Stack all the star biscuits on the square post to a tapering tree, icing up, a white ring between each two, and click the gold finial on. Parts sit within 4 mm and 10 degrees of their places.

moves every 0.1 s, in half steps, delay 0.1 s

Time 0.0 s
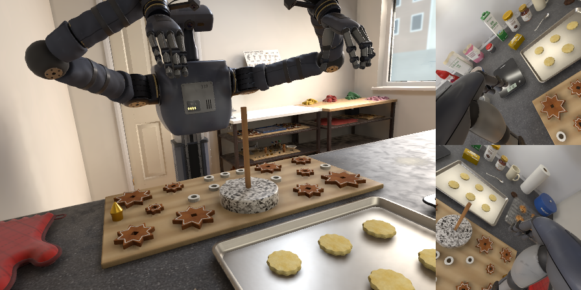C514 R476495411500600500535500406096t515488623i521606624m504606625r487607622l472604602e394480428 L577498429500600500465500594096t515512623i521394624m504394625r487393622l472396602e605492511

hold
Lm500502500
Li498500500m500519499r500511501l500502501
Li496500500m500544485r500542494l502524507
Li495500500m501555462r502563467l506554496
Lm502540457r503550448l507561468
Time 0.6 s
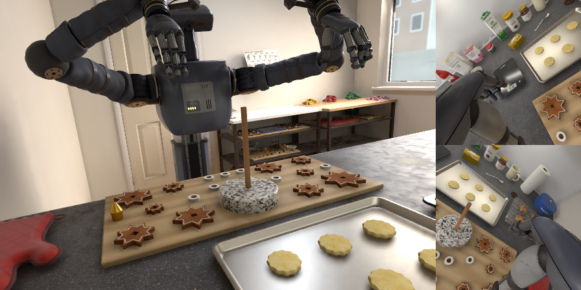C514 R476495411500600500535500406096t515488623i521606624m504606625r487607622l472604602e394480428 L577498429500600500465500594086t515512623i518395624m504429617r487424620l473412608e605492511

Li498500500m502517470l505538455
Lm501504488l501511465
Lm500501494l500500486
Lm500500495r500499495l501500495
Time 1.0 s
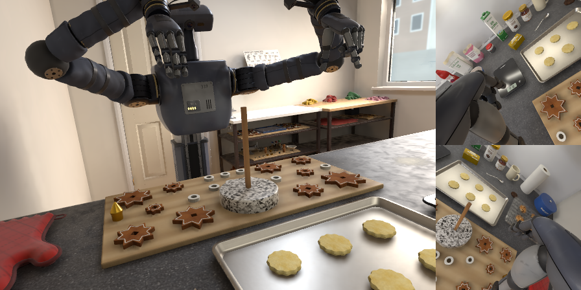C514 R476495411500600500535500406096t515488623i521606624m504606625r487607622l472604602e394480428 L577498429500600500465500594072t515512623i515395624m506457579r490461571l478462564e605492511

Rm500498500 Ll501499497
Ri498500500m500481499r500489501l500498501 Lr500500498l501499499
Ri496500500m500456485r500458494l502476507 Lr500500499l500499499
Ri495500500m502445462r502437467l506446496
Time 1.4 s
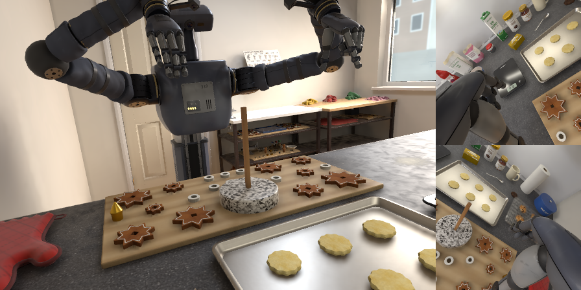C514 R476495411500600500535500406096t515488623i520606624m504593625r487599622l472602603e394480428 L577498429500600500465500594072t515512623i515394624m506456574r490460567l479462561e605492511

Rm502460457r503450448l507439468
Ri498500500m502483470r502478457l505462455
Rm501496487l501489465
Rm500499494l500501487
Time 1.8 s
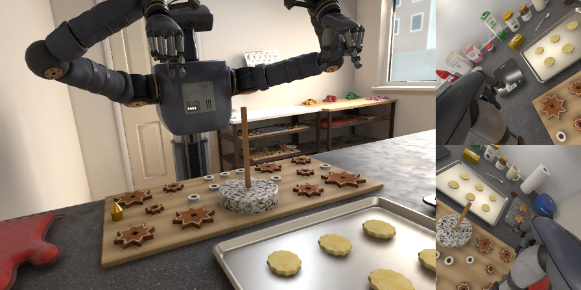C514 R476495411500600500535500406072t515488623i516605624m506544580r490540572l479537570e394480428 L577498429500600500465500594072t515512623i515394624m506456574r490460566l479461560e605492511

Rt500501500i500499500m500500495r500501495l500502494
R514506501501498498500t500505501i500496501
R536518506503496497500t500507501i500495501
R559530509502496494500t500506502i500493502
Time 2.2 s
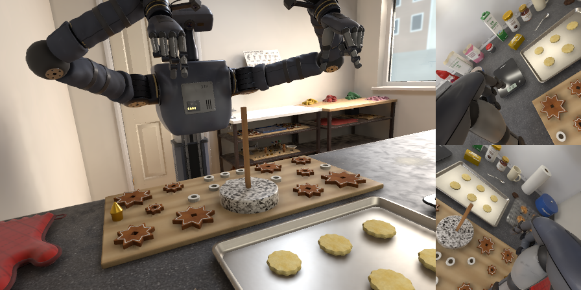C514 R478496411501600501536500407067t515491624i516602625m506544574r490540566l478539560e394480428 L577498429500600500465500594072t515512623i515394624m506456574r490460566l479461560e605492511

R577540513503494493500t500509502i500490502m500500498r500500498l501500498
R586546515505492491500t500504501i500496501m501500500r500499500l501500499
R587548516505492491500t500507501i500495501m500500499r500500499l500500499
R586548515505494491500t500508501i500492501m500500497r500500497l500500497e559520484
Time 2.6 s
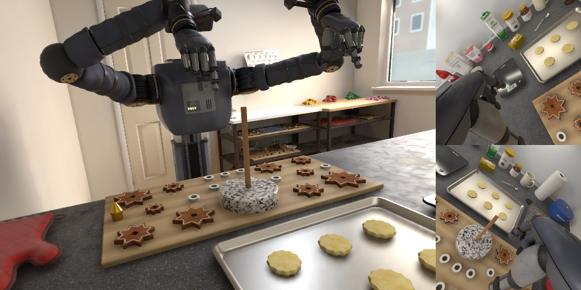C514 R495505414506600504541501409055t515499626i516594626m507544573r490540565l479539559e405483424 L578498429500600500465500594072t515512623i515394624m506456574r490460566l479461560e605492511

R585550512505494491500t500508501e557520487
R586550511505492491500m500500497r500500497e556524488
R585550509503492490500t500503500i500498500m500500497r500500497l501501498e559530491
R585552507503492490500t500489498i500511498m500500504r500501503l500500504e559532494
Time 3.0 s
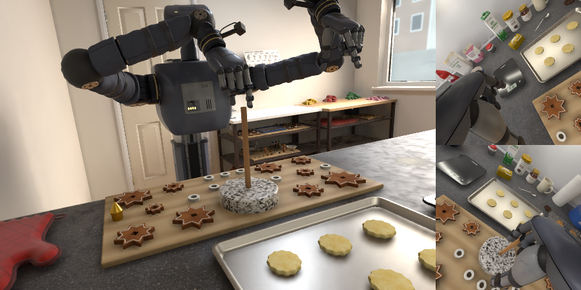C514 R515516417512599508546502411043t515507627i516586627m506544570r490540562l479540556e418488421 L577498429500600500465500594072t515512623i515394624m506456574r490460566l479461560e605492511

R583552505506492489500l500499504e559534497
R583552503506492489500e555538498
R582554500503494490500r500500502e560538502
R584554498503494490500e557536505
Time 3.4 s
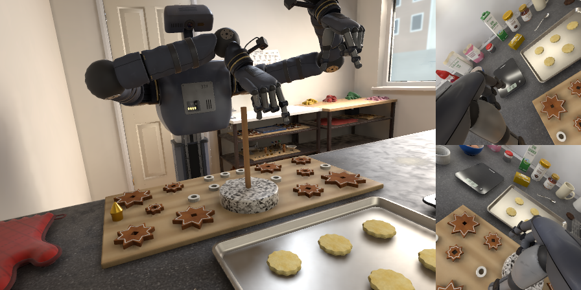C514 R534528418518597513551502414059t515497625i516597626m506544574r490541565l478539559e432495420 L577498429500600500465500594072t515512623i515394624m506456574r490460566l479461560e605492511

R583556495505492491500
R582556491505492491500
R580556487503494490500
R578560486503494490500
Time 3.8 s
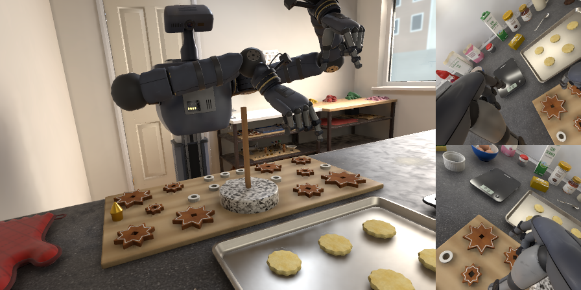C514 R552540417523596518556502417060t515496625i516597626m506544574r490541566l478539559e445504422 L577498429500600500465500594072t515512623i515394624m506456574r490460566l479461560e605492511

R577562485505492491500
R568560483505494491500e548534523
R555554483503496490500e539514519
R537544486501496493500e527508514
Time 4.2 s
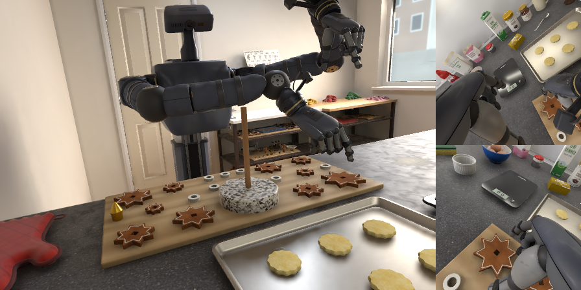C514 R568553414528593523560501420060t515496625i516597626m506544574r490541566l478539559e457513426 L578498429500600500465500594072t515512623i515394624m506456574r490460566l479461560e605492511

R519530489501496496500e515512510
R507518495e506512505
Re502506501
hold
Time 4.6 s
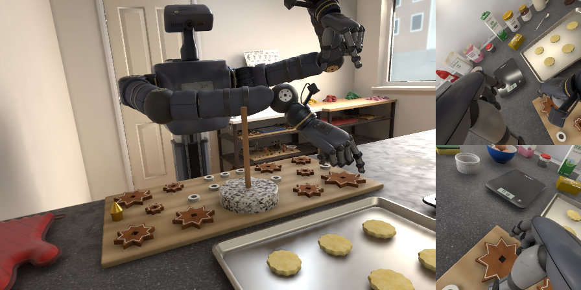C514 R572559413530592524562500422060t515496625i516597626m506544574r490541566l478539559e462515429 L577498429500600500465500594072t515512623i515394624m506456574r490460566l479461560e605492511

hold
hold
hold
R504518498t500503500i500497500
R508534496i500496501
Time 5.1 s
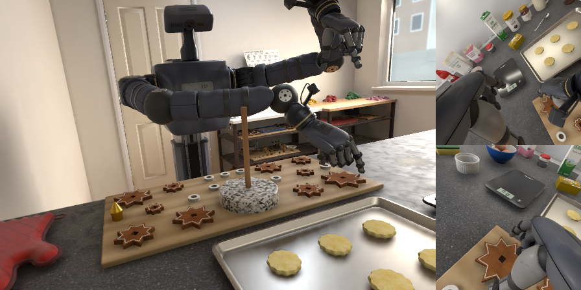C514 R573559412531592524562500421060t515496625i516597626m506544574r490541566l478539559e462515429 L577498429500600500465500594072t515512623i515394624m506456574r490460566l479461560e605492511

R507534498t500502500i500498500
R501524498t500501500i500498500
R500516500t500505501i500494501m500500498r500500498l501501499
R498510499t499501500i499500500m500500501r500499500l501500500
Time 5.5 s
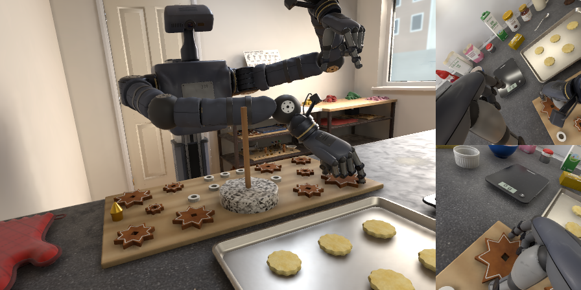C514 R574566412530592524562500421055t516499625i516593626m506544574r490541566l478539559e463519430 L578498429500600500465500594072t515512623i515394624m506456574r490460566l479461560e605492511

Rt500505500i500496500m500500499r500500499l500500499
Rt500509500i500492500m500500497r500500497l500500497
Rt499511501i500490501
R500504500t499509500i500493500m500500497r500500497
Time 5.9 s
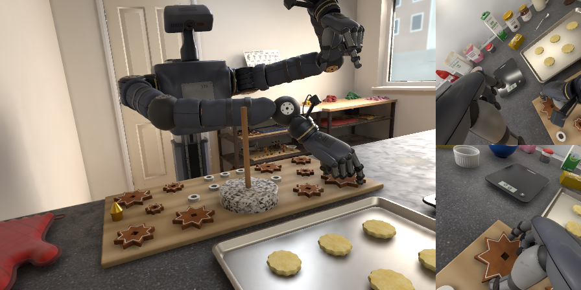C514 R574566412531592524562500421049t516503625i516589626m506544571r490540563l479539557e463519430 L577498429500600500465500594072t515512623i515394624m506456574r490460566l479461560e605492511

Ri500494500m500500497r500500497l501501498
R500502500t499509500i500492500m500500497l501501498
R500500500m500500497r500500497l501501498
Rt500510500i500491500m500500497r500501497l500500498
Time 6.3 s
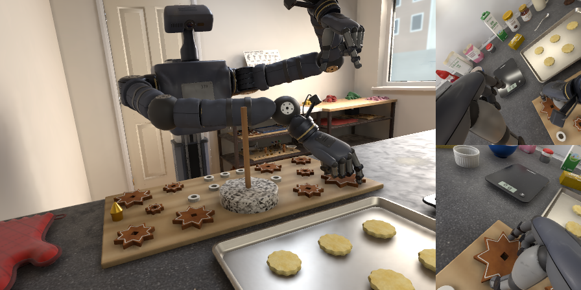C514 R574566412531592524562500421046t516505625i515587626m506544568r490540560l479540554e463519430 L577498429500600500465500594072t515512623i515394624m506456574r490460566l479461560e605492511

Rm500500497l500500498
Rm500500497r500501498l500500498
Ri500491500m500501498l500501498
Rt500510500m500501498r499501499
hold
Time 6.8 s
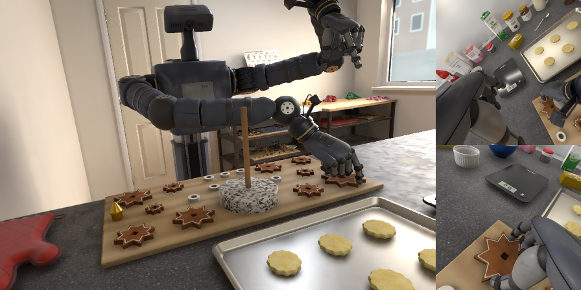C514 R574566412530592524562500421045t516506625i515587626m506544563r490541557l479541551e463519430 L577498429500600500465500594072t515512623i515394624m506456574r490460566l479461560e605492511

hold
R500492500i501490500r500501499 Lt500492502i500508502
R498480499 L499502502t500488501i500511501
R494460498e489472491 L497516503500500503500t500488501i500512501
R485442496 L497536507498502506500t500490498i500511494
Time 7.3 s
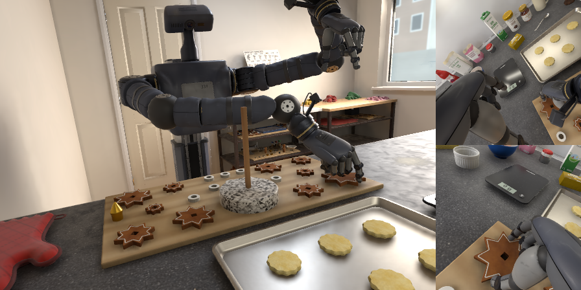C514 R574565412530592524562500421045t515506625i515586626m506545563r490543556l478541551e463519430 L577499429500600500465500594061t515505625i515402626m506456574r490460566l479461560e605492511

R470424489500498500500 L497554510495502509500t500491493i500512487
R459412485 L496564512496502512500t500488486i500511485
R448410479500498500500 L494568513497502513500t500491486i500504493
R444414478500498500500e451456478 L493568512497504510500t500496496
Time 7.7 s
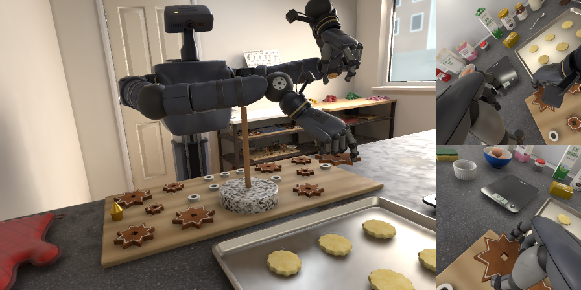C514 R568549410531592524562500422045t515506625i515586626m506545562r490543556l478541551e457510426 L576509431493600498466500594038t516490618i516419613m506456574r490460566l479461560e607499517

R439418477500496500500e444456480 L494568511497504510500t500497499i501505497m500500498r500500498l500500498
R435418476 L496568512496502512500t500500499i500501500m500500499r499500500l500500499
R432424473 L496568512496502512500t500497497i500502500m500500499r500500499
R430426472500498500500 L496570512497504513500t500495497i500503500m500500497r500500497l500499498
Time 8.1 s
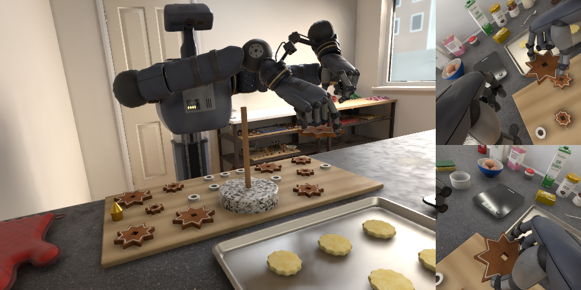C514 R554530404530592524564499423045t515506625i515586626m506545562r490543556l478541551e445501422 L575524433485599495468500595031t516485611i516423610m506456573r490460565l479461559e610505526

R429430471502496501500 L496570512497504513500t500494498i500505499l501500497
R424434470502496501500 L496570512496502512500m500500497r500500497l501499497
R420438469 L495568509496502512500t500505500i500495499m500500504r500500502l500500502
R417442466500498500500e442478499 L495568509496502512500m500500504r500500502
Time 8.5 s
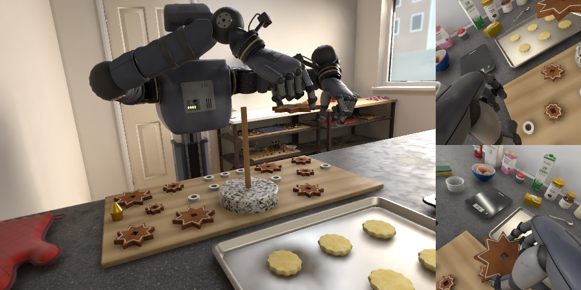C514 R538515398530592525565500424045t515506625i515586626m506545562r490543556l478541551e432496420 L574540436476597493471499596024t516480608i516426610m506456570r490460562l479461556e611511535

R415452465500496500500e439482502 L497570510497502510500r500500502l500501502
R411462464e438490504 L498568509497502510500r500500502l500500501e498510524
R406474463 L498560506497502510500
R406488463500498500500t501510500 L499550504497502510500
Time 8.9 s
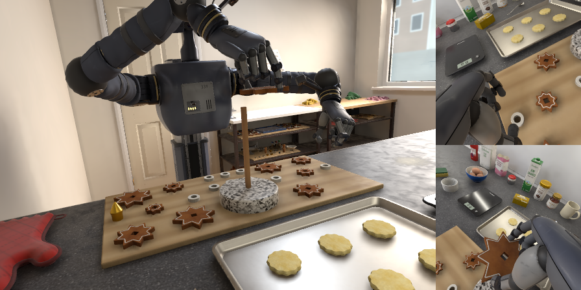C514 R520504391529592526567499425045t515506625i515586626m506545562r490543556l478541551e419493420 L573555438467594491472499596032t516485609i516420609m506456574r490460565l479461559e611515541

R417508466 L497538503498502506500
R433520472502498501500 L499524502
R454524481502498501500 L502512501499500502500
R473518489500498500500
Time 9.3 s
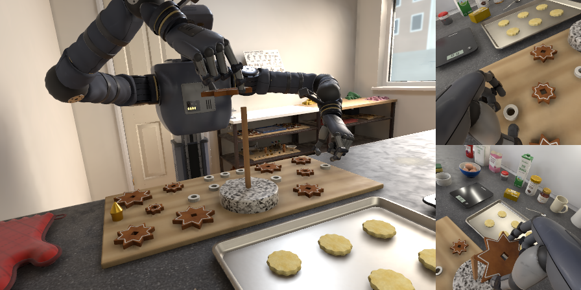C514 R501505383529592526567500426045t516506625i515586626m506545562r490543556l478541551e406496421 L572564438463592490474500596033t516486608i516420609m506456574r490460566l478461559e611516543

R490510497
R497502500
hold
hold
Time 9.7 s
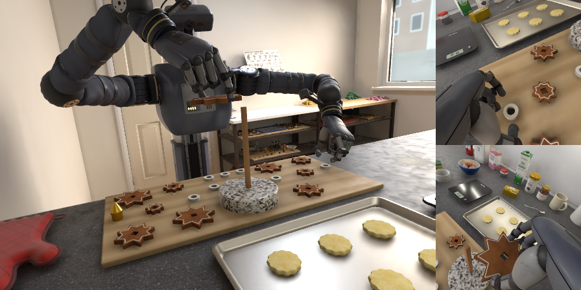C514 R498507382529592526568500427045t516506625i515586626m506545562r490543556l478541551e403498422 L572564438462592490474500596033t516486608i516420609m506456574r490460566l478461559e610517543

R525502523 L498512493t501495498i501505498
R548504546500502500500e515492497 L496524489
R557506554e521488496 L498526493i500504499
R552506547500502500500 L501520498t500495499i500505500
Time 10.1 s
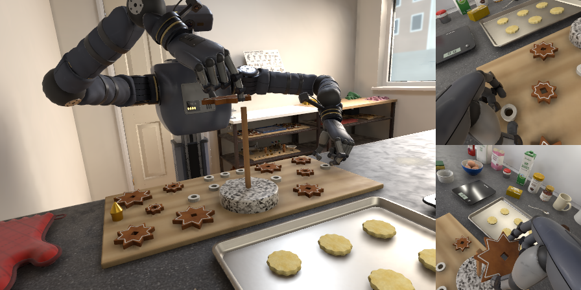C514 R504508388529592526567500426045t516506625i515586626m506545562r490543556l478541551e405497421 L572567437462592490474500597026t517481607i517425608m506456574r490460566l478461559e610518542

R537510537 L500512500i500505500
R521510522 L498508499t500497500i501505500
R508514509 Li500505500
R502516501 Lt500499500i500505500
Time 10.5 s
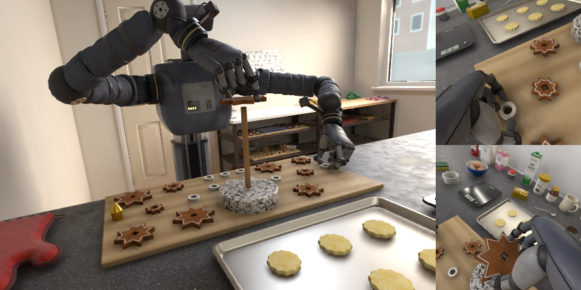C514 R512510395529592526567500426045t516506625i515586626m506545562r490543556l478541551e409497421 L572570437462592490474500596019t517477606i517430608m506456574r490460566l478461559e610519541

R500516500500502500500 Lt501497500i501505500
R500518500 Lt501496500i501505500
R500528500 Lt501496500i501505500
R498542499t502510500 Lt500500499i500501499
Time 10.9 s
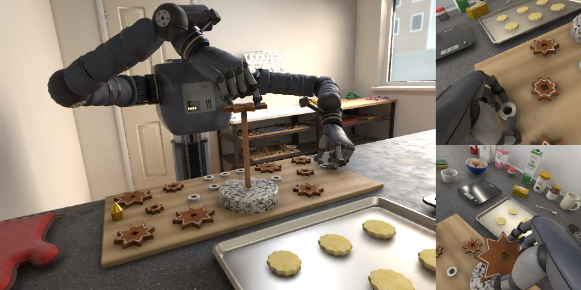C514 R512514395529592526566500425045t516506625i515586626m506545562r490543556l478541551e408499420 L572570437462592490474500596014t517475607i518435608m506456574r490460566l478461559e610519541

R498562499 Lt499497499i500503498m500500498r500500498l501500499
R500580500e483534502 Lt500495498i501505497m500500497r500500497l501500497
R499592502 Lm500500497r500500497
R499596502 Lt500494498i501508497m500500497r500500497l501500497
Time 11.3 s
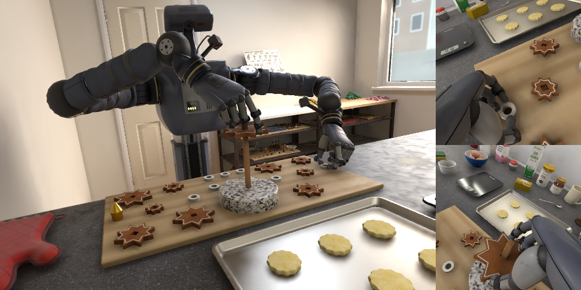C514 R512530395529592526566500425045t517506625i515586626m506545562r490543556l478541551e406505421 L572570437462592490474500596013t518473607i518436608m506456572r490460564l479461557e610519541

R500598500 Lm500500497r500500497
R500594500 Lm500500497r500500497l500500498
R500580500 Lm500500497r500500497l500500498
R500564500e496524505
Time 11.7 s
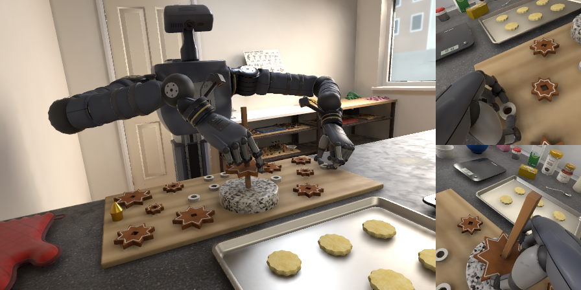C514 R512550395529592526567500425045t517506625i515586626m506545562r490543556l478541551e404515422 L572570437462592490474500596012t518473607i518436608m506456568r490460560l479461555e610519541

R500544500 Lm500500497r500499497l500499498
R500526500t499510500
Lm500500497l500499498
Lm500499498r499499499l500499499
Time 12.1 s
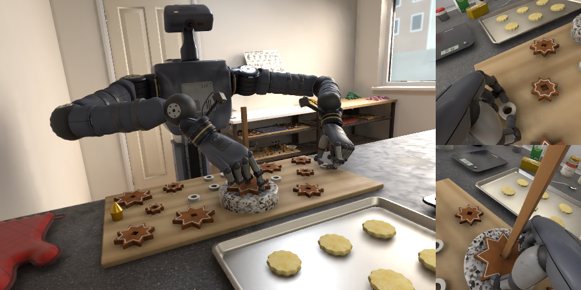C514 R512559395529592526566500425045t517506625i515586626m506545562r490543556l478541551e403520423 L572570437462592490474500596012t518473607i518436608m506456565r491459557l479460552e610519541

R500500500
hold
Rt500507500i500493500 L500500500r500498499l500499499
R500498500t500502500i500498500 L500492500
Rt500499500i500501500 L499480502
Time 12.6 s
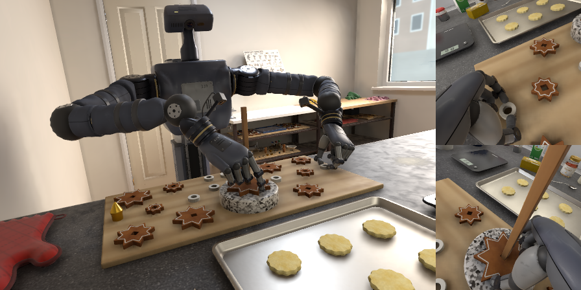C514 R512559395529592526566500425045t516506625i515587626m506545562r490543556l478541551e403520423 L572570437462592490474500596012t518473607i518436608m506455563r490458556l478458551e610519541

R500494500t500498500i500502500 L493462497500498500500
R499492502t500497500i500503500 L485444490500494500500
R499486502 L469428478500490500500
R494482498t500497500m500500502r500499501l500499501 L452422467500488500500
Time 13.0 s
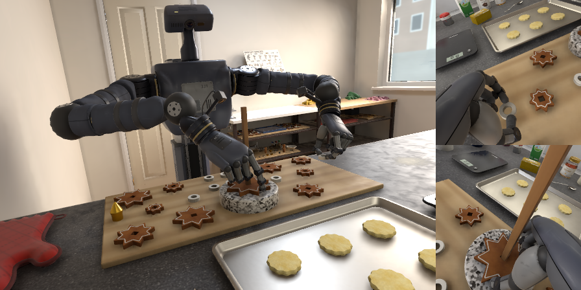C514 R512558395529592526566500425049t516504625i515590626m506545562r490543556l478541551e403519422 L570560435462592489471500596012t518473607i518436608m506455563r490457556l478458551e610517540

R476482488500496500500i500502500m500499506r500497503l501498503 L442422461500488500500
R451484481500490500500t499497500i500503500m500498507r500498506l500498505 L437426457500488500500e491486418
R420484484500486500500m500499507r500499504 L434428454500488500500
R400486494500484500500i500502499m500500506r500500503l500500502 L431432455501490498500
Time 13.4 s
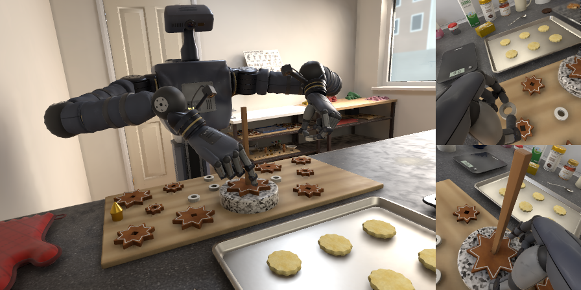C514 R504554393528592527570500429053t515500625i515593626m506543569r490540560l478539555e399518423 L557544426464592485462500592012t518473607i518436608m506455563r490457556l478458551e609516526

R393490506501482498500r500500502l501501503 L430434453500490500500
R393494514501482498500r500500502e418492542 L428436452500488500500
R396496521500482500500m500500501r500500502l500500502 L429438451500488500500
R396500524502482501500r500500502l500500502 L429440451500488500500
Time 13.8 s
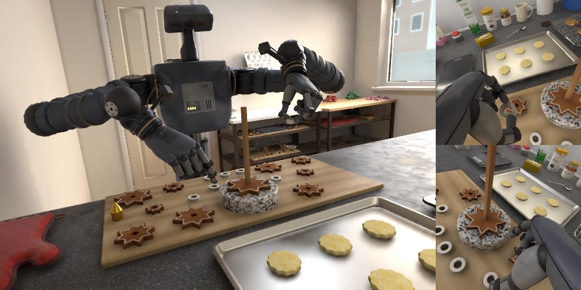C514 R481552394525592530578499438055t515500625i515594625m506543574r490540563l479540558e382517431 L541529416465592483454499589012t518473607i518436608m506455563r490457556l478458551e603511504

R395504525502482501500r500500502 L426442451500488500500
R396506527500482500500r500500502l501500501 L428444452500488500500t498495497
R399512529500482500500 L436450459498490499500
R402516532502484501500 L446460464498490499500e446460452
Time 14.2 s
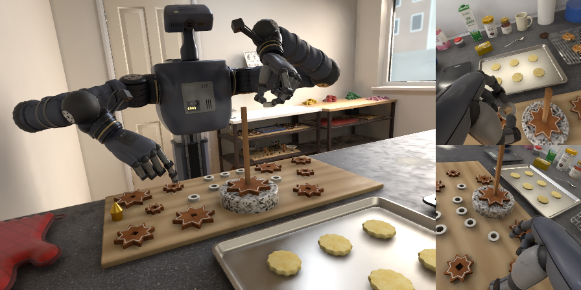C514 R458553400521592533586499449055t515500625i515594625m506543574r490540566l479540560e366516443 L526517405467592480446499584012t517473607i517436608m506455563r490457556l478458551e589503485

R416522527502486501500e457484550 L462472474e460472467
R433526523502486501500 L477480484500496500500e472486477
R459528516500490500500 L491490492499498502500e488494490
R481526508500494500500 Le498500499
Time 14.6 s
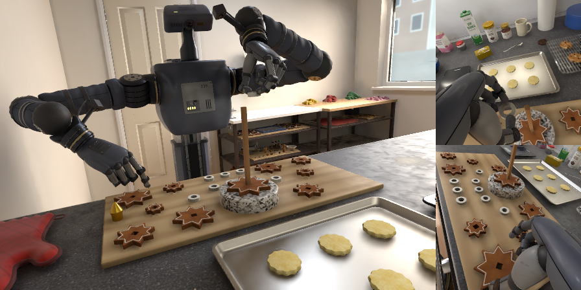C514 R440558406517592536591500458055t515499625i515594625m506543574r490540566l479540560e356512454 L518511400468592478443499582012t517472607i517436608m506455563r490457556l478458551e580497476

R493516502
hold
L500500500
hold
R502500501t500502499i500497500 L497500497
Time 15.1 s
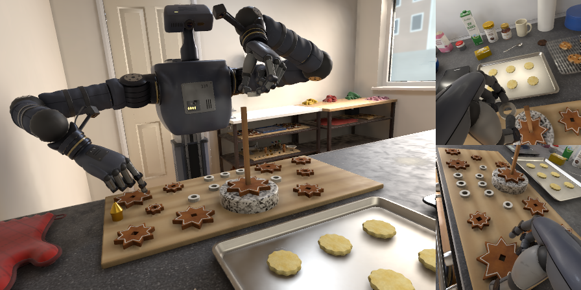C514 R439561407516592536592499460055t515500625i515594625m506543574r490540566l479540560e355512455 L518511400468592478443500582012t517472607i517436608m506455563r490457556l478458551e580497476

R506510502 L481504485
R510520500500498500500t500501500i500496501 L466508475
R506524499t500501500i500499500 L466512475
R500522500 L480512484
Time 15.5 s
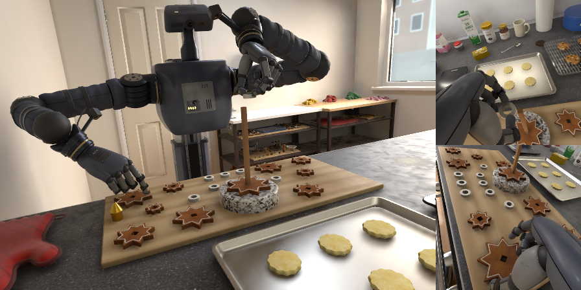C514 R440563407516592536592499461051t515501624i515591625m506543574r490540566l479540560e356513455 L514512397467592478443499582012t517472607i517436608m506455563r490457556l478458551e576497474

R502516501i500501500 L492508494
R503510503 L499502502
R502504501
hold
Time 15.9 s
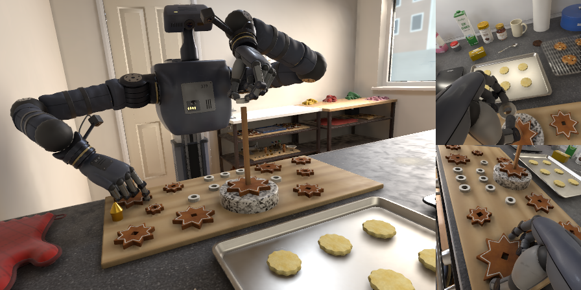C514 R440566407516592536592499461051t515502624i515591626m506543574r490540566l479540560e356514454 L511513395468592478443500582012t517472607i517436608m506455563r490457556l478458551e573498472

hold
R500502500500500503500t500505500i500497500 L500508500
R502500501t499506500i500496500 L500514500
L500516500
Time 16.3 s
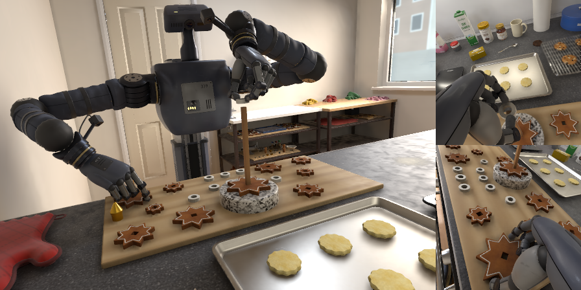C514 R440567407515592536592500461050t516503624i515591626m506543574r490540566l479540560e356514454 L511514395468592478443500582012t517472607i517436608m506455563r490457556l478458551e574498472

R499500502t500505500i500495500 L500518500
Rt500505500i500495500 L500528500
Rt500505500i500495500 L500540500e509518505
Rt500502500i500498500 L500560500e511526506
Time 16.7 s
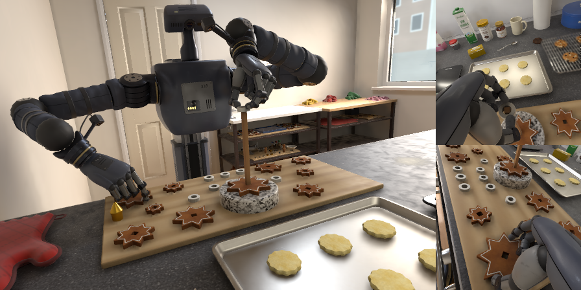C514 R440566407515592536592501461043t515508624i515588625m506543574r490540566l479540560e356514454 L511519395468592478443500582012t517472607i517436608m506455563r490457556l478458551e574501472

Rt501506500i501494500m500500499r500500499l500500499 L502576501e511534506
Rt501511500i501489500m500500497r500500497l500500497 L502588501
Rt501512500i501488500 L500590500
Rt501513499i501488500m500500497r500500497l501500497 L500592500
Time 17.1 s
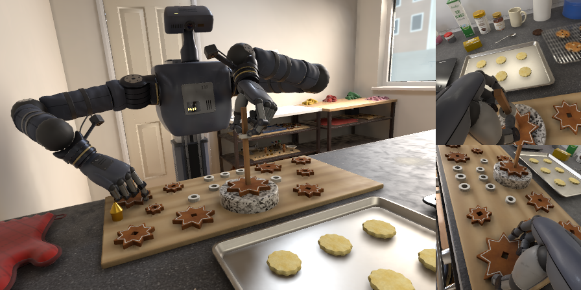C514 R440566407515592536592501461041t515509624i515587625m506543573r490540565l479540558e356515454 L512535395468592478443500582012t517472607i517436608m506455563r490457556l478458551e576508473

Rm500500497r500500497 L500590500
Ri500488500m500500497l501500498 L500576500
Rm500500497r500500497l500500498 L500560500e502524507
L502540501
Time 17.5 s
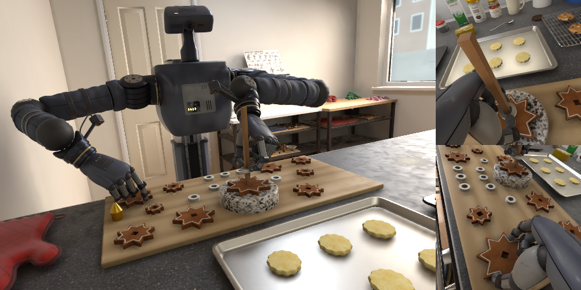C514 R440566407515592536592501461039t515511624i515586625m506543569r490540561l479540555e356515454 L511554395468592478443499582012t517472607i517436608m506455563r490457556l478458551e577519475

Rm500500497r500501497l500500498 L502524501
L500512500
Rm500500497l500501498
hold
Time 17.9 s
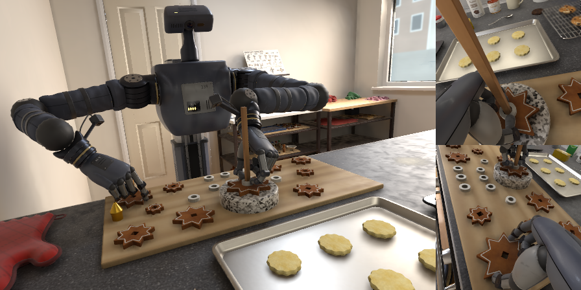C514 R440566407515592536592501461039t515511624i515586626m506544566r491540558l479540553e356515454 L512560395468592478443500582012t517472607i517436608m506455563r490457556l478458551e577522476

Rt500511499m500501498r499501499
Lt500497498i501506497
R500492500m500501499r500501499l500501499 L500500500t500499499i500502499
R501480498502502501500 L500498500t500501500i500499500
R507462498500508500500 L500496500t500503500i500498500
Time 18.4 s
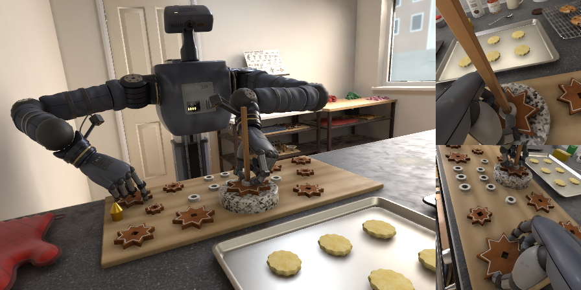C514 R440566407515592536592501461040t515511624i515586626m506545563r490541557l478541552e356515454 L511560395468592478443499582012t517472606i517435608m506455563r490457556l478458551e577522476

R514448496500514500500t500512499r499502499 L502492501t499504500i499496500
R529432493500520500500 L508486506t499506501i499493500m500500502r500501501l500501501
R544422487500526500500 L516482513t498512503i498487501m500501506r500501502l501503503
R555422483500528500500e519486474 L526484521t499509502m500500506r500502506l500501504
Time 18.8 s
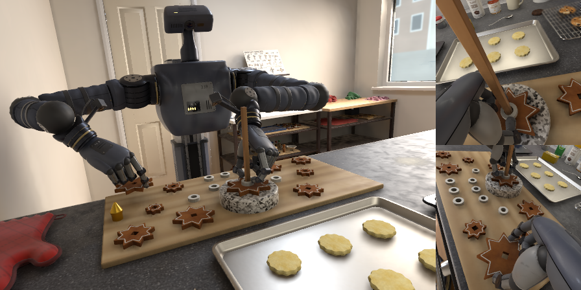C514 R443555406518592535588501452040t515511624i515586626m506545563r490543556l478542551e356513454 L512558395468592478443500582019t516476607i517431608m506455563r490457556l478458551e578521476

R562426481500528500500 L538488533m500500506r500501504l501502504
R566430482500528500500 L547494550m500500505l501501506
R568432480500528500500 L553502566m500501504r500502503l501501504
R570432480500528500500 L552510573r500502503
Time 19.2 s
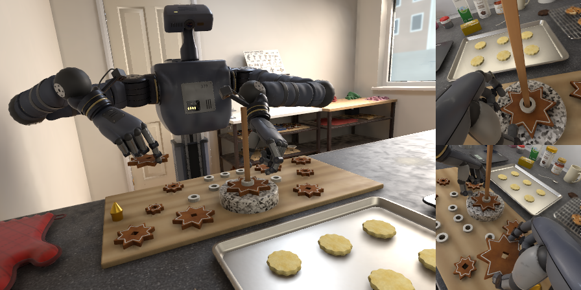C514 R457539401525592530575501434040t515511624i515586626m506545563r489543556l478542551e362510447 L520556402468592478443500582032t515485609i515421609m506456571r490459561l479461556e586520483

R572436478500528500500 L547518572m500500501r500501503l500500501e553500566
R573438477500528500500 L538524561m500500501l500500501e540504558
R573440477500528500500 L528528548e528512548
R573440477500528500500 L517528529r500499501e516510531
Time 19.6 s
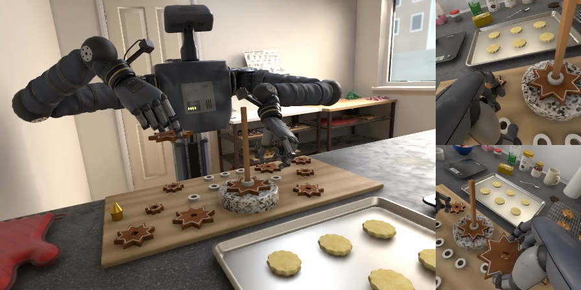C514 R473524396530592524560501420040t515511624i515586626m506545563r489543556l478542551e374507435 L530559418468592477442500582032t515485609i515420609m506456574r490461564l479461559e597521497

R572444478500528500500e570460461 L509524515r500499501
R565450480498526499500 L503514505r500499501
R554458484498522499500
R540470489500514500500
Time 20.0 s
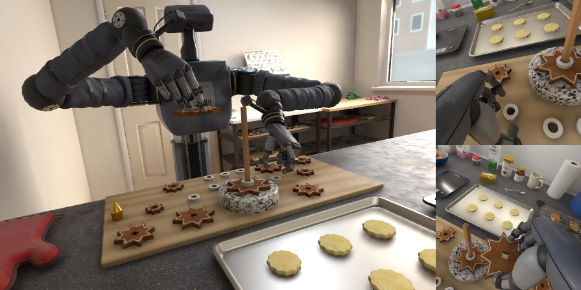C514 R488512391535592517542501409040t515511624i515586626m506545563r489543556l478542551e389499426 L533564422467592478443500582032t515485609i515420609m506457574r490460565l479461559e599523501

R526480493500510500500
R511490496
hold
hold
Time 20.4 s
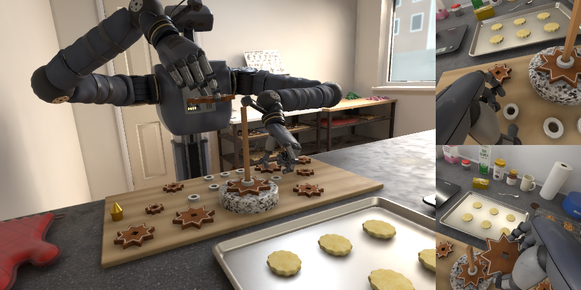C514 R495507389536592515535501406040t515511624i515586626m506545563r489543556l478542551e396495424 L533564422468592478443500582032t515485609i515420609m506457574r490460566l479461559e599523501

hold
R530502514 L499512494t501497498i501504498
R560504525 L500524490500498500500t501496498i501505498
R571508527 L503526493t501496498
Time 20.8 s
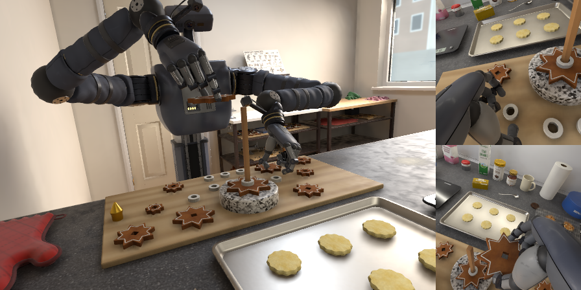C514 R497507390536592515535501406040t514511624i515586626m506545563r489543556l478542551e398495423 L532565421468592478443500582031t515485608i516421609m506457574r490460566l479461559e599524501

R562510525 L504520498t501495499i501505500
R543510520500502500500 L500514500t501496500i501505500
R524510512 L497506500i500505500
R511512506 L497502500t500498500i500505500
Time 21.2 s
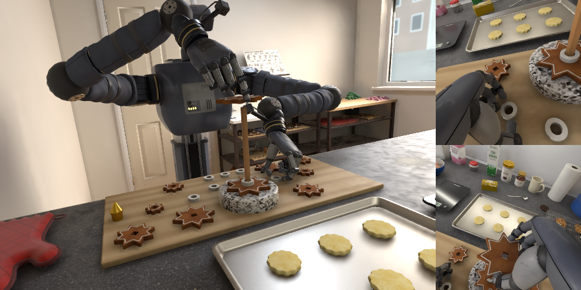C514 R510509395536592514534501406040t514511624i515586626m506545563r489543556l478542551e409495421 L533570420468592478442499581022t517479606i517428608m506457574r490460566l479461559e598526501

R502514501e497502500 Li500505500
R500516500e494502501 Lt500497500i500505500
R500518500e494504501 Lt501496500i501505500
R500528500 Lt501496500i501505500
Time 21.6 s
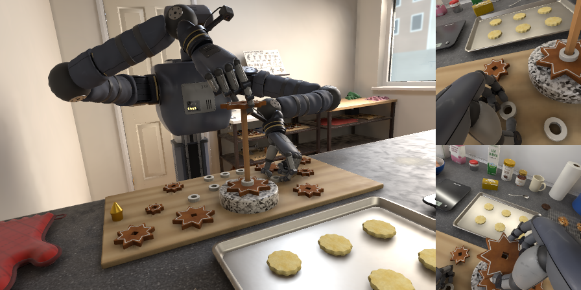C514 R511513396536592514534501406040t514511624i515586626m506545563r489543556l478542551e409495421 L533570420468592478442500581016t517476606i517434608m506457574r490460566l479461559e598526501

R500538500 Lt500499500i500501500
R500556500 Lt500499499i500502499m500500499
R500572500 Lt500496498i501504497m500500497r500500497l500499498
R500582500 Lt500495498i501506497l501500497
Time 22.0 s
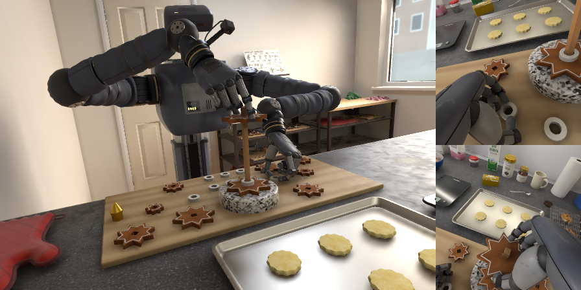C514 R512521396536592514534501406040t514511624i515586626m506545563r489543556l478542551e408499420 L533570420468592478442500581014t517475607i518436608m506457574r490460566l479461559e598526501

R500586500 Lm500500497r500500497l501499497
R499586502e490538502 Lt500495498i501508497m500500497r500500497l501499498
R499584502e489536504 Lt500495498m500500497r500500497l500500498
R500572500e495532503 Lm500500497r500500497l500500498
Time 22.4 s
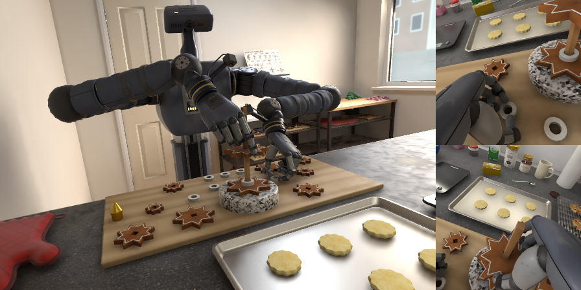C514 R511540396536592514534501406040t514511624i515586626m506545563r489543556l478542551e406509421 L533570420468592478442500581012t517473607i518436608m506457570r490460562l479460556e598527501

R500558500
R498540499 Li501507497m500500497r500499497l500499498
R500522500
R500510500 Lm500500497l500499498
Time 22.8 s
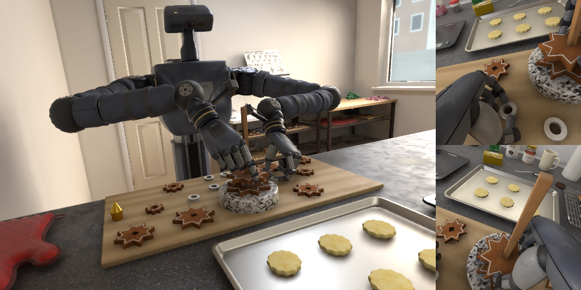C514 R511553396536592514534501406040t514511624i515586626m506545563r489543556l478542551e405515421 L533570420468592478442500581012t517473607i518436608m506456567r491459559l479460554e598526501

Lm500499498r499499498l500499498
hold
hold
R500498500t501506500i501494500 L500492500
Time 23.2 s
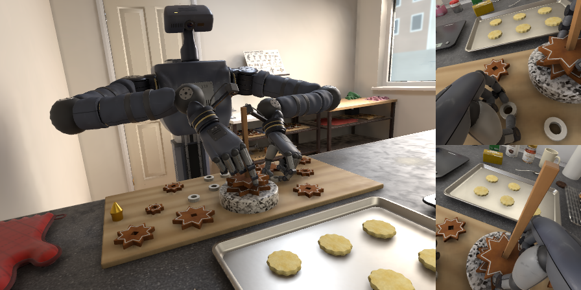C514 R511554396536592514534501406040t514511624i515586626m506545563r489543556l478542551e405516421 L533570420468592478442500581012t517472607i518436608m506456564r490458556l478458551e598526501

R500496500t500501500i500500501 L500480500
R500494500t500499500i500502500 L497462497
R500492500t500497500i500502500 L495444493
R499488502t500496500i500503500 L490422487e494458475
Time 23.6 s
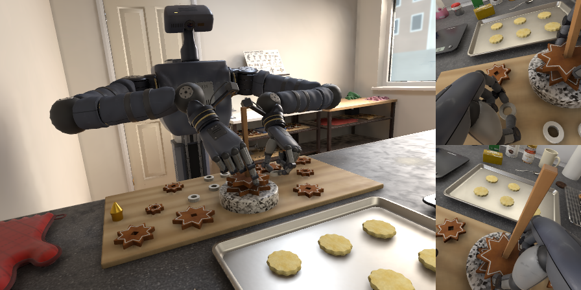C514 R512554395536592514534501406042t515509624i515588626m506545563r489543556l478542551e405515421 L532564420468592477442500581012t518472607i518436608m506456564r490458556l478458551e598525501

R496484499t500492500i500505500m500499503r500499502l500499501 L485408480e491446467
R476484488500494500500t500494500i500502500m500499507r501496503l501497503 L481404472
R452488477498486499500m500498507r500499505l500499504 L476406466
R431494465498478499500m500500506r500499503l501499503 L473408463
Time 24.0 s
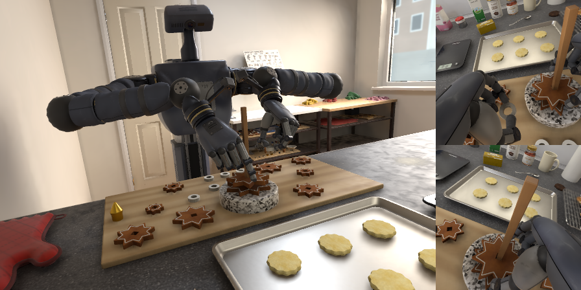C514 R508551394536592515537501407051t514502624i515592626m506544568r490541558l478540553e403514422 L529544415468592477442500581012t518472607i518436608m506456564r490458556l478458551e596515494

R417502453500474500500m500500505r500501505l500501504 L472408462
R413514448500474500500r500499505l501499504 L470410461
R419524450498474499500r500499505l501499504 L471414459e459444459
R431530458498476499500r500500502e465508518 L475424461
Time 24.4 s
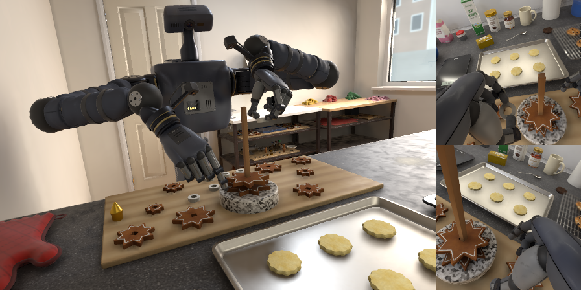C514 R490552384533592521554500416051t514502624i515591626m506543573r490540564l479539558e389514427 L523524406468592478442499581012t518472607i518436608m506456564r490458556l478458551e589505484

R448534466500480500500r500500501l500500501 L478436470
R468532479500484500500m500500501 L485454477
R486528492500490500500 L491472485498500499500
R497516497 L498486493
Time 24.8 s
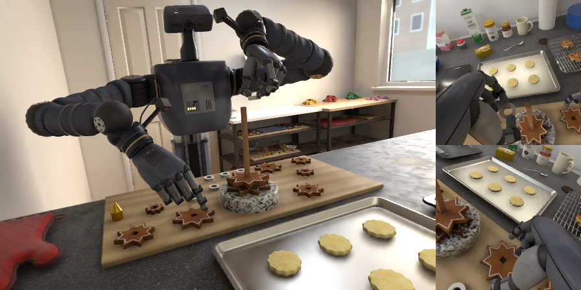C514 R480559378530592526565500424051t514502624i515591626m506543574r490540566l479539560e384517430 L518512400468592478442499581012t518472607i518436608m506456564r490458556l478458551e581495478

hold
hold
hold
R500500500
R500502500t500502500i500498499 L497502497
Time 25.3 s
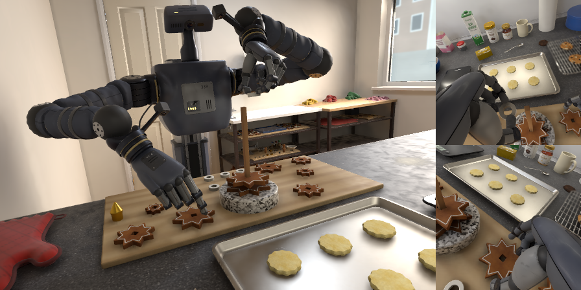C514 R480560378530592526565500424051t514502624i515591626m506543575r490540566l478539560e384518430 L518511400468592477442500581012t518472607i518436608m506456564r490458556l478458551e580494477

R504512498500498500500t501504500i501499500m500500499 L481504485
R510522498t501509500i501494500m500500497r500500498l500501498 L465506474
R505524497t500501500i500499500m500501500r500500501l501500500 L466512475
R500522497t500498500m500500501r500500501 L480514484
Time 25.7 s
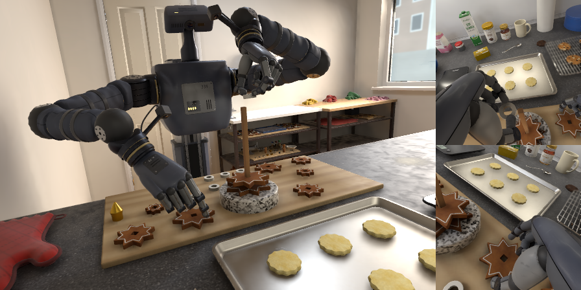C514 R481563378529592526566500425045t515506624i515589626m506543573r490540565l478539559e385519429 L514512397468592477442500581012t518472607i518436608m506456564r490458556l478458551e576494474

R500516500r500500501l500500501 L492508494
R503510503i500501500
hold
hold
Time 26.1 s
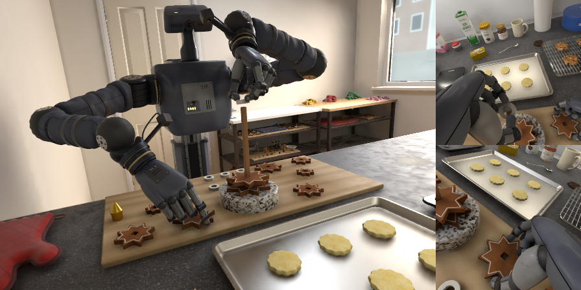C514 R481566377530592526566500425047t515504624i515589625m506543574r490540566l478539560e386521429 L511514394468592477442500581012t518472607i518436608m506456564r490458556l478458551e574495472

hold
R502502501502500501500t500505500i500495500 L500506500
R502500501 L502514501t499495497m500499499r500499500
R502500501502500501500t500505500 L503518500
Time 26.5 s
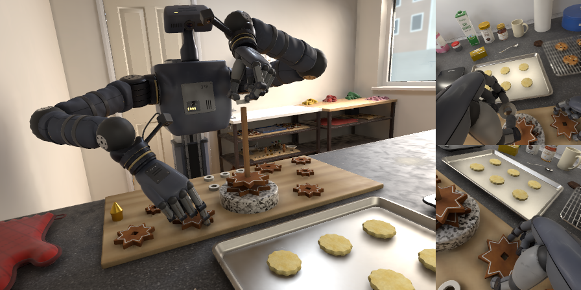C514 R481566377529592526566501425046t515505624i515589625m506543574r490540566l478539560e386521429 L511514394468592477442500581012t518472607i518436608m506456564r490458556l478458551e574496472

R499500502t500504500i500495500 L501520498
Rt500504500i500495500 L500530500
Rt500504500i500495500 L500546500
Ri500496500 L500570500
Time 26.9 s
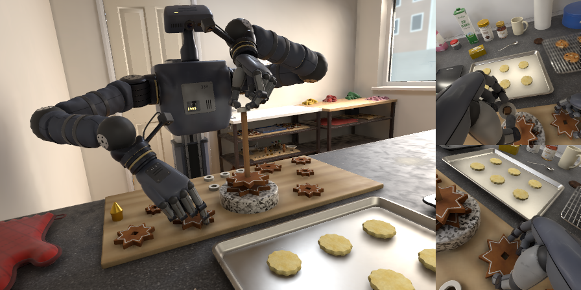C514 R481566377529592527566501425040t515510624i515585625m506543574r490540566l478539560e386521429 L512519394468592477442500581012t517472607i518436608m506455563r490457556l478458551e575499473

Rt501507500i501492500m500500497r500500498l501500498 L500590500
Rt501511499i501488499r500500497 L502602501502500501500e508552506
Rm500500497r500500497l501500497 L502604501e507550508
Rt500512499i500487499m500500497r500500497 L499592502t499496497i501506498e507542508
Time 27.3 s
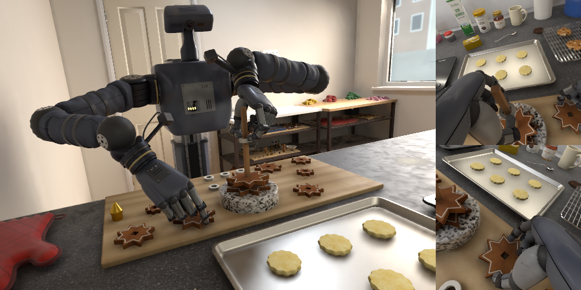C514 R481566377529592527566501425038t515511624i515584625m506543572r490540564l479539558e386520429 L512538394468592478442499581012t517472607i518436608m506455563r490457556l478458551e576509473

Rm500500497r500500497l501500498 L499574502t499498498i501505499
Rt501512499m500500497r500500497l501500498 L500546500t499499498i501504498m500501502r500500501l500500501
Rm500500497r500500497l500500498 L500528500i501505498m500501503r500500502l501501502
L500512500r500501502
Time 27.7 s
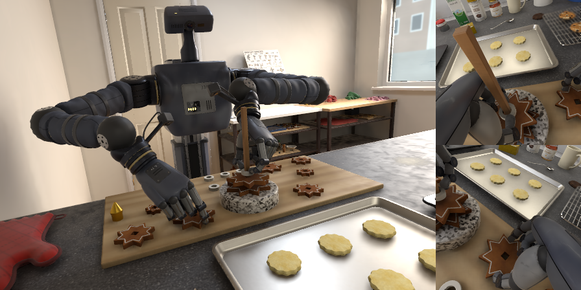C514 R481566377529592527566501425037t515512624i515583625m506543568r490540561l479539555e386521429 L511554395468592478442499581012t517472607i518436609m506455563r490457556l478458551e577517475

Rm500500497r500501497l500500498 Lm500500502r500501502
Lt500498499
Li501506498m500500499
Rm500501498r499501499l500501499 Li500504498m500500499r500499499
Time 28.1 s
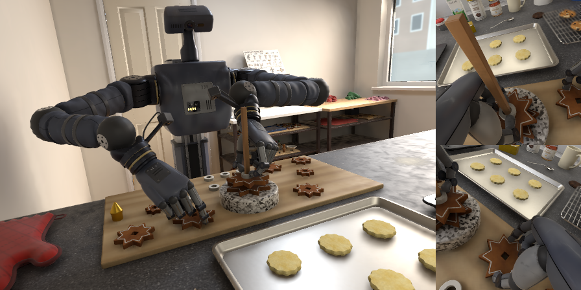C514 R481566377529592527566501425037t515512624i515583625m506543565r490541558l479539553e386521429 L511555395468592478442500581012t517473606i518436608m506455566r490459559l479459553e577518475

R500492500 Lt500499499i500502499r500500499
R500480500 L500500500t500501500i500499500m500500501r500501500
R503462500t500512499m500501499r500501499l500501499 L500498500t499503500i500498500r500501500
R506446502e502470494 L502494501t499504501i500496500
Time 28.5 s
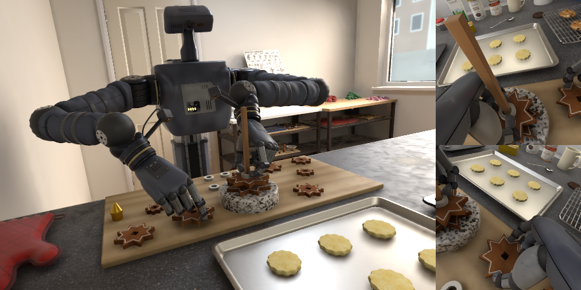C514 R481564377529592527566502425037t515512624i515583625m506545563r490541557l478540552e386520429 L511555395468592478442499581013t517473606i518436608m506456566r490459559l479459553e577518475

R512424504 L508486506t499506501i499492500m500500501r500500501l500500501
R518408507499498502500 L514480511500502500500t499512504i498486501m500501504r500501503
R525404510 L518484519500510500500t499509501i498489501m500501505r500502503l500501502
R530406511500498500500 L520488526500518500500t500505500m500500505r500502503
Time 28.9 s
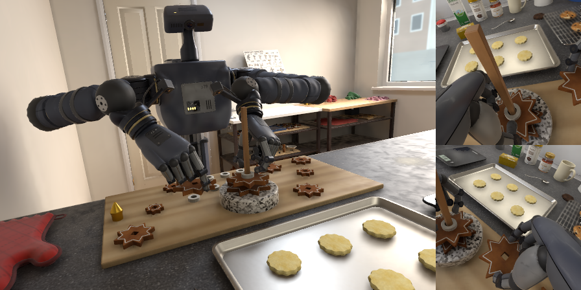C514 R484546378528592527567501425038t515512624i515583625m506545562r490542556l478541551e387513427 L513552396468592479443499582028t515483609i516424609m506456569r490460560l478459554e579516476

R532408511 L514492540500528500500m500500504r500500502l500500502
R534406509500498500500 L504494552500534500500m500500503r500500502l500500502
R534408512500498500500e537454486 L495500557500536500500r500500502
R536412513e537454489 L488504557500536500500r500500502l500500502
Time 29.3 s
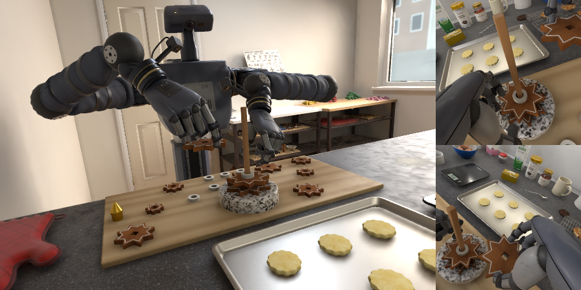C514 R491526380528592527568502426038t515512624i515583625m506545562r490542556l478541551e393505424 L515551406464592486462500593032t515485608i516421609m506457574r490461563l478460556e587516483

R534422512500498500500e539458490 L480506556500536500500
R528436510e533464494 L477508554502536501500r500499501l500500502
R521454506 L474512551502536501500r500499501l501501502
R513470506 L473514550500536500500e515500520
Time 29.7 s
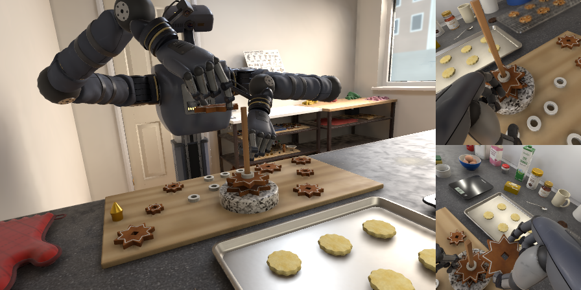C514 R498510383527592528568502427038t515512624i515583625m506545562r490542556l478541551e401496422 L511553418461592496489499599032t515485608i516421609m506456574r490460565l478460559e593517490

R506484502 L471516549500536500500
L471518546502536501500
L471522546502536501500
L473524543500536500500
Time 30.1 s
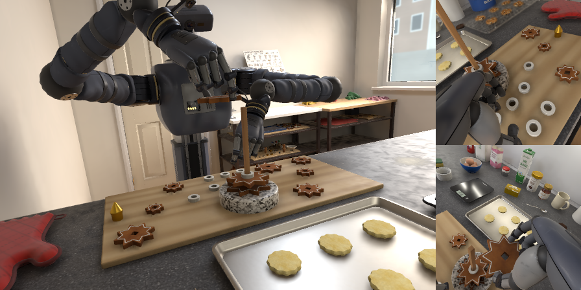C514 R499507383527592528568502427038t515512624i515583625m506545562r490542556l478541551e403494422 L505556429462592507516499599032t515485608i516421609m506456574r490460566l479461560e596518494

L477528535500532500500
L481528526499526502500
L487524516502520501500
L495518506502512501500
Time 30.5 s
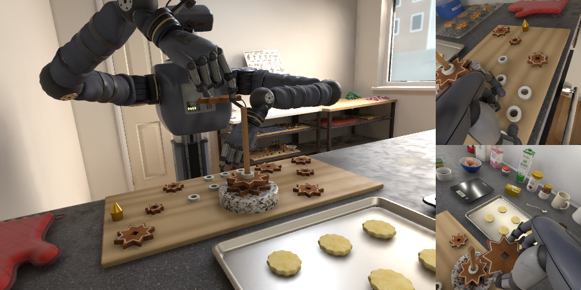C514 R499507383527592528568502427038t515512624i515583625m506545562r490542556l478541551e403494422 L500562437464592515538500592032t515485608i516421609m506456574r490460566l479461560e596521495

L499508502500506500500
L500502500
L500500500
hold
R503500505 L500502500t501496498i501504498
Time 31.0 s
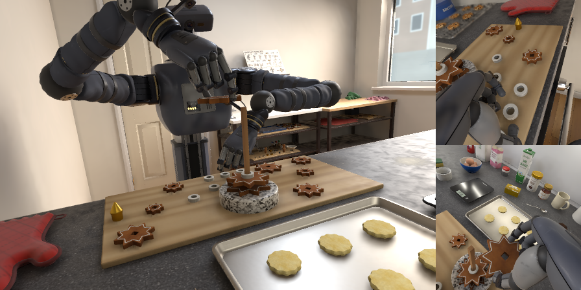C514 R499507383527592528568502427038t515512624i515583625m506545562r490542556l478541551e403494422 L500564437465592517542499591032t515485608i516421609m506456574r490460566l479461560e595522495

R522502520 L495512496t501495498i501505498
R543504540 L492522494
R549506547 L495524493t500495500i500505500
R544508544 L498520499t500496500i500505500
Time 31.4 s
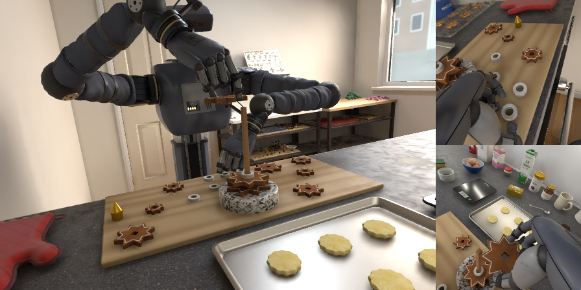C514 R504508388527592528568502427038t515512624i515583625m506545562r490542556l478541551e405494422 L499567436465592517542499591026t516481606i516425607m506456574r490460566l479461560e594523494

R533510532500502500500 L499514502i500505500
R518510519 L500508500i501505500
R508512509 Lt501499500i501505500
R502516501 Lt501497500i501505500
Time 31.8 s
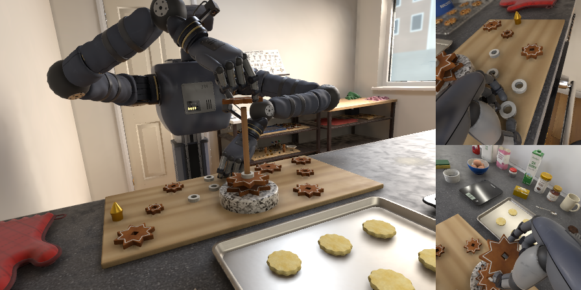C514 R511510395527592527568502426038t515512624i515583625m506545562r490542556l478541551e409494421 L499570436465592517542499591019t516477606i517431607m506456574r490460566l479461560e594525494

R500516500 Lt500496500i500505500
R500518500 Lt500497500i500505500
R500530500 Lt500499499i500501499
R500544500e493518499 Lt500497498i501503498m500500498r500500498l500500498
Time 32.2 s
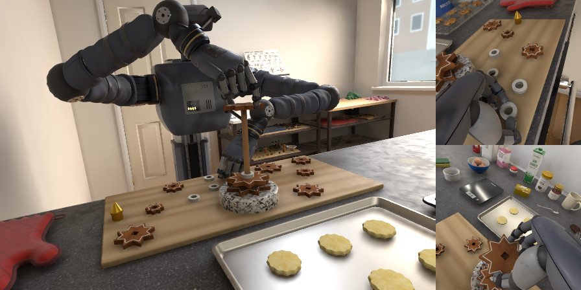C514 R512514395528592527568502426038t515512624i515583625m506545562r490542556l478541551e408496421 L499570436465592517542499591014t517475607i517435608m506456574r490460566l479461560e594525494

R500566500e487526500 Lt500495498i501505497m500500497r500500497
R498586499e487538500 Lm500500497l501500497
R498596499e486544502 Lt500494498i501508497m500500497r500500497e501492498
R500598500e487546503 Lm500500497r500500497l501499497
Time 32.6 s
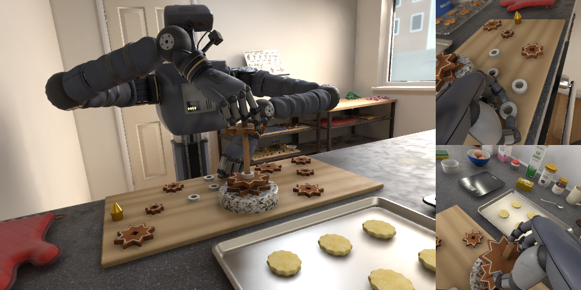C514 R512528395527592527568502426038t514512624i515583625m506545562r490542556l478541551e406502421 L499570436465592517542499591013t517474606i518435608m506456571r490460563l479461558e594525494

R499584502e493540502 Lm500500497
R499568502e496530502 Lm500500497r500500497l500500498
R502544501 Li501507497m500500497l500500498
R500526500 Lt500497498i501505498m500500497r499499497l500500498
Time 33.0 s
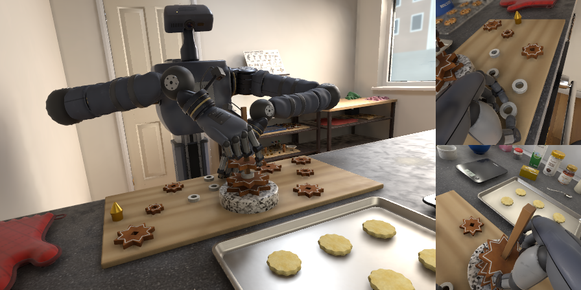C514 R512546395527592528568502426038t514512624i515583625m506545562r490542556l478541551e404510421 L499570436465592517542499591013t517473607i517435608m506456568r491460560l479460555e594524494

R500510500 Lt500499499i501504499m500499498
Lr499498500l500499499
R500500500 Lm500500501l500499500
Ll500499501
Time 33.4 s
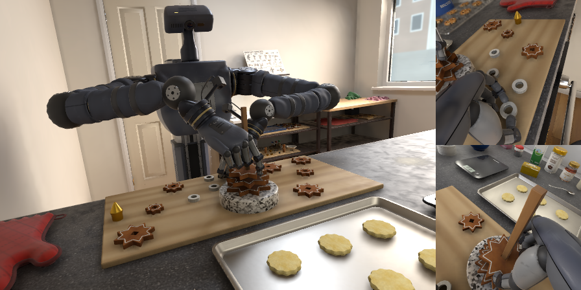C514 R512550395528592527568502426038t514512624i515583625m506545562r490542556l478541551e404512421 L499570436465592517542499591013t517473607i518435608m506456565r490459558l479460553e594524494

Rt499509499i501491500r500501500
R500498500t500503500i501497500 L499492502i500505498
R500496500t500499500i500501500r500499500 L500480500500498500500
R500494500t501498500i500502500r500499500 L503462497500490500500
R499492502t500497500i499503500 L506444492500482500500i501505498
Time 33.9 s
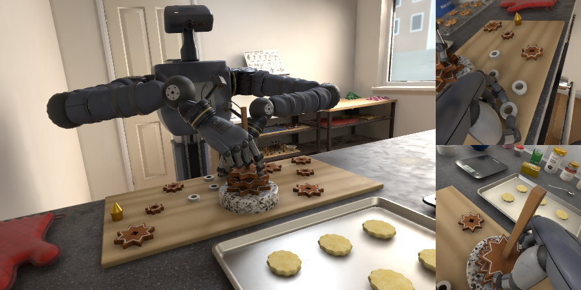C514 R512550395527592527568502426039t514511624i515584625m506545562r490542556l478541551e404512421 L499568436465592517541499591013t518474607i517435608m506456566r490458559l478459553e594523494

R500488503t500496500i500504500 L511424483500474500500
R496482499t500494500i500505500m500499505r500500503l500500503 L516412474500468500500l500500499
R478482492500502500500m500498507r500499504l500499503 L519410467500466500500
R453482488500504500500i500501500m500499508r500499507l500500504 L523410459500466500500t499498499m500500499r500500499e491446482
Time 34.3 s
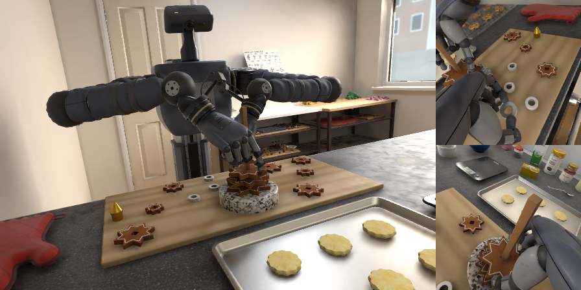C514 R511547395527592527568502426046t514506624i515589625m506545564r490542557l478541552e404511421 L501553432462592510524499597013t518474607i518435608m506456566r490458559l478459553e595517493

R428484506500506500500m500500506l501499504 L522414454500466500500e488440480
R415488532501508498500m500500504r500500504l500500503 L525418450500466500500e488448480
R422494558500508500500m500500503r500500502 L530422447500466500500e482456481
R440498578500506500500r500500502l500500502e427498536 L532424441500466500500e479454478
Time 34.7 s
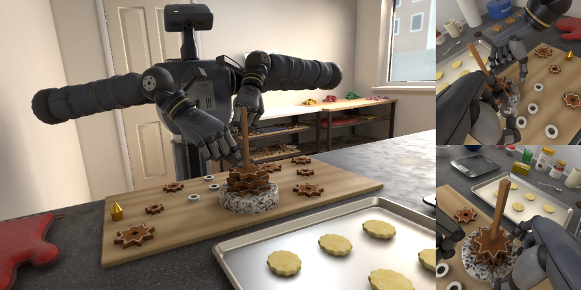C514 R497544397529592526564501423049t515504624i515590625m506544572r490541564l478540557e390509426 L506534422460592500498499600013t517474607i518435608m506456565r490458558l478459552e593505489

R466506590500506500500 L536432436501466498500
R489510596500508500500 L537436435498466499500
R515518597500508500500l501499501 L532452441498470499500
R538518590500506500500 L529460449498474499500t500497498i501506498m500499499r500499499l501500499
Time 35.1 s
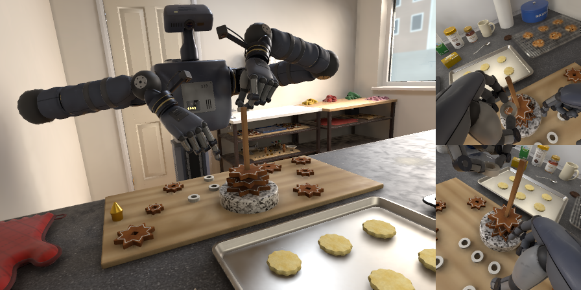C514 R489545416531592523560500420049t514504624i515590625m506544574r490541566l478540559e379509432 L514518408462592490472499596013t517474607i518435608m506456565r490458558l478459552e588496484

R558520578502506501500 L523472462500482500500t500496498i501507497
R571522568502508501500e591512458 L516482474500488500500m500499499r500499498l500499499
R580524560500508500500 L507490488m500500499
R585524551498508499500
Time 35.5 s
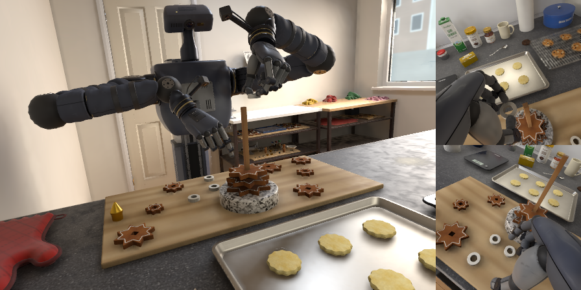C514 R500549433532592522555501416049t514504624i515590625m506544574r490541566l479539559e392512425 L519511399464592485458499591014t517473607i517435608m506455564r490457557l478459551e584492481

R589524543500508500500
R589526536500508500500e617518486
R580528526498506499500
R566526517498506499500
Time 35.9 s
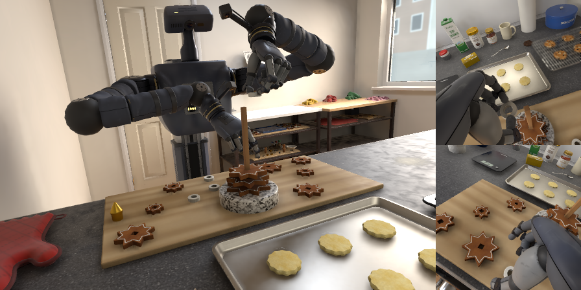C514 R520555443533592520550500413049t514504624i515590625m506544574r490541566l479539559e418517420 L519511398464592484458499591013t517473607i517435608m506455563r490457556l478458551e583491480

R542524511 L500500500
R523520506
R509512502
hold
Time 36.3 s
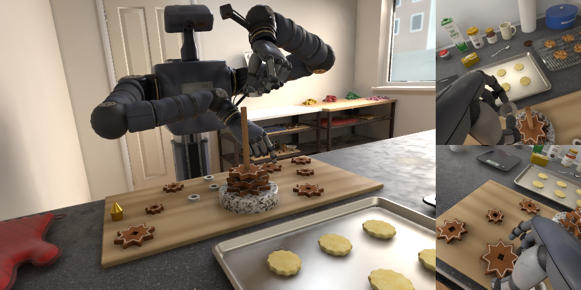C514 R530560445534592518548500412049t515504624i515590625m506544574r490541566l479539559e430521421 L519511398464592484458499591013t517473607i517435608m506455563r490457556l478458551e583491480

R500498500500502500500
hold
hold
R503512497503500500500t500501500i500499500 L478504490
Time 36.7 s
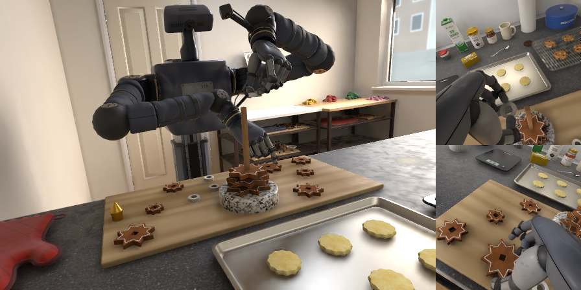C514 R531560445534592518547500412049t515504624i515590625m506544574r490541566l479539559e431521421 L519511398464592484458499591013t517473607i517435608m506455563r490457556l478458551e583491480

R508524493t501505500i501495500m500500499r500500499 L459508480
R505526494502498501500t500503500i500497500m500500501r500499500 L462512480e472496477
R501522498t500505500i500495500m500500499 L477512487e484498487
R502514501t500499500i500501500m500500501 L493506497e494500495
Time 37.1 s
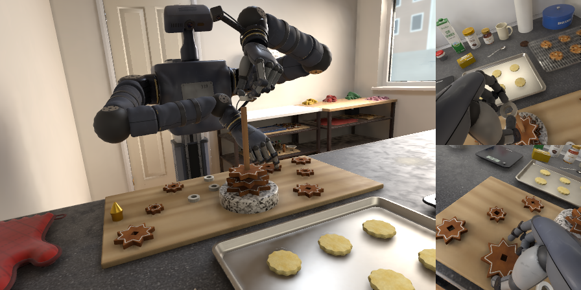C514 R532564444534592519547501412044t515507624i515586625m506544574r490540566l479539559e431524421 L513513395465592484458499591013t517473607i517435608m506455563r490457556l478458551e579491477

R502510501t500499500
Rr500501500
hold
hold
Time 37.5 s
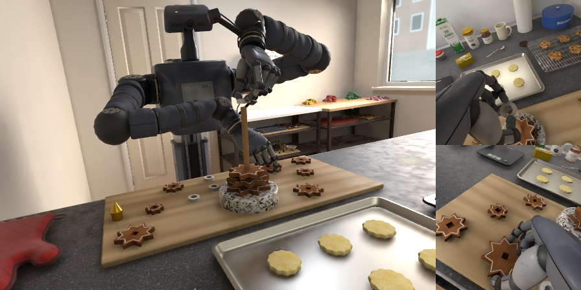C514 R532566444534592519548501412043t515507624i515586625m506544575r490540566l479539559e430525421 L512514395464592484458499591013t517473607i517435608m506455563r490457556l478458551e578491476

hold
R500502500500500500500t500504500i500496500 L500508500
R500500500498500499500t500505500i500495500 L500514500
L500518500
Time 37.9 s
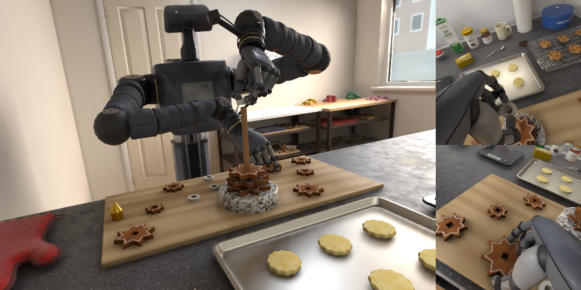C514 R532566444534592519548500412042t515507624i515585625m506544575r490540566l479539559e430525421 L512515395464592484458499591013t517473607i517435608m506455563r490457556l478458551e578492476

Rt500505500i500495500 L500520500
Ri500495500 L500528500
Ri499500500 L501540498
Ri500497500m500500499 L501562498500498500500
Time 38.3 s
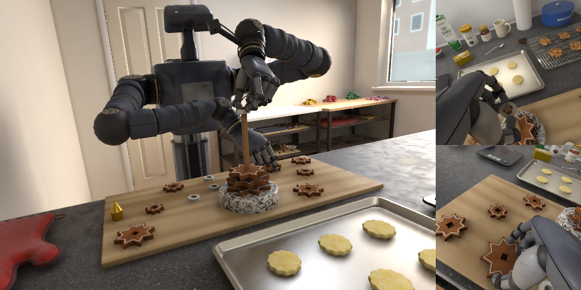C514 R532566444535592519548500412038t516510624i515580625m506544575r490540566l479539559e430525421 L512520395464592484458499591013t517473607i517435608m506455563r490457556l478458551e579494476

Rt500508500i501492500m500500497r500500498l500500498 L500580500e509538502
Rt500512499i501488499r500500497 L500592500e509542505
Rm500500497l501500497e500498497 L500592500e506544505
Rt500513499i501488498m500500497r500500497 L500580500
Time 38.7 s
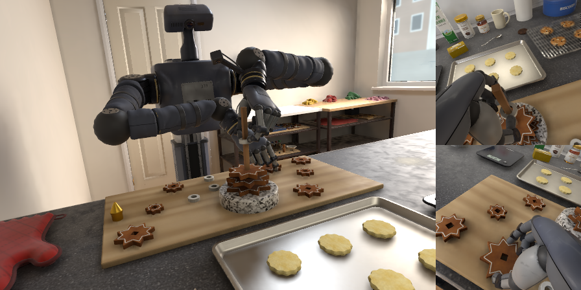C514 R532566444535592519548500412036t515511624i515579626m506544572r490540564l479539558e430525421 L512539395465592484457499590013t517473607i517435608m506455563r490457556l478458551e580502476

Rm500500497r500500497l501501498 L500560500
Rm500500497l500500498 L500544503
Rm500500497r500500497l500500498 L500524500
L500510500
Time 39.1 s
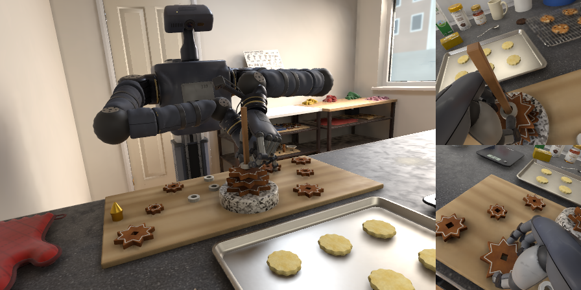C514 R532566444534592519548500412035t515512624i515578625m506544568r490540561l479540555e430524421 L512550395465592484457499590013t517473607i517435608m506455563r490457556l478458551e581510477

Rm500500497r500501497l500501498
L500500500
Rt501512499m500500497r499501498l500501498
Lt499497498i501505498
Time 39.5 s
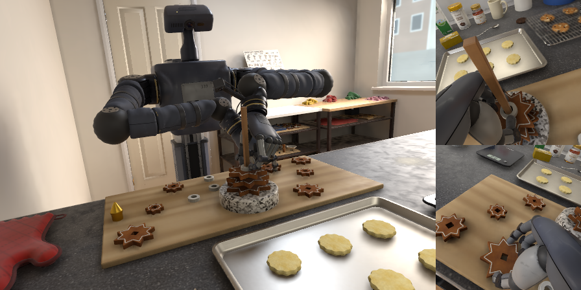C514 R532566444534592519548500412035t515512624i515579625m506544565r491541558l479540553e430524421 L512551395465592484457499590013t517473607i517435608m506455563r490457556l478458551e581511477

R499492502 L500498500t500499499i501502499
R499486502m500501499r500501499l500501499 Lt500501500i500499500
R500488500 L500496500t500503500i500498500
R500494500 L502492501t499504501i499496500
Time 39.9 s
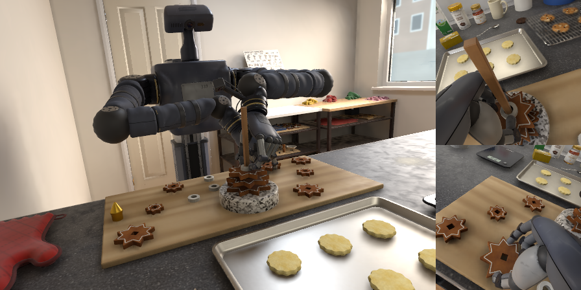C514 R532565444535592519548500412035t515512624i515578625m506544563r490542556l478541551e430523421 L512551395465592484457499590014t517474607i518435608m506455563r490457556l478458551e581511477

L507486503t499505500i499494500m500500501r500500501l500500501
L517482508t498511502i498487501m500501505r500503503l501502503
L532480518t499508501m500502507r500502506l501503504
L546480529m500501507r500501504l500501504e541488538
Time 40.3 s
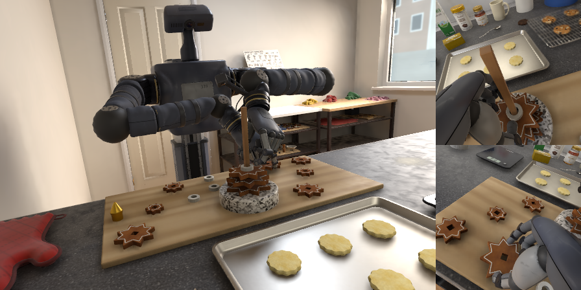C514 R532564444535592519548500412036t515512624i515578625m506545563r490542556l478542551e430523421 L514548396465592484457500590028t516483608i516424609m506456566r490459558l478459553e582510478

L563480543i500498500m500500506r500500503l500500503e554484554
L574478555r500500502l500500503e560484566
L576478562r500500502
L574476565m500500501r500500502
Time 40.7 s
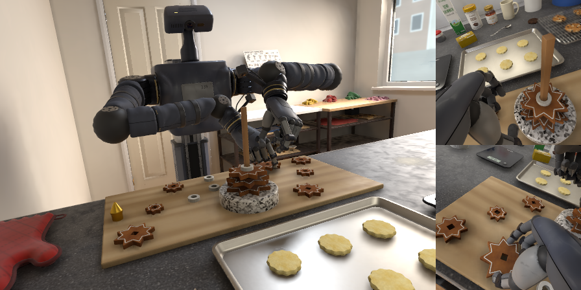C514 R532564444535592519548500412036t515512624i515578625m506545563r490542556l478542551e430524421 L529543406465592483457500590032t516485609i516420609m506457573r490459563l478460557e593507489

L571480568r500500502l501500501
R500496500 L568482568r500500502l501500501
R494474498500502500500 L561486562e537492584
R487448494e496484499 L551488551l500500501e526490573
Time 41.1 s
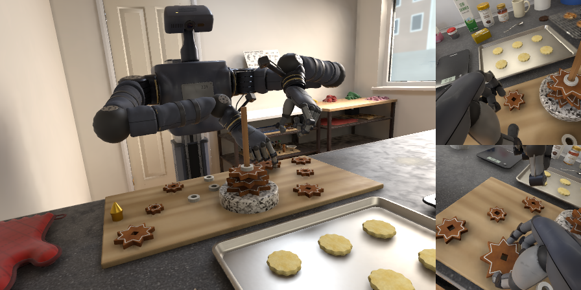C514 R532563444534592519547500412036t515512624i515578625m506545563r490542556l478542551e430523421 L544539420465592483457500590032t516485609i516420609m506457574r490459565l479460559e604506508

R476428486500504500500e479456491 L537492537
R464416478500504500500e468440489 L522496523
R458408469500504500500e453440491 L510496510
R456414465500504500500e450450495
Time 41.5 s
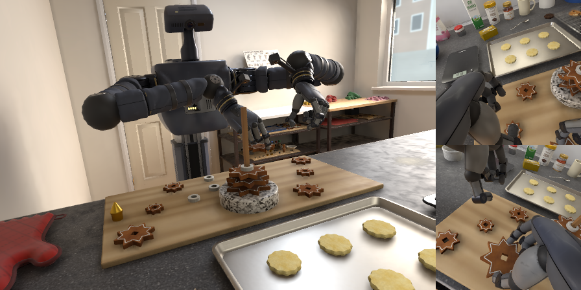C514 R526547441535592517545500411036t515511624i515578625m506545563r490542556l478542551e426514419 L552537428464592483457500590032t516485609i516420609m506457574r490459565l478461560e609505520

R459416459500504500500e450452498
R458418456
R459420449500504500500
R461424443
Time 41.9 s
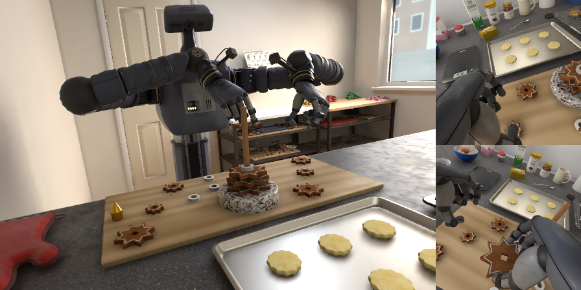C514 R516528431536592516542500409035t515511624i515578625m506545563r490542556l478542551e415504419 L552537428465592484457499590032t516485609i516420609m506457574r490459565l478461560e609505521

R462428439500504500500
R464432433500504500500
R467438427500504500500
R466444421500504500500
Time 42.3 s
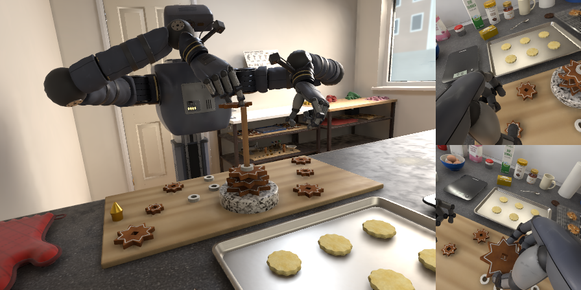C514 R508513417536592515540500408035t515511624i515578625m506545563r490542556l478542551e406498421 L552537428465592484457499590032t516485609i516420609m506457574r490459565l478461560e609505521

R467458414500504500500e478482508
R466472411500504500500
R467490420500504500500
R472508433500504500500
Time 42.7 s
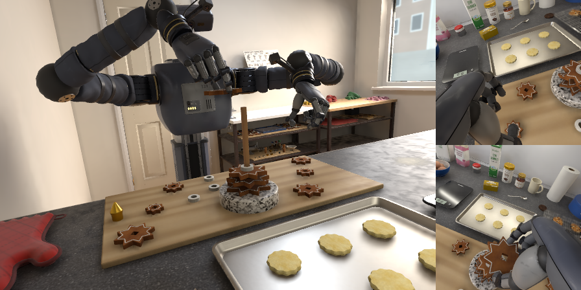C514 R500504398537592515537500407035t515512624i515578625m506545563r490542556l478542551e401495423 L552537428465592484457499590032t516485609i516420609m506457574r490459565l478461560e609505521

R481516454
R486514473497502500500
R493508489
hold
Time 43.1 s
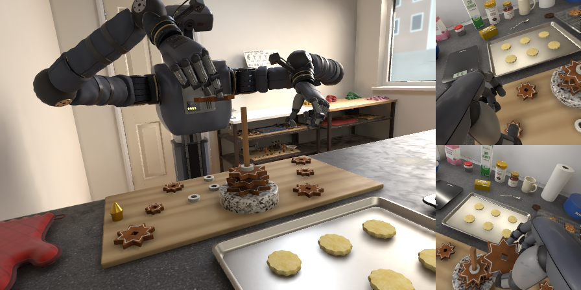C514 R496507389537592514536500407035t515512624i515578625m506545563r490542556l478542551e398497423 L552537428465592484457499590032t516485609i516420609m506457574r490459565l478461560e609505521

hold
hold
R528502510 L475506503
R555504518 L448512504
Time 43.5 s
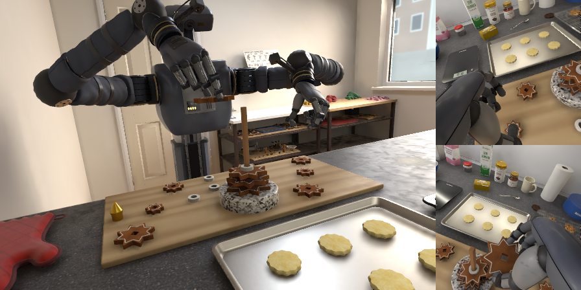C514 R497508389537592513535500406035t515512624i515578625m506545563r490542556l478542551e398498423 L551537428465592484457499590032t515485609i516420609m506457574r490459565l478461560e609505521

R562506522500502500500 L427518505
R556508520 L411522505
R540510514 L403524506
R521510509 L401526508e466504424
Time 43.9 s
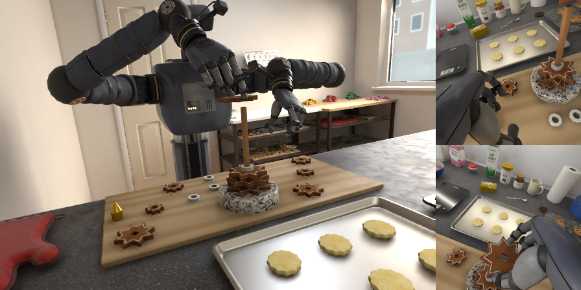C514 R510509394537592513535500406035t515512624i515578625m506545563r490542556l478542551e408497421 L534542429465592484457499590032t515485609i516420609m506457574r490459565l478461560e606506510

R507512503e503500500 L404526507
R502514501 L404528507
R500516500 L405532506
R499522502 L407536507
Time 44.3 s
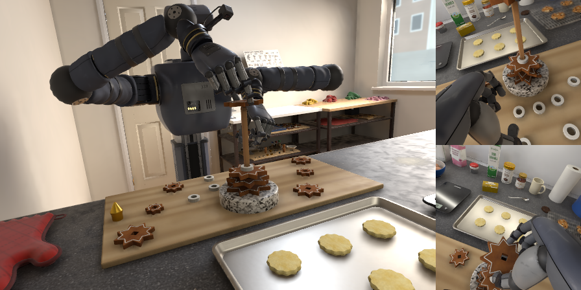C514 R512512395537592513535500406035t515512624i515578625m506545563r490542556l478542551e410497420 L513548431465592484457499590032t515485609i516420609m506457574r490459565l478461560e596508493

R500526500 L410538507
R500538500 L414542505
R500558500 L428544506
R500574500 L445544504
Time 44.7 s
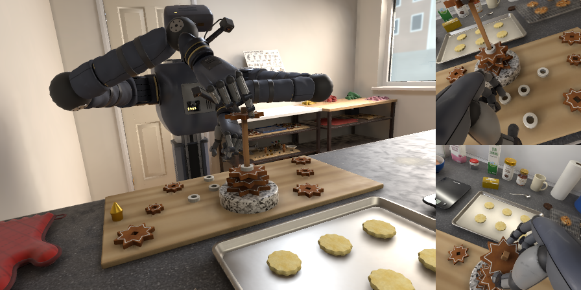C514 R512519395537592513535499406035t515511624i515578625m506545563r490542556l478542551e409501420 L493557432465592484457499590032t515485609i516420609m506457574r490459565l478461560e581514478

R500584500 L468538502e468520482
R502586501 L485526503
R500574503e489534504 L496514502
R499560502e492524504
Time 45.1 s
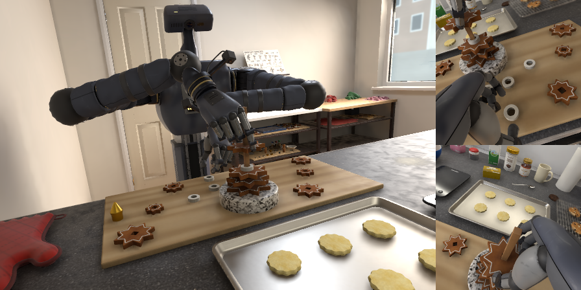C514 R512538395537592513535500406035t515511624i515578625m506545563r490542556l478542551e406510421 L487564433465592484457499590032t515485609i516420609m506457574r490459565l478461560e574519473

R500538500
R500522500
R500508500
hold
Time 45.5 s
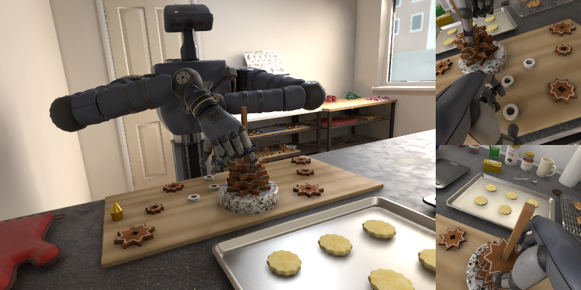C514 R512545395537592513535500406035t515511624i515578625m506545563r490542556l478542551e405514421 L487564433465592484457499590032t515485609i516420609m506457574r490459565l478461560e573520473

hold
Rt501509499i501491499r500501500 L499512494t501497498i501504498
R500496500t500503500i500497500 L500524490t501495498i501505499
Rt500499500i500501500r500499500 L501524493i500505499
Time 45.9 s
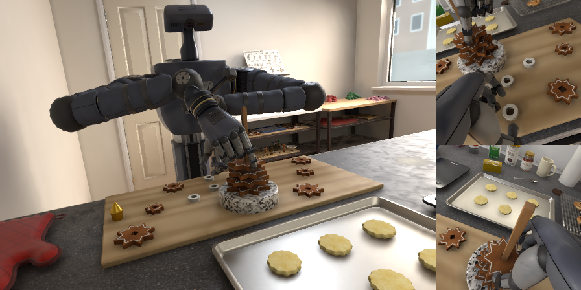C514 R512545395537592513535500406036t515511624i515578625m506545563r490542556l478542551e405514421 L487566432465592484457499590030t516484608i516423608m506457574r490459565l478461560e573520473

R502494501t500498500i500502500r500499500 L500518497t500495499i500505500
R502486501t500497500i500503500 L499514502t500496500i500505500
R496480499t500496500i500504500 L499508502i501505500
R476482491500502500500t500496500i500507500m500499505r500500503l500498504 Li501505500
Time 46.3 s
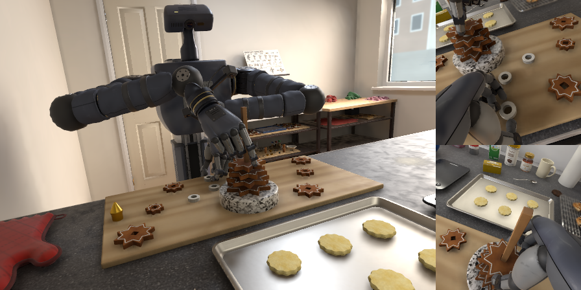C514 R512543395537592513535500406040t515508624i515581625m506545563r490542556l478542551e406513421 L487570431465592484457499590021t516478606i517429608m506457574r490459565l478461560e573523474

R454488481500504500500t500498500m500499506r500499504l500499503 L500500500t501499500i501505500
R430494469500508500500m500500506r500499507l501498506 Lt501497500i501505500
R415500462500508500500m500500506e434494521 Lt500496500i500505500
R412506460500508500500m500500505r500500504l500500503 Lt500496500i500505500
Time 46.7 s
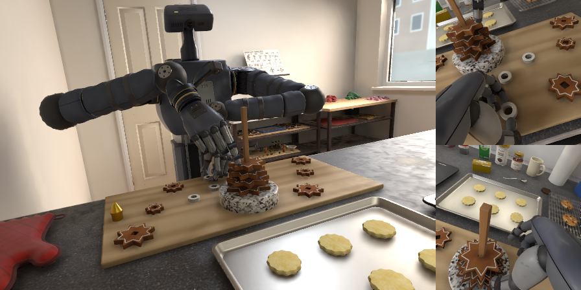C514 R500541389537592511531499405046t515505624i515588625m506544569r490540562l479539556e398512423 L487570431465592484457499590015t517476607i518435608m506457574r490459565l478461560e573524474

R413512458500508500500m500500504l500500502 Lt500499499i500502499
R414518457502508501500m500500502r500500502l500500502 Lt501497498i501503497m500500498r500500498l501500498
R416520455502510501500 Lt501495497i501505496m500500497r500500497
R416526455500510500500 Lt500495498m500500497l501500497
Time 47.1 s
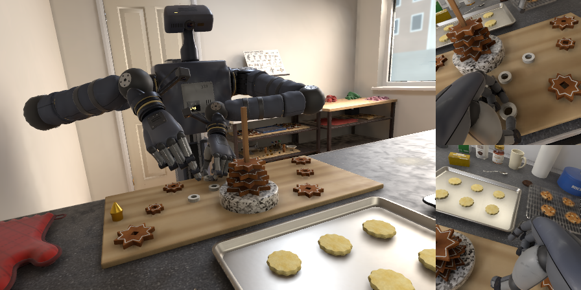C514 R481544380538592510525500403046t515505624i515588625m506544574r490541565l479539559e384513429 L487570431465592484457499590013t517474606i518436607m506457573r490459564l479461558e573524474

R417530456500508500500e451500532 Lt500495498i501508498m500500497r500500497
R419534457500508500500 Lm500500497r500500497l501500498
R425538460500508500500 Lm500500497l500500498
R436544464500508500500 Lm500500497r500500497l500500498
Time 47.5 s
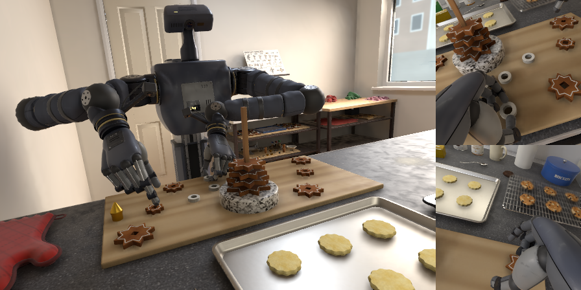C514 R463551370539592507518500402046t515505624i515588625m506544574r490541566l479539559e374513436 L487570431465592484457499590012t517473607i517436608m506457569r490459561l479460556e573524474

R452544474500506500500
R471538485500504500500 Lm500500497r500499497l500499498
R487526494500504500500
R494514498
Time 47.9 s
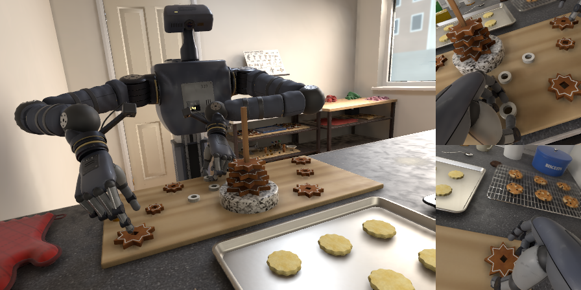C514 R454560365539592506514500401046t515505624i515588625m506544574r490541566l479539559e370516440 L487570431465592484457499590012t517473607i517436608m506457565r490459558l479460553e573524474

Lm500499498r500499499l500499498
hold
hold
R504510495t500502500i500497500 L500492500t499496498m500499499r499499499
R508520491t500507500i500493500m500500499r500500499l500500499 L500480500
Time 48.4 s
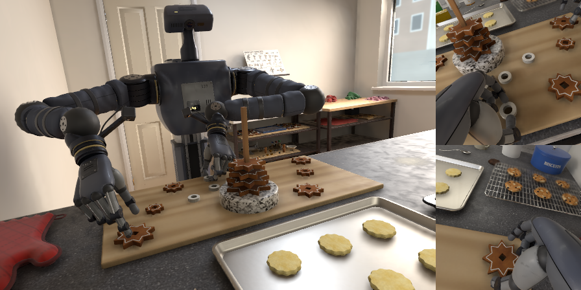C514 R453561365539592506513500401046t515505624i515588625m506544574r490541566l479539559e369516440 L487570431465592484457499590012t518473607i517436608m506456563r490458557l478459551e573524474

R505524494t500502500i500498500m500500501r500499500l501500500 L503462497e504474495
R501522498t500506500i500494500m500500499r500500499l500500499 L506444492499498502500e504464495
R502516501t500499500i500502500m500500501r500500501l500500501 L515424484500494500500e508452496
R502510501 L524410476500494500500e514444501
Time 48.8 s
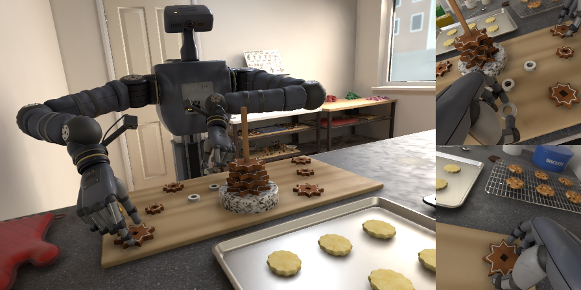C514 R454566364539592506513500401039t515510624i515583625m506544574r490540565l479539559e371518439 L488562430464592483456499590013t516473607i517436608m506455563r490457556l478459551e574519473

L532408470500494500500
L536410465500492500500
Rt499497500 L540414460500492500500
L542418457500494500500
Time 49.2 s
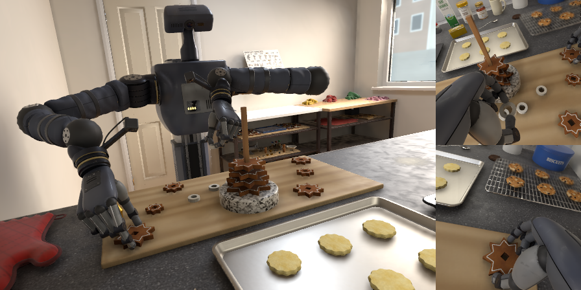C514 R454566364539592505513500401039t516510624i515585625m506544575r490540566l478539560e371519439 L494542424465592481451500587013t516473607i517436608m506455562r490457556l478459551e577507474

L548422454500494500500e513456513
Rt499497500 L550426451500494500500e514458514
Rt499496500 L554432446498492499500e511468512
L556440443498492499500e508476509
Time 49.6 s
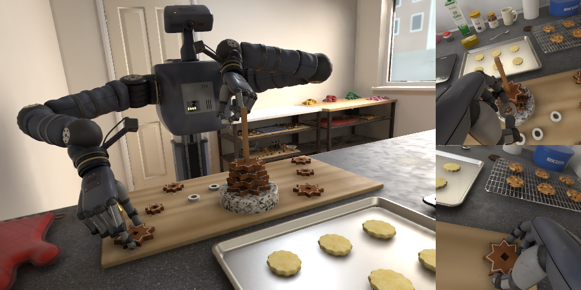C514 R454566364539592506513500401040t516510624i515585625m506544575r490540566l478539560e371519439 L504525414466592480447499585013t516473607i517436608m506455562r490457556l478459551e580498476

L551448449500494500500e507480508
Rt498496500 L544460456500494500500e502484504
L531470468e499488502
Rt498496500 L519480479e499490502
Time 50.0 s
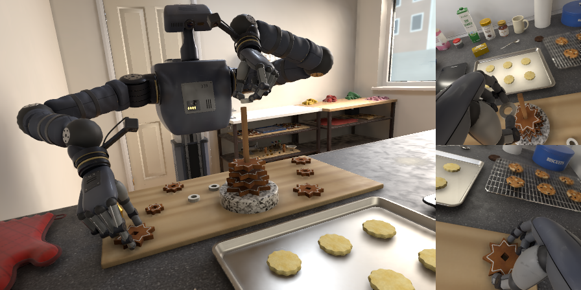C514 R454566364539592506513500401040t515510624i515585625m506544575r490540566l478539560e371518439 L516514402468592478443499582013t516473607i517436609m506455562r490457556l478459551e581493478

Rt498495500
L503498497
hold
L500500500500498500500
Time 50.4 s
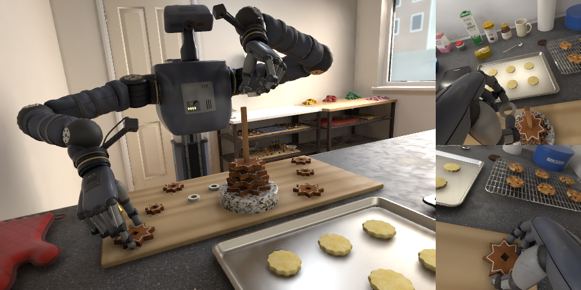C514 R454566364539592506513500401041t515509625i515585625m506544575r490540566l478539560e371519439 L518511399468592478443500582013t516473607i517436609m506455562r490457556l478459551e581492478

hold
hold
R499502504502500501500t499501500i500495500 L480504486
R498502506503500503500t500503500 L465508474
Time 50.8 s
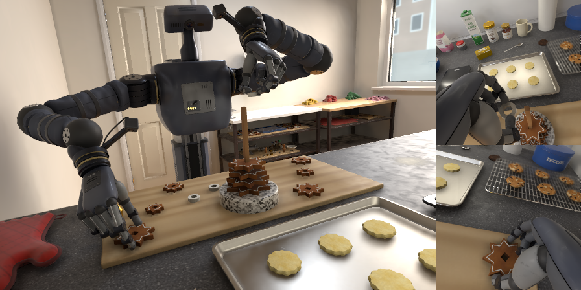C514 R454566364539592506513500401041t515508625i515585625m506544575r490540566l478539560e371519439 L518511399468592478442500581013t516473607i517436609m506455562r490457556l478459551e580492478

Ri500495500 L466512475
R497500500t501504500i500495500 L479514485
Rt500503500 L491516495
Rt500503500i500495500 L498516499
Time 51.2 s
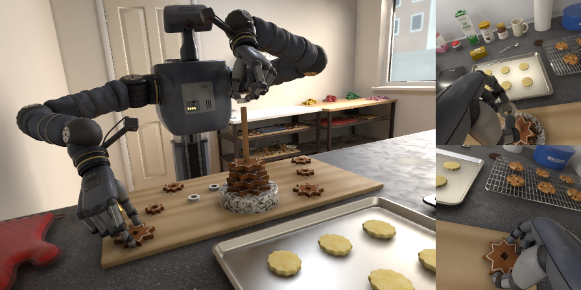C514 R454566364538592507514501401036t515512625i515581625m506544575r490540566l478539560e371518439 L512514395468592478442499582013t516473607i517436609m506455562r490457556l478459551e575493473

Rt500503500i500499500 L500516500
Rt500501500i500498500 L500518500
Rt500506499i500493499m500500498r500500498l500500498 L502526501
Rt501510499i501489499m500500497r500500497l501500497 L502536501
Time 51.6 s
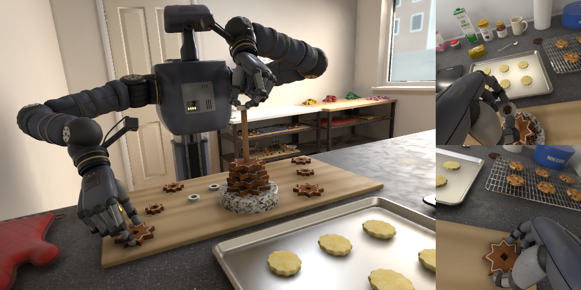C514 R454566364538592507513502401034t515513625i515580625m506544575r490540566l478539560e371518439 L511518395468592478442500582013t516473607i517436609m506455562r490457556l478459551e575495473

Rt501511499i501488499m500500497 L500554500e506522502
Rt501512499i501487499m500500497r500500497l501501497e501498498 L500568500
Rm500500497r500500497 L500578500
Ri501487498m500500497r500500497l500500498 L500580500
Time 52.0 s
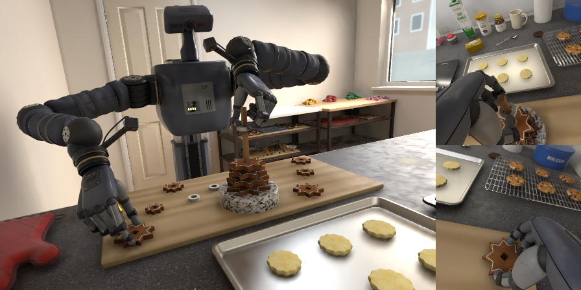C514 R454566364538592507513502401032t515514624i515578626m506544571r490540562l479540556e371518439 L512530395468592478442500582013t516473607i517436609m506455562r490457556l478459551e576500474

Rm500500497r500500497l500500498 L500572500
L500556500
Rt501513498m500500497r500501497l500501498 L500536500
L502520501
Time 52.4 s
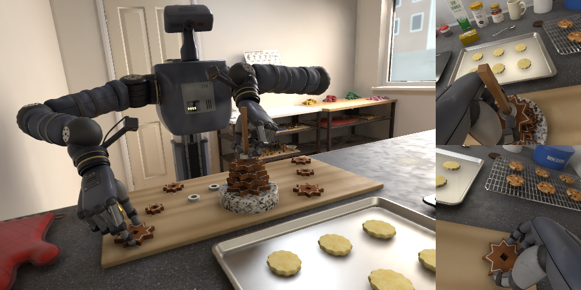C514 R454566364538592507513502401032t515514625i515577625m506544567r491540559l479540554e371518439 L511545395468592478442499582013t517473607i517436609m506455562r490457556l478459551e577509474

Rm500500497l500501498 L502510501
Rr499501498
L500502500
Rm500501499r499501499l500501499
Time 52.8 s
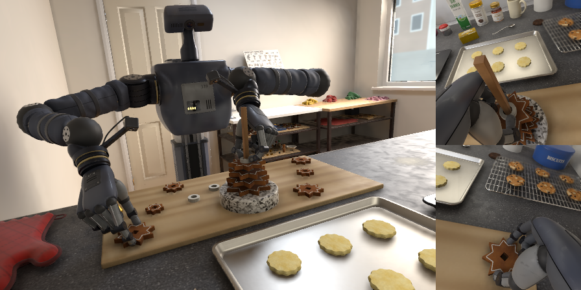C514 R454566365538592507513502401032t515514624i515577625m506544564r490542557l478541552e371518439 L512546395468592478442500582013t517473607i517436609m506455562r490457556l478459551e577510474

Lt500497499i501506497
R500492500 Lt500499500i500502499
R503482500500498500500 L500500500t500501500i500499500
R507460501500492500500 L500496500t500502500i500498500
R515442504500488500500 L502492501t499504500i499496500
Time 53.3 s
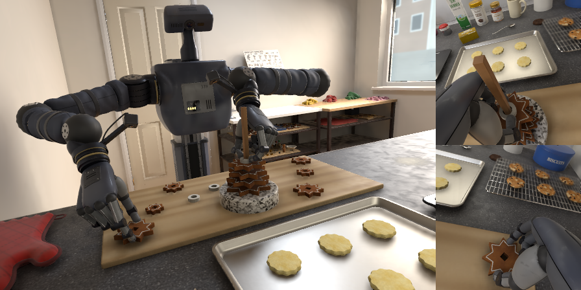C514 R454564365538592507515502401032t515514624i515577625m506545563r490542556l478542551e371518439 L512546395468592478442499582014t517473607i517435609m506455562r490457556l478459551e577510474

R531424512500482500500 L508486506t499505500i499495500m500500501
R546414519500478500500 L516482513t498512502i498488499m500501505r500502503l501502503
R557412525500476500500e527468476 L528484525500498500500t499509501i499489500m500501506r500502506l501502505
R565416527500476500500 L537490543500494500500m500500506r500501504l500501504
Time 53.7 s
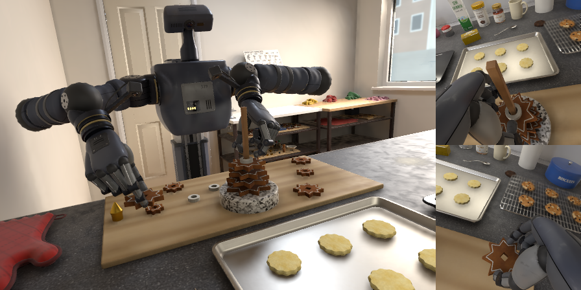C514 R462547368537592513529502404032t515514624i515577625m506545563r490542556l478542551e373514436 L514543397468592478442500581028t516483608i516425608m506456566r490459558l478460552e579509475

R567420528500476500500 L533508568499490502500m500500506r500500502l500500502e540502537
R570424531500476500500e545478472 L519530585500488500500m500501505r500500502l500500502e540510537
R573426531500476500500 L498552586500488500500m500501504e522524523
R573430531501476498500 L480568576502488501500r500500502
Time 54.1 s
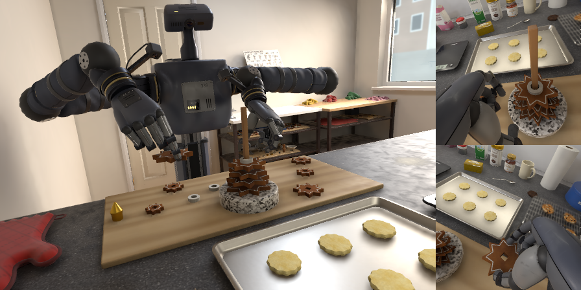C514 R477530374534592519546502411032t515514624i515577625m506545563r490542556l478542551e382507430 L520547412470592475436500577032t516486608i516421609m506456573r490459562l478461556e587510483

R574428529501476498500 L473568555503488500500r500500502l501500502
R574432529500476500500e563464476 L476562540501490498500r500500502
R567440528500478500500 L483548525500494500500r500500502
R557452525500482500500 L492532514500496500500l500500501
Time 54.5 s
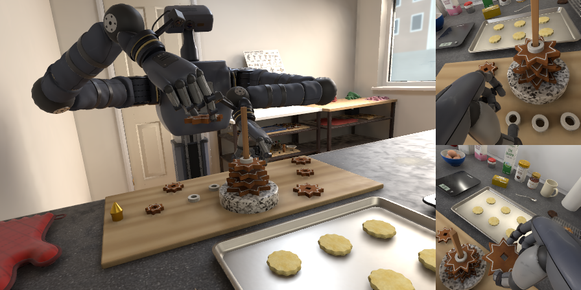C514 R493514381530592525561502421032t515514624i515577625m506545563r490542556l478542551e396502424 L515561423472592473430500571032t516486608i516421609m506457574r490459564l479461558e586518483

R540466517500488500500 L496518505r500501501
R525478510498492499500
R511490506 L498500499
R503496503
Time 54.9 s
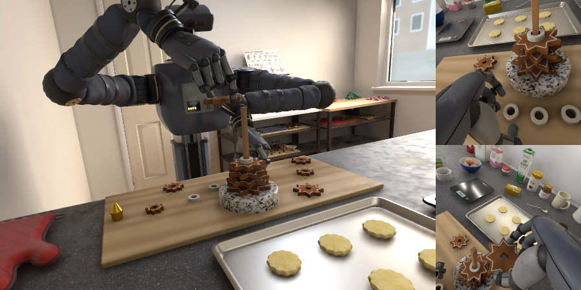C514 R501508385528592527568501427032t515514624i515577625m506545563r490542556l478542551e405497421 L514564424472592472429500570032t516486608i516421609m506457574r490460566l478461559e585521483

hold
hold
R519502518 L502512494t500496499i500504499
R538504536 L503524493t501495499i501505499
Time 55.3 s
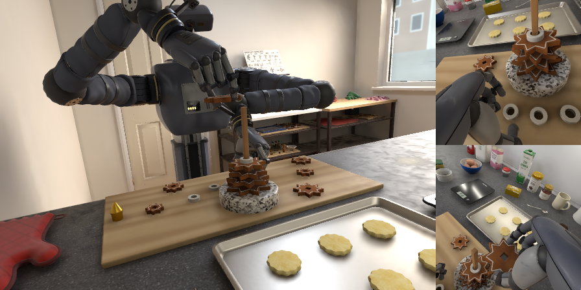C514 R501507385528592527568501426032t515514624i515577625m506545563r490542556l478542551e405497421 L514564424472592472429500570032t516485608i516421609m506457574r490460566l478461559e585521482

R544508541 L504526495
R541508535 L501520498i501505500
R530510527 L500512500t500496499i500505500
R517510517e506496499 L499508502i500505500
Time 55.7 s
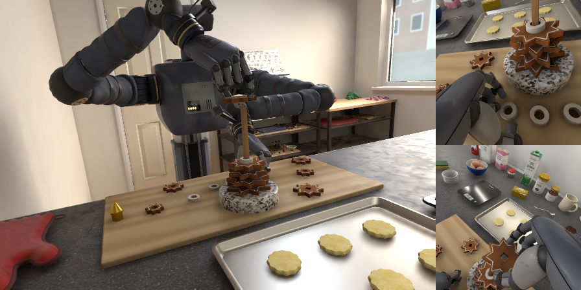C514 R510509393528592527568501427032t515514624i515577625m506545563r490542556l478542551e409497420 L514569423472592472429500570024t517480607i517427608m506457574r490460566l478461559e585524483

R507512508 Li500505500
R500514503 Li501505500
R500518500 Lt501497500i501505500
R498518499 Lt501497500i501505500
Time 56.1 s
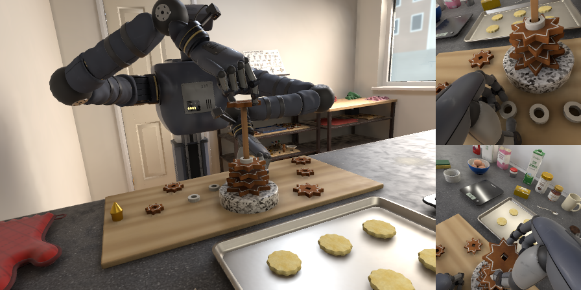C514 R512512395528592527568501427032t515514624i515577625m506545563r490542556l478542551e410498420 L514570423472592472429500570017t516477606i517434608m506457574r490460566l478461559e585524483

R498526499 Lt501496500i501505500
R500534500 Lt500499500i500501499
R502550501 Lt500499499i500502498m500500499
R500564500 Lt500496498i500504497m500500497r500499498l501500498
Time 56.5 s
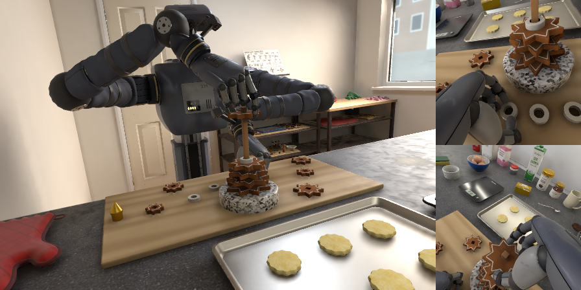C514 R512518395528592527568501427032t515514624i515577625m506545563r490542556l478542551e409501420 L514570423472592472429500570014t517475607i518436608m506457574r490460566l478461559e585524483

R500572500 Lt500495498i501506498r500500497
R500572500 Lm500500497r500500497l501499497
R499564502e490522502 Lt499495498i501508497m500500497r500500497
R499552502e493518502 L500500500m500500497r500500497l501500498
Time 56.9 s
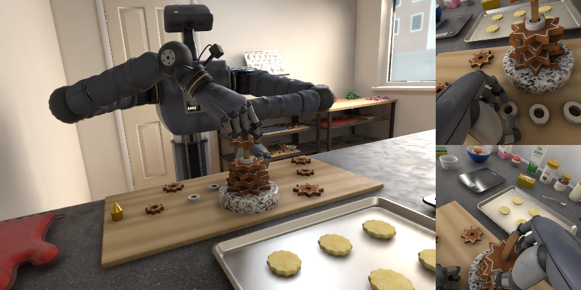C514 R512534395528592527568501427032t515514624i515577625m506545563r490542556l478542551e406509421 L514570423472592472429500570012t518473606i518436608m506457571r490460563l479460556e585524483

R500532500 Lm500500497r500500497l500500498
R500520500
R500508500 Lt500496498m500500497r500499497l500500498
hold
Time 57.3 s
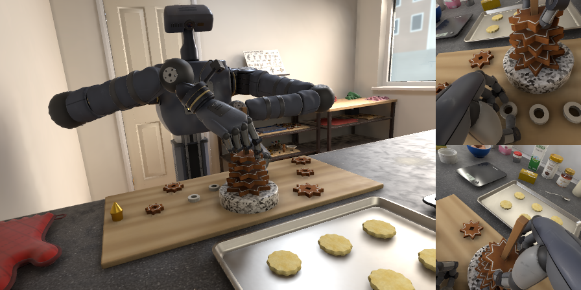C514 R512541395528592527568501427032t515514624i515577625m506545563r490542556l478542551e405512421 L514570423472592472429500570011t517472607i518436608m507456567r490460560l479460554e585524483

Rt500512499r500501500 Lm500500497r500499498l500499498
hold
Lm500499498r500499498l500499498
Rt500508500i501494500
Rt500497502i500506502m500499503r500500501
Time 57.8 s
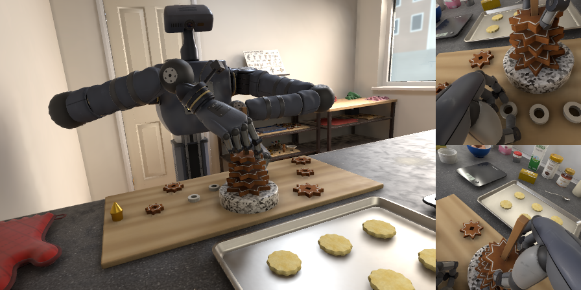C514 R512541395528592527568501427032t515514624i515577625m506545563r490543556l478542551e405512421 L514570423472592472429500570011t518472607i518436608m507456564r490459557l478459552e585524483

Rt500486501i499521500m500499507r500500503l501498502 Lr499498499l500499500
Rt501480499i500525498m500498508r500497505l501499503
Rt500480497i500517497m500499507r500499505l501498507
Rt500486497i500509498m500500505
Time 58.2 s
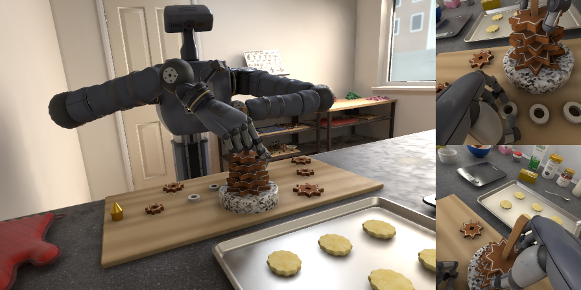C514 R512541395528592527568501427053t515502626i515596626m506543570r490542559l479541553e405512421 L514570423472592472429500570012t518472607i518436608m507455563r490457556l478458551e585524483

Ri500504499r500500502
Rr500500502l500500502
Rr500500502
Rr500500502
Rl500499501
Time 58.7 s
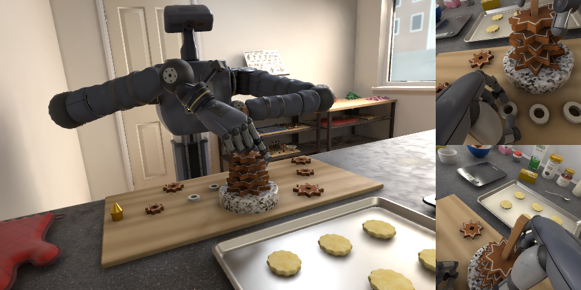C514 R512541395528592527568501427072t515488623i515606624m506543574r490541564l479540559e405512421 L514570423472592472429500570012t518472607i518436608m507455563r489457556l478458551e585524483

Rt500504501i500499500r500499502
R500492500t500515502i500491502 L500494500
R500480500t500516499i500488502 L500486500t498496497
R483474496t500514495i500485496 L504468498500502500500e504476498
R458478495500496500500t500511488i500488493 L508450496500504500500e512464502
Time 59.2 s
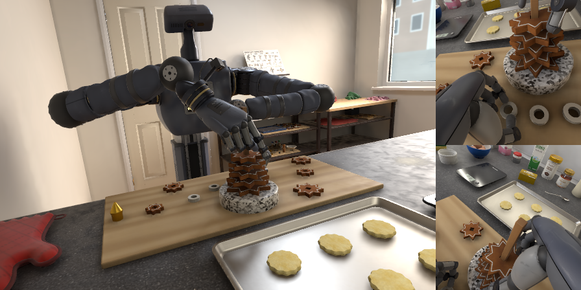C514 R512539395528592527568501427055t515501624i515597626m506543574r490540566l478539560e405511421 L514569423472592472429500570012t518472607i518436608m507455563r489457556l478458551e585524483

R435488514500494500500t500509486i500488485 L516428490500506500500e519454508
R422494545500492500500t500506496i500497498r500500499 L524412483500506500500
R432502571500492500500t500499500i500501499r500500499 L527404476500508500500
R456510590500490500500t500501498i500500499r500501500 L527404470500508500500
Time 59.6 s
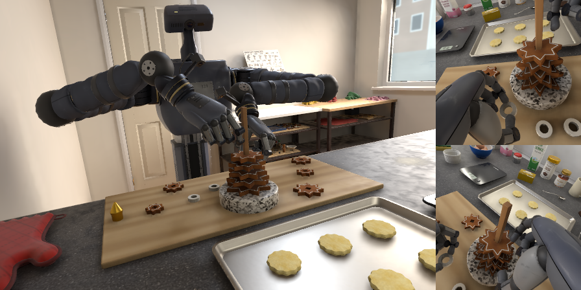C514 R499536398527592528571501429034t515513611i515581615m506543574r490540566l478539560e393510425 L518554420471592473432500573012t517472607i517436608m507455563r489457556l478458551e588514484

R485522598502490501500t500504495i500495496m500500499r500500499l501501499e462504518 L520406462500508500500e506450499
R511530598502490501500t500507496i501492497m500500497r500500497l501500497e487504507 L511408458500508500500e492446494
R528538592500490500500t500498500i500501499m500500499r500499500l500500499 L499410453500508500500
R541546587500490500500t500497502i500502500m500500501r500500501l500500501 L489412450500508500500
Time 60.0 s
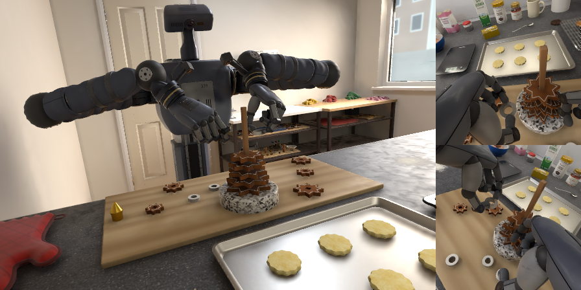C514 R494540419525592530575501434029t515517609i515578613m506543573r490540564l479539559e385512429 L522533413470592476436499577012t517472607i517436608m507455563r489457556l478458551e589503485

R551554577501492498500t500500501i500500499m500501500r500500501l500500501 L485420452500508500500
R554560567501492498500t501506500i501494499m500500497r500500497l501500498 L484432459498506499500
R548564552500492500500t500499499i500502499m500500499r500500499l501500500 L490450468497504500500
R536564535500492500500t500498500i500503500m500500502r500500502l500500501e538534492 L494466479499504502500
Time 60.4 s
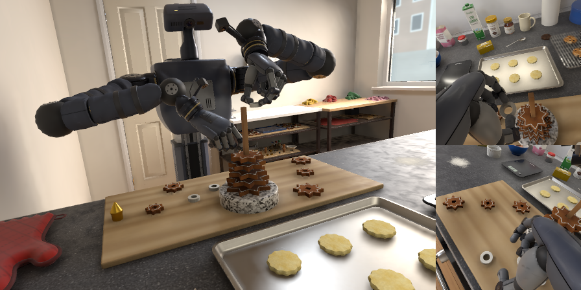C514 R505552436524592531579500439029t515517610i516577612m506544572r490540564l479539558e394518425 L519516403469592478441499581012t517472607i517436608m507455563r489457556l478458551e583495479

R521554519500494500500t499500500i500500499m500500501r500501501l500500501 L498482490e491484498
R509538508t500505499i500494499m500500497r500501498l500500498 Le499490502
R503520503m500500497r500500497 L500498500
Rt500496500i499504500m500500502r500500502l500500501
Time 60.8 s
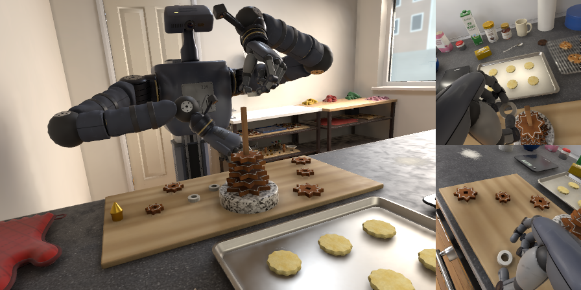C514 R510563441522592532582501443028t515517610i516577612m506544572r490541564l479539558e400525425 L518511400468592478443499582012t517472607i517436608m507455563r489457556l478458551e581492478

Rt500497501i500503500m500500503r500500502l500500502
Rt500496500i500505500m500500503r500500503l500500502
Rt500501499i500499500m500500501r499500500
Rt500504498i500496499m500500497r500500497l501501498 L486502489
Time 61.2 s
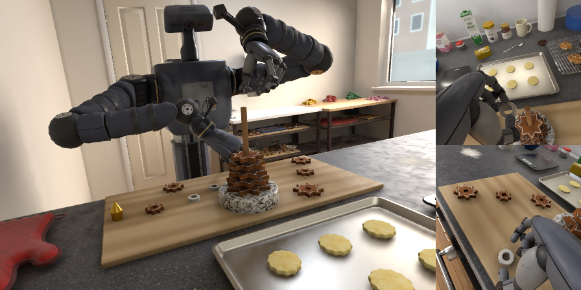C514 R510564441522592532582501443030t515516610i516579611m506543573r490540565l479539559e400525425 L518511400467592478443500582012t517472607i517436608m507455563r489457556l478458551e581492478

Rt501506499i501494499r500500497 L468506476
Rt500497500i500503499m500500499r501500500l501500500 L466510475
Rt500495500i500504498m500500503r500500502l500500502 L475514483
L489514491
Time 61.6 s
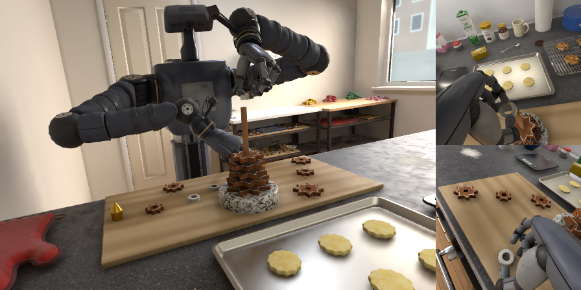C514 R510564441522592532582501443025t516519608i516575611m506544571r490540563l479540558e400525425 L513512396468592478443499582012t517472607i517436608m507455563r489457556l478458551e576492474

Rr500500502l500500501 L498514499
Rr500500501 L502516501
L500520500
L500528500
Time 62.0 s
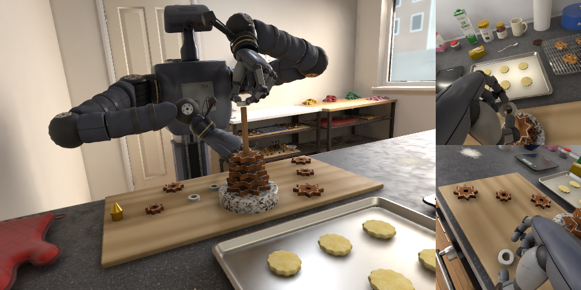C514 R510564441522592532582501443032t516515608i516579609m506544574r490540566l479539559e400525425 L512516395467592478443499582012t517472607i517436608m507455563r489457556l478458551e575494473

L500538500
L502558501e506522502
L502580501
L500582500
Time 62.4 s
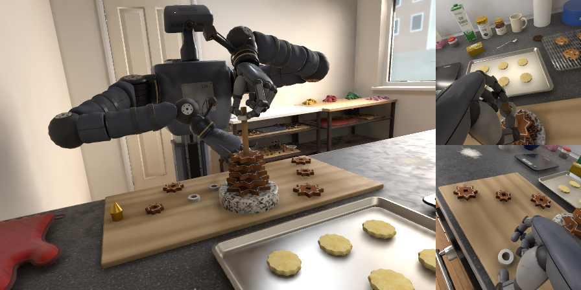C514 R510564441522592532582500443032t516514608i516579609m506544574r490540566l479539560e400525425 L512525395468592478442500582012t517472607i517436608m507455563r489457556l478458551e576498474

L500572500
L500552500
L499532502
L499514502
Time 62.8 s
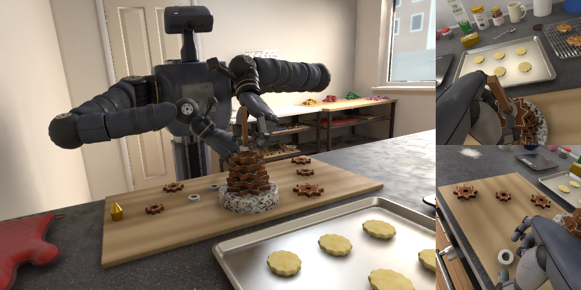C514 R510564441522592532582501443032t516514608i516579609m506544574r490540566l479539560e400526425 L512540395467592478443499582012t516472607i517436608m507455563r489457556l478458551e578507474

hold
hold
Lt500498498i501505498
L500498500t500499500i500501500
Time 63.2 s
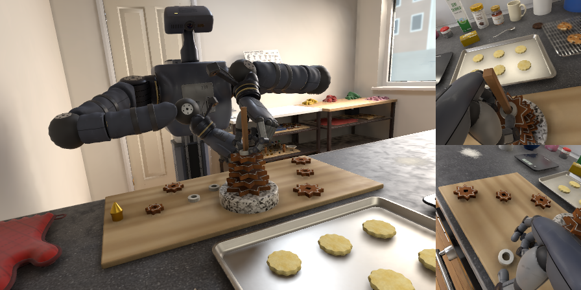C514 R510564441522592532582500443032t516514608i516579609m506544574r490540566l479539560e400526425 L512542395467592478443500582012t517472607i517436608m507455563r489457556l478458551e578508474

L500496500t500501500i500499500
L502494501t500503500i500498500
L506486505t499505501i499496500
L515482510500498500500t499506500i499493499m500500501r500501501l500500501
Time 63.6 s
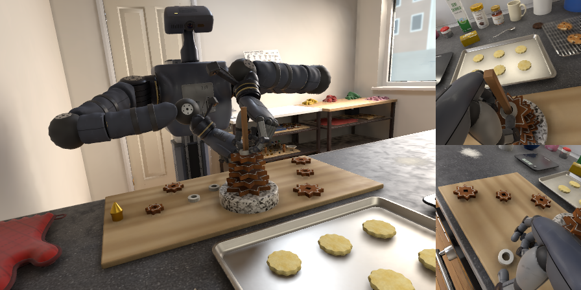C514 R510564441522592532582501443032t516514608i516579609m506544574r490540566l479539560e400526425 L512541395468592478442499582013t517473607i517435609m507455563r489457556l478458551e578508474

L530486517500494500500t499507500i499491499m500501505r500502504l501502503e522486518
L545494521500490500500m500500506r500501503l501502506
L562506522500486500500m500500506r500502506l500501503
L573522521500482500500m500500506r500501504l501502503
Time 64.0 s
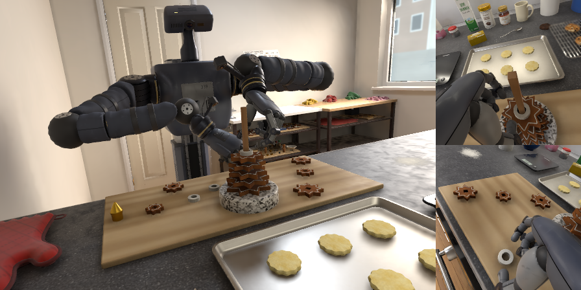C514 R510564441522592532582500443032t516514608i516579609m506544574r490540566l479539560e400525425 L518539398468592476439500579025t516481607i516425608m507456567r490458559l478460554e582506478

R500500500 L577532513500480500500r500500504l501501503
L575542509501482498500t501500500m500500503r500500502l501501503e532518536
L570550505501482498500r500500502e528518533
L563554505498480499500r500500502l500500501e521524528
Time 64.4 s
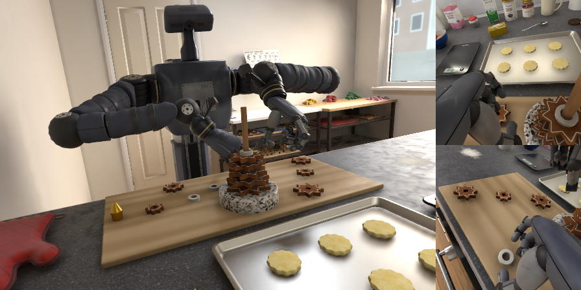C514 R510564441522592532582501443032t516514608i516579609m506544574r490540566l479539560e400525425 L535545401472592472429500570027t516482607i516424608m506456573r490459564l479461558e590510486

L550554502500482500500r500500502e512526517
L537548499500486500500e505518509
L521540499500490500500
L510526500500494500500
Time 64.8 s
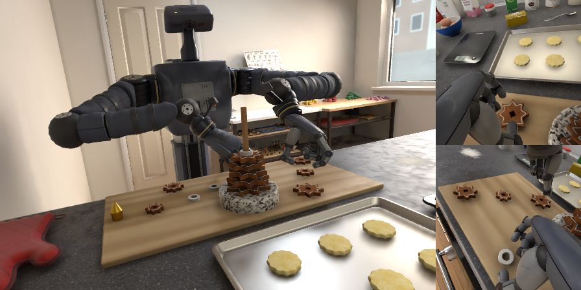C514 R510564441522592532582501443032t516514608i516579609m506544574r490540566l479539560e400525425 L546557401476592469420500560027t516482607i516424608m506456574r490459566l478461559e594514490

L504512501
hold
hold
hold
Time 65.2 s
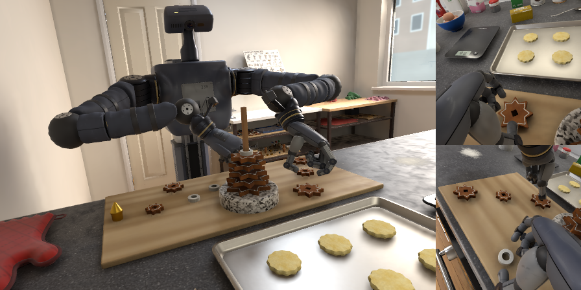C514 R510564441522592532582501443032t516514608i516579609m506544574r490540566l479539560e400525425 L548560401477592468419500558027t516482607i516424608m506456574r490459566l478461559e594516491

Lt500500501i500499502
Lt501504508i499493510
Lt503514515i498482516
Lt499524515i499477513
Lt500525508i501483506
Lt499516501i501489500
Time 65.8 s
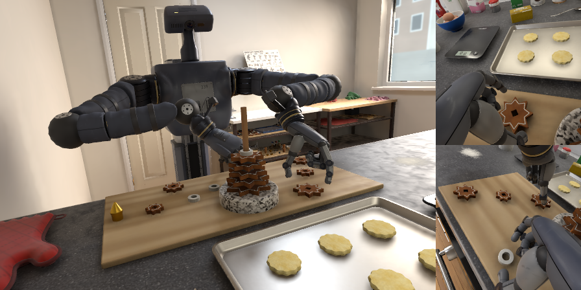C514 R510564441522592532582501443032t516514608i516579609m506544574r490540566l479539560e400525425 L548560401477592468419500558058t517501624i514401625m506456574r490459566l478461559e594516491

Lt498507499
hold
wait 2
L500502500498498499500t500492501i500508501
L500504497t500484501i500512501
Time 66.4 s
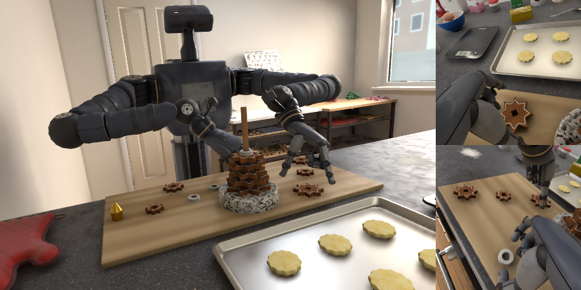C514 R510564441522592532582501443032t516514608i516579609m506544574r490540566l479539560e400525425 L548560401477592468419500558071t515512623i515396624m506456574r490459566l478461559e594516491

L500506497501500498500t500485501i500511500
L503506497t500488500i500506499
L501504498t500494500i500508499
L501504498t500495500i500504500
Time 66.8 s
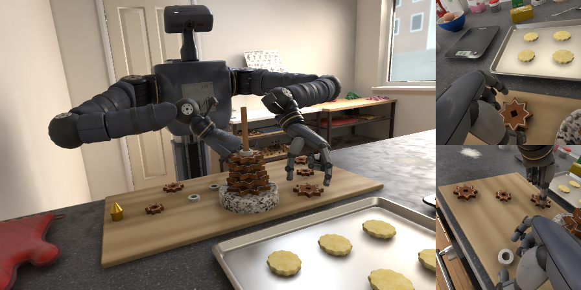C514 R510564441522592532582501443032t516514608i516579609m506544574r490540566l479539560e400525425 L548562401478592468418500558046t515494624i515410626m506456574r490459566l478461559e593517490

L501504498i500504500
L500504497t500495500i500503500
L498504499t500499500i500502500
L500504500t500497500i500504500r500500499
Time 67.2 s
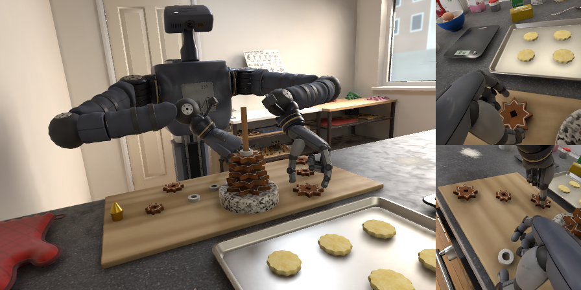C514 R510564441522592532582501443032t516514608i516579609m506544574r490540566l479539560e400525425 L548563400478592468418500558038t515489624i515416625m506456574r490459566l478461559e593517490

L500504500t500501500i500499500r500501500
L502506501i500499500
L500512500
L500518500
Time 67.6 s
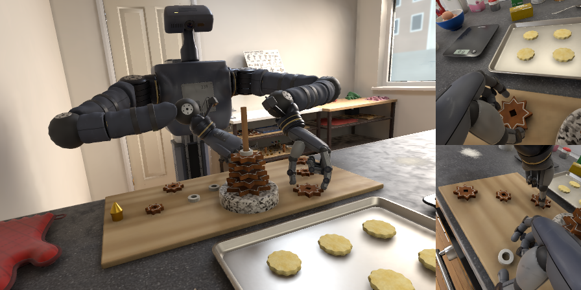C514 R510564441522592532582501443032t516514608i516579609m506544574r490540566l479539560e400525425 L548564400478592468418500558038t515489625i515417625m506456574r490460566l478461559e593518490

L500516500r500499500
L500510500
hold
L500506500
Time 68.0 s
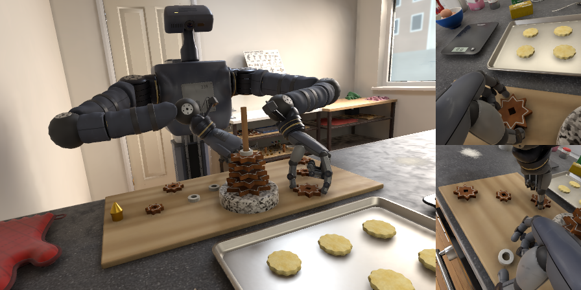C514 R510564441522592532582500443032t516514608i516579609m506544574r490540566l479539560e400525425 L548566400478592468418500558039t516490624i515417625m506456574r490460566l478461559e593519490

Lt499501500
hold
Lt499496500i500504500
L500502500500500500500t499495500i500505500
L500500500502500501500i500505500
Li500505500
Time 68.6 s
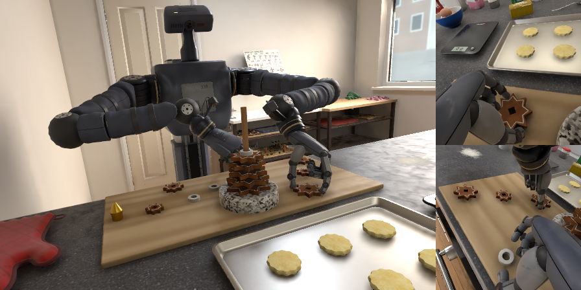C514 R510564441522592532582500443032t516514608i516579609m506544574r490540566l479539560e400525425 L548566400477592468418500558036t516488624i515420626m506456574r490460566l478461559e593519490

Lt500496500i500505500
Lt500496500i500505500
Li500505500
Lt500498500i500503500
Lt500494499i500508499m500500499r500500498l501500499
Lt501489499i501512498m500500497r500500497l501500497
Li501512498
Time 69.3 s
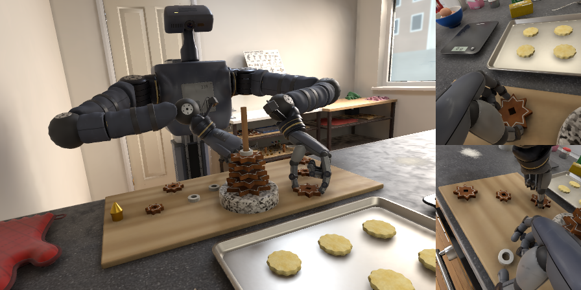C514 R510564441522592532582501443032t516514608i516579609m506544574r490540566l479539560e400525425 L548566400477592469418499558030t515484625i515422626m506456574r490460566l479461559e593519490

Lt500488498i501513498m500500497r500500497l501500497
Lm500500497r500500497
L500498500m500500497l501499498
L500492500m500500497r500500497l500500498
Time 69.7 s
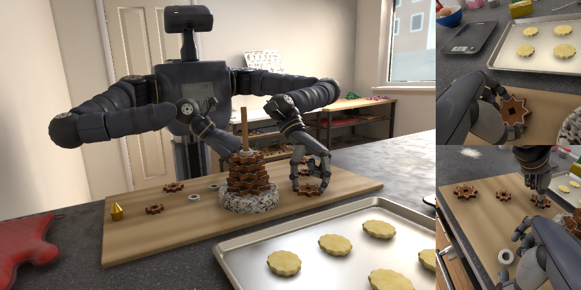C514 R510564441522592532582501443032t516514608i516579609m506544574r490540566l479539560e400525425 L548566400477592469418499558028t515483624i515424625m507456570r490460562l479461555e593519490

L500480500
L497462500500506500500m500500497r500499497l500500498
L494444501500514500500e507468503
L487424500500522500500m500500497r500499498e509458505
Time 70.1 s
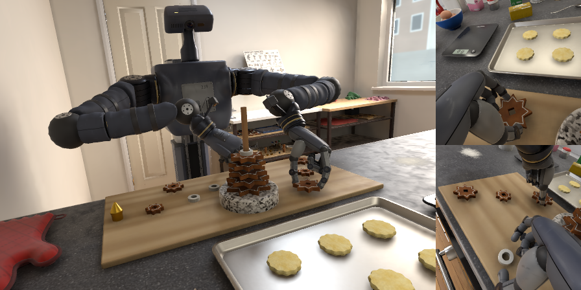C514 R510564441522592532582501443032t516514608i516579609m506544574r490540566l479539560e400525425 L548562400476592469419499559028t515483624i515424625m507456566r490460559l479461553e593517490

L478410498500526500500m500499498r500499498l500499499e507456503
L470406499500528500500e504456501
L467406499500528500500e498458493
L463406498500528500500m500500499r499498499l500499499e493456492
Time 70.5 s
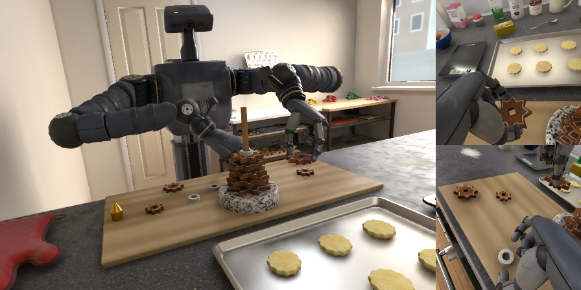C514 R510564441522592532582501443032t516514608i516579609m506544574r490540566l479539560e400525425 L543544400471592474432499573029t515483624i515424625m507455563r490458556l478460552e595508491

L460408499502528501500
L457410499502528501500
L454414499499528502500
L459424500499524502500
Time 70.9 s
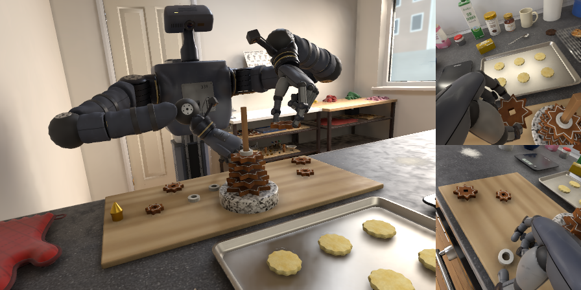C514 R510564441522592532582501443032t516514608i516579609m506544574r490540566l479539560e400525425 L534523400466592481449499586029t515483624i515424625m507455562r490457556l478459551e592499488

L466436501500520500500
L474454500500516500500
L483470499500510500500e493480497
L493486499e497486500
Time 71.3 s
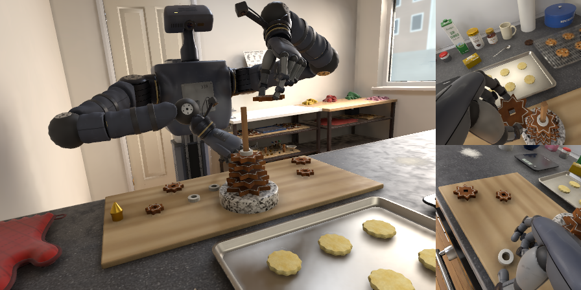C514 R510564441522592532582500443032t516514608i516579609m506544574r490540566l479539560e400525425 L527509400464592487463499593029t515483624i515424625m507455562r490457556l478459551e588493485

hold
hold
L500500500
R500502500t500504498i500496499 L497500497
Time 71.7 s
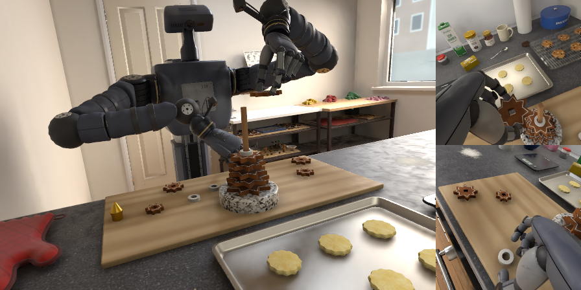C514 R510564441522592532582501443032t516514608i516579609m506544574r490540566l479539560e400525425 L526508400463592487465499594029t515483624i515424625m507455562r490457556l478459551e588491485

R506512499500498500500t501505498i501495499 L476502491
R508524499 L455504482
R506526499t501505500i501495500 L448506479
R501520498i500495500 L452508479
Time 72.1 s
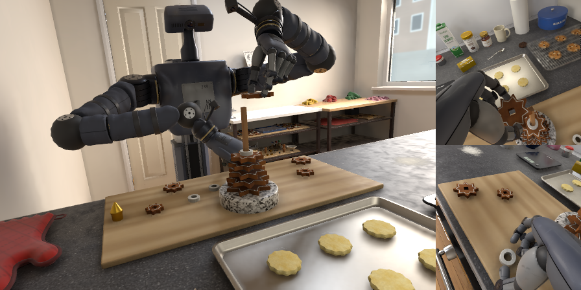C514 R511568441522592533582501443025t516519606i517574608m506544574r490540566l479539560e401527425 L519508398463592487465499594029t515483624i515424625m507455562r490457556l478459551e584491481

R500512500t500503500i500495500 L466510488500498500500
R500506500i500495500 L479510494
R502504501t500501500i501495500 L491512498
R500502500t501503500i501495500 L498516499499500502500
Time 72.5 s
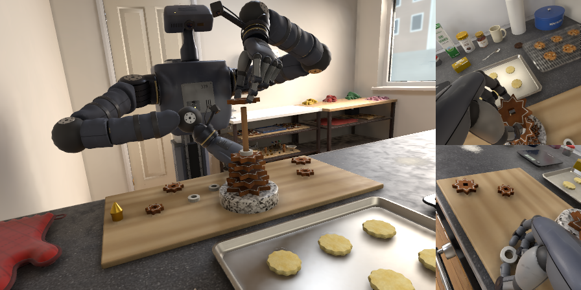C514 R511570441522592533582501443018t516523607i517568608m506544574r490540566l479539560e401529425 L513510395464592487464499593029t515483624i515424625m507455562r490457556l478459551e579491477

Rt501504500i501495500 L500518500
Rt500504500i500495500 L502518501
Rt500501499i500499499 L502526501
Rt500503498i500497497m500500498r500500498l500500499 L500542500
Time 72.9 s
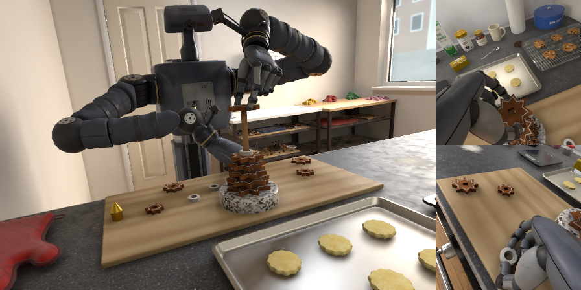C514 R511570441522592533582501443014t517525607i518563609m506544574r490540566l479539560e401529425 L513514395463592487464499593029t515483624i515424625m507455562r490457556l478459551e579493477

Rt500505498i501495497m500500497r500500497l500500497 L500562500e509524505
Rm500500497 L500574500
Rt500505498i501492498m500500497r500500497l501500497 L500572500
Ri501492497m500500497r500500497 L500560500
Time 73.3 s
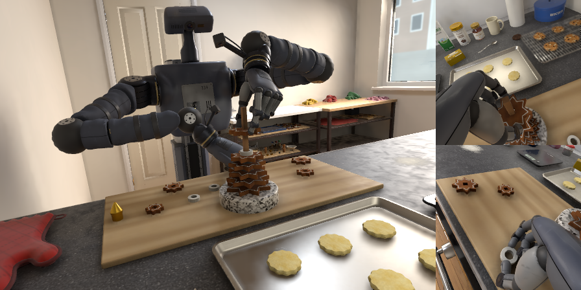C514 R511570441522592532582500443012t517527607i518564608m507544571r490540563l479539557e401529425 L513528395463592487464499593029t515483624i515424625m507455562r490457556l478459551e581499477

Rm500500497l501501498 L500542500
Rm500500497r500500497l500500498 L500524500
L500510500
Rm500500497r500501497l500500498
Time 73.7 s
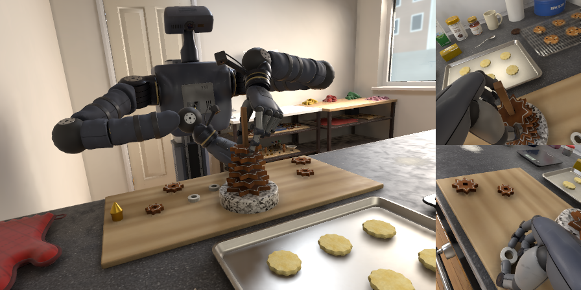C514 R511570441522592532582501443012t517527607i518564608m507544567r491540560l479540554e401529425 L513536395463592487464499593029t514483624i515424625m507455562r490457556l478459551e582505478

hold
Rm500500497l500501498
Rm500501498r499501498 Lt501488498
Lt501492500i501506500m500500501
Lt501503502i500493502m500501504r500501501l500500501
Rr500502499l500501499 Lt501518501i500478500m500502507r500502503l501501502
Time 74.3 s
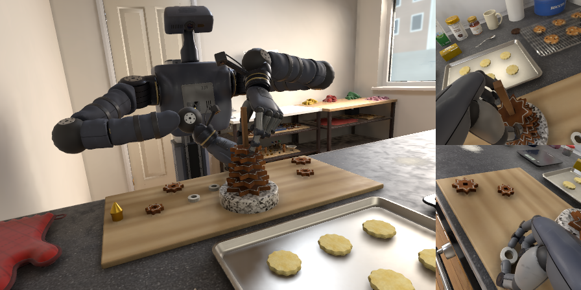C514 R511570441522592532582501443012t517527607i518564608m507545563r490542556l479541551e401529425 L513536395463592487464499593030t515484625i515424626m507455563r490457556l478459551e582505478

Lt500524499i500473498m500502508r500502508l501502505
Lt500521498i500482498m500501507r500501505l501502507
Lt500514497i501490497m500499505
Li500496499r500500502l500500504
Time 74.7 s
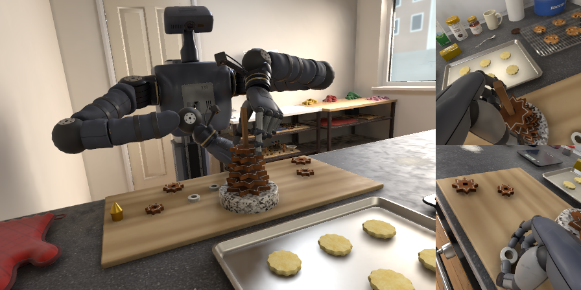C514 R511570441522592533582501443012t517527607i518564608m507545563r490543555l478542551e401529425 L513537395463592487464499593066t515508624i515398625m507458572r490459562l479461557e582505478

Lt500503499
Lr500500502
Lr500500502
hold
R500494500 L500494500t500486502i500513502r500501501
R500486500 L500482500t500483500i500517500r500501501
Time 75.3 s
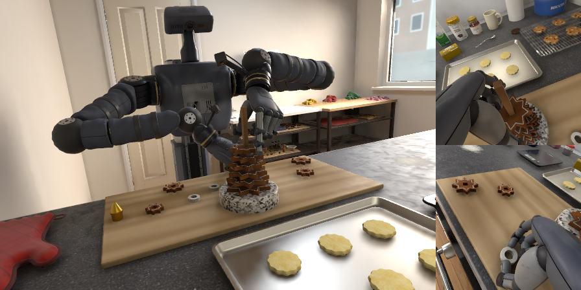C514 R511570441522592532582501443012t517527607i518564608m507545563r490543555l478542551e401529425 L513537395463592487464499593073t515512623i515394624m507456574r490459565l478461560e582505478

R497472497500506500500 L512476507500502500500t500485498i500515497
R492454494500514500500 L534482522500508500500t500495500i500504501
R484434485500522500500 L554494541500516500500t500492501i500507500m500500498r500499498l501500498
R475420470500528500500 L568504560500522500500t500499498i500501498m499500500r500499500l501500500
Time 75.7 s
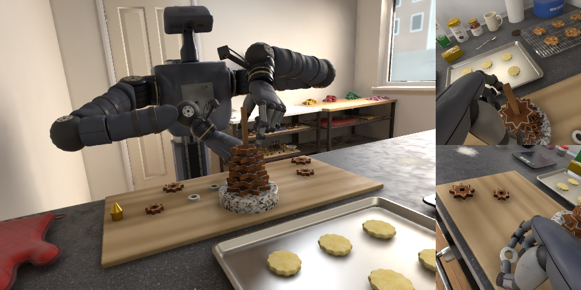C514 R510564440524592531579500439012t517527607i518564608m507545563r490543555l478542551e400527425 L516533397463592488467499594047t515495623i515411624m507456574r490460566l478461560e585504480

R471416456500532500500 L570514572500524500500t500498499i500502499e570516585
R471416446500534500500 L567520577500524500500t500497500i500503500m500500499r500500499l500500499e564514590
R475418439500536500500e490450497 L561526577500526500500t500502499i500498499m500500501r500501500l500501500e556518594
R480420435500536500500e498450496 L560532579500526500500t500501500i500500499m501500500e547520597
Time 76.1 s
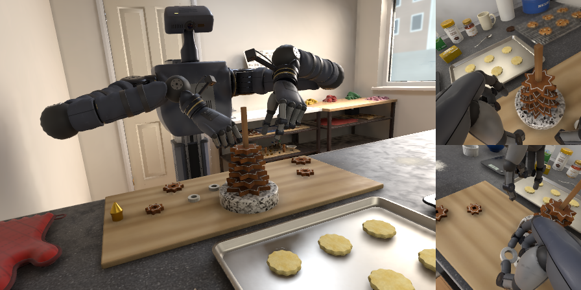C514 R505546431531592525563500422012t517527607i518564608m507545563r490543555l478542551e396518424 L531535412462592494483500599041t515492623i515415624m506456574r490459566l479461559e599507498

R488422432499534502500e505454494 L558532578502524501500t500497501i500503500m500500499r500500499l500500499
R495428429500534503500e518458491 L557536579502524501500t501491501i501509500m500500497r500500497l501500497
R502428427500534500500 L555538578500526500500t501491500m500500497
R506430425500534500500 L554542577500526500500m500500497r500500497l501499497
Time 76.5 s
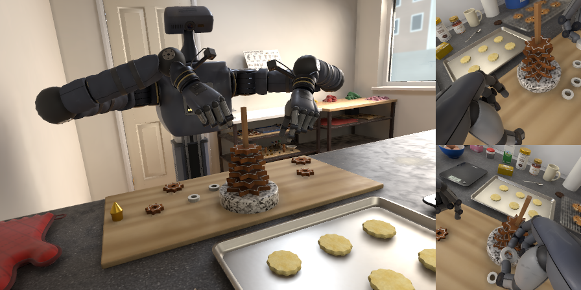C514 R502529415535592516540501408012t517527607i518564608m507545563r490543555l478542551e397507423 L543543430461592501502500600036t515489624i515419623m506456572r490460564l479461558e608511519

R511438429500532500500 L549546576500524500500m500500497r500500497l501500497
R512446438499528502500 L548548575500524500500m500500497l500500498
R509458451499522502500 L543550568501524498500m500500497r500499497l500500498
R504472467498516499500 L534550556501522498500m500500497r500499497l500499498
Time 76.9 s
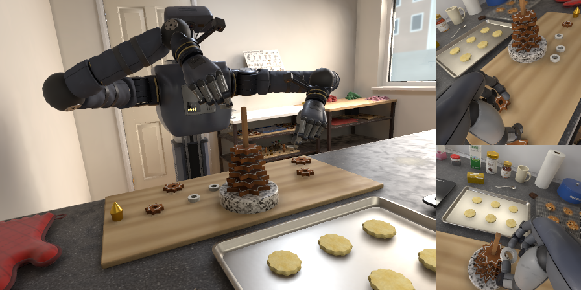C514 R504515400538592508517501401012t517527607i518564608m507545563r490543555l478542551e405500421 L555553447462592508520500598029t516483623i516423623m506456568r490460560l479461554e611513540

R501484480498510499500 L523544539500516500500m500500497
L514534521500510500500m500500497r500499498l500499498
L505522509501506498500m500499498l500499499
Lm500499498r500499499l500499499
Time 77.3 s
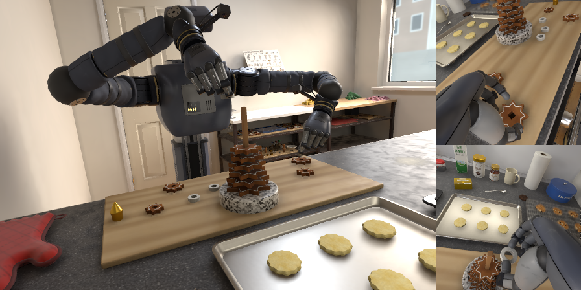C514 R505511395539592504509501400012t517527607i518564608m507545563r490543555l478542551e408497421 L560562456463592512532500595029t516483623i516423623m506456565r490459557l479460552e611513548

L500502500500502500500r499499499l500499499
Lr499499499
Lr500498499
hold
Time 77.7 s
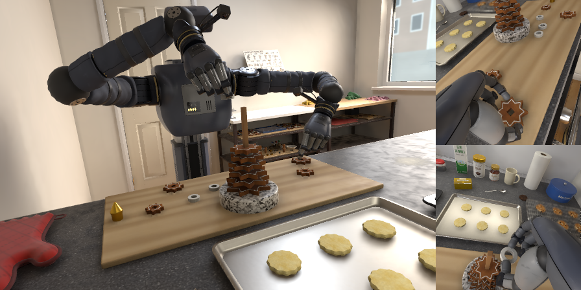C514 R505511395539592504509500400012t517527607i518564608m507545563r490543555l478542551e408497421 L561563456463592513534500594029t516483623i516423623m506455563r490458556l478458551e611514548

R513502500 L500504497t499510496i499494492m500501512r500502510l501503509
R536504503e531490497 L501510493t499509494
R545510505 L502518491502498501500t499506494i499496492
R536512503 L501524496t499499493i500501493
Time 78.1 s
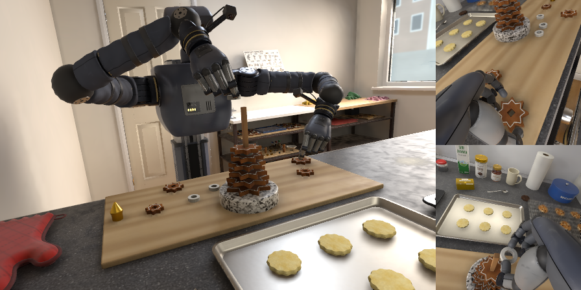C514 R509512395539592504509500400012t517527607i518564608m507545563r490543555l478542551e411496420 L561565455463592513534500594038t515490619i515419615m506457573r490460565l479461559e611514547

R517516501 L496524502500500500500t500495491i501504493
R503516500 L493518502t501495491i501504495
R497516500 L493512502t501495493i501504498
R499516502 L497508500t501496497i501505500
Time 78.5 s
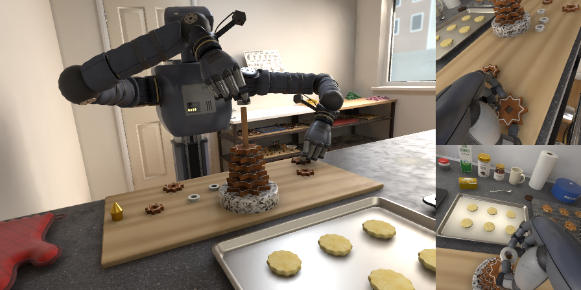C514 R513515395539592504509500400012t517527607i518564608m507545563r490543555l478542551e415497420 L560569455463592514533500594031t516485608i516423607m506456575r490460566l479461560e611516546

R500522500 L497506500t500495499i500505500
R500532500 Lt500499500i500501500
R500546500 Lt500496499i500502499m500500498r500500499l500499499
R500562500 Lt500494499i501505498m500500497r500500497l501500497
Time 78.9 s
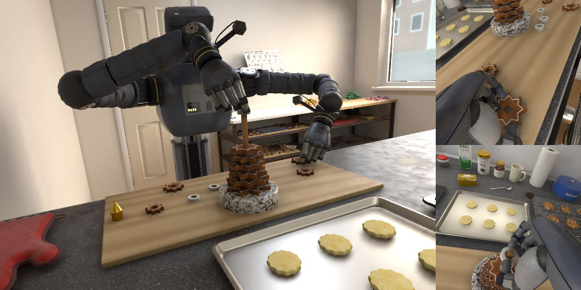C514 R513521395539592504509500400012t517528607i518564608m507545563r490543555l478542551e414500419 L560570455463592513533500594028t516483607i516425608m506456574r490460566l479461560e611516546

R500568500 Lt500493499i501506498m500500497l501500497
R500562500e489526501 L500502500t500494499m500500497r500500497l501500497
R500546500 Lm500500497r500500497l501500497
R500530500 Lm500500497
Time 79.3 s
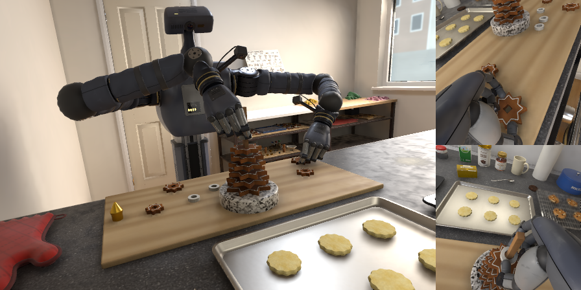C514 R513535395539592504509500400012t517528607i517564608m507545563r490543555l478542551e412507419 L560570455463592513533500594027t516482607i516425607m506456570r490460562l479461556e611516546

R500516500 Lm500500497r500500497l500500498
hold
Lm500500497r500499497l500499498
hold
Lm500500497r500499498
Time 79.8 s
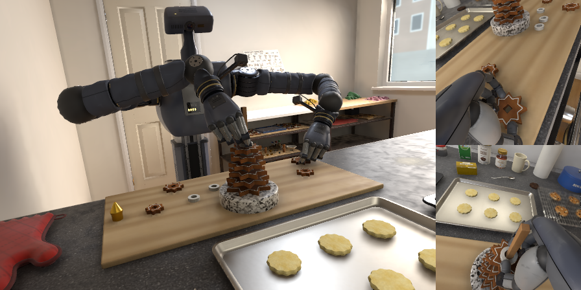C514 R513538395539592504509500400012t517528607i517565608m507545563r490543555l478542551e412509420 L560570455463592513533500594027t516482607i516425607m506456566r490459558l479460553e611516546

Rt499502498i501496498 L500498500l500499499
R500498500t500501500i500499500 L500490500
R500496500t500498500i500501500 L498472496500498500500m500499499r500499499l500499499
R500494500t500497500i500503500 L493450489498496499500
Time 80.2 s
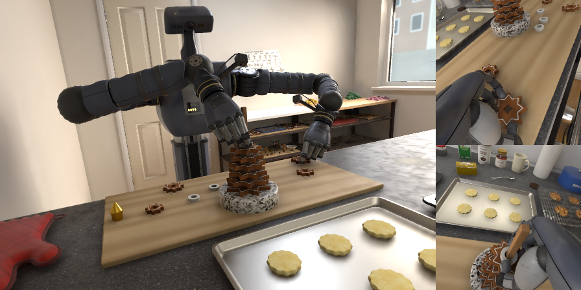C514 R513538395539592504509500400013t517527607i517565609m507545563r490543555l478542551e412509420 L560569455463592514533499594027t516482607i516425607m506456564r490459557l479459552e611516546

R494490501t500495501i500504500 L483434473498494499500e504484480
R486484499t499492501i499508500m500499503r500499502l500499501 L472424455501492498500r499499499l500499500
R473484501t498489501i498512500m500500506r500496504l501498505 L464420440501490498500
R458488507500504500500t498492500m500500506r500499505l500499504 L458424430500488497500
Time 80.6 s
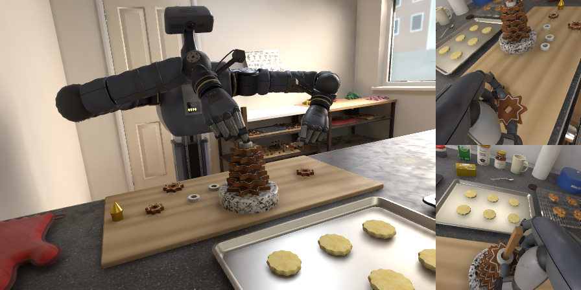C514 R511535395539592504509500400023t517520608i517572609m507544565r490543557l478541551e411508420 L555554448464592511528499596027t516482607i516425607m506455563r490458556l478458551e611513541

R446500523500506500500t499496500m500500506r500499503l501498504 L458428428500488497500
R439518543500508500500m500499505r500501504l501499504 L457430426498490499500
R444540557500510500500r500500504l501499504 L455434425498490499500
R455556562500510500500m500500502e464520512 L455436422498490499500e476468409
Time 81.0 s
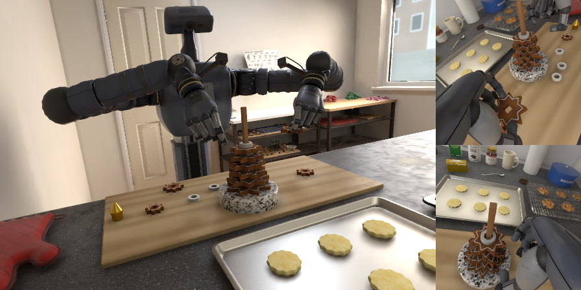C514 R499537402539592501504500400033t515514608i516580609m507543572r490541562l479539557e401509422 L546538432464593508520499598027t516482607i516425607m506455563r490457556l478458551e609511522

R468568556502510501500r500500502 L456438421498490499500
R476576545502510501500 L455442422500488497500
R485578534502508501500r500499501l500500501 L453444421500488497500
R490572522500508500500r500499501 L453442418498490499500
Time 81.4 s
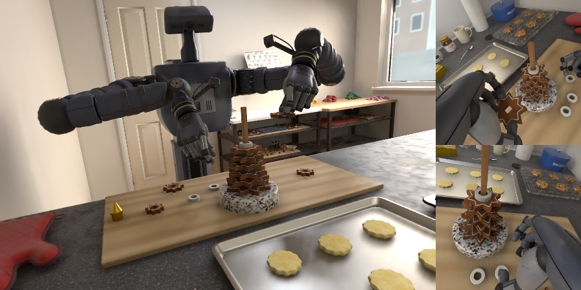C514 R493552413539592499496500400033t515514608i516580609m507544574r490541565l479539559e396515424 L536525414465593505512499599027t516482607i516425607m506455563r490457556l478458551e602504502

R496558512500506500500 L456446424498490499500
R501540506500504500500e504514501 L462456436498490499500
R500524503e504506501 L471466451
L481476466498496499500
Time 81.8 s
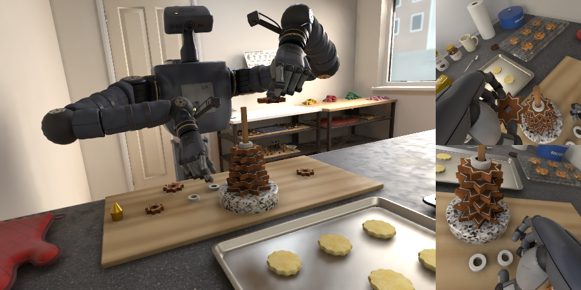C514 R492564415539592497492500400033t515514608i516580609m507544574r490540566l479539560e396522425 L527514398465594503505499600027t516482607i516425607m506455563r490457556l478458551e589496486

L489486481498496499500
hold
hold
hold
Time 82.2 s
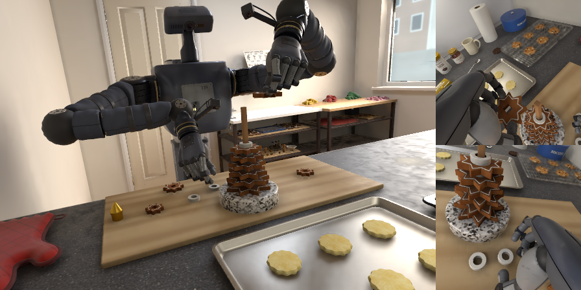C514 R492564416539592497492500400033t515514608i516580609m507544574r490540566l479539560e396523425 L525512395466594502503499600027t516482607i516425607m506455563r490457556l478458551e585493481

hold
R502512494t501504498i501495499 L476502501
R505524491t501505498 L453504501499502502500e486492489
R502526494t501505499 L446506500497504500500
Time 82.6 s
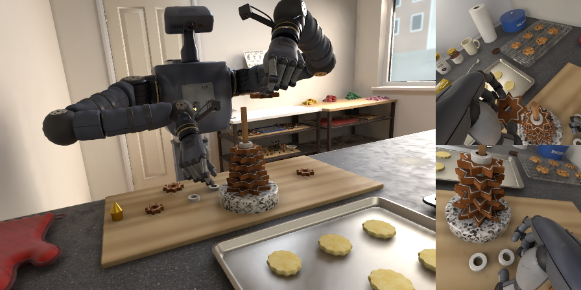C514 R492566415539592497492500400030t516516607i516577608m507544574r490540566l479539560e396523425 L521512395466594501503500600027t516482607i516425607m506455563r490457556l478458551e584494481

R498522499t501505500i501495500 L453508501497502500500
R500514500i500495500 L468510502497502500500
R500508500t500503500i500495500 L480510502497502503500
Ri500495500 L492512501
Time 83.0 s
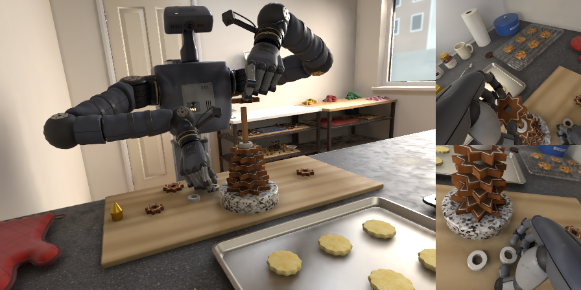C514 R492570414539592497492500400021t517522607i517571608m507544574r490540566l479539560e396525426 L512514395465594500506502600027t516482607i516425607m506455563r490457556l478458551e581493478

Rt500501500i501495500 L497514500500500500500
Rt501503500i501495500 L500516500
Rt501504500i501495500m500500501 L500520500
Rt500504500i500495500 L502526501
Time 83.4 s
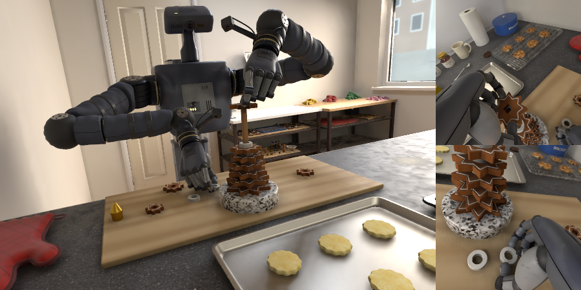C514 R492570414539592497492500400015t517524607i518565608m507544574r490540566l479539560e396526426 L512517395465594500506502600027t516482607i516425607m506455563r490457556l478458551e581495478

Rt500501500i500499500 L500538500
Rt500501499i500498499m500500499l500501499 L501548498
Rt500504498i501496498m500500497r500500498l500500498 L500560500
Rt500506498i501494497r500500497l501500497 L500558500
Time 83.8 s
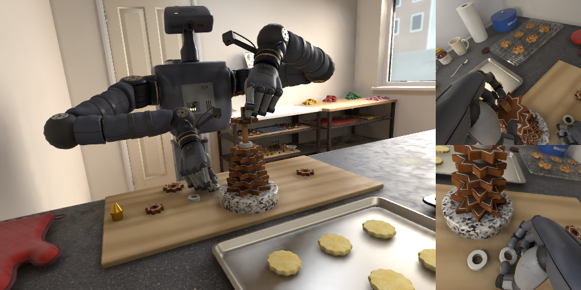C514 R492570414539592497492500400013t517526607i518563608m507544574r490540566l479539559e396526426 L512526395465594500506502600027t516482607i516425607m506455563r490457556l478458551e582499478

Rt500505498m500500497l501501497 L500548500e506516505
Rt500506498i501492497m500500497r500500497l501501497 L500534500e505510504
Rm500500497r500500497 L500518500
Rm500500497r500500497l500500498 L500508500
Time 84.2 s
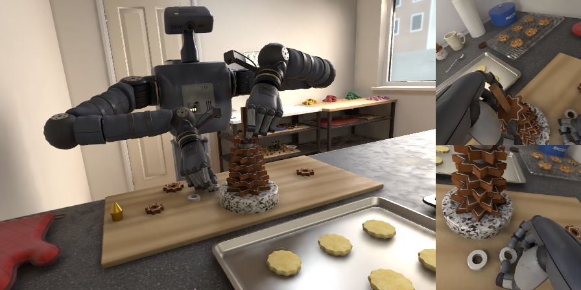C514 R492570414539592497492500400012t518527607i518563608m507544570r490540562l479540556e396526426 L512535395465594500506502600027t516482607i516425607m506455563r490457556l478458551e584504479

hold
Rt500505497m500500497r500500497l500500498
hold
R502500501m500500497r500501498l500501498 Lt500496499i500504499
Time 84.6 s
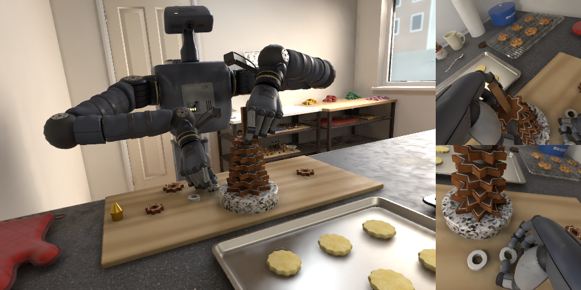C514 R492570414539592497492500400011t518528607i518564608m507544566r491540559l479540553e396526426 L512536395465594500506502600027t516482607i516425607m506455563r490457556l478458551e584504479

R502492501 L500498500t500499500i500502500
R500480500t499504498i501493497m500501498r499501499l500501499 L500494500t500501500i500499500
R501462496t499503498i501494497r499501499l500501499 L500490500t499502501i500498500
R502444494500496500500 L500484500t499504502i499496502
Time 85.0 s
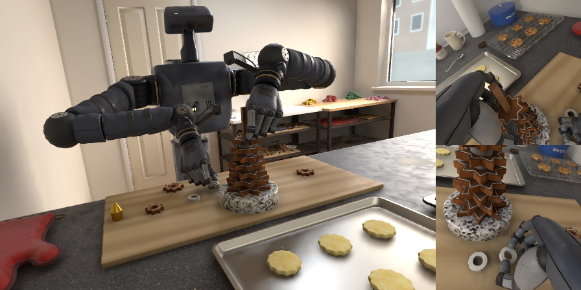C514 R492567414539592497492500400012t518528607i518564609m507544564r490541557l478541552e396525426 L512535395465594500506502600028t516483607i516424607m506455563r490457556l478458551e584504479

R510424488500494500500i501493497r500502499e503456490 L500478500t499504503i499495504
R514410480502492501500e504444488 L504474501t499508509i499492510m500501505r500500503l501502503
R517404473502492501500 L525476507m500502507r500501504l500501503
R519406469500492500500 L548482521500502500500m500502508r500502507l501502505
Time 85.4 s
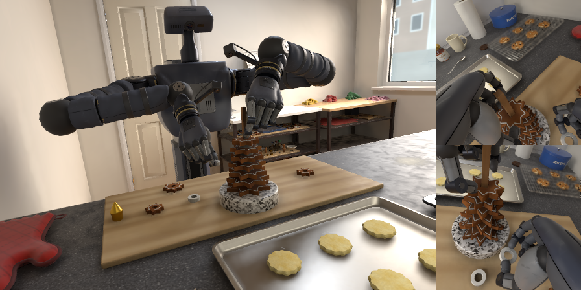C514 R494550411539592499497501400012t518528607i517564609m507545563r490543556l478542551e397516424 L513530395465594500506502600039t515490614i515416615m506456566r490458558l478459553e583502479

R524408468500492500500 L555490552t500501502m500500506r500501504l500501503
R526408465500492500500 L549500583500502503500r500499503
R525408463498492499500e522454495 L522512600500504503500m500499502r500500502l500500502e557508572
R523412462498492499500e524452496 L492524602502504501500r500500502e543504561
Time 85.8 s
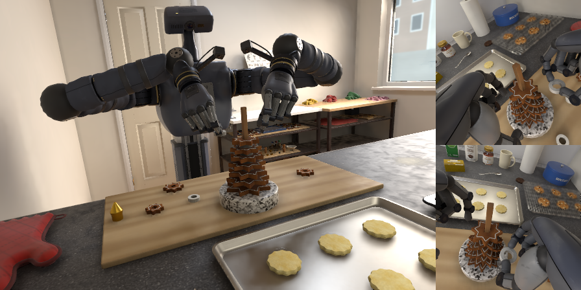C514 R499529403539592502503501400012t518528607i517564609m507545563r490543556l478542551e401507422 L523529408464593500507503600042t515492617i515415618m506457573r490458563l478460556e593503490

R519422464500492500500 L463534591503504500500m500500501
R518436468501494498500 L440542578504504501500r500500502l501500502
R514456476498496499500 L422546558503504503500
R510472485498498499500 L410548538r500501501
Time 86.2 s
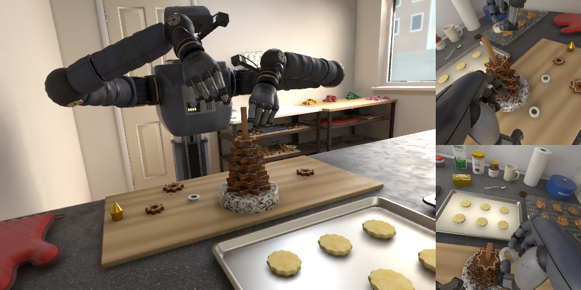C514 R504513396539592504508501400012t518528607i517564609m507545563r490543556l478542551e406498421 L514537427464593502510501600042t515492617i515415618m506456574r490459565l478461559e599505498

R503486493 L404546520502504501500
L400546506e447520432
L399544491502502501500e437518429
L403544481502502501500
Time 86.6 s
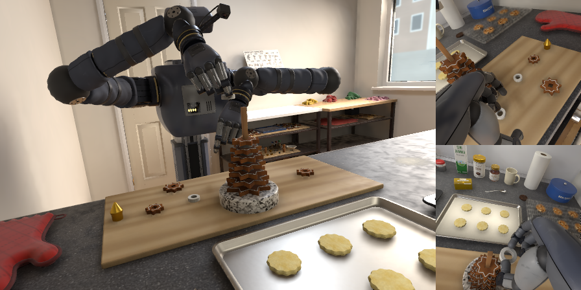C514 R505511395539592504509501400012t518528607i517564609m507545563r490543556l478542551e408497421 L493548431463593504512500599042t515492617i515415618m506456574r490460566l479461559e591510486

L403544473502504501500
L407544469
L421540467499502502500
L439536471499502502500e444522470
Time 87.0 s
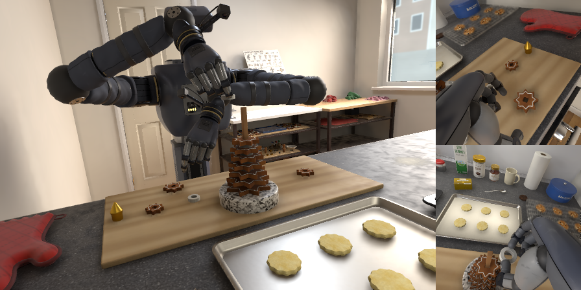C514 R505511394539592504509500400012t518528607i517564609m507545563r490543556l478542551e408497421 L472557425462592506514499599042t515492617i515415618m506456574r490460566l479461559e574516472

L461530479e461514481
L479524488
L492512494
L498504499
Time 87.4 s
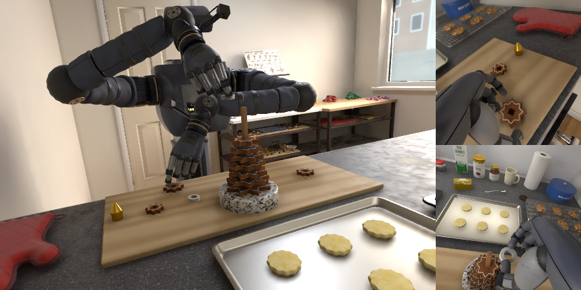C514 R505511394539592504509500400012t518528607i517564609m507545563r490543556l478542551e408496421 L464563421462592506515500599042t515492617i515415618m506456574r490460566l479461559e564520467

hold
hold
R524504502 L500510497t500497497i500504494
R544508502 L499522492t500495492i500505492
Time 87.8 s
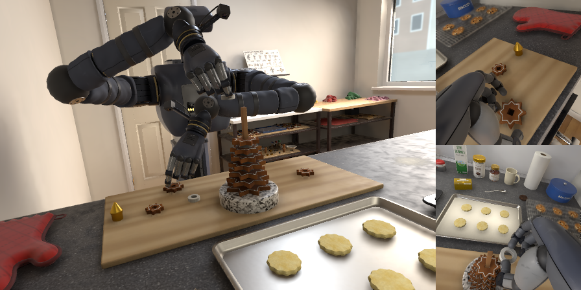C514 R505511394539592504509500400012t518528607i517564609m507545563r490543556l478542551e408496421 L464563421462592506515500599041t515492617i515415618m506456574r490460566l479461559e564520467

R542512503 L499528494i500505493
R524514502 L498528499t501496493i501504495
R509514502 L496520502t501496496i501505498
R500514500 L496512502t501496497
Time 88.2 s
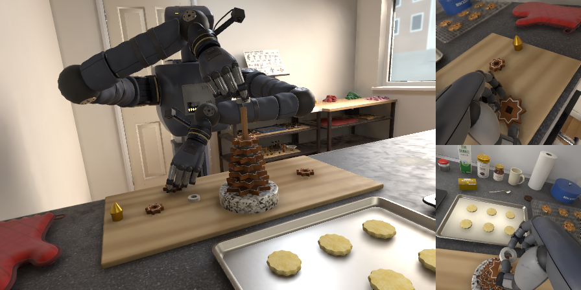C514 R513514395539592504509500400012t518528607i517564609m507545563r490543556l478542551e415497420 L464569420462592506515500599032t515486608i516422608m506456574r490460566l479461559e563524468

R499516502 Lt501495499i501505500
R500520500 Lt501495500i501505500
R500524500 L501500498t501495500i501506500
R500530500 Lt500499500i500502499
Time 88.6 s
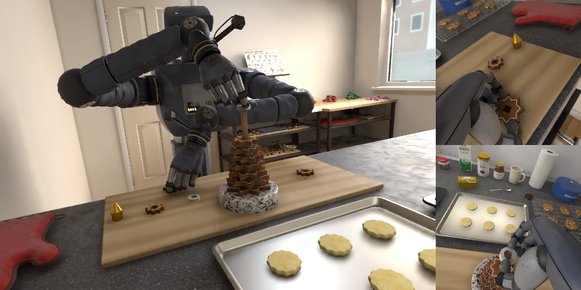C514 R513518395539592504509500400012t518528607i517564609m507545563r490543556l478542551e415499420 L463570420462592506515500599025t516481607i517427609m506456574r490460566l479461559e563525468

R500542500e493516499 Lt499496499i500504498m500500498r500500498l500500498
R500552500t498502498i501493496e487520500 L499500502502500501500t500494498i501506497m500500497r500500497
R499550502 Lm500500497r500500497l501500497
R499542502 Lt501493498i501507498m500500497r500500497
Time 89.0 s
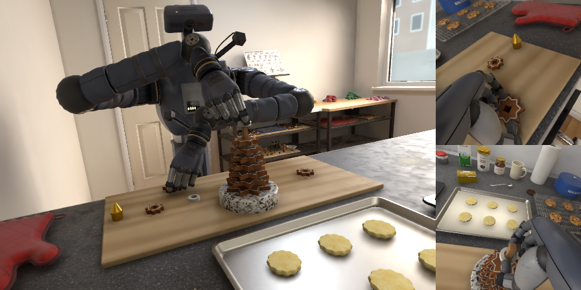C514 R513528395539592504509500400012t517527607i518564608m507545563r490543556l478542551e413503419 L463570420461592506515499599024t516481607i517427608m506456572r490460564l478460558e563525468

R500528500 Lt501494498i501506498m500500497r500500497l501499498
R500518500 Lt500497499i500504499m500500497r500500497l500500498
Lm500500497r500500497l500500498
R500502500 Lm500500497r500499498l500499498
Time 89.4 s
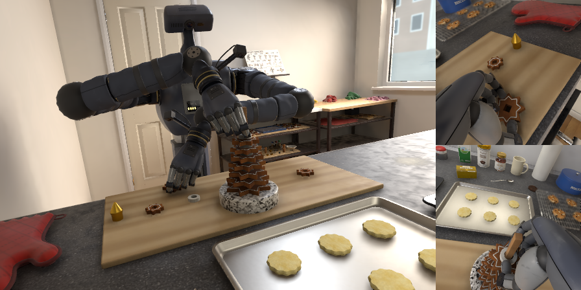C514 R513533395539592504509500400012t517527607i518564608m507545563r490543556l478542551e412507420 L463570420461592506515499599024t517480607i516427608m506456568r490460560l479460555e563525468

Li501504499l500499499
hold
Rt500502499i501495498
R500498500t500501499i500498499 L500492500
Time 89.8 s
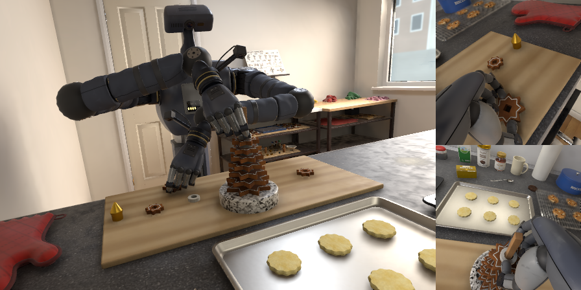C514 R513533395539592504509500400012t517527607i518564608m507545563r490543556l478542551e412507420 L463570420461592506515499599024t516480607i517427608m506456566r490459559l478459553e563525468

R500496500t500499500i500501500 L500484500
R500494500t500497500i500502500 L500488500
R499492502t499496501i499504500 Lm500500501
R492488501t499494500i499507500m500500502r500499501l500499501 L500498500
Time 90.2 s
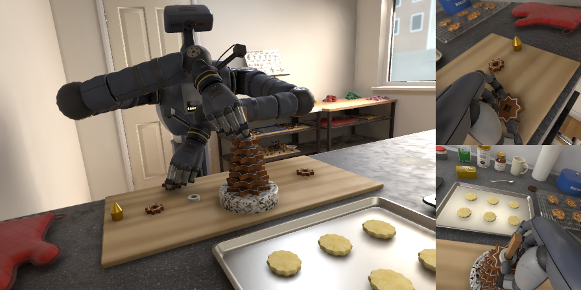C514 R513532395539592504509500400015t517525607i517565608m507545563r490543556l478542551e412507420 L463568420461592507515499599024t516480607i517427608m506456566r490459559l478459553e563524468

R481484498t498488503i498514501m500499505r500499502l500500503
R461484497t499491501m500498507r500498506l500499503
R440488498t500495500m500499507r500499504l501498506
R417498497i500502500m500500505r500497504
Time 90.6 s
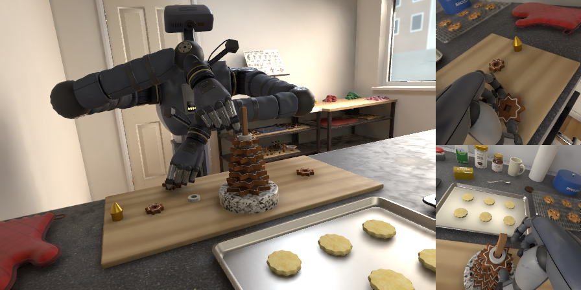C514 R506529394539592504509500400032t515514609i516579609m507543569r490541560l478541554e408506420 L463568420461592507515499599024t516480607i517427608m506456567r490459559l478459553e563524468

R402510498m500501503r500498503l500500503
R398520500m500500502r500499503l500500502e396508540
R396528501
R398534502
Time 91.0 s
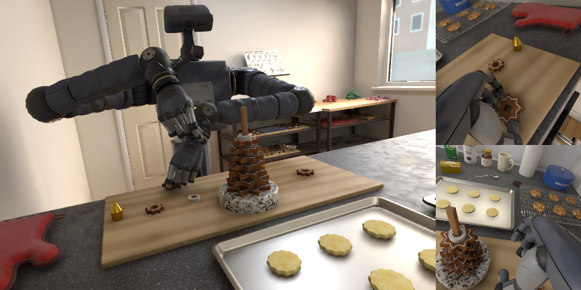C514 R485532394539592504509500400032t516514608i516580609m507543574r490539564l478539559e388507426 L463568420461592507515499599024t516480607i517427608m506456567r490459559l478459553e563524468

R401536502r500501501 L502496501
R402540503r500501501 L507474501498502499500
R405542503r500501501 L514448501498504499500
R418538503 L528426500500506497500
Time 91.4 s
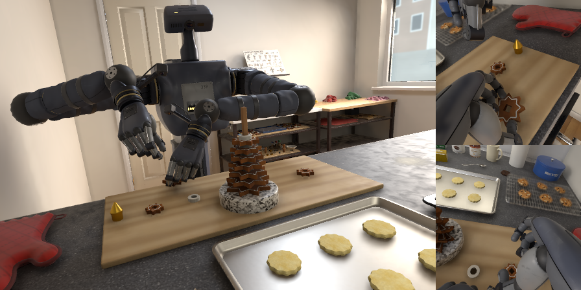C514 R463541395539592504509500400032t516514608i516580609m507543574r490540565l478539559e368510440 L464564420462592506516500599024t516480607i517427608m506456567r490459559l478459553e563522468

R432534504 L542414498500508497500e538436510
R452524502 L552410496500510497500
R469516500 L556412491501510498500
R484508500 L560416487501508498500
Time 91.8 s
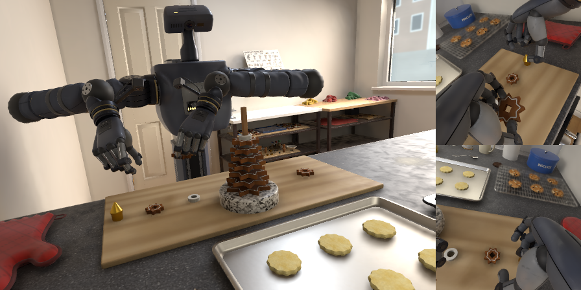C514 R450547395539592504509500400032t516514608i516580609m507543574r490540566l478539559e356510453 L474546419464593508522500598024t516480607i517427608m506456567r490459559l478459553e571510470

L561418482500508497500
L560420477500510497500
L562424471500508497500
L566428466498508499500
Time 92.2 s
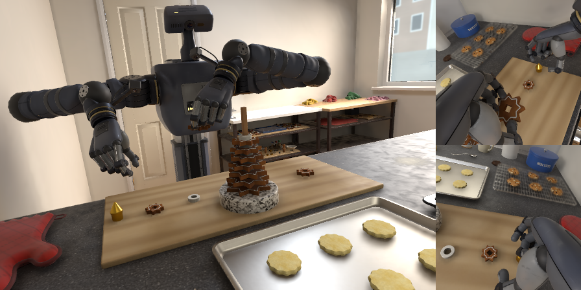C514 R448548395539592504509500400032t516514608i516580609m507543574r490540566l478539559e355509455 L487528415466594510528500596024t516480607i517427608m506456567r490459559l478459553e578502474

L568432460498508499500
L569438453500508497500e500476503
L570446448500508497500e494476498
L572458443500510497500e488484493
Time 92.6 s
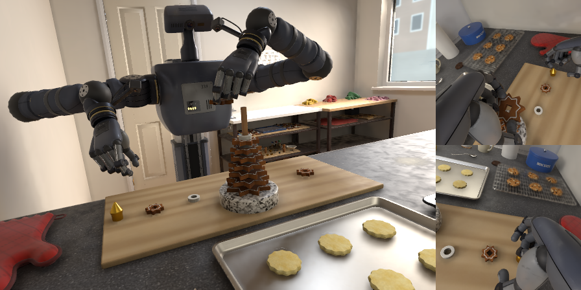C514 R448548395539592504509500400032t516514608i516580609m507543574r490540566l478539559e355509455 L502513405468594512534500594024t516480607i517427608m506456567r490459559l478459553e580496476

L575474442500508497500e486490492
L568492447498506499500i500505499r500499500
L558508457498506499500t500496499m500499498r500499499l500500499
L544516471500504497500t500495499i501506498r500499498
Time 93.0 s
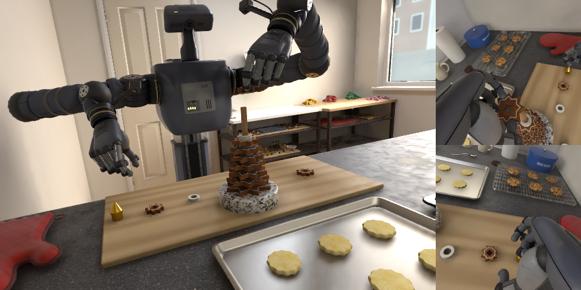C514 R448548395539592504509500400032t516514608i516580609m507543574r490540566l478539559e355509455 L518509394470594513539500592024t516480607i516427608m506456567r490459559l478459553e577494475

L525514484500502497500i501507498m500499498l500499498
L511510493498502499500i501506498m500500498r500499498
Lt500497499i501504499m500500499
Lt500498499m500500501r500500501l501501501
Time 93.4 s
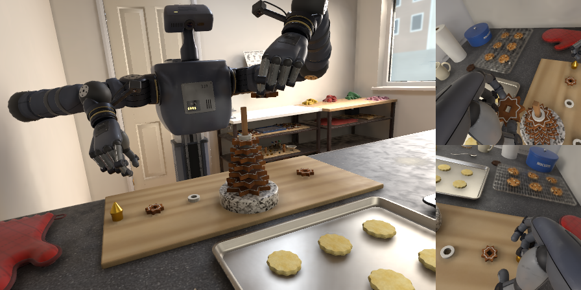C514 R448548395539592504509500400032t516514608i516580609m507543574r490540566l478539559e355509455 L523512390471595514542500591024t516480607i516427608m506455564r490458557l478458551e576496474

Ll501501502
R504502501 L497500503m500501502r500501502
R523506506 L481500511
R545514511 L463504517498500499500
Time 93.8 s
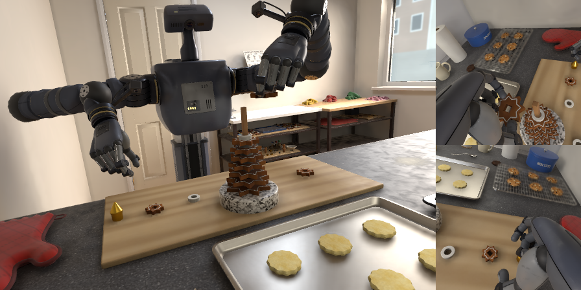C514 R449548395539592504509500400032t516514608i516580609m507543574r490540566l478539559e355509455 L522512391471595513541500591024t517480607i517427608m506456566r490458558l479459553e576496474

R567520513 L458506517497502500500
R583526515e557520438 L462508515497502500500
R589532518 L472510513
R583534518 L482510509
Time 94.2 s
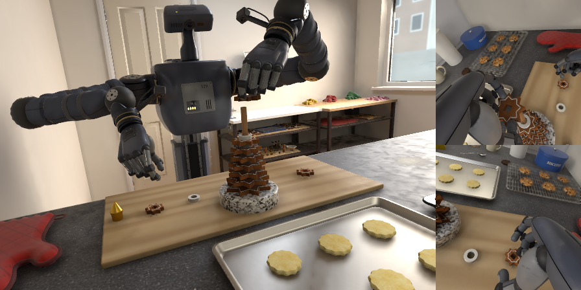C514 R465553398539592504509500400032t516514608i516580609m507543574r490540566l478539559e363513445 L513513394472595512542501591024t517480607i517427608m506456566r490459559l479459553e576497474

R569540517 L493512505500502500500
R552540511 L499516502
R531534507 L500518500e506504505
R513526503 L500520500
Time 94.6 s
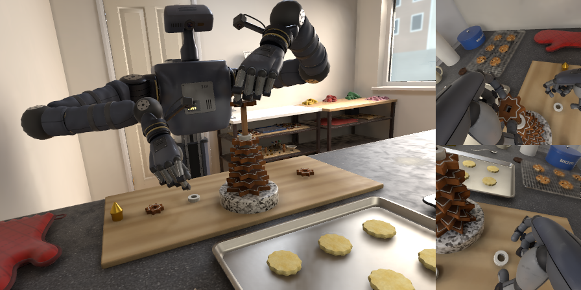C514 R479562401539592504509501400032t516514608i516580609m507543574r490540566l478539559e376520435 L512516395472595512543501590024t517480607i517427608m506456566r490459559l479459553e577499474

R503514503 L499526502
L499540502
L500550500
L500554500
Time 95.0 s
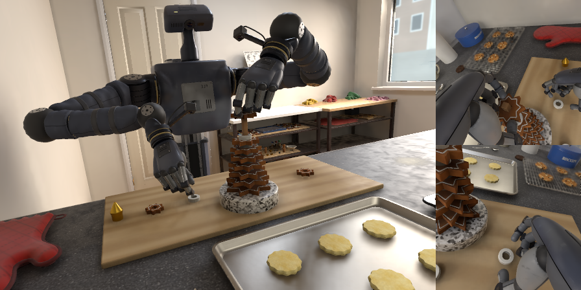C514 R479564402539592504509500400032t516514608i516580609m507543574r490540566l478539559e377522435 L512524395472595512543501590024t517480607i517427608m506456566r490459559l479459553e578501475

L500542500
L500524500
L500510500
hold
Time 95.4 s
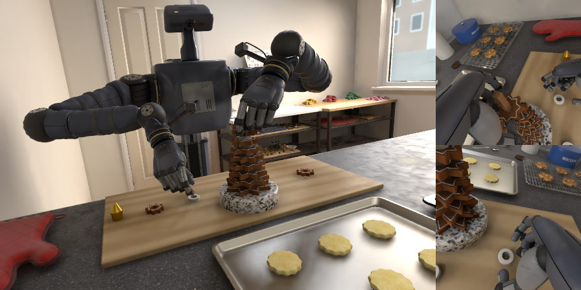C514 R479564402539592504509500400032t516514608i516580609m507543574r490540566l478539559e377522435 L512532395472595512543501590024t517480607i517427608m506456566r490459559l479459553e579506475

L500500500
hold
R501502498t501504498i501496498 Li500503499m500500501r500500501
R504512495t501505498i501495498 L500498500t500499500i500501500r500500501
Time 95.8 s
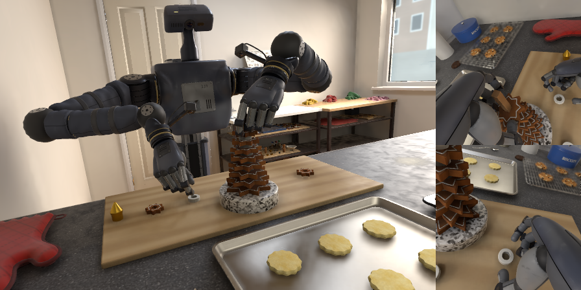C514 R479564402539592504509500400032t516514608i516579609m507543574r490540566l478539559e377522435 L512532395472595512543501590024t517480607i517427608m506456566r490459559l479459553e579507475

R506524492 L500496500t500501500i500499500m500500499r500500499
R505526494t500505500i500495500 L500492500t499502500i500498500m500500499r500500499
R501520498i500495500 L500488500t498504500i500497500
R499512502i500495500 L500480500t499505501i500496499
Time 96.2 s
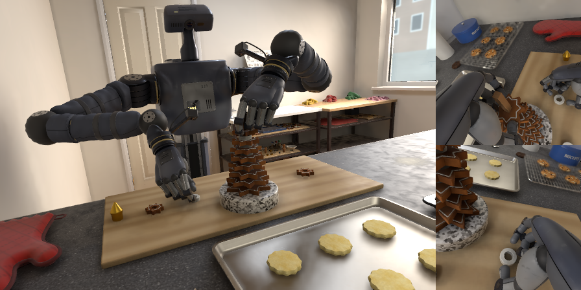C514 R480569400539592504509501400023t516521607i517573608m507543574r490540566l478539559e378524434 L512531395472595512543501590027t516482607i517425608m506456566r490459559l479459553e579506475

R499508502t501502500i501495500 L504474501t499508507i498491507m500500504r500500502l500501502
R500504500i501495500 L526476500500498500500t500506507m500500506r500500504l500501504
Rt501503499i501495500 L550484502499496502500t500503505i499496505m500500506l500501504
Rt500503499i500495500 L573498518500492503500m500500504r499500503l500501504e544502538
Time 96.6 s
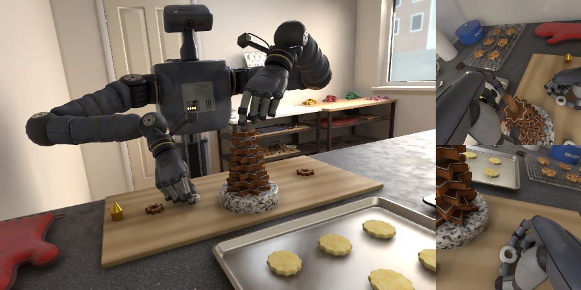C514 R480570400539592504509500400017t517523607i518566608m507543574r490540566l478539559e378524435 L515526395472595512542501591039t515490613i515416615m506457570r491459561l479460556e579504476

Rt500504500i500495500 L585510541502492504500m500500503l500500502e563508556
Rt500499500i500499500 L583522557502492504500r500500502l500500502
Rt500502499i500498498m500500499r500500499 L575534563503492503500r500500502
Rt500504498i501496497m500500497r500500497l501500497 L567548564503492503500
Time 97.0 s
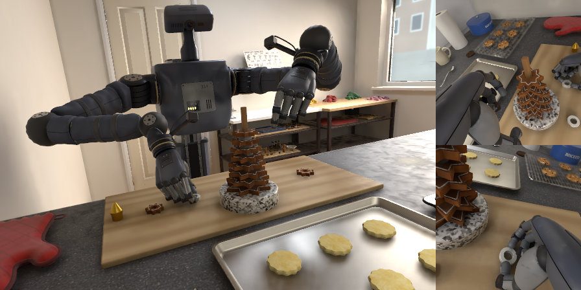C514 R480570400539592504509500400014t517525606i518564608m507543574r490540566l478539559e378525435 L533529404468594511536502593038t515490614i515417615m506457574r490459564l478461559e591506487

Rt500506498 L561554562503492503500r500501501l501500500
Rt500506498i501493498m500500497r500500497 L555562562503492503500r500501501
Rm500500497r500500497l501500498 L551566561502492504500
Rm500500497l500500498 L548572559502492504500e530520578
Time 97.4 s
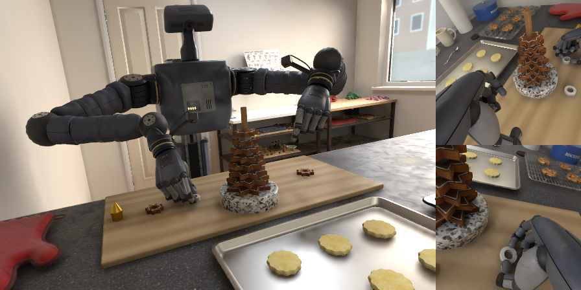C514 R480570400539592504509500400012t517527606i518564608m507543570r490540562l479539556e378525435 L546542418466593510530501595039t515490614i515417615m506457574r490460566l479461560e602514504

Rm500500497r500500497l500500498 L543574552503494503500
Rm500500497l500500498 L532570544503494503500
Rm500500497r500501497l500501498 L522564533503494503500
L515548520502496501500
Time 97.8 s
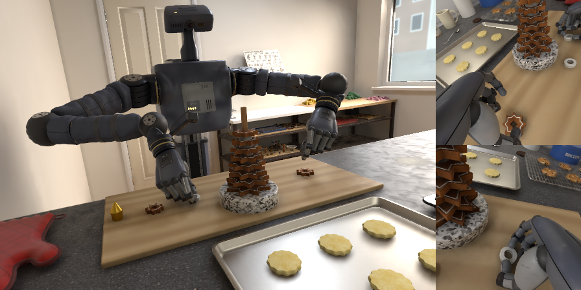C514 R480570400539592504509500400011t517528607i518564608m507543566r491540559l479539553e378525435 L554557429463592509525500597039t515490614i515417615m506457574r490460566l479461560e608518520

Rm500501498l500501498 L507532508502498501500
Rm500501498r499501499 L503516503
hold
hold
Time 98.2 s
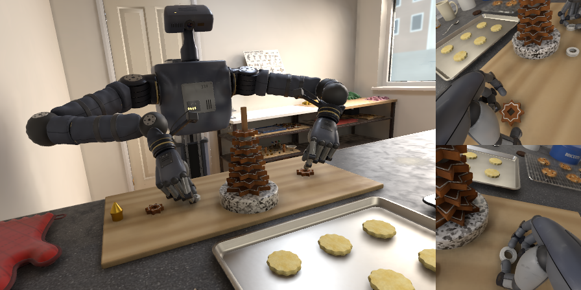C514 R480570400539592504509500400012t517528607i518564608m507544563r490541557l478541551e378525435 L556563431462592510523499597039t515490614i515417615m506457574r490460566l479461560e608521524

Rm500501499r500501499l500501499
R500500500
R500492500e500488497
R500480500
R503460500
R507444501
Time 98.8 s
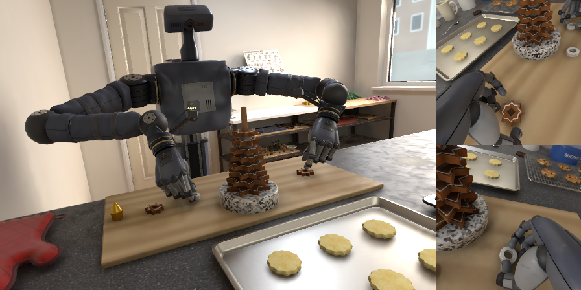C514 R480568400539592504509500400012t517528607i517564608m507545562r490542556l478542551e378523434 L556563430462592510523499597039t515490614i515417615m506457574r490460566l479461560e608521524

R518424497
R526408493
R533404491 L500500500
R539406493e544458471
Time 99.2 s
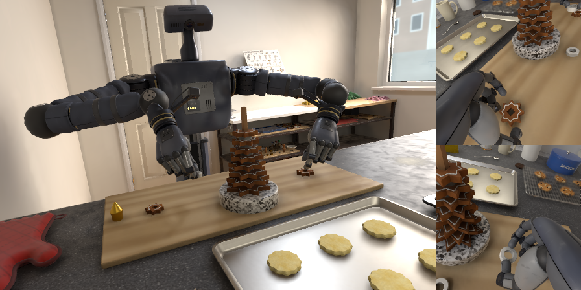C514 R484552399539592504509500400012t517528607i517564608m507545562r490542556l478542551e382517431 L556563430462592510523499597039t515490614i515417615m506457574r490460566l479461560e608521524

R543408491e552454470
R544408490e555456473
R547410489e561456475
R548412488e559452481
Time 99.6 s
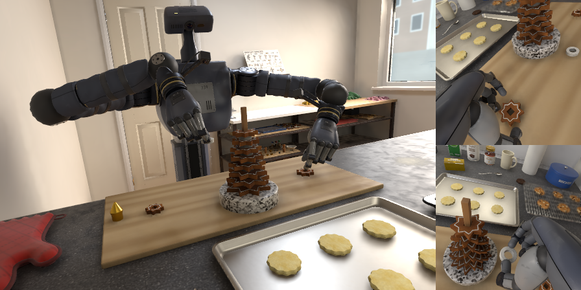C514 R493532398539592504509501400012t517528607i517564608m507545562r490542556l478542551e393508425 L556563431462592510523499597039t515490614i515417615m506457574r490460566l479461560e608521524

R544424490
R538438492
R528454494
R517472495
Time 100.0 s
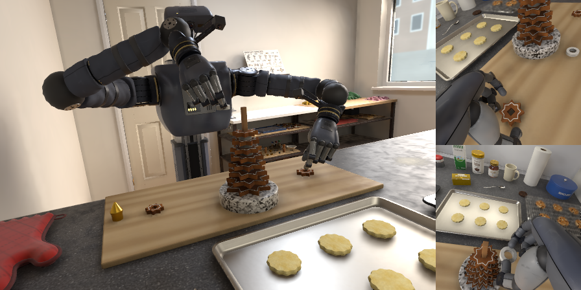C514 R503515395539592504509501400012t517528607i517564608m507545562r490542556l478542551e405499421 L556563430462592510523499597039t515490614i515417615m506457574r490460566l479461560e608521524

R507486498
hold
hold
R523504503 L498516496t500495493i500505493
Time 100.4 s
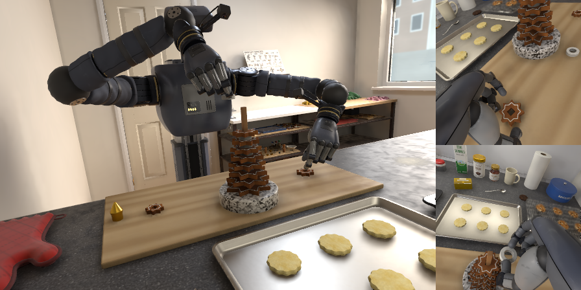C514 R505511395539592504509501400012t517528607i517564608m507545562r490542556l478542551e408497421 L556563430462592510523499597039t515490614i515417615m506457574r490460566l479461560e608521524

R545508505 L496530492499498502500
R543512504 L497532495t501496494i501504494
R526514503 L498526499t501496497i501504498e497504497
R509516502 L497516500t501495499i501504500e498498499
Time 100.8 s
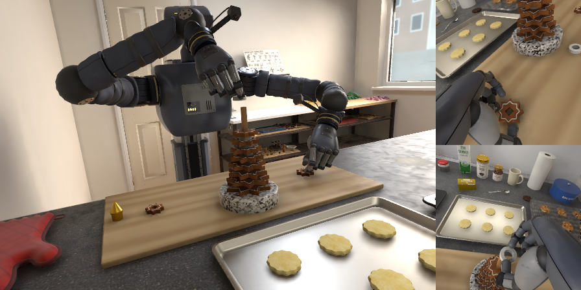C514 R512513395539592504509500400012t517528607i517564608m507545562r490542556l478542551e414497420 L555568429461592509523500597031t516485608i516422608m506457574r490460566l479461560e608523523

R499516502 L494508501t500495499i500505500
R497516500 L497504500t500496500i500505500
R500518500 Lt500497500i500505500
R500526500 Lt500502500i500501500
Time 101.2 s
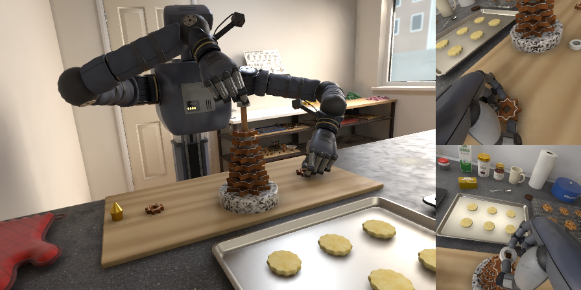C514 R513516395539592504509500400012t517528607i517564608m507545562r490542556l478542551e415499419 L554570429462592509523500597023t516479606i517427608m506457574r490460566l479461560e607523523

R500536500 Lt500500499i500502499m500500499r500500499
R500542500 Lt500497499i501504498m500500497r500500497l500500497
R500544500 Lt500497500i500502499
R500534500 Lt500497500i500503499m500500497r500500497
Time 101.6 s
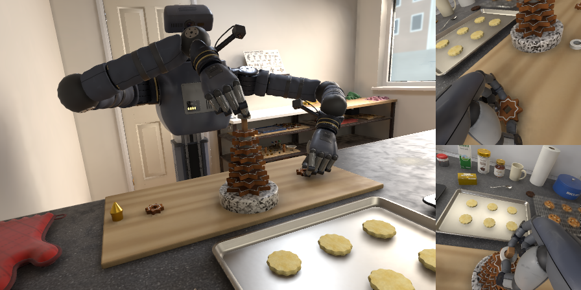C514 R513523395539592504509501400012t517528607i517565608m507545562r490542556l478542551e414503419 L555570429462592509523500597022t516480606i517429607m506456573r490460565l479461559e607523523

R499522502 Lm500500497r500500497l501499498
Lt501496499i501504499m500500497l501499498
R500502500 Lm500500497r500500497l500499498
hold
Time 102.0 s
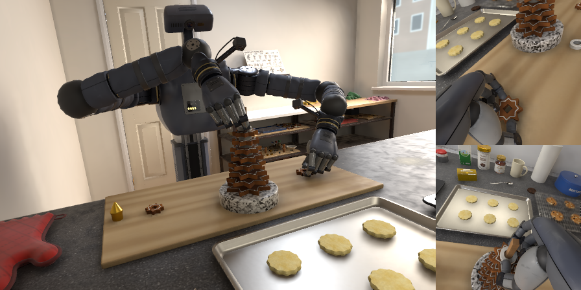C514 R513529395539592504509500400012t517528607i517565609m507545562r490542556l478542551e413506419 L555570429462592509523500597022t516479607i517429607m506456569r490460561l479460555e607523523

Lt500497499m500500497r500499498l500500498
Rt499503498i501493497r500501500 L500498500i501505499l500499498
Rt500501499i501498499 L500492500i500505499m500499498r500499498
R500498500t500499500i500501500r500499500 L498480499t499496499l500499499
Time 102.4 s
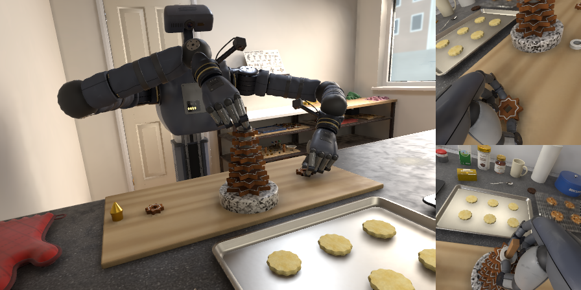C514 R513529395539592504509500400013t517528607i517565609m507545562r490542556l478542550e413506419 L555570429462592509523500597021t517479606i517429608m506456565r490459559l478459553e607523523

R500494500t500498500i500502500r500499500 L495462496500498497500t500496499m500499499r500499499l500500499
R499492502t499496501i499504500 L489444491500496497500i501505498r500499499
R492488501t499494500i499507499m500499502r500500501l500499501 L478426480500494497500m500500499
R480482499t498488502i498513501m500499505r500498503l500499503 L470416468500494497500r499499499
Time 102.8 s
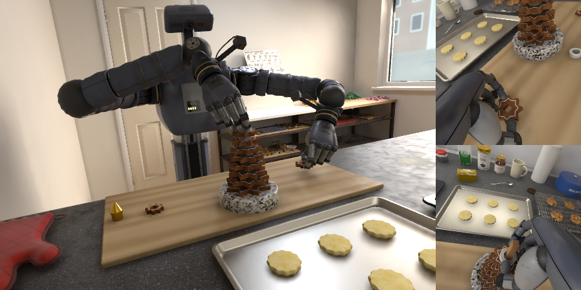C514 R513528395539592504509500400016t517526607i517567609m507545562r490542556l478542550e413505419 L554563428462592508521500598022t517478607i517429608m506455564r490458557l478459552e608521522

R463482498500506500500t499491501m500499506r500499506l501498506 L461414459500492497500
R451490504500512500500i499506501m500500506r500499504e461490507 L457416455500492497500
R446514523500518500500m500500506r500500503l500500502e460496509 L454420452500492497500e477462433
R448538543502522501500m500500505r500500502l500500502 L452424451500492497500e473454432
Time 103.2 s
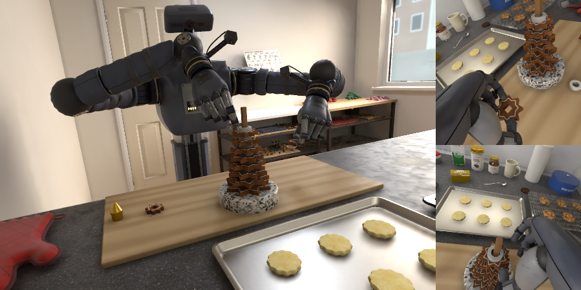C514 R506525396539592502505500400032t516515609i515579610m507544569r490540561l479539556e407504420 L546544420464593506516500599022t517479607i517429608m506455564r490457556l478459552e605515510

R467556553502524501500r500500502 L450426447500492497500m500500499e465458428
R489568555500524500500r500500502 L450428447498492496500i501506498l500499499
R504576555500524500500r500500502l500500502 L450428444498492496500t500495498
R513578554500524503500r500500502 L452432445500492497500
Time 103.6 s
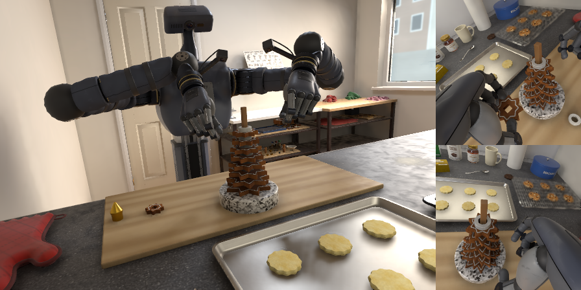C514 R498536406539592495487500401032t516515608i515579610m507544574r490540564l478539558e404508421 L535528408466594504510500600022t517479607i517429608m506455563r489457556l478458551e597506495

R517578552500524503500r500500502 L454440452500492497500
R518576548500524500500l501500501e562540499 L460450460500494497500t500497499i501505499
R517570539500522500500e553540501 L471464472498496499500t500498499i501504499m500500501l501501501
R515560530500518500500e543538504 L484478482498496499500m500500502r500500501
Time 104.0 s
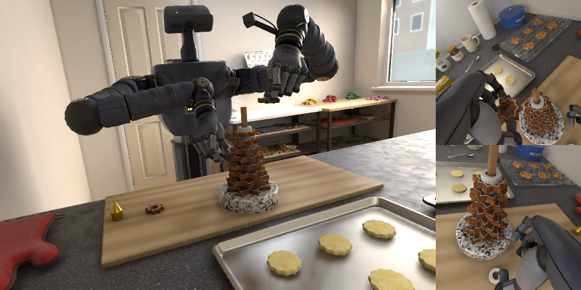C514 R501553417537592488469500405032t516515608i515579610m507544574r490540566l478539559e416517420 L525514398468595502504499600021t517478606i517429608m506455563r489457556l478458551e586497482

R509546518500512500500e529530505 L492492491r500501502l501501502
R505530507500508500500e519518505 L497496497m500500502
R500514503 Lm500500502r500501502
R500504503 Ll501500501
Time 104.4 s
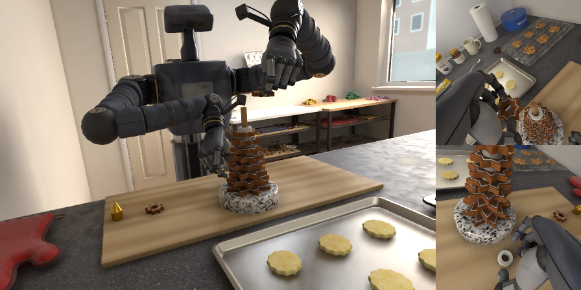C514 R503564421536592484459500409032t516515608i515579610m507544574r490540566l479539560e423524421 L523512395468595501502499600021t517478606i517429608m506455565r490458558l478459553e583495480

hold
hold
R499512494t501503498i501496498 L469504500498502499500
R500524490t501505498 L440508501495502496500
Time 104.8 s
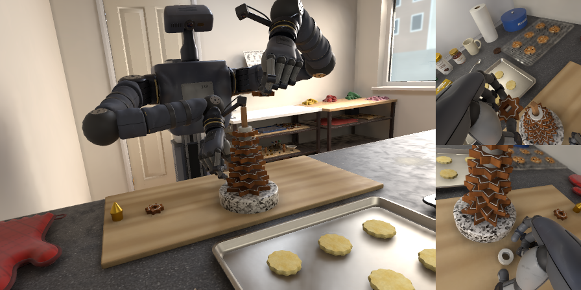C514 R503564421536592484459500409032t516515608i515579609m507544574r490540566l479539560e423524421 L522511395468595501502500600021t517478606i517429608m506455566r490459559l479459554e584495480

R498526493i501496498 L443512500495502493500
R498520496500502500500t500505500i500495500 L466514501495504493500
R500512500t500504500i500495500 L486516502
R503508503i500495500 L499518502
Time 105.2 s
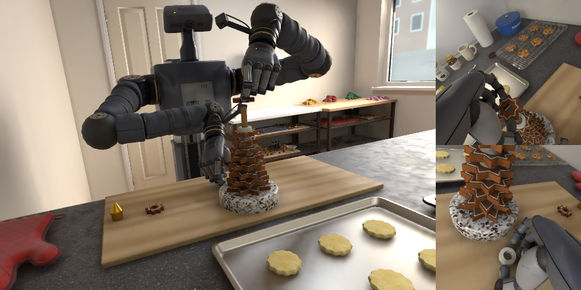C514 R503570419535592484458500409023t516521607i516573608m507544574r490540566l479539560e423527422 L512514395473596498505503600021t517478606i517429608m506455566r490459559l479459554e580495477

Ri501495500 L502516501
Rt501501500i501495500 L500518500
Rt501503500i501495500 L498524499e506504505
Rt500504500i500495500 L500528500e508506506
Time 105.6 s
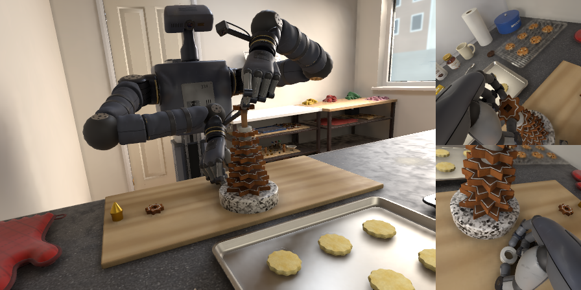C514 R503570420535592484458500409017t517523607i518567608m507544574r490540566l479539560e423528422 L512519395472596498505503600021t517478606i517429608m506455566r490459559l479459554e580497477

Rt500504500i500495500 L502532501e504518501
Rt500501499i500498499 L500536500e504522501
Rt500503498i501497498m500500498r500500498l500500498 L498528499
Rt500505498i501495497m500500497r500500497 L500518500
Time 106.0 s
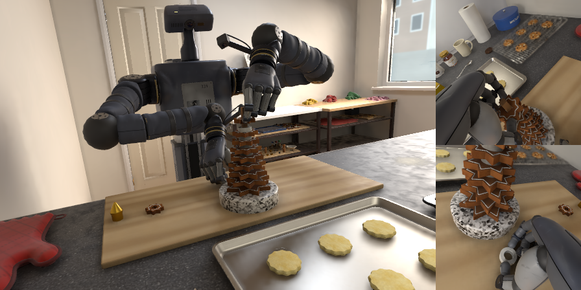C514 R503570420535592484458500409015t517525607i518564608m507544574r490540566l479539560e423527422 L512526395472596498505503600021t517478606i517429608m506455566r490459559l479459554e581500477

Rt500505498m500500497l501500497
Rt500506498i501492497m500500497r500500497 L500502500
Rm500500497r500500497l501500498
Rt500504498i501493497m500500497r500500497l500500498
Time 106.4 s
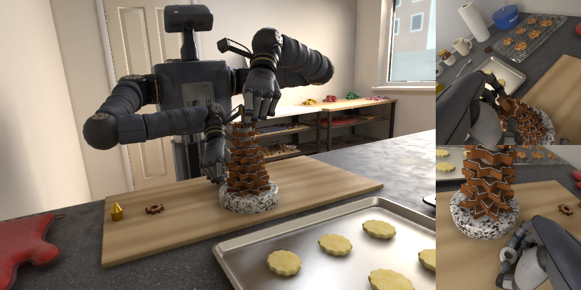C514 R503570420535592484458500409013t517526607i517565608m507544570r490540562l480539556e423527422 L512527395472596498505503600021t517478606i517429608m506455566r490459559l479459554e581501477

R500498500t500502499i501496499m500500497r500500497l500500498 Lt499499499i500503499
R500492500m500500497l500500498 L500498500t500499500i500501500
R500480500500498500500r499501499l500501499 L500496500t500501500i500499500
R500462500500494500500m499500500 L500494500t500502500i500498500
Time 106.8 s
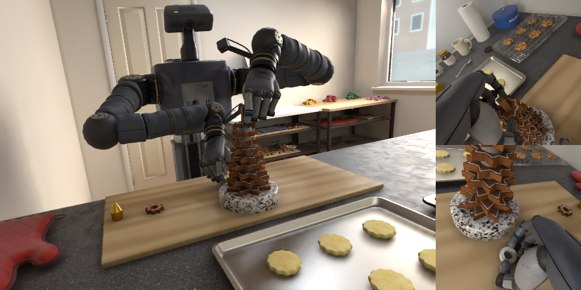C514 R503569420535592484458500409013t517527607i518565608m507544566r491540559l479540554e423527422 L512527395472596498505503600022t517478607i517429608m506455566r490459559l479459554e581501477

R498446499500490500500e489464491 L500492500t499504500i500496500
R500426497500484500500e485452490 L500484500t498504501i500495500
R501410496500480500500i501495497r500501500e480430489 L504476501t498507504i498492503m500501504r500500502l500501502
R501402493500480500500m501500500r500501499e476418491 L525476504500504503500m500501505r500499503l500501504
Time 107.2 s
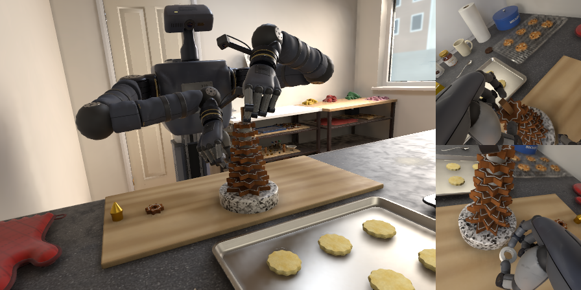C514 R503555419537592487467500406013t517527607i518565608m506544566r490541559l479540554e421520420 L512524395472596498505503600029t516483607i517424608m506456566r490459559l479459554e581500477

R500402490500480500500e473424496 L551484510502508504500m500500506r500500503l500501504
R502404488502478501500l500500499 L570500531503514505500m500500504l501501503
R501404483502478501500i500495498m500500499 L573514553502516507500r500500502l501501502
R503404474500480500500 L557530572502518507500r500500502
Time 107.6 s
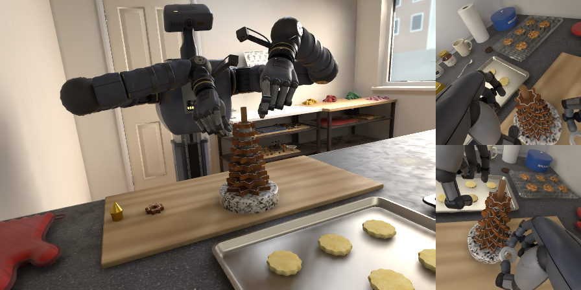C514 R503534417538592494483501402013t518527607i518565608m507544566r490541559l478541553e415504419 L524523400469595502513502599035t515487610i515419611m506456573r490459563l479461558e587500483

R502408466498480499500 L536542583503518505500m500500501l500500501
R501420452500480500500 L518550586505518507500r500501501
R502434437501480498500e479476506 L506552585505518507500r500501501
R504458431501482498500 L499550574503516505500e529526557
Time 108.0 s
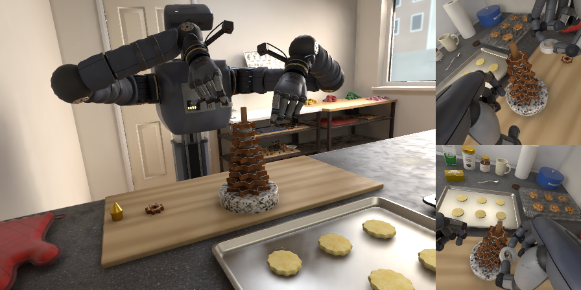C514 R504515408538592500498501400013t518527607i517565608m507544565r490542558l478540553e411496420 L531532418465593508526501597035t515487610i515419611m506456574r490459565l479461559e599509498

R503480433498484499500t499503498i501494498e493512499 L497542562503512505500r500501501e522516546
R503496448498488499500r500501499l500501499 L498530544503510503500
R501502467t499504498i501493498m500501499r500501498 L497520529503506503500
R500502484500498500500i501493497m500501498l500501499 L497510513502504501500
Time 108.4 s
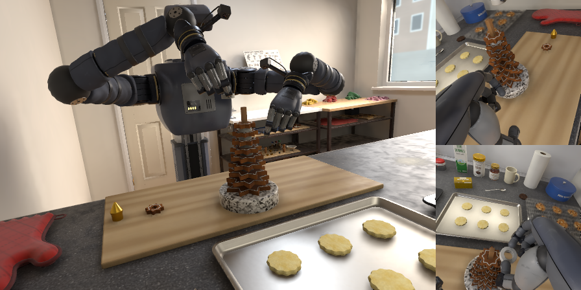C514 R505511396539592504509501400013t517527607i517565608m507544565r490542558l478541552e408497421 L530540430464592513534500594035t515487610i515419611m506456574r490460566l479461559e604514508

hold
R500500500r500501499l500500499
L500498500
Rt500502498i501495498
Rt500501498m500499501r500499501l501500501
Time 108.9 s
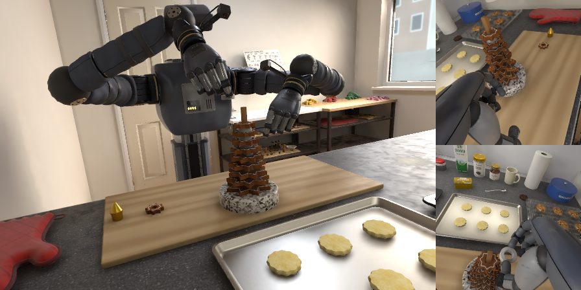C514 R505511394539592504509501400014t517527607i517565608m507545563r490543556l478542551e408497420 L530541431463592514535500594035t515487610i515419611m506456574r490460566l479461559e605514509

R513502503m500499502r500499502l501499502
R536506503m500499503r500499502
R543510504t500502499
R532512502
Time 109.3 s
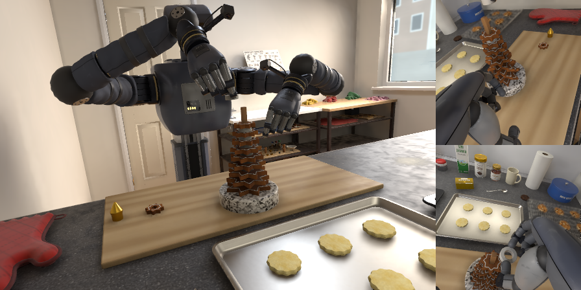C514 R508512395539592504509501400013t517526607i518565608m507544565r490542558l478541553e412497420 L530541431464592514535500594035t515487610i515419611m506456574r490460566l479461559e605514509

R516514500
R503516500498500499500
R499516502
R500518500
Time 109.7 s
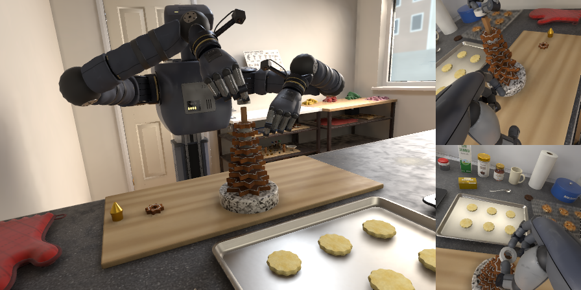C514 R513515395539592504509500400013t517526607i518565608m507544566r490542558l478541553e415499419 L530541431463592514535500594035t515487610i515419611m506456574r490460566l479461559e605514509

R500524500
R500534500
R500536500
R500528500
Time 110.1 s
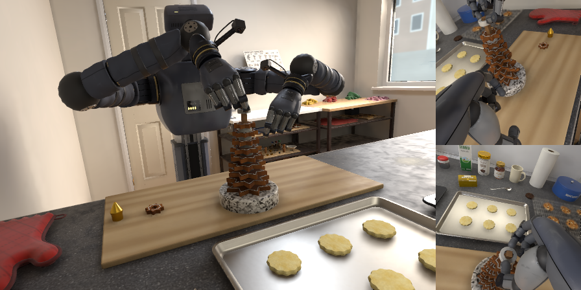C514 R513520395539592504509500400013t517526607i518565608m507544566r490542558l478541553e414502419 L530541431463592514535500594035t515487610i515419611m506456574r490460566l479461559e605514509

R500516500
hold
hold
hold
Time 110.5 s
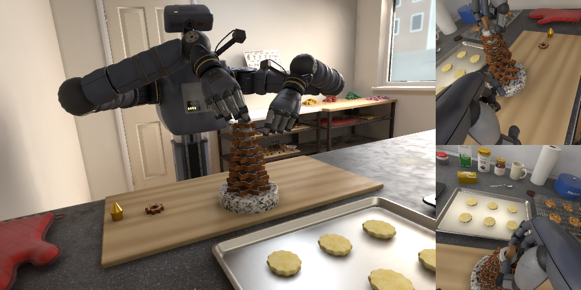C514 R513525395539592504509500400013t517526607i518565608m507544566r490542558l478541553e414504419 L530541431463592514535500594035t515487610i515419611m506456574r490460566l479461559e605514509

R500498500t500501499i501498499
R500496500t499500500i500499500
R500494500t500498500i500502500
R499492502t500497500i500503500 L496500499
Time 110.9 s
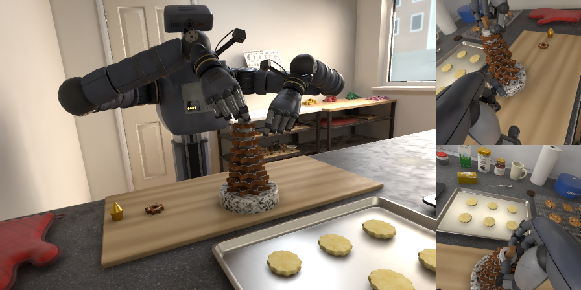C514 R513524395539592504509500400014t517526607i518565608m507544566r490542558l478541553e414504419 L530541431463592514535500594035t515487610i515419611m506456574r490460566l479461559e605514509

R492488501t500496500i500504499 L472502493
R480484499t499493500i498508499m500500502r500500502l500500502 L445506489
R460484496500500503500t499491501i498511500m500500505r500499505e468488505 L416508486
R439490492499500507500t499493501m500500506e452488508 L396510486
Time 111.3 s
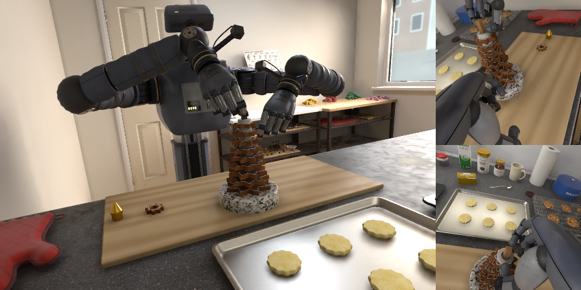C514 R511522395539592504509500400021t517521607i517570608m507544567r490542559l478540553e412503420 L524541430463592514535500594035t515487610i515419611m506456574r490460566l479461559e603515505

R418500487498500512500i499505501m500500505r500499504l500500502e437492514 L388514486
R403510486500500513500r500499503 L390516483e445508425
R396518486499500514500r500500502 L394516476e439502425
R396522486499500514500m500500501r500500502l500500502 L397516468
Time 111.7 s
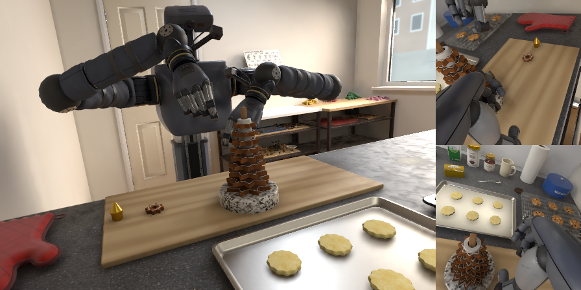C514 R494522393532595503509500400032t516514608i516579609m507544573r490540564l478540556e399501423 L501545427464592514535499594035t515487610i515419611m506456574r490460566l479461559e592516489

R399530485499500514500 L402522459
R400530484499500514500 L405522449
R402534485499500514500l501499502 L412526440
R402534485499500514500 L422528432
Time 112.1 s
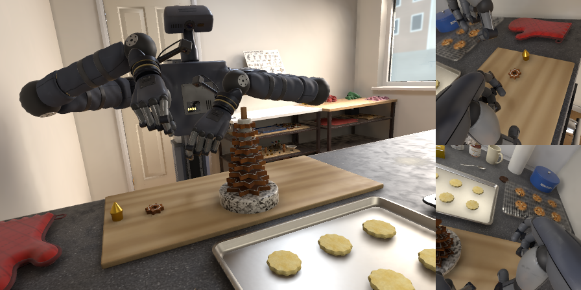C514 R471528389522598502509500400033t516514608i516579609m507544574r490540566l478540558e382504430 L479549418464592514535499594035t515487610i515419611m506456574r490460566l479461559e575517473

R402536485499500514500 L431530423e413504458
R404538485499500514500 L440534418
R404538485499500514500 L456536424e423506474
R404540485499500514500 L473536435e438498481
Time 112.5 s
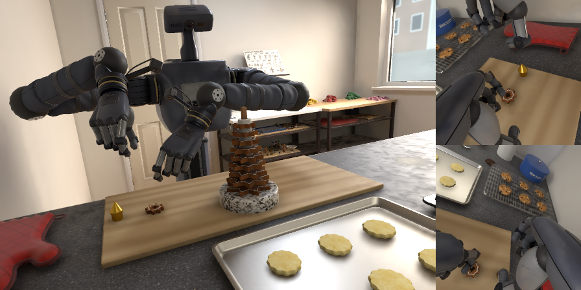C514 R449536386511599501509500400033t516514608i516579609m507544574r490540566l479539559e368506440 L463555402464592515535499594035t515487610i515419611m506456574r490460566l479461559e555519464

R416534486498500512500 L488530454e460494489
R432528489500500510500 L497524475
R452520492499500507500 L502514488
R470514496499500504500 L503504497
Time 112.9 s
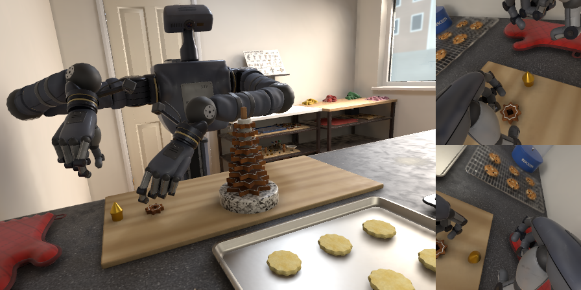C514 R430544383502600500510500400033t516514608i516579609m507544574r490540566l479539559e358507450 L458562392464592514535499594035t515487610i515419611m506456574r490460566l479461559e545519461

R486506499
R496502499
hold
hold
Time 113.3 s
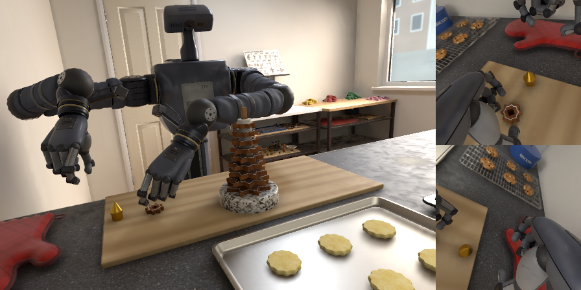C514 R425546382500600500510500400033t516514608i516579609m507544574r490540566l479539560e356507453 L458563391464592514535500594035t515487610i515419611m506456574r490460566l479461559e545520461

L498518496t501496496i501505496
L493534492500498500500t501495496
L494532495i501505497
L498522499t501496499i501504500
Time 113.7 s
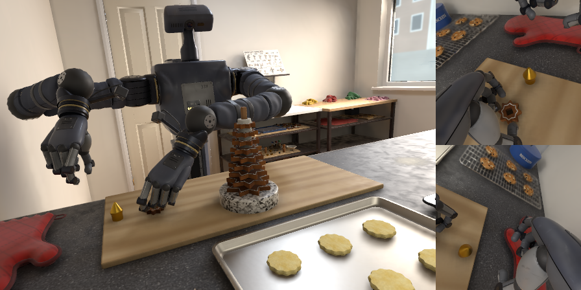C514 R425546382500600500510500400033t516514608i516579609m507544574r490540566l479539560e356507453 L457568390463592514534500594029t516483607i516423608m506456574r490460566l479461559e543522461

L500514503t501495499i501505500
L502508501t501495500i501505500
Li500505500
Li500505500
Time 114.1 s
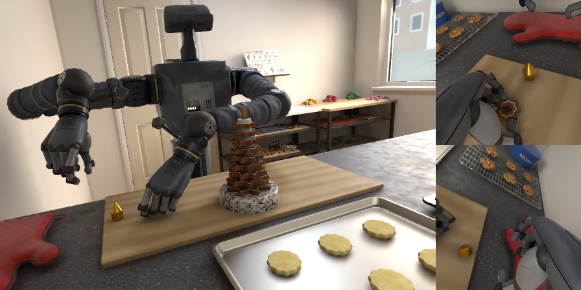C514 R425545382500600500510500400033t516514608i516579609m507544574r490540566l479539560e356507453 L458570390463592513534500594021t517478606i517429608m506456574r490460566l479461559e543524461

Lt500499500i500505500
Lt499502499i500501499
Lt500498499i501502499m500500498r500499498l500500499
Lt500495499i501504498m500500497r500500497l501500497
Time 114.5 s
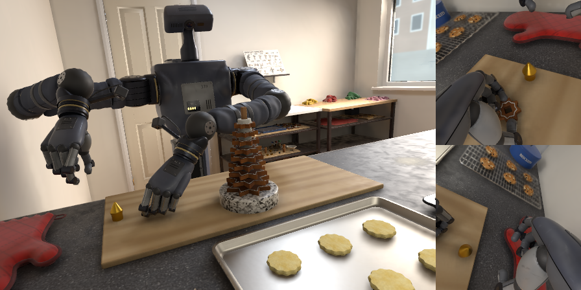C514 R425546382500600500510500400033t516514608i516579609m507544574r490540566l479539560e356507453 L457570390463592513534500594020t517479606i517432608m506456574r490460566l479461559e543524461

Lt500495499m500500497r500500497
Lt501494498i501507498m500500497r500500497l501499497
Lm500500497r500500497
Lt500494498m500500497r500500497l500500498
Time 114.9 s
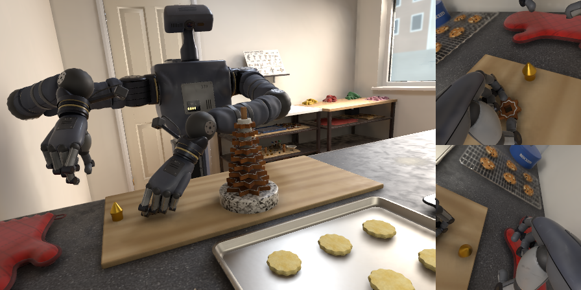C514 R425546382500600500510500400033t516514608i516579609m507544574r490540566l479539560e356507453 L457570390463592513534500594018t517477606i517431608m506456570r490460562l479460556e543524461

Lt499498499i500505498m500500497r500500497l500500498
L500492500t499499499m500500497r500499498l500499498
L500480500i501505499
L504462501500494500500r500498499
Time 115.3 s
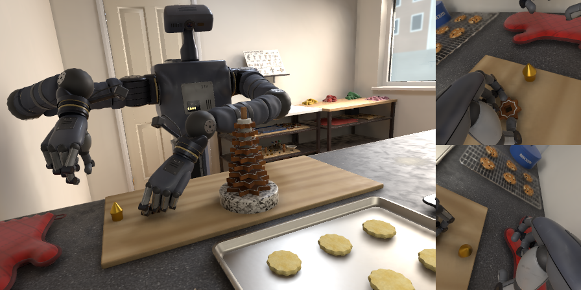C514 R425546382500600500510500400033t516514608i516579609m507544574r490540566l479539560e356507453 L457569390463592513534500594018t517477606i517431608m506456566r490459559l479460553e543523461

L512446504500488500500t500498499r500499500
L526426506501484498500e530452498
R506502502 L536412506500480497500e536442500
R523518506 L545410508500478497500t500497499i501506498r500500499e543438507
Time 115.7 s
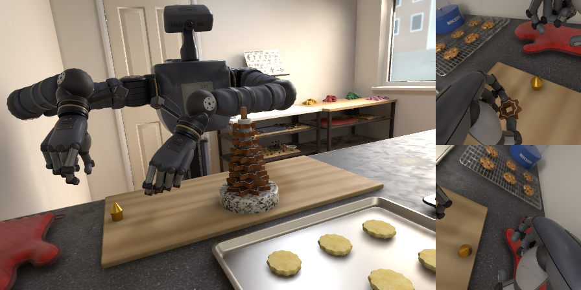C514 R425546382500600500509500400033t516514608i516579609m507544574r490540566l479539560e356507453 L461556390463592510525499597018t517477607i517432609m506456566r490458559l479459553e547516461

R541536510 L552414509501480498500i501506497m500499499r500499499l500500499
R551548510 L558416508501480498500t500496499i501507497m500499498r500499498l500499499
R549550509e525510472 L559418509500478497500t500495498l500499499
R535544508 L561422511501478496500i501508497m500500498r499499498l500499499
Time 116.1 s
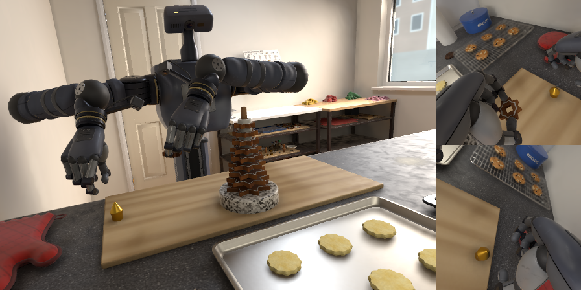C514 R434554384500600500510500400033t516514608i516579609m507544574r490540566l479539560e360510449 L473537392463593504508499600018t517477607i517432608m506455564r490458557l478459552e556504463

R517530504500502500500 L565424512503480497500
R507516503 L568428511501480498500
L574432511500478497500
L578438512500478497500e540458530
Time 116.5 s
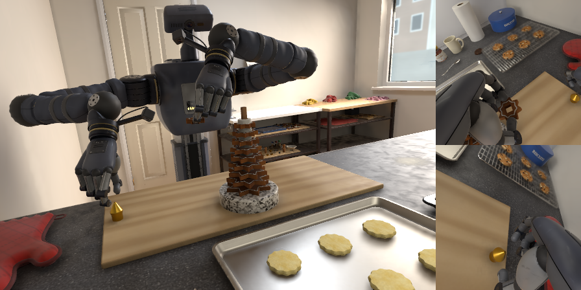C514 R438560385500600500509500400033t516514608i516579609m507544574r490540566l479539560e363511446 L488520394465594498492499600018t517477607i517432608m506455563r490457556l478458551e565494467

L581446514501480496500
L588458515503480497500
L591470514501480498500
R500500500 L584488511500480497500
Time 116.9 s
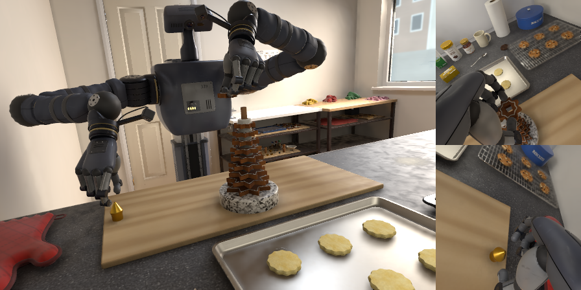C514 R438560385500600500509500400033t516514608i516579609m507544574r490540566l479539560e363511446 L507510397467594493476499597018t517477607i517432608m506455563r490457556l478458551e574487474

R500500500 L569506510500484497500e536500529
L548516508501488498500e526504521
L529514505e517504514
L512510502501498498500
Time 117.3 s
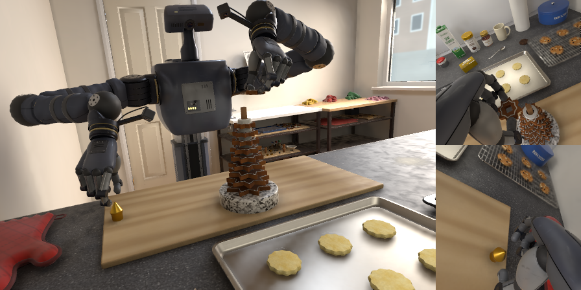C514 R438560385500600500509500400033t516514608i516579609m507544574r490540566l479539560e363511446 L520511399470595489465499594018t517477607i517432608m506455563r490457556l478458551e583487481

hold
L500500500
hold
hold
hold
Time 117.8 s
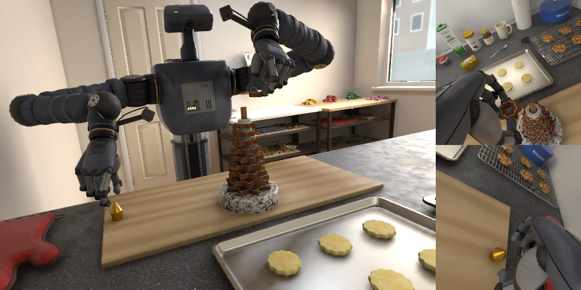C514 R438560385500600500509500400033t516514608i516579609m507544574r490540566l479539560e363511446 L521512399470595489465499593018t517477607i517432608m506455563r490457556l478458551e583488481

R504516495t501505498i501495499 L473504489497502500500
R505530491 L451508478496504499500
R501534493t500504499 L454514481497504497500
R500528497500498500500t500505500i501495500 L472514487496504499500
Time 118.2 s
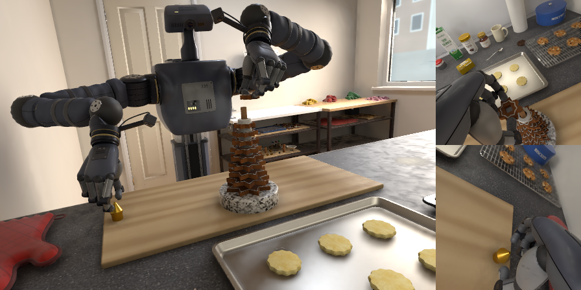C514 R438564384500600500509500400026t517518606i516575608m507544574r490540566l479539560e363512445 L515513396470595488466501594018t517477607i517432608m506455563r490457556l478458551e580488478

R502516501t500504500i500495500 L488514496496502499500
R503506503499500502500i500495500 L499514502
Ri500495500 L502518501
Rt500501500i501495500 L500520500
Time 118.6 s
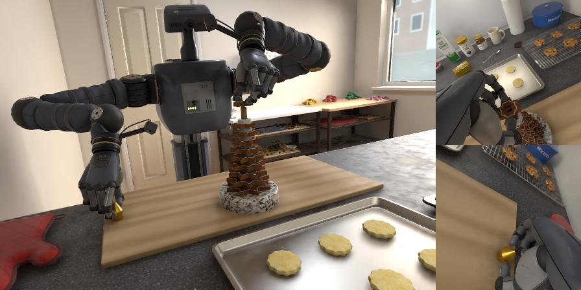C514 R439567384499600500509500400019t517523606i517569608m507544574r490540566l479539560e364514445 L512516395471595487468503595018t517477607i517432608m506455563r490457556l478458551e578490476

Rt501503500i501495500 L500522500
Rt501504500i501495500 L500524500
Rt500504500i500495500 L502522501
Rt499500500i500499500 L502516501
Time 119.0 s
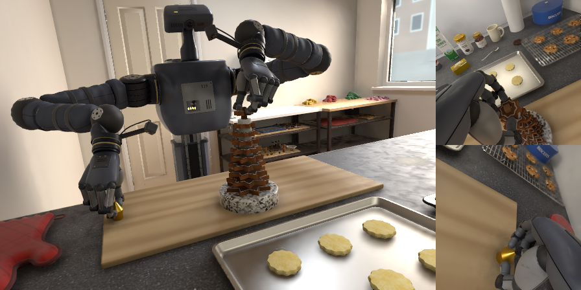C514 R438567383499600500509500400014t517525607i518564608m507544574r490540566l479539560e364514445 L512521395471595487467503595018t517477607i517432608m506455563r490457556l478458551e579492476

Rt500502499i500498498m500500499r500500499l500500499 L501508498
Rt500503498i501497497m500500497r500500497l500500498
Rl500500497
Rt500503499i501495499m500500497r500500497 L500500500
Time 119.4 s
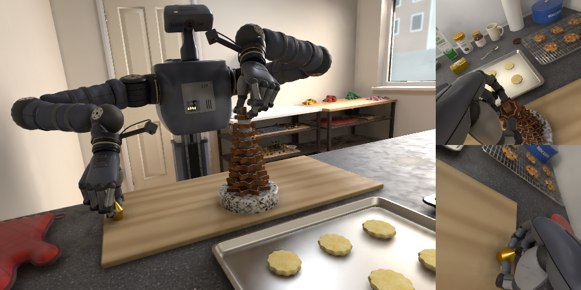C514 R438567384499600500509500400012t517527606i518563607m507544572r490540565l479539558e364514445 L512523395471595487468503595018t517477607i517432608m506455563r490457556l478458551e579494476

Rm500500497r500500497l500500498
R500498500m500500497l500501498 Lt499497499i501506498
R500492500m500500497r500501498 L500498500t500499500i501502500
R503480500t500503498i501494497r500501498l500501498 L500496500t500501500i500499500
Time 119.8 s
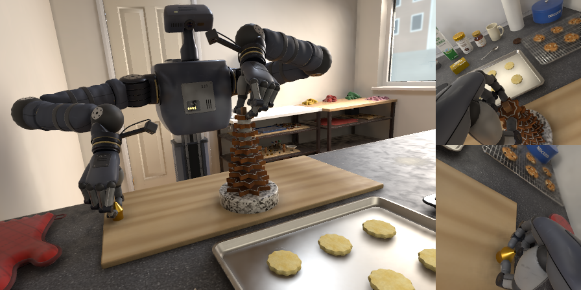C514 R438567384499600500509500400012t517527607i518563608m507544569r490540561l478540555e364514445 L512523395471595487467503595018t517477607i517432608m506455563r490457556l478458551e579493476

R510460500500496500500t500504498i501493497m500501498r500501498 L500494500t500503500i500498500
R520442504500492500500m500501497r499501497l500501498 L500492500t499504500i499496499e499488502
R539428506500490500500 L500488500t499505500i499495500m500500501r500500501
R559420506500490500500 L506482502t499503500i499495500m500501505r500500503l500501501
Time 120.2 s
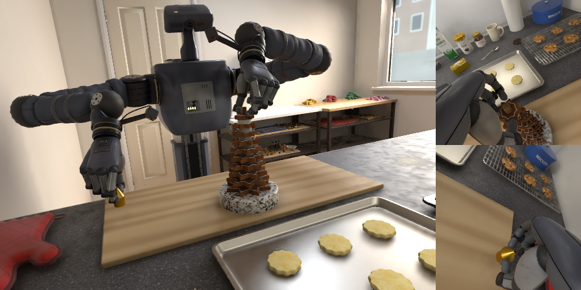C514 R442557384500600500513500401012t518528607i518563608m507545565r490542558l478541553e364512444 L512521395471595487468503595023t517480607i517429608m506455563r490457556l478458551e579492477

R572422509500488500500i501492496m500500498r500501498l500500498e548476456 L524484512t500501499m500500506r500502506l501503504
R578428509500488500500 L545486521i500499499m500500506r500501503l501502506
R581430511500488500500 L562486535m500500506r500502505
R582432513500488500500 L572488548m500501505l500500504
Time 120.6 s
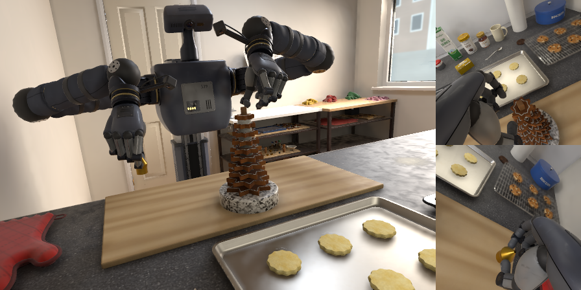C514 R457540386500600500522500402012t518528607i518563608m507545563r490543556l478541551e374507435 L519518398471595487467503594027t517482606i516425608m506456570r490458561l479461556e583491480

R584436511500488500500 L574494555r500502503l500500502
R586438511500488500500 L570498557r500500502e554506567
R586440511500488500500 L568502560r500500502l501500501e552506573
R586440511500488500500 L566502558e546508573
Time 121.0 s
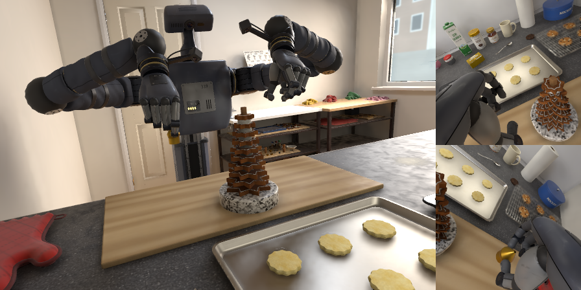C514 R476526388500600500531500405012t518528607i518563608m507545563r490543556l478541551e390502426 L535517410471595486467504594026t517482606i516425607m506457574r490460565l478461559e595493493

R588440512500488500500e580458480 L557504554
R585444512500488500500 L546504545
R575452509498490499500 L532504531
R562460506498492499500 L519502518
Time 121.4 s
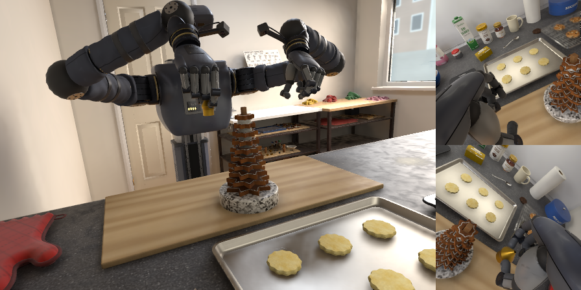C514 R495514390499600500539501408012t518528607i518563608m507545563r490543556l478541551e408494421 L546517421471595486467504594026t517482606i516425607m506457574r490460566l479461560e604495508

R543472504501494498500 L507502508
R526484503 L500500503
R512494502498498499500
Rt499505497
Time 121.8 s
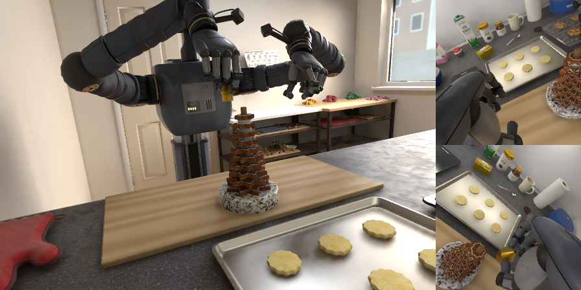C514 R504508391500600500542501409012t518528607i518563608m507545563r490543556l478541551e418490420 L548518422471595487468503595026t517482606i516425607m506457574r490460566l479461560e605496511

R499500502
hold
R506500502
R525504510
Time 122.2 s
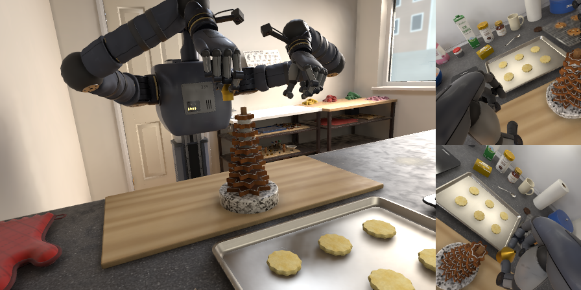C514 R504508391500600500543500410012t517528607i518563608m507545563r490543556l478541551e418490420 L548518422471595487468503595026t517482606i516425607m506457574r490460566l479461560e605496511

R543508517
R539510516
R522512510
R507514503
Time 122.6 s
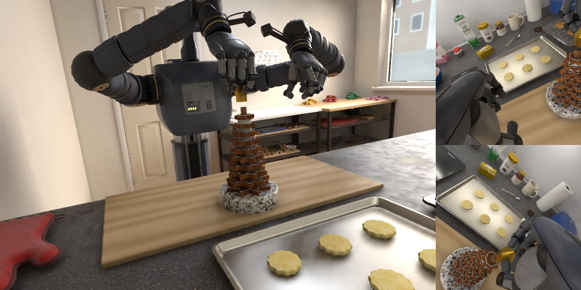C514 R512510394500600500543500410012t517528607i518563608m507545563r490543556l478541551e424490420 L548518422471595487467503595026t517482606i516425607m506457574r490460566l479461560e605496511

R500516500
R498514499
R500514500
R502514501
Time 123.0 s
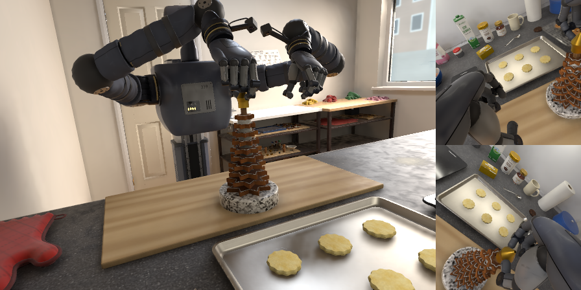C514 R512513394500600500543500410012t517528607i518563608m507545563r490543556l478541551e425491420 L548518422471595487468503595026t517482606i516425607m506457574r490460566l479461560e605496511

R500512500
R498506499
hold
hold
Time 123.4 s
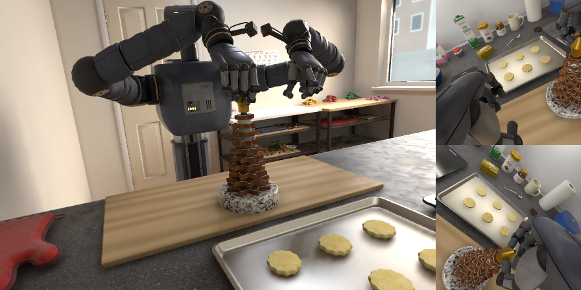C514 R512515394500600500543500410012t517528607i518564608m507545563r490543556l478541551e424493420 L548518422471595487468503595026t517482606i516425607m506457574r490460566l479461560e605496511

hold
R500502500t500511494i503486492m500500501r500500501l501500501
R500504500t501520489i504479486m500500502e497496500
R500508500t502525485i506474482m500500501e497496500
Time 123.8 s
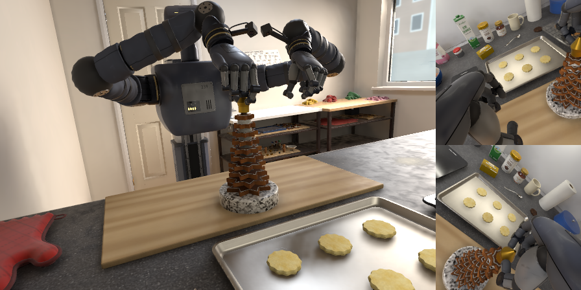C514 R512516394500600500543500410012t517528607i518563608m507545563r490543557l478541551e424493420 L548518422471595487467503595026t517482606i516425607m506457574r490460566l479461560e605496511

R500516500m500500499r500500499
R501524498502500501500t503527484i505473481l500500499
R501534498t503526485i506473482
R501538498r500501499
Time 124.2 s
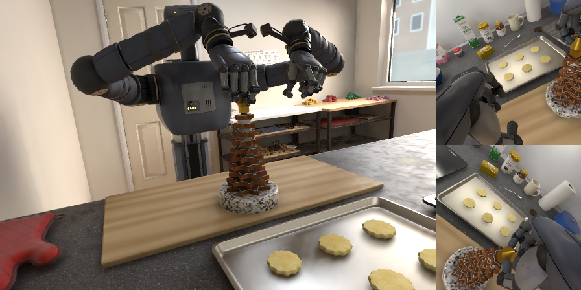C514 R512516395501600499543499410011t517529607i518564608m507545563r490543556l478541551e423492420 L548517423471595486467504595026t517482606i516425607m506457574r490460566l479461560e605496511

R503538497
R503538497
R503536497
R504524495
R504510495
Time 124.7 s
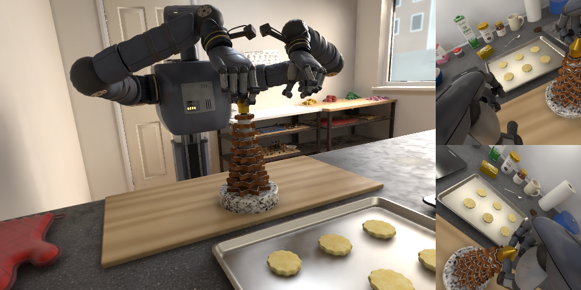C514 R512516395501600498543498410011t517529605i518565607m507545563r490543556l478541551e423493420 L548517423471595486468504595026t517482606i516425607m506457574r490460566l479461560e605496511

R503502497
R503496497
R503496497
R501496498t503526484
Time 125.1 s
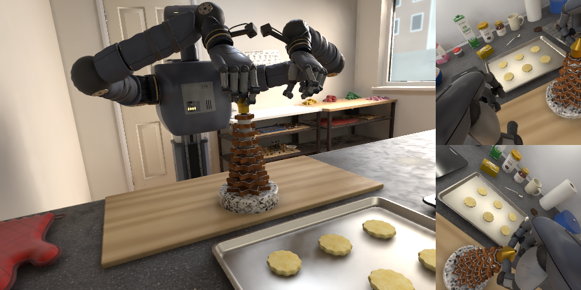C514 R512516395500600500543500410011t517529607i518564608m507545563r490543556l478541551e424493420 L548518422471595487467503595026t517482606i516425607m506457574r490460566l479461560e605496511

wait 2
R501498498t502515492i503485492
R501500498t500500499i500499500
Rt500498500i500502500
Rt500497500i500503500
Rt500496501i500504500
R501500498t499493500i499508499m500499503r500499502l500499501
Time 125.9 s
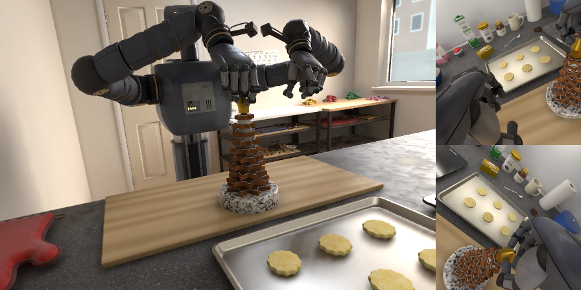C514 R512516395500600500543500410014t517527608i517565609m507545563r490543556l478541551e424492420 L548518422471595487467503595026t517482606i516425607m506457574r490460566l479461560e605496511

R500498500t498485502i498513500m500500506r500500504l501498505
R497494500t499490500m500500506r500499504l500499504
R491488498t500496499m500500506r500497504l500499503
R482482493m500499505r500497504l500499504
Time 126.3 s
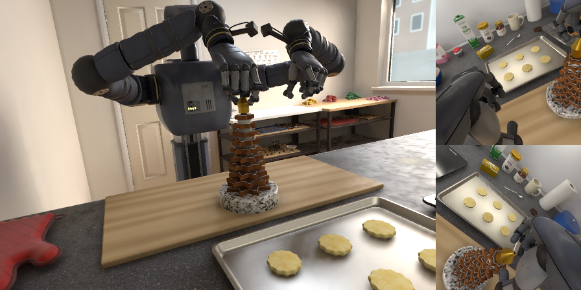C514 R512515394500600500543500410033t515514609i516578609m507544568r490543559l478540554e424492420 L548518422471595487467503595026t517482606i516425607m506457574r490460566l479461560e605496511

R466482488m500499504r500499505
R446484484l501500503
R419488486r500500502e425498507
R401492492r500500501
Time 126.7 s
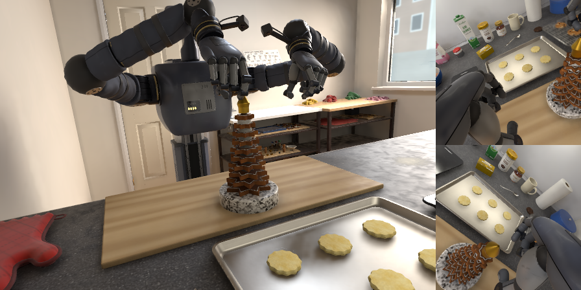C514 R505511392500600500543500410032t516515608i516579609m507543574r490540565l478539558e418492420 L548518422471595487467503595026t517482606i516425607m506457574r490460566l479461560e605496511

R404494497l500500501
R420498500
R445500502
R466502501
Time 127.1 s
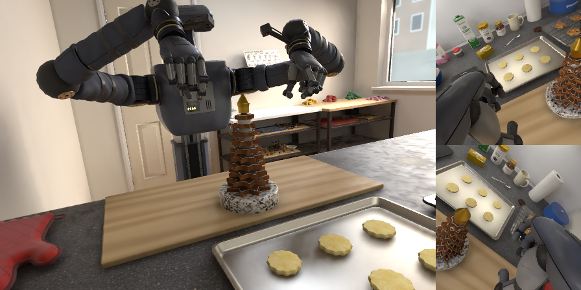C514 R485510391500600500543500410032t516515608i516579609m507543574r490540566l479539560e400493423 L548518422471595487468503595026t517482606i516425607m506457574r490460566l479461560e605496511

R484502500
hold
hold
R502498501
hold
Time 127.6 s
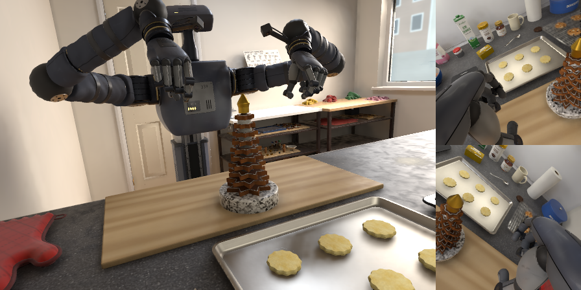C514 R480511391500600500543500410032t516515608i516579609m507543574r490540566l479539560e396494424 L548518422471595487467503595026t517482606i516425607m506457574r490460566l479461560e605496511

hold
hold
hold
hold
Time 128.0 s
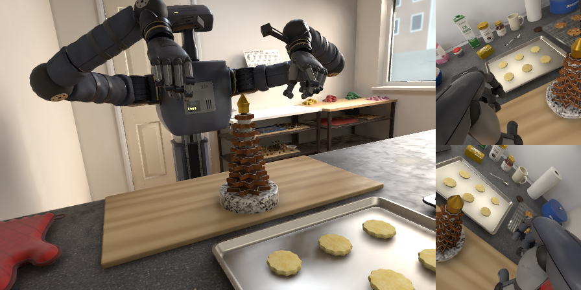C514 R480510391500600500543500410032t516515608i516579609m507543574r490540566l479539560e396494424 L548518422471595487467503595026t517482606i516425607m506457574r490460566l479461560e605496511

hold
hold
hold
hold
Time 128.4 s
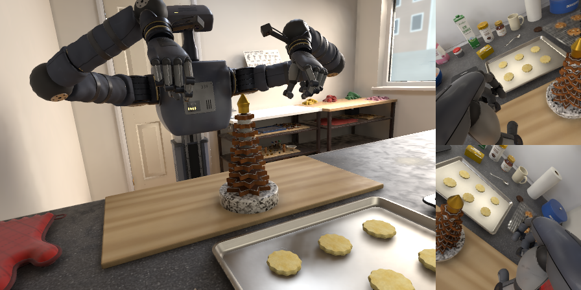C514 R480510391500600500543500410032t516515608i516579609m507543574r490540566l479539560e396494424 L548518422471595487468503595026t517482606i516425607m506457574r490460566l479461560e605496511

done
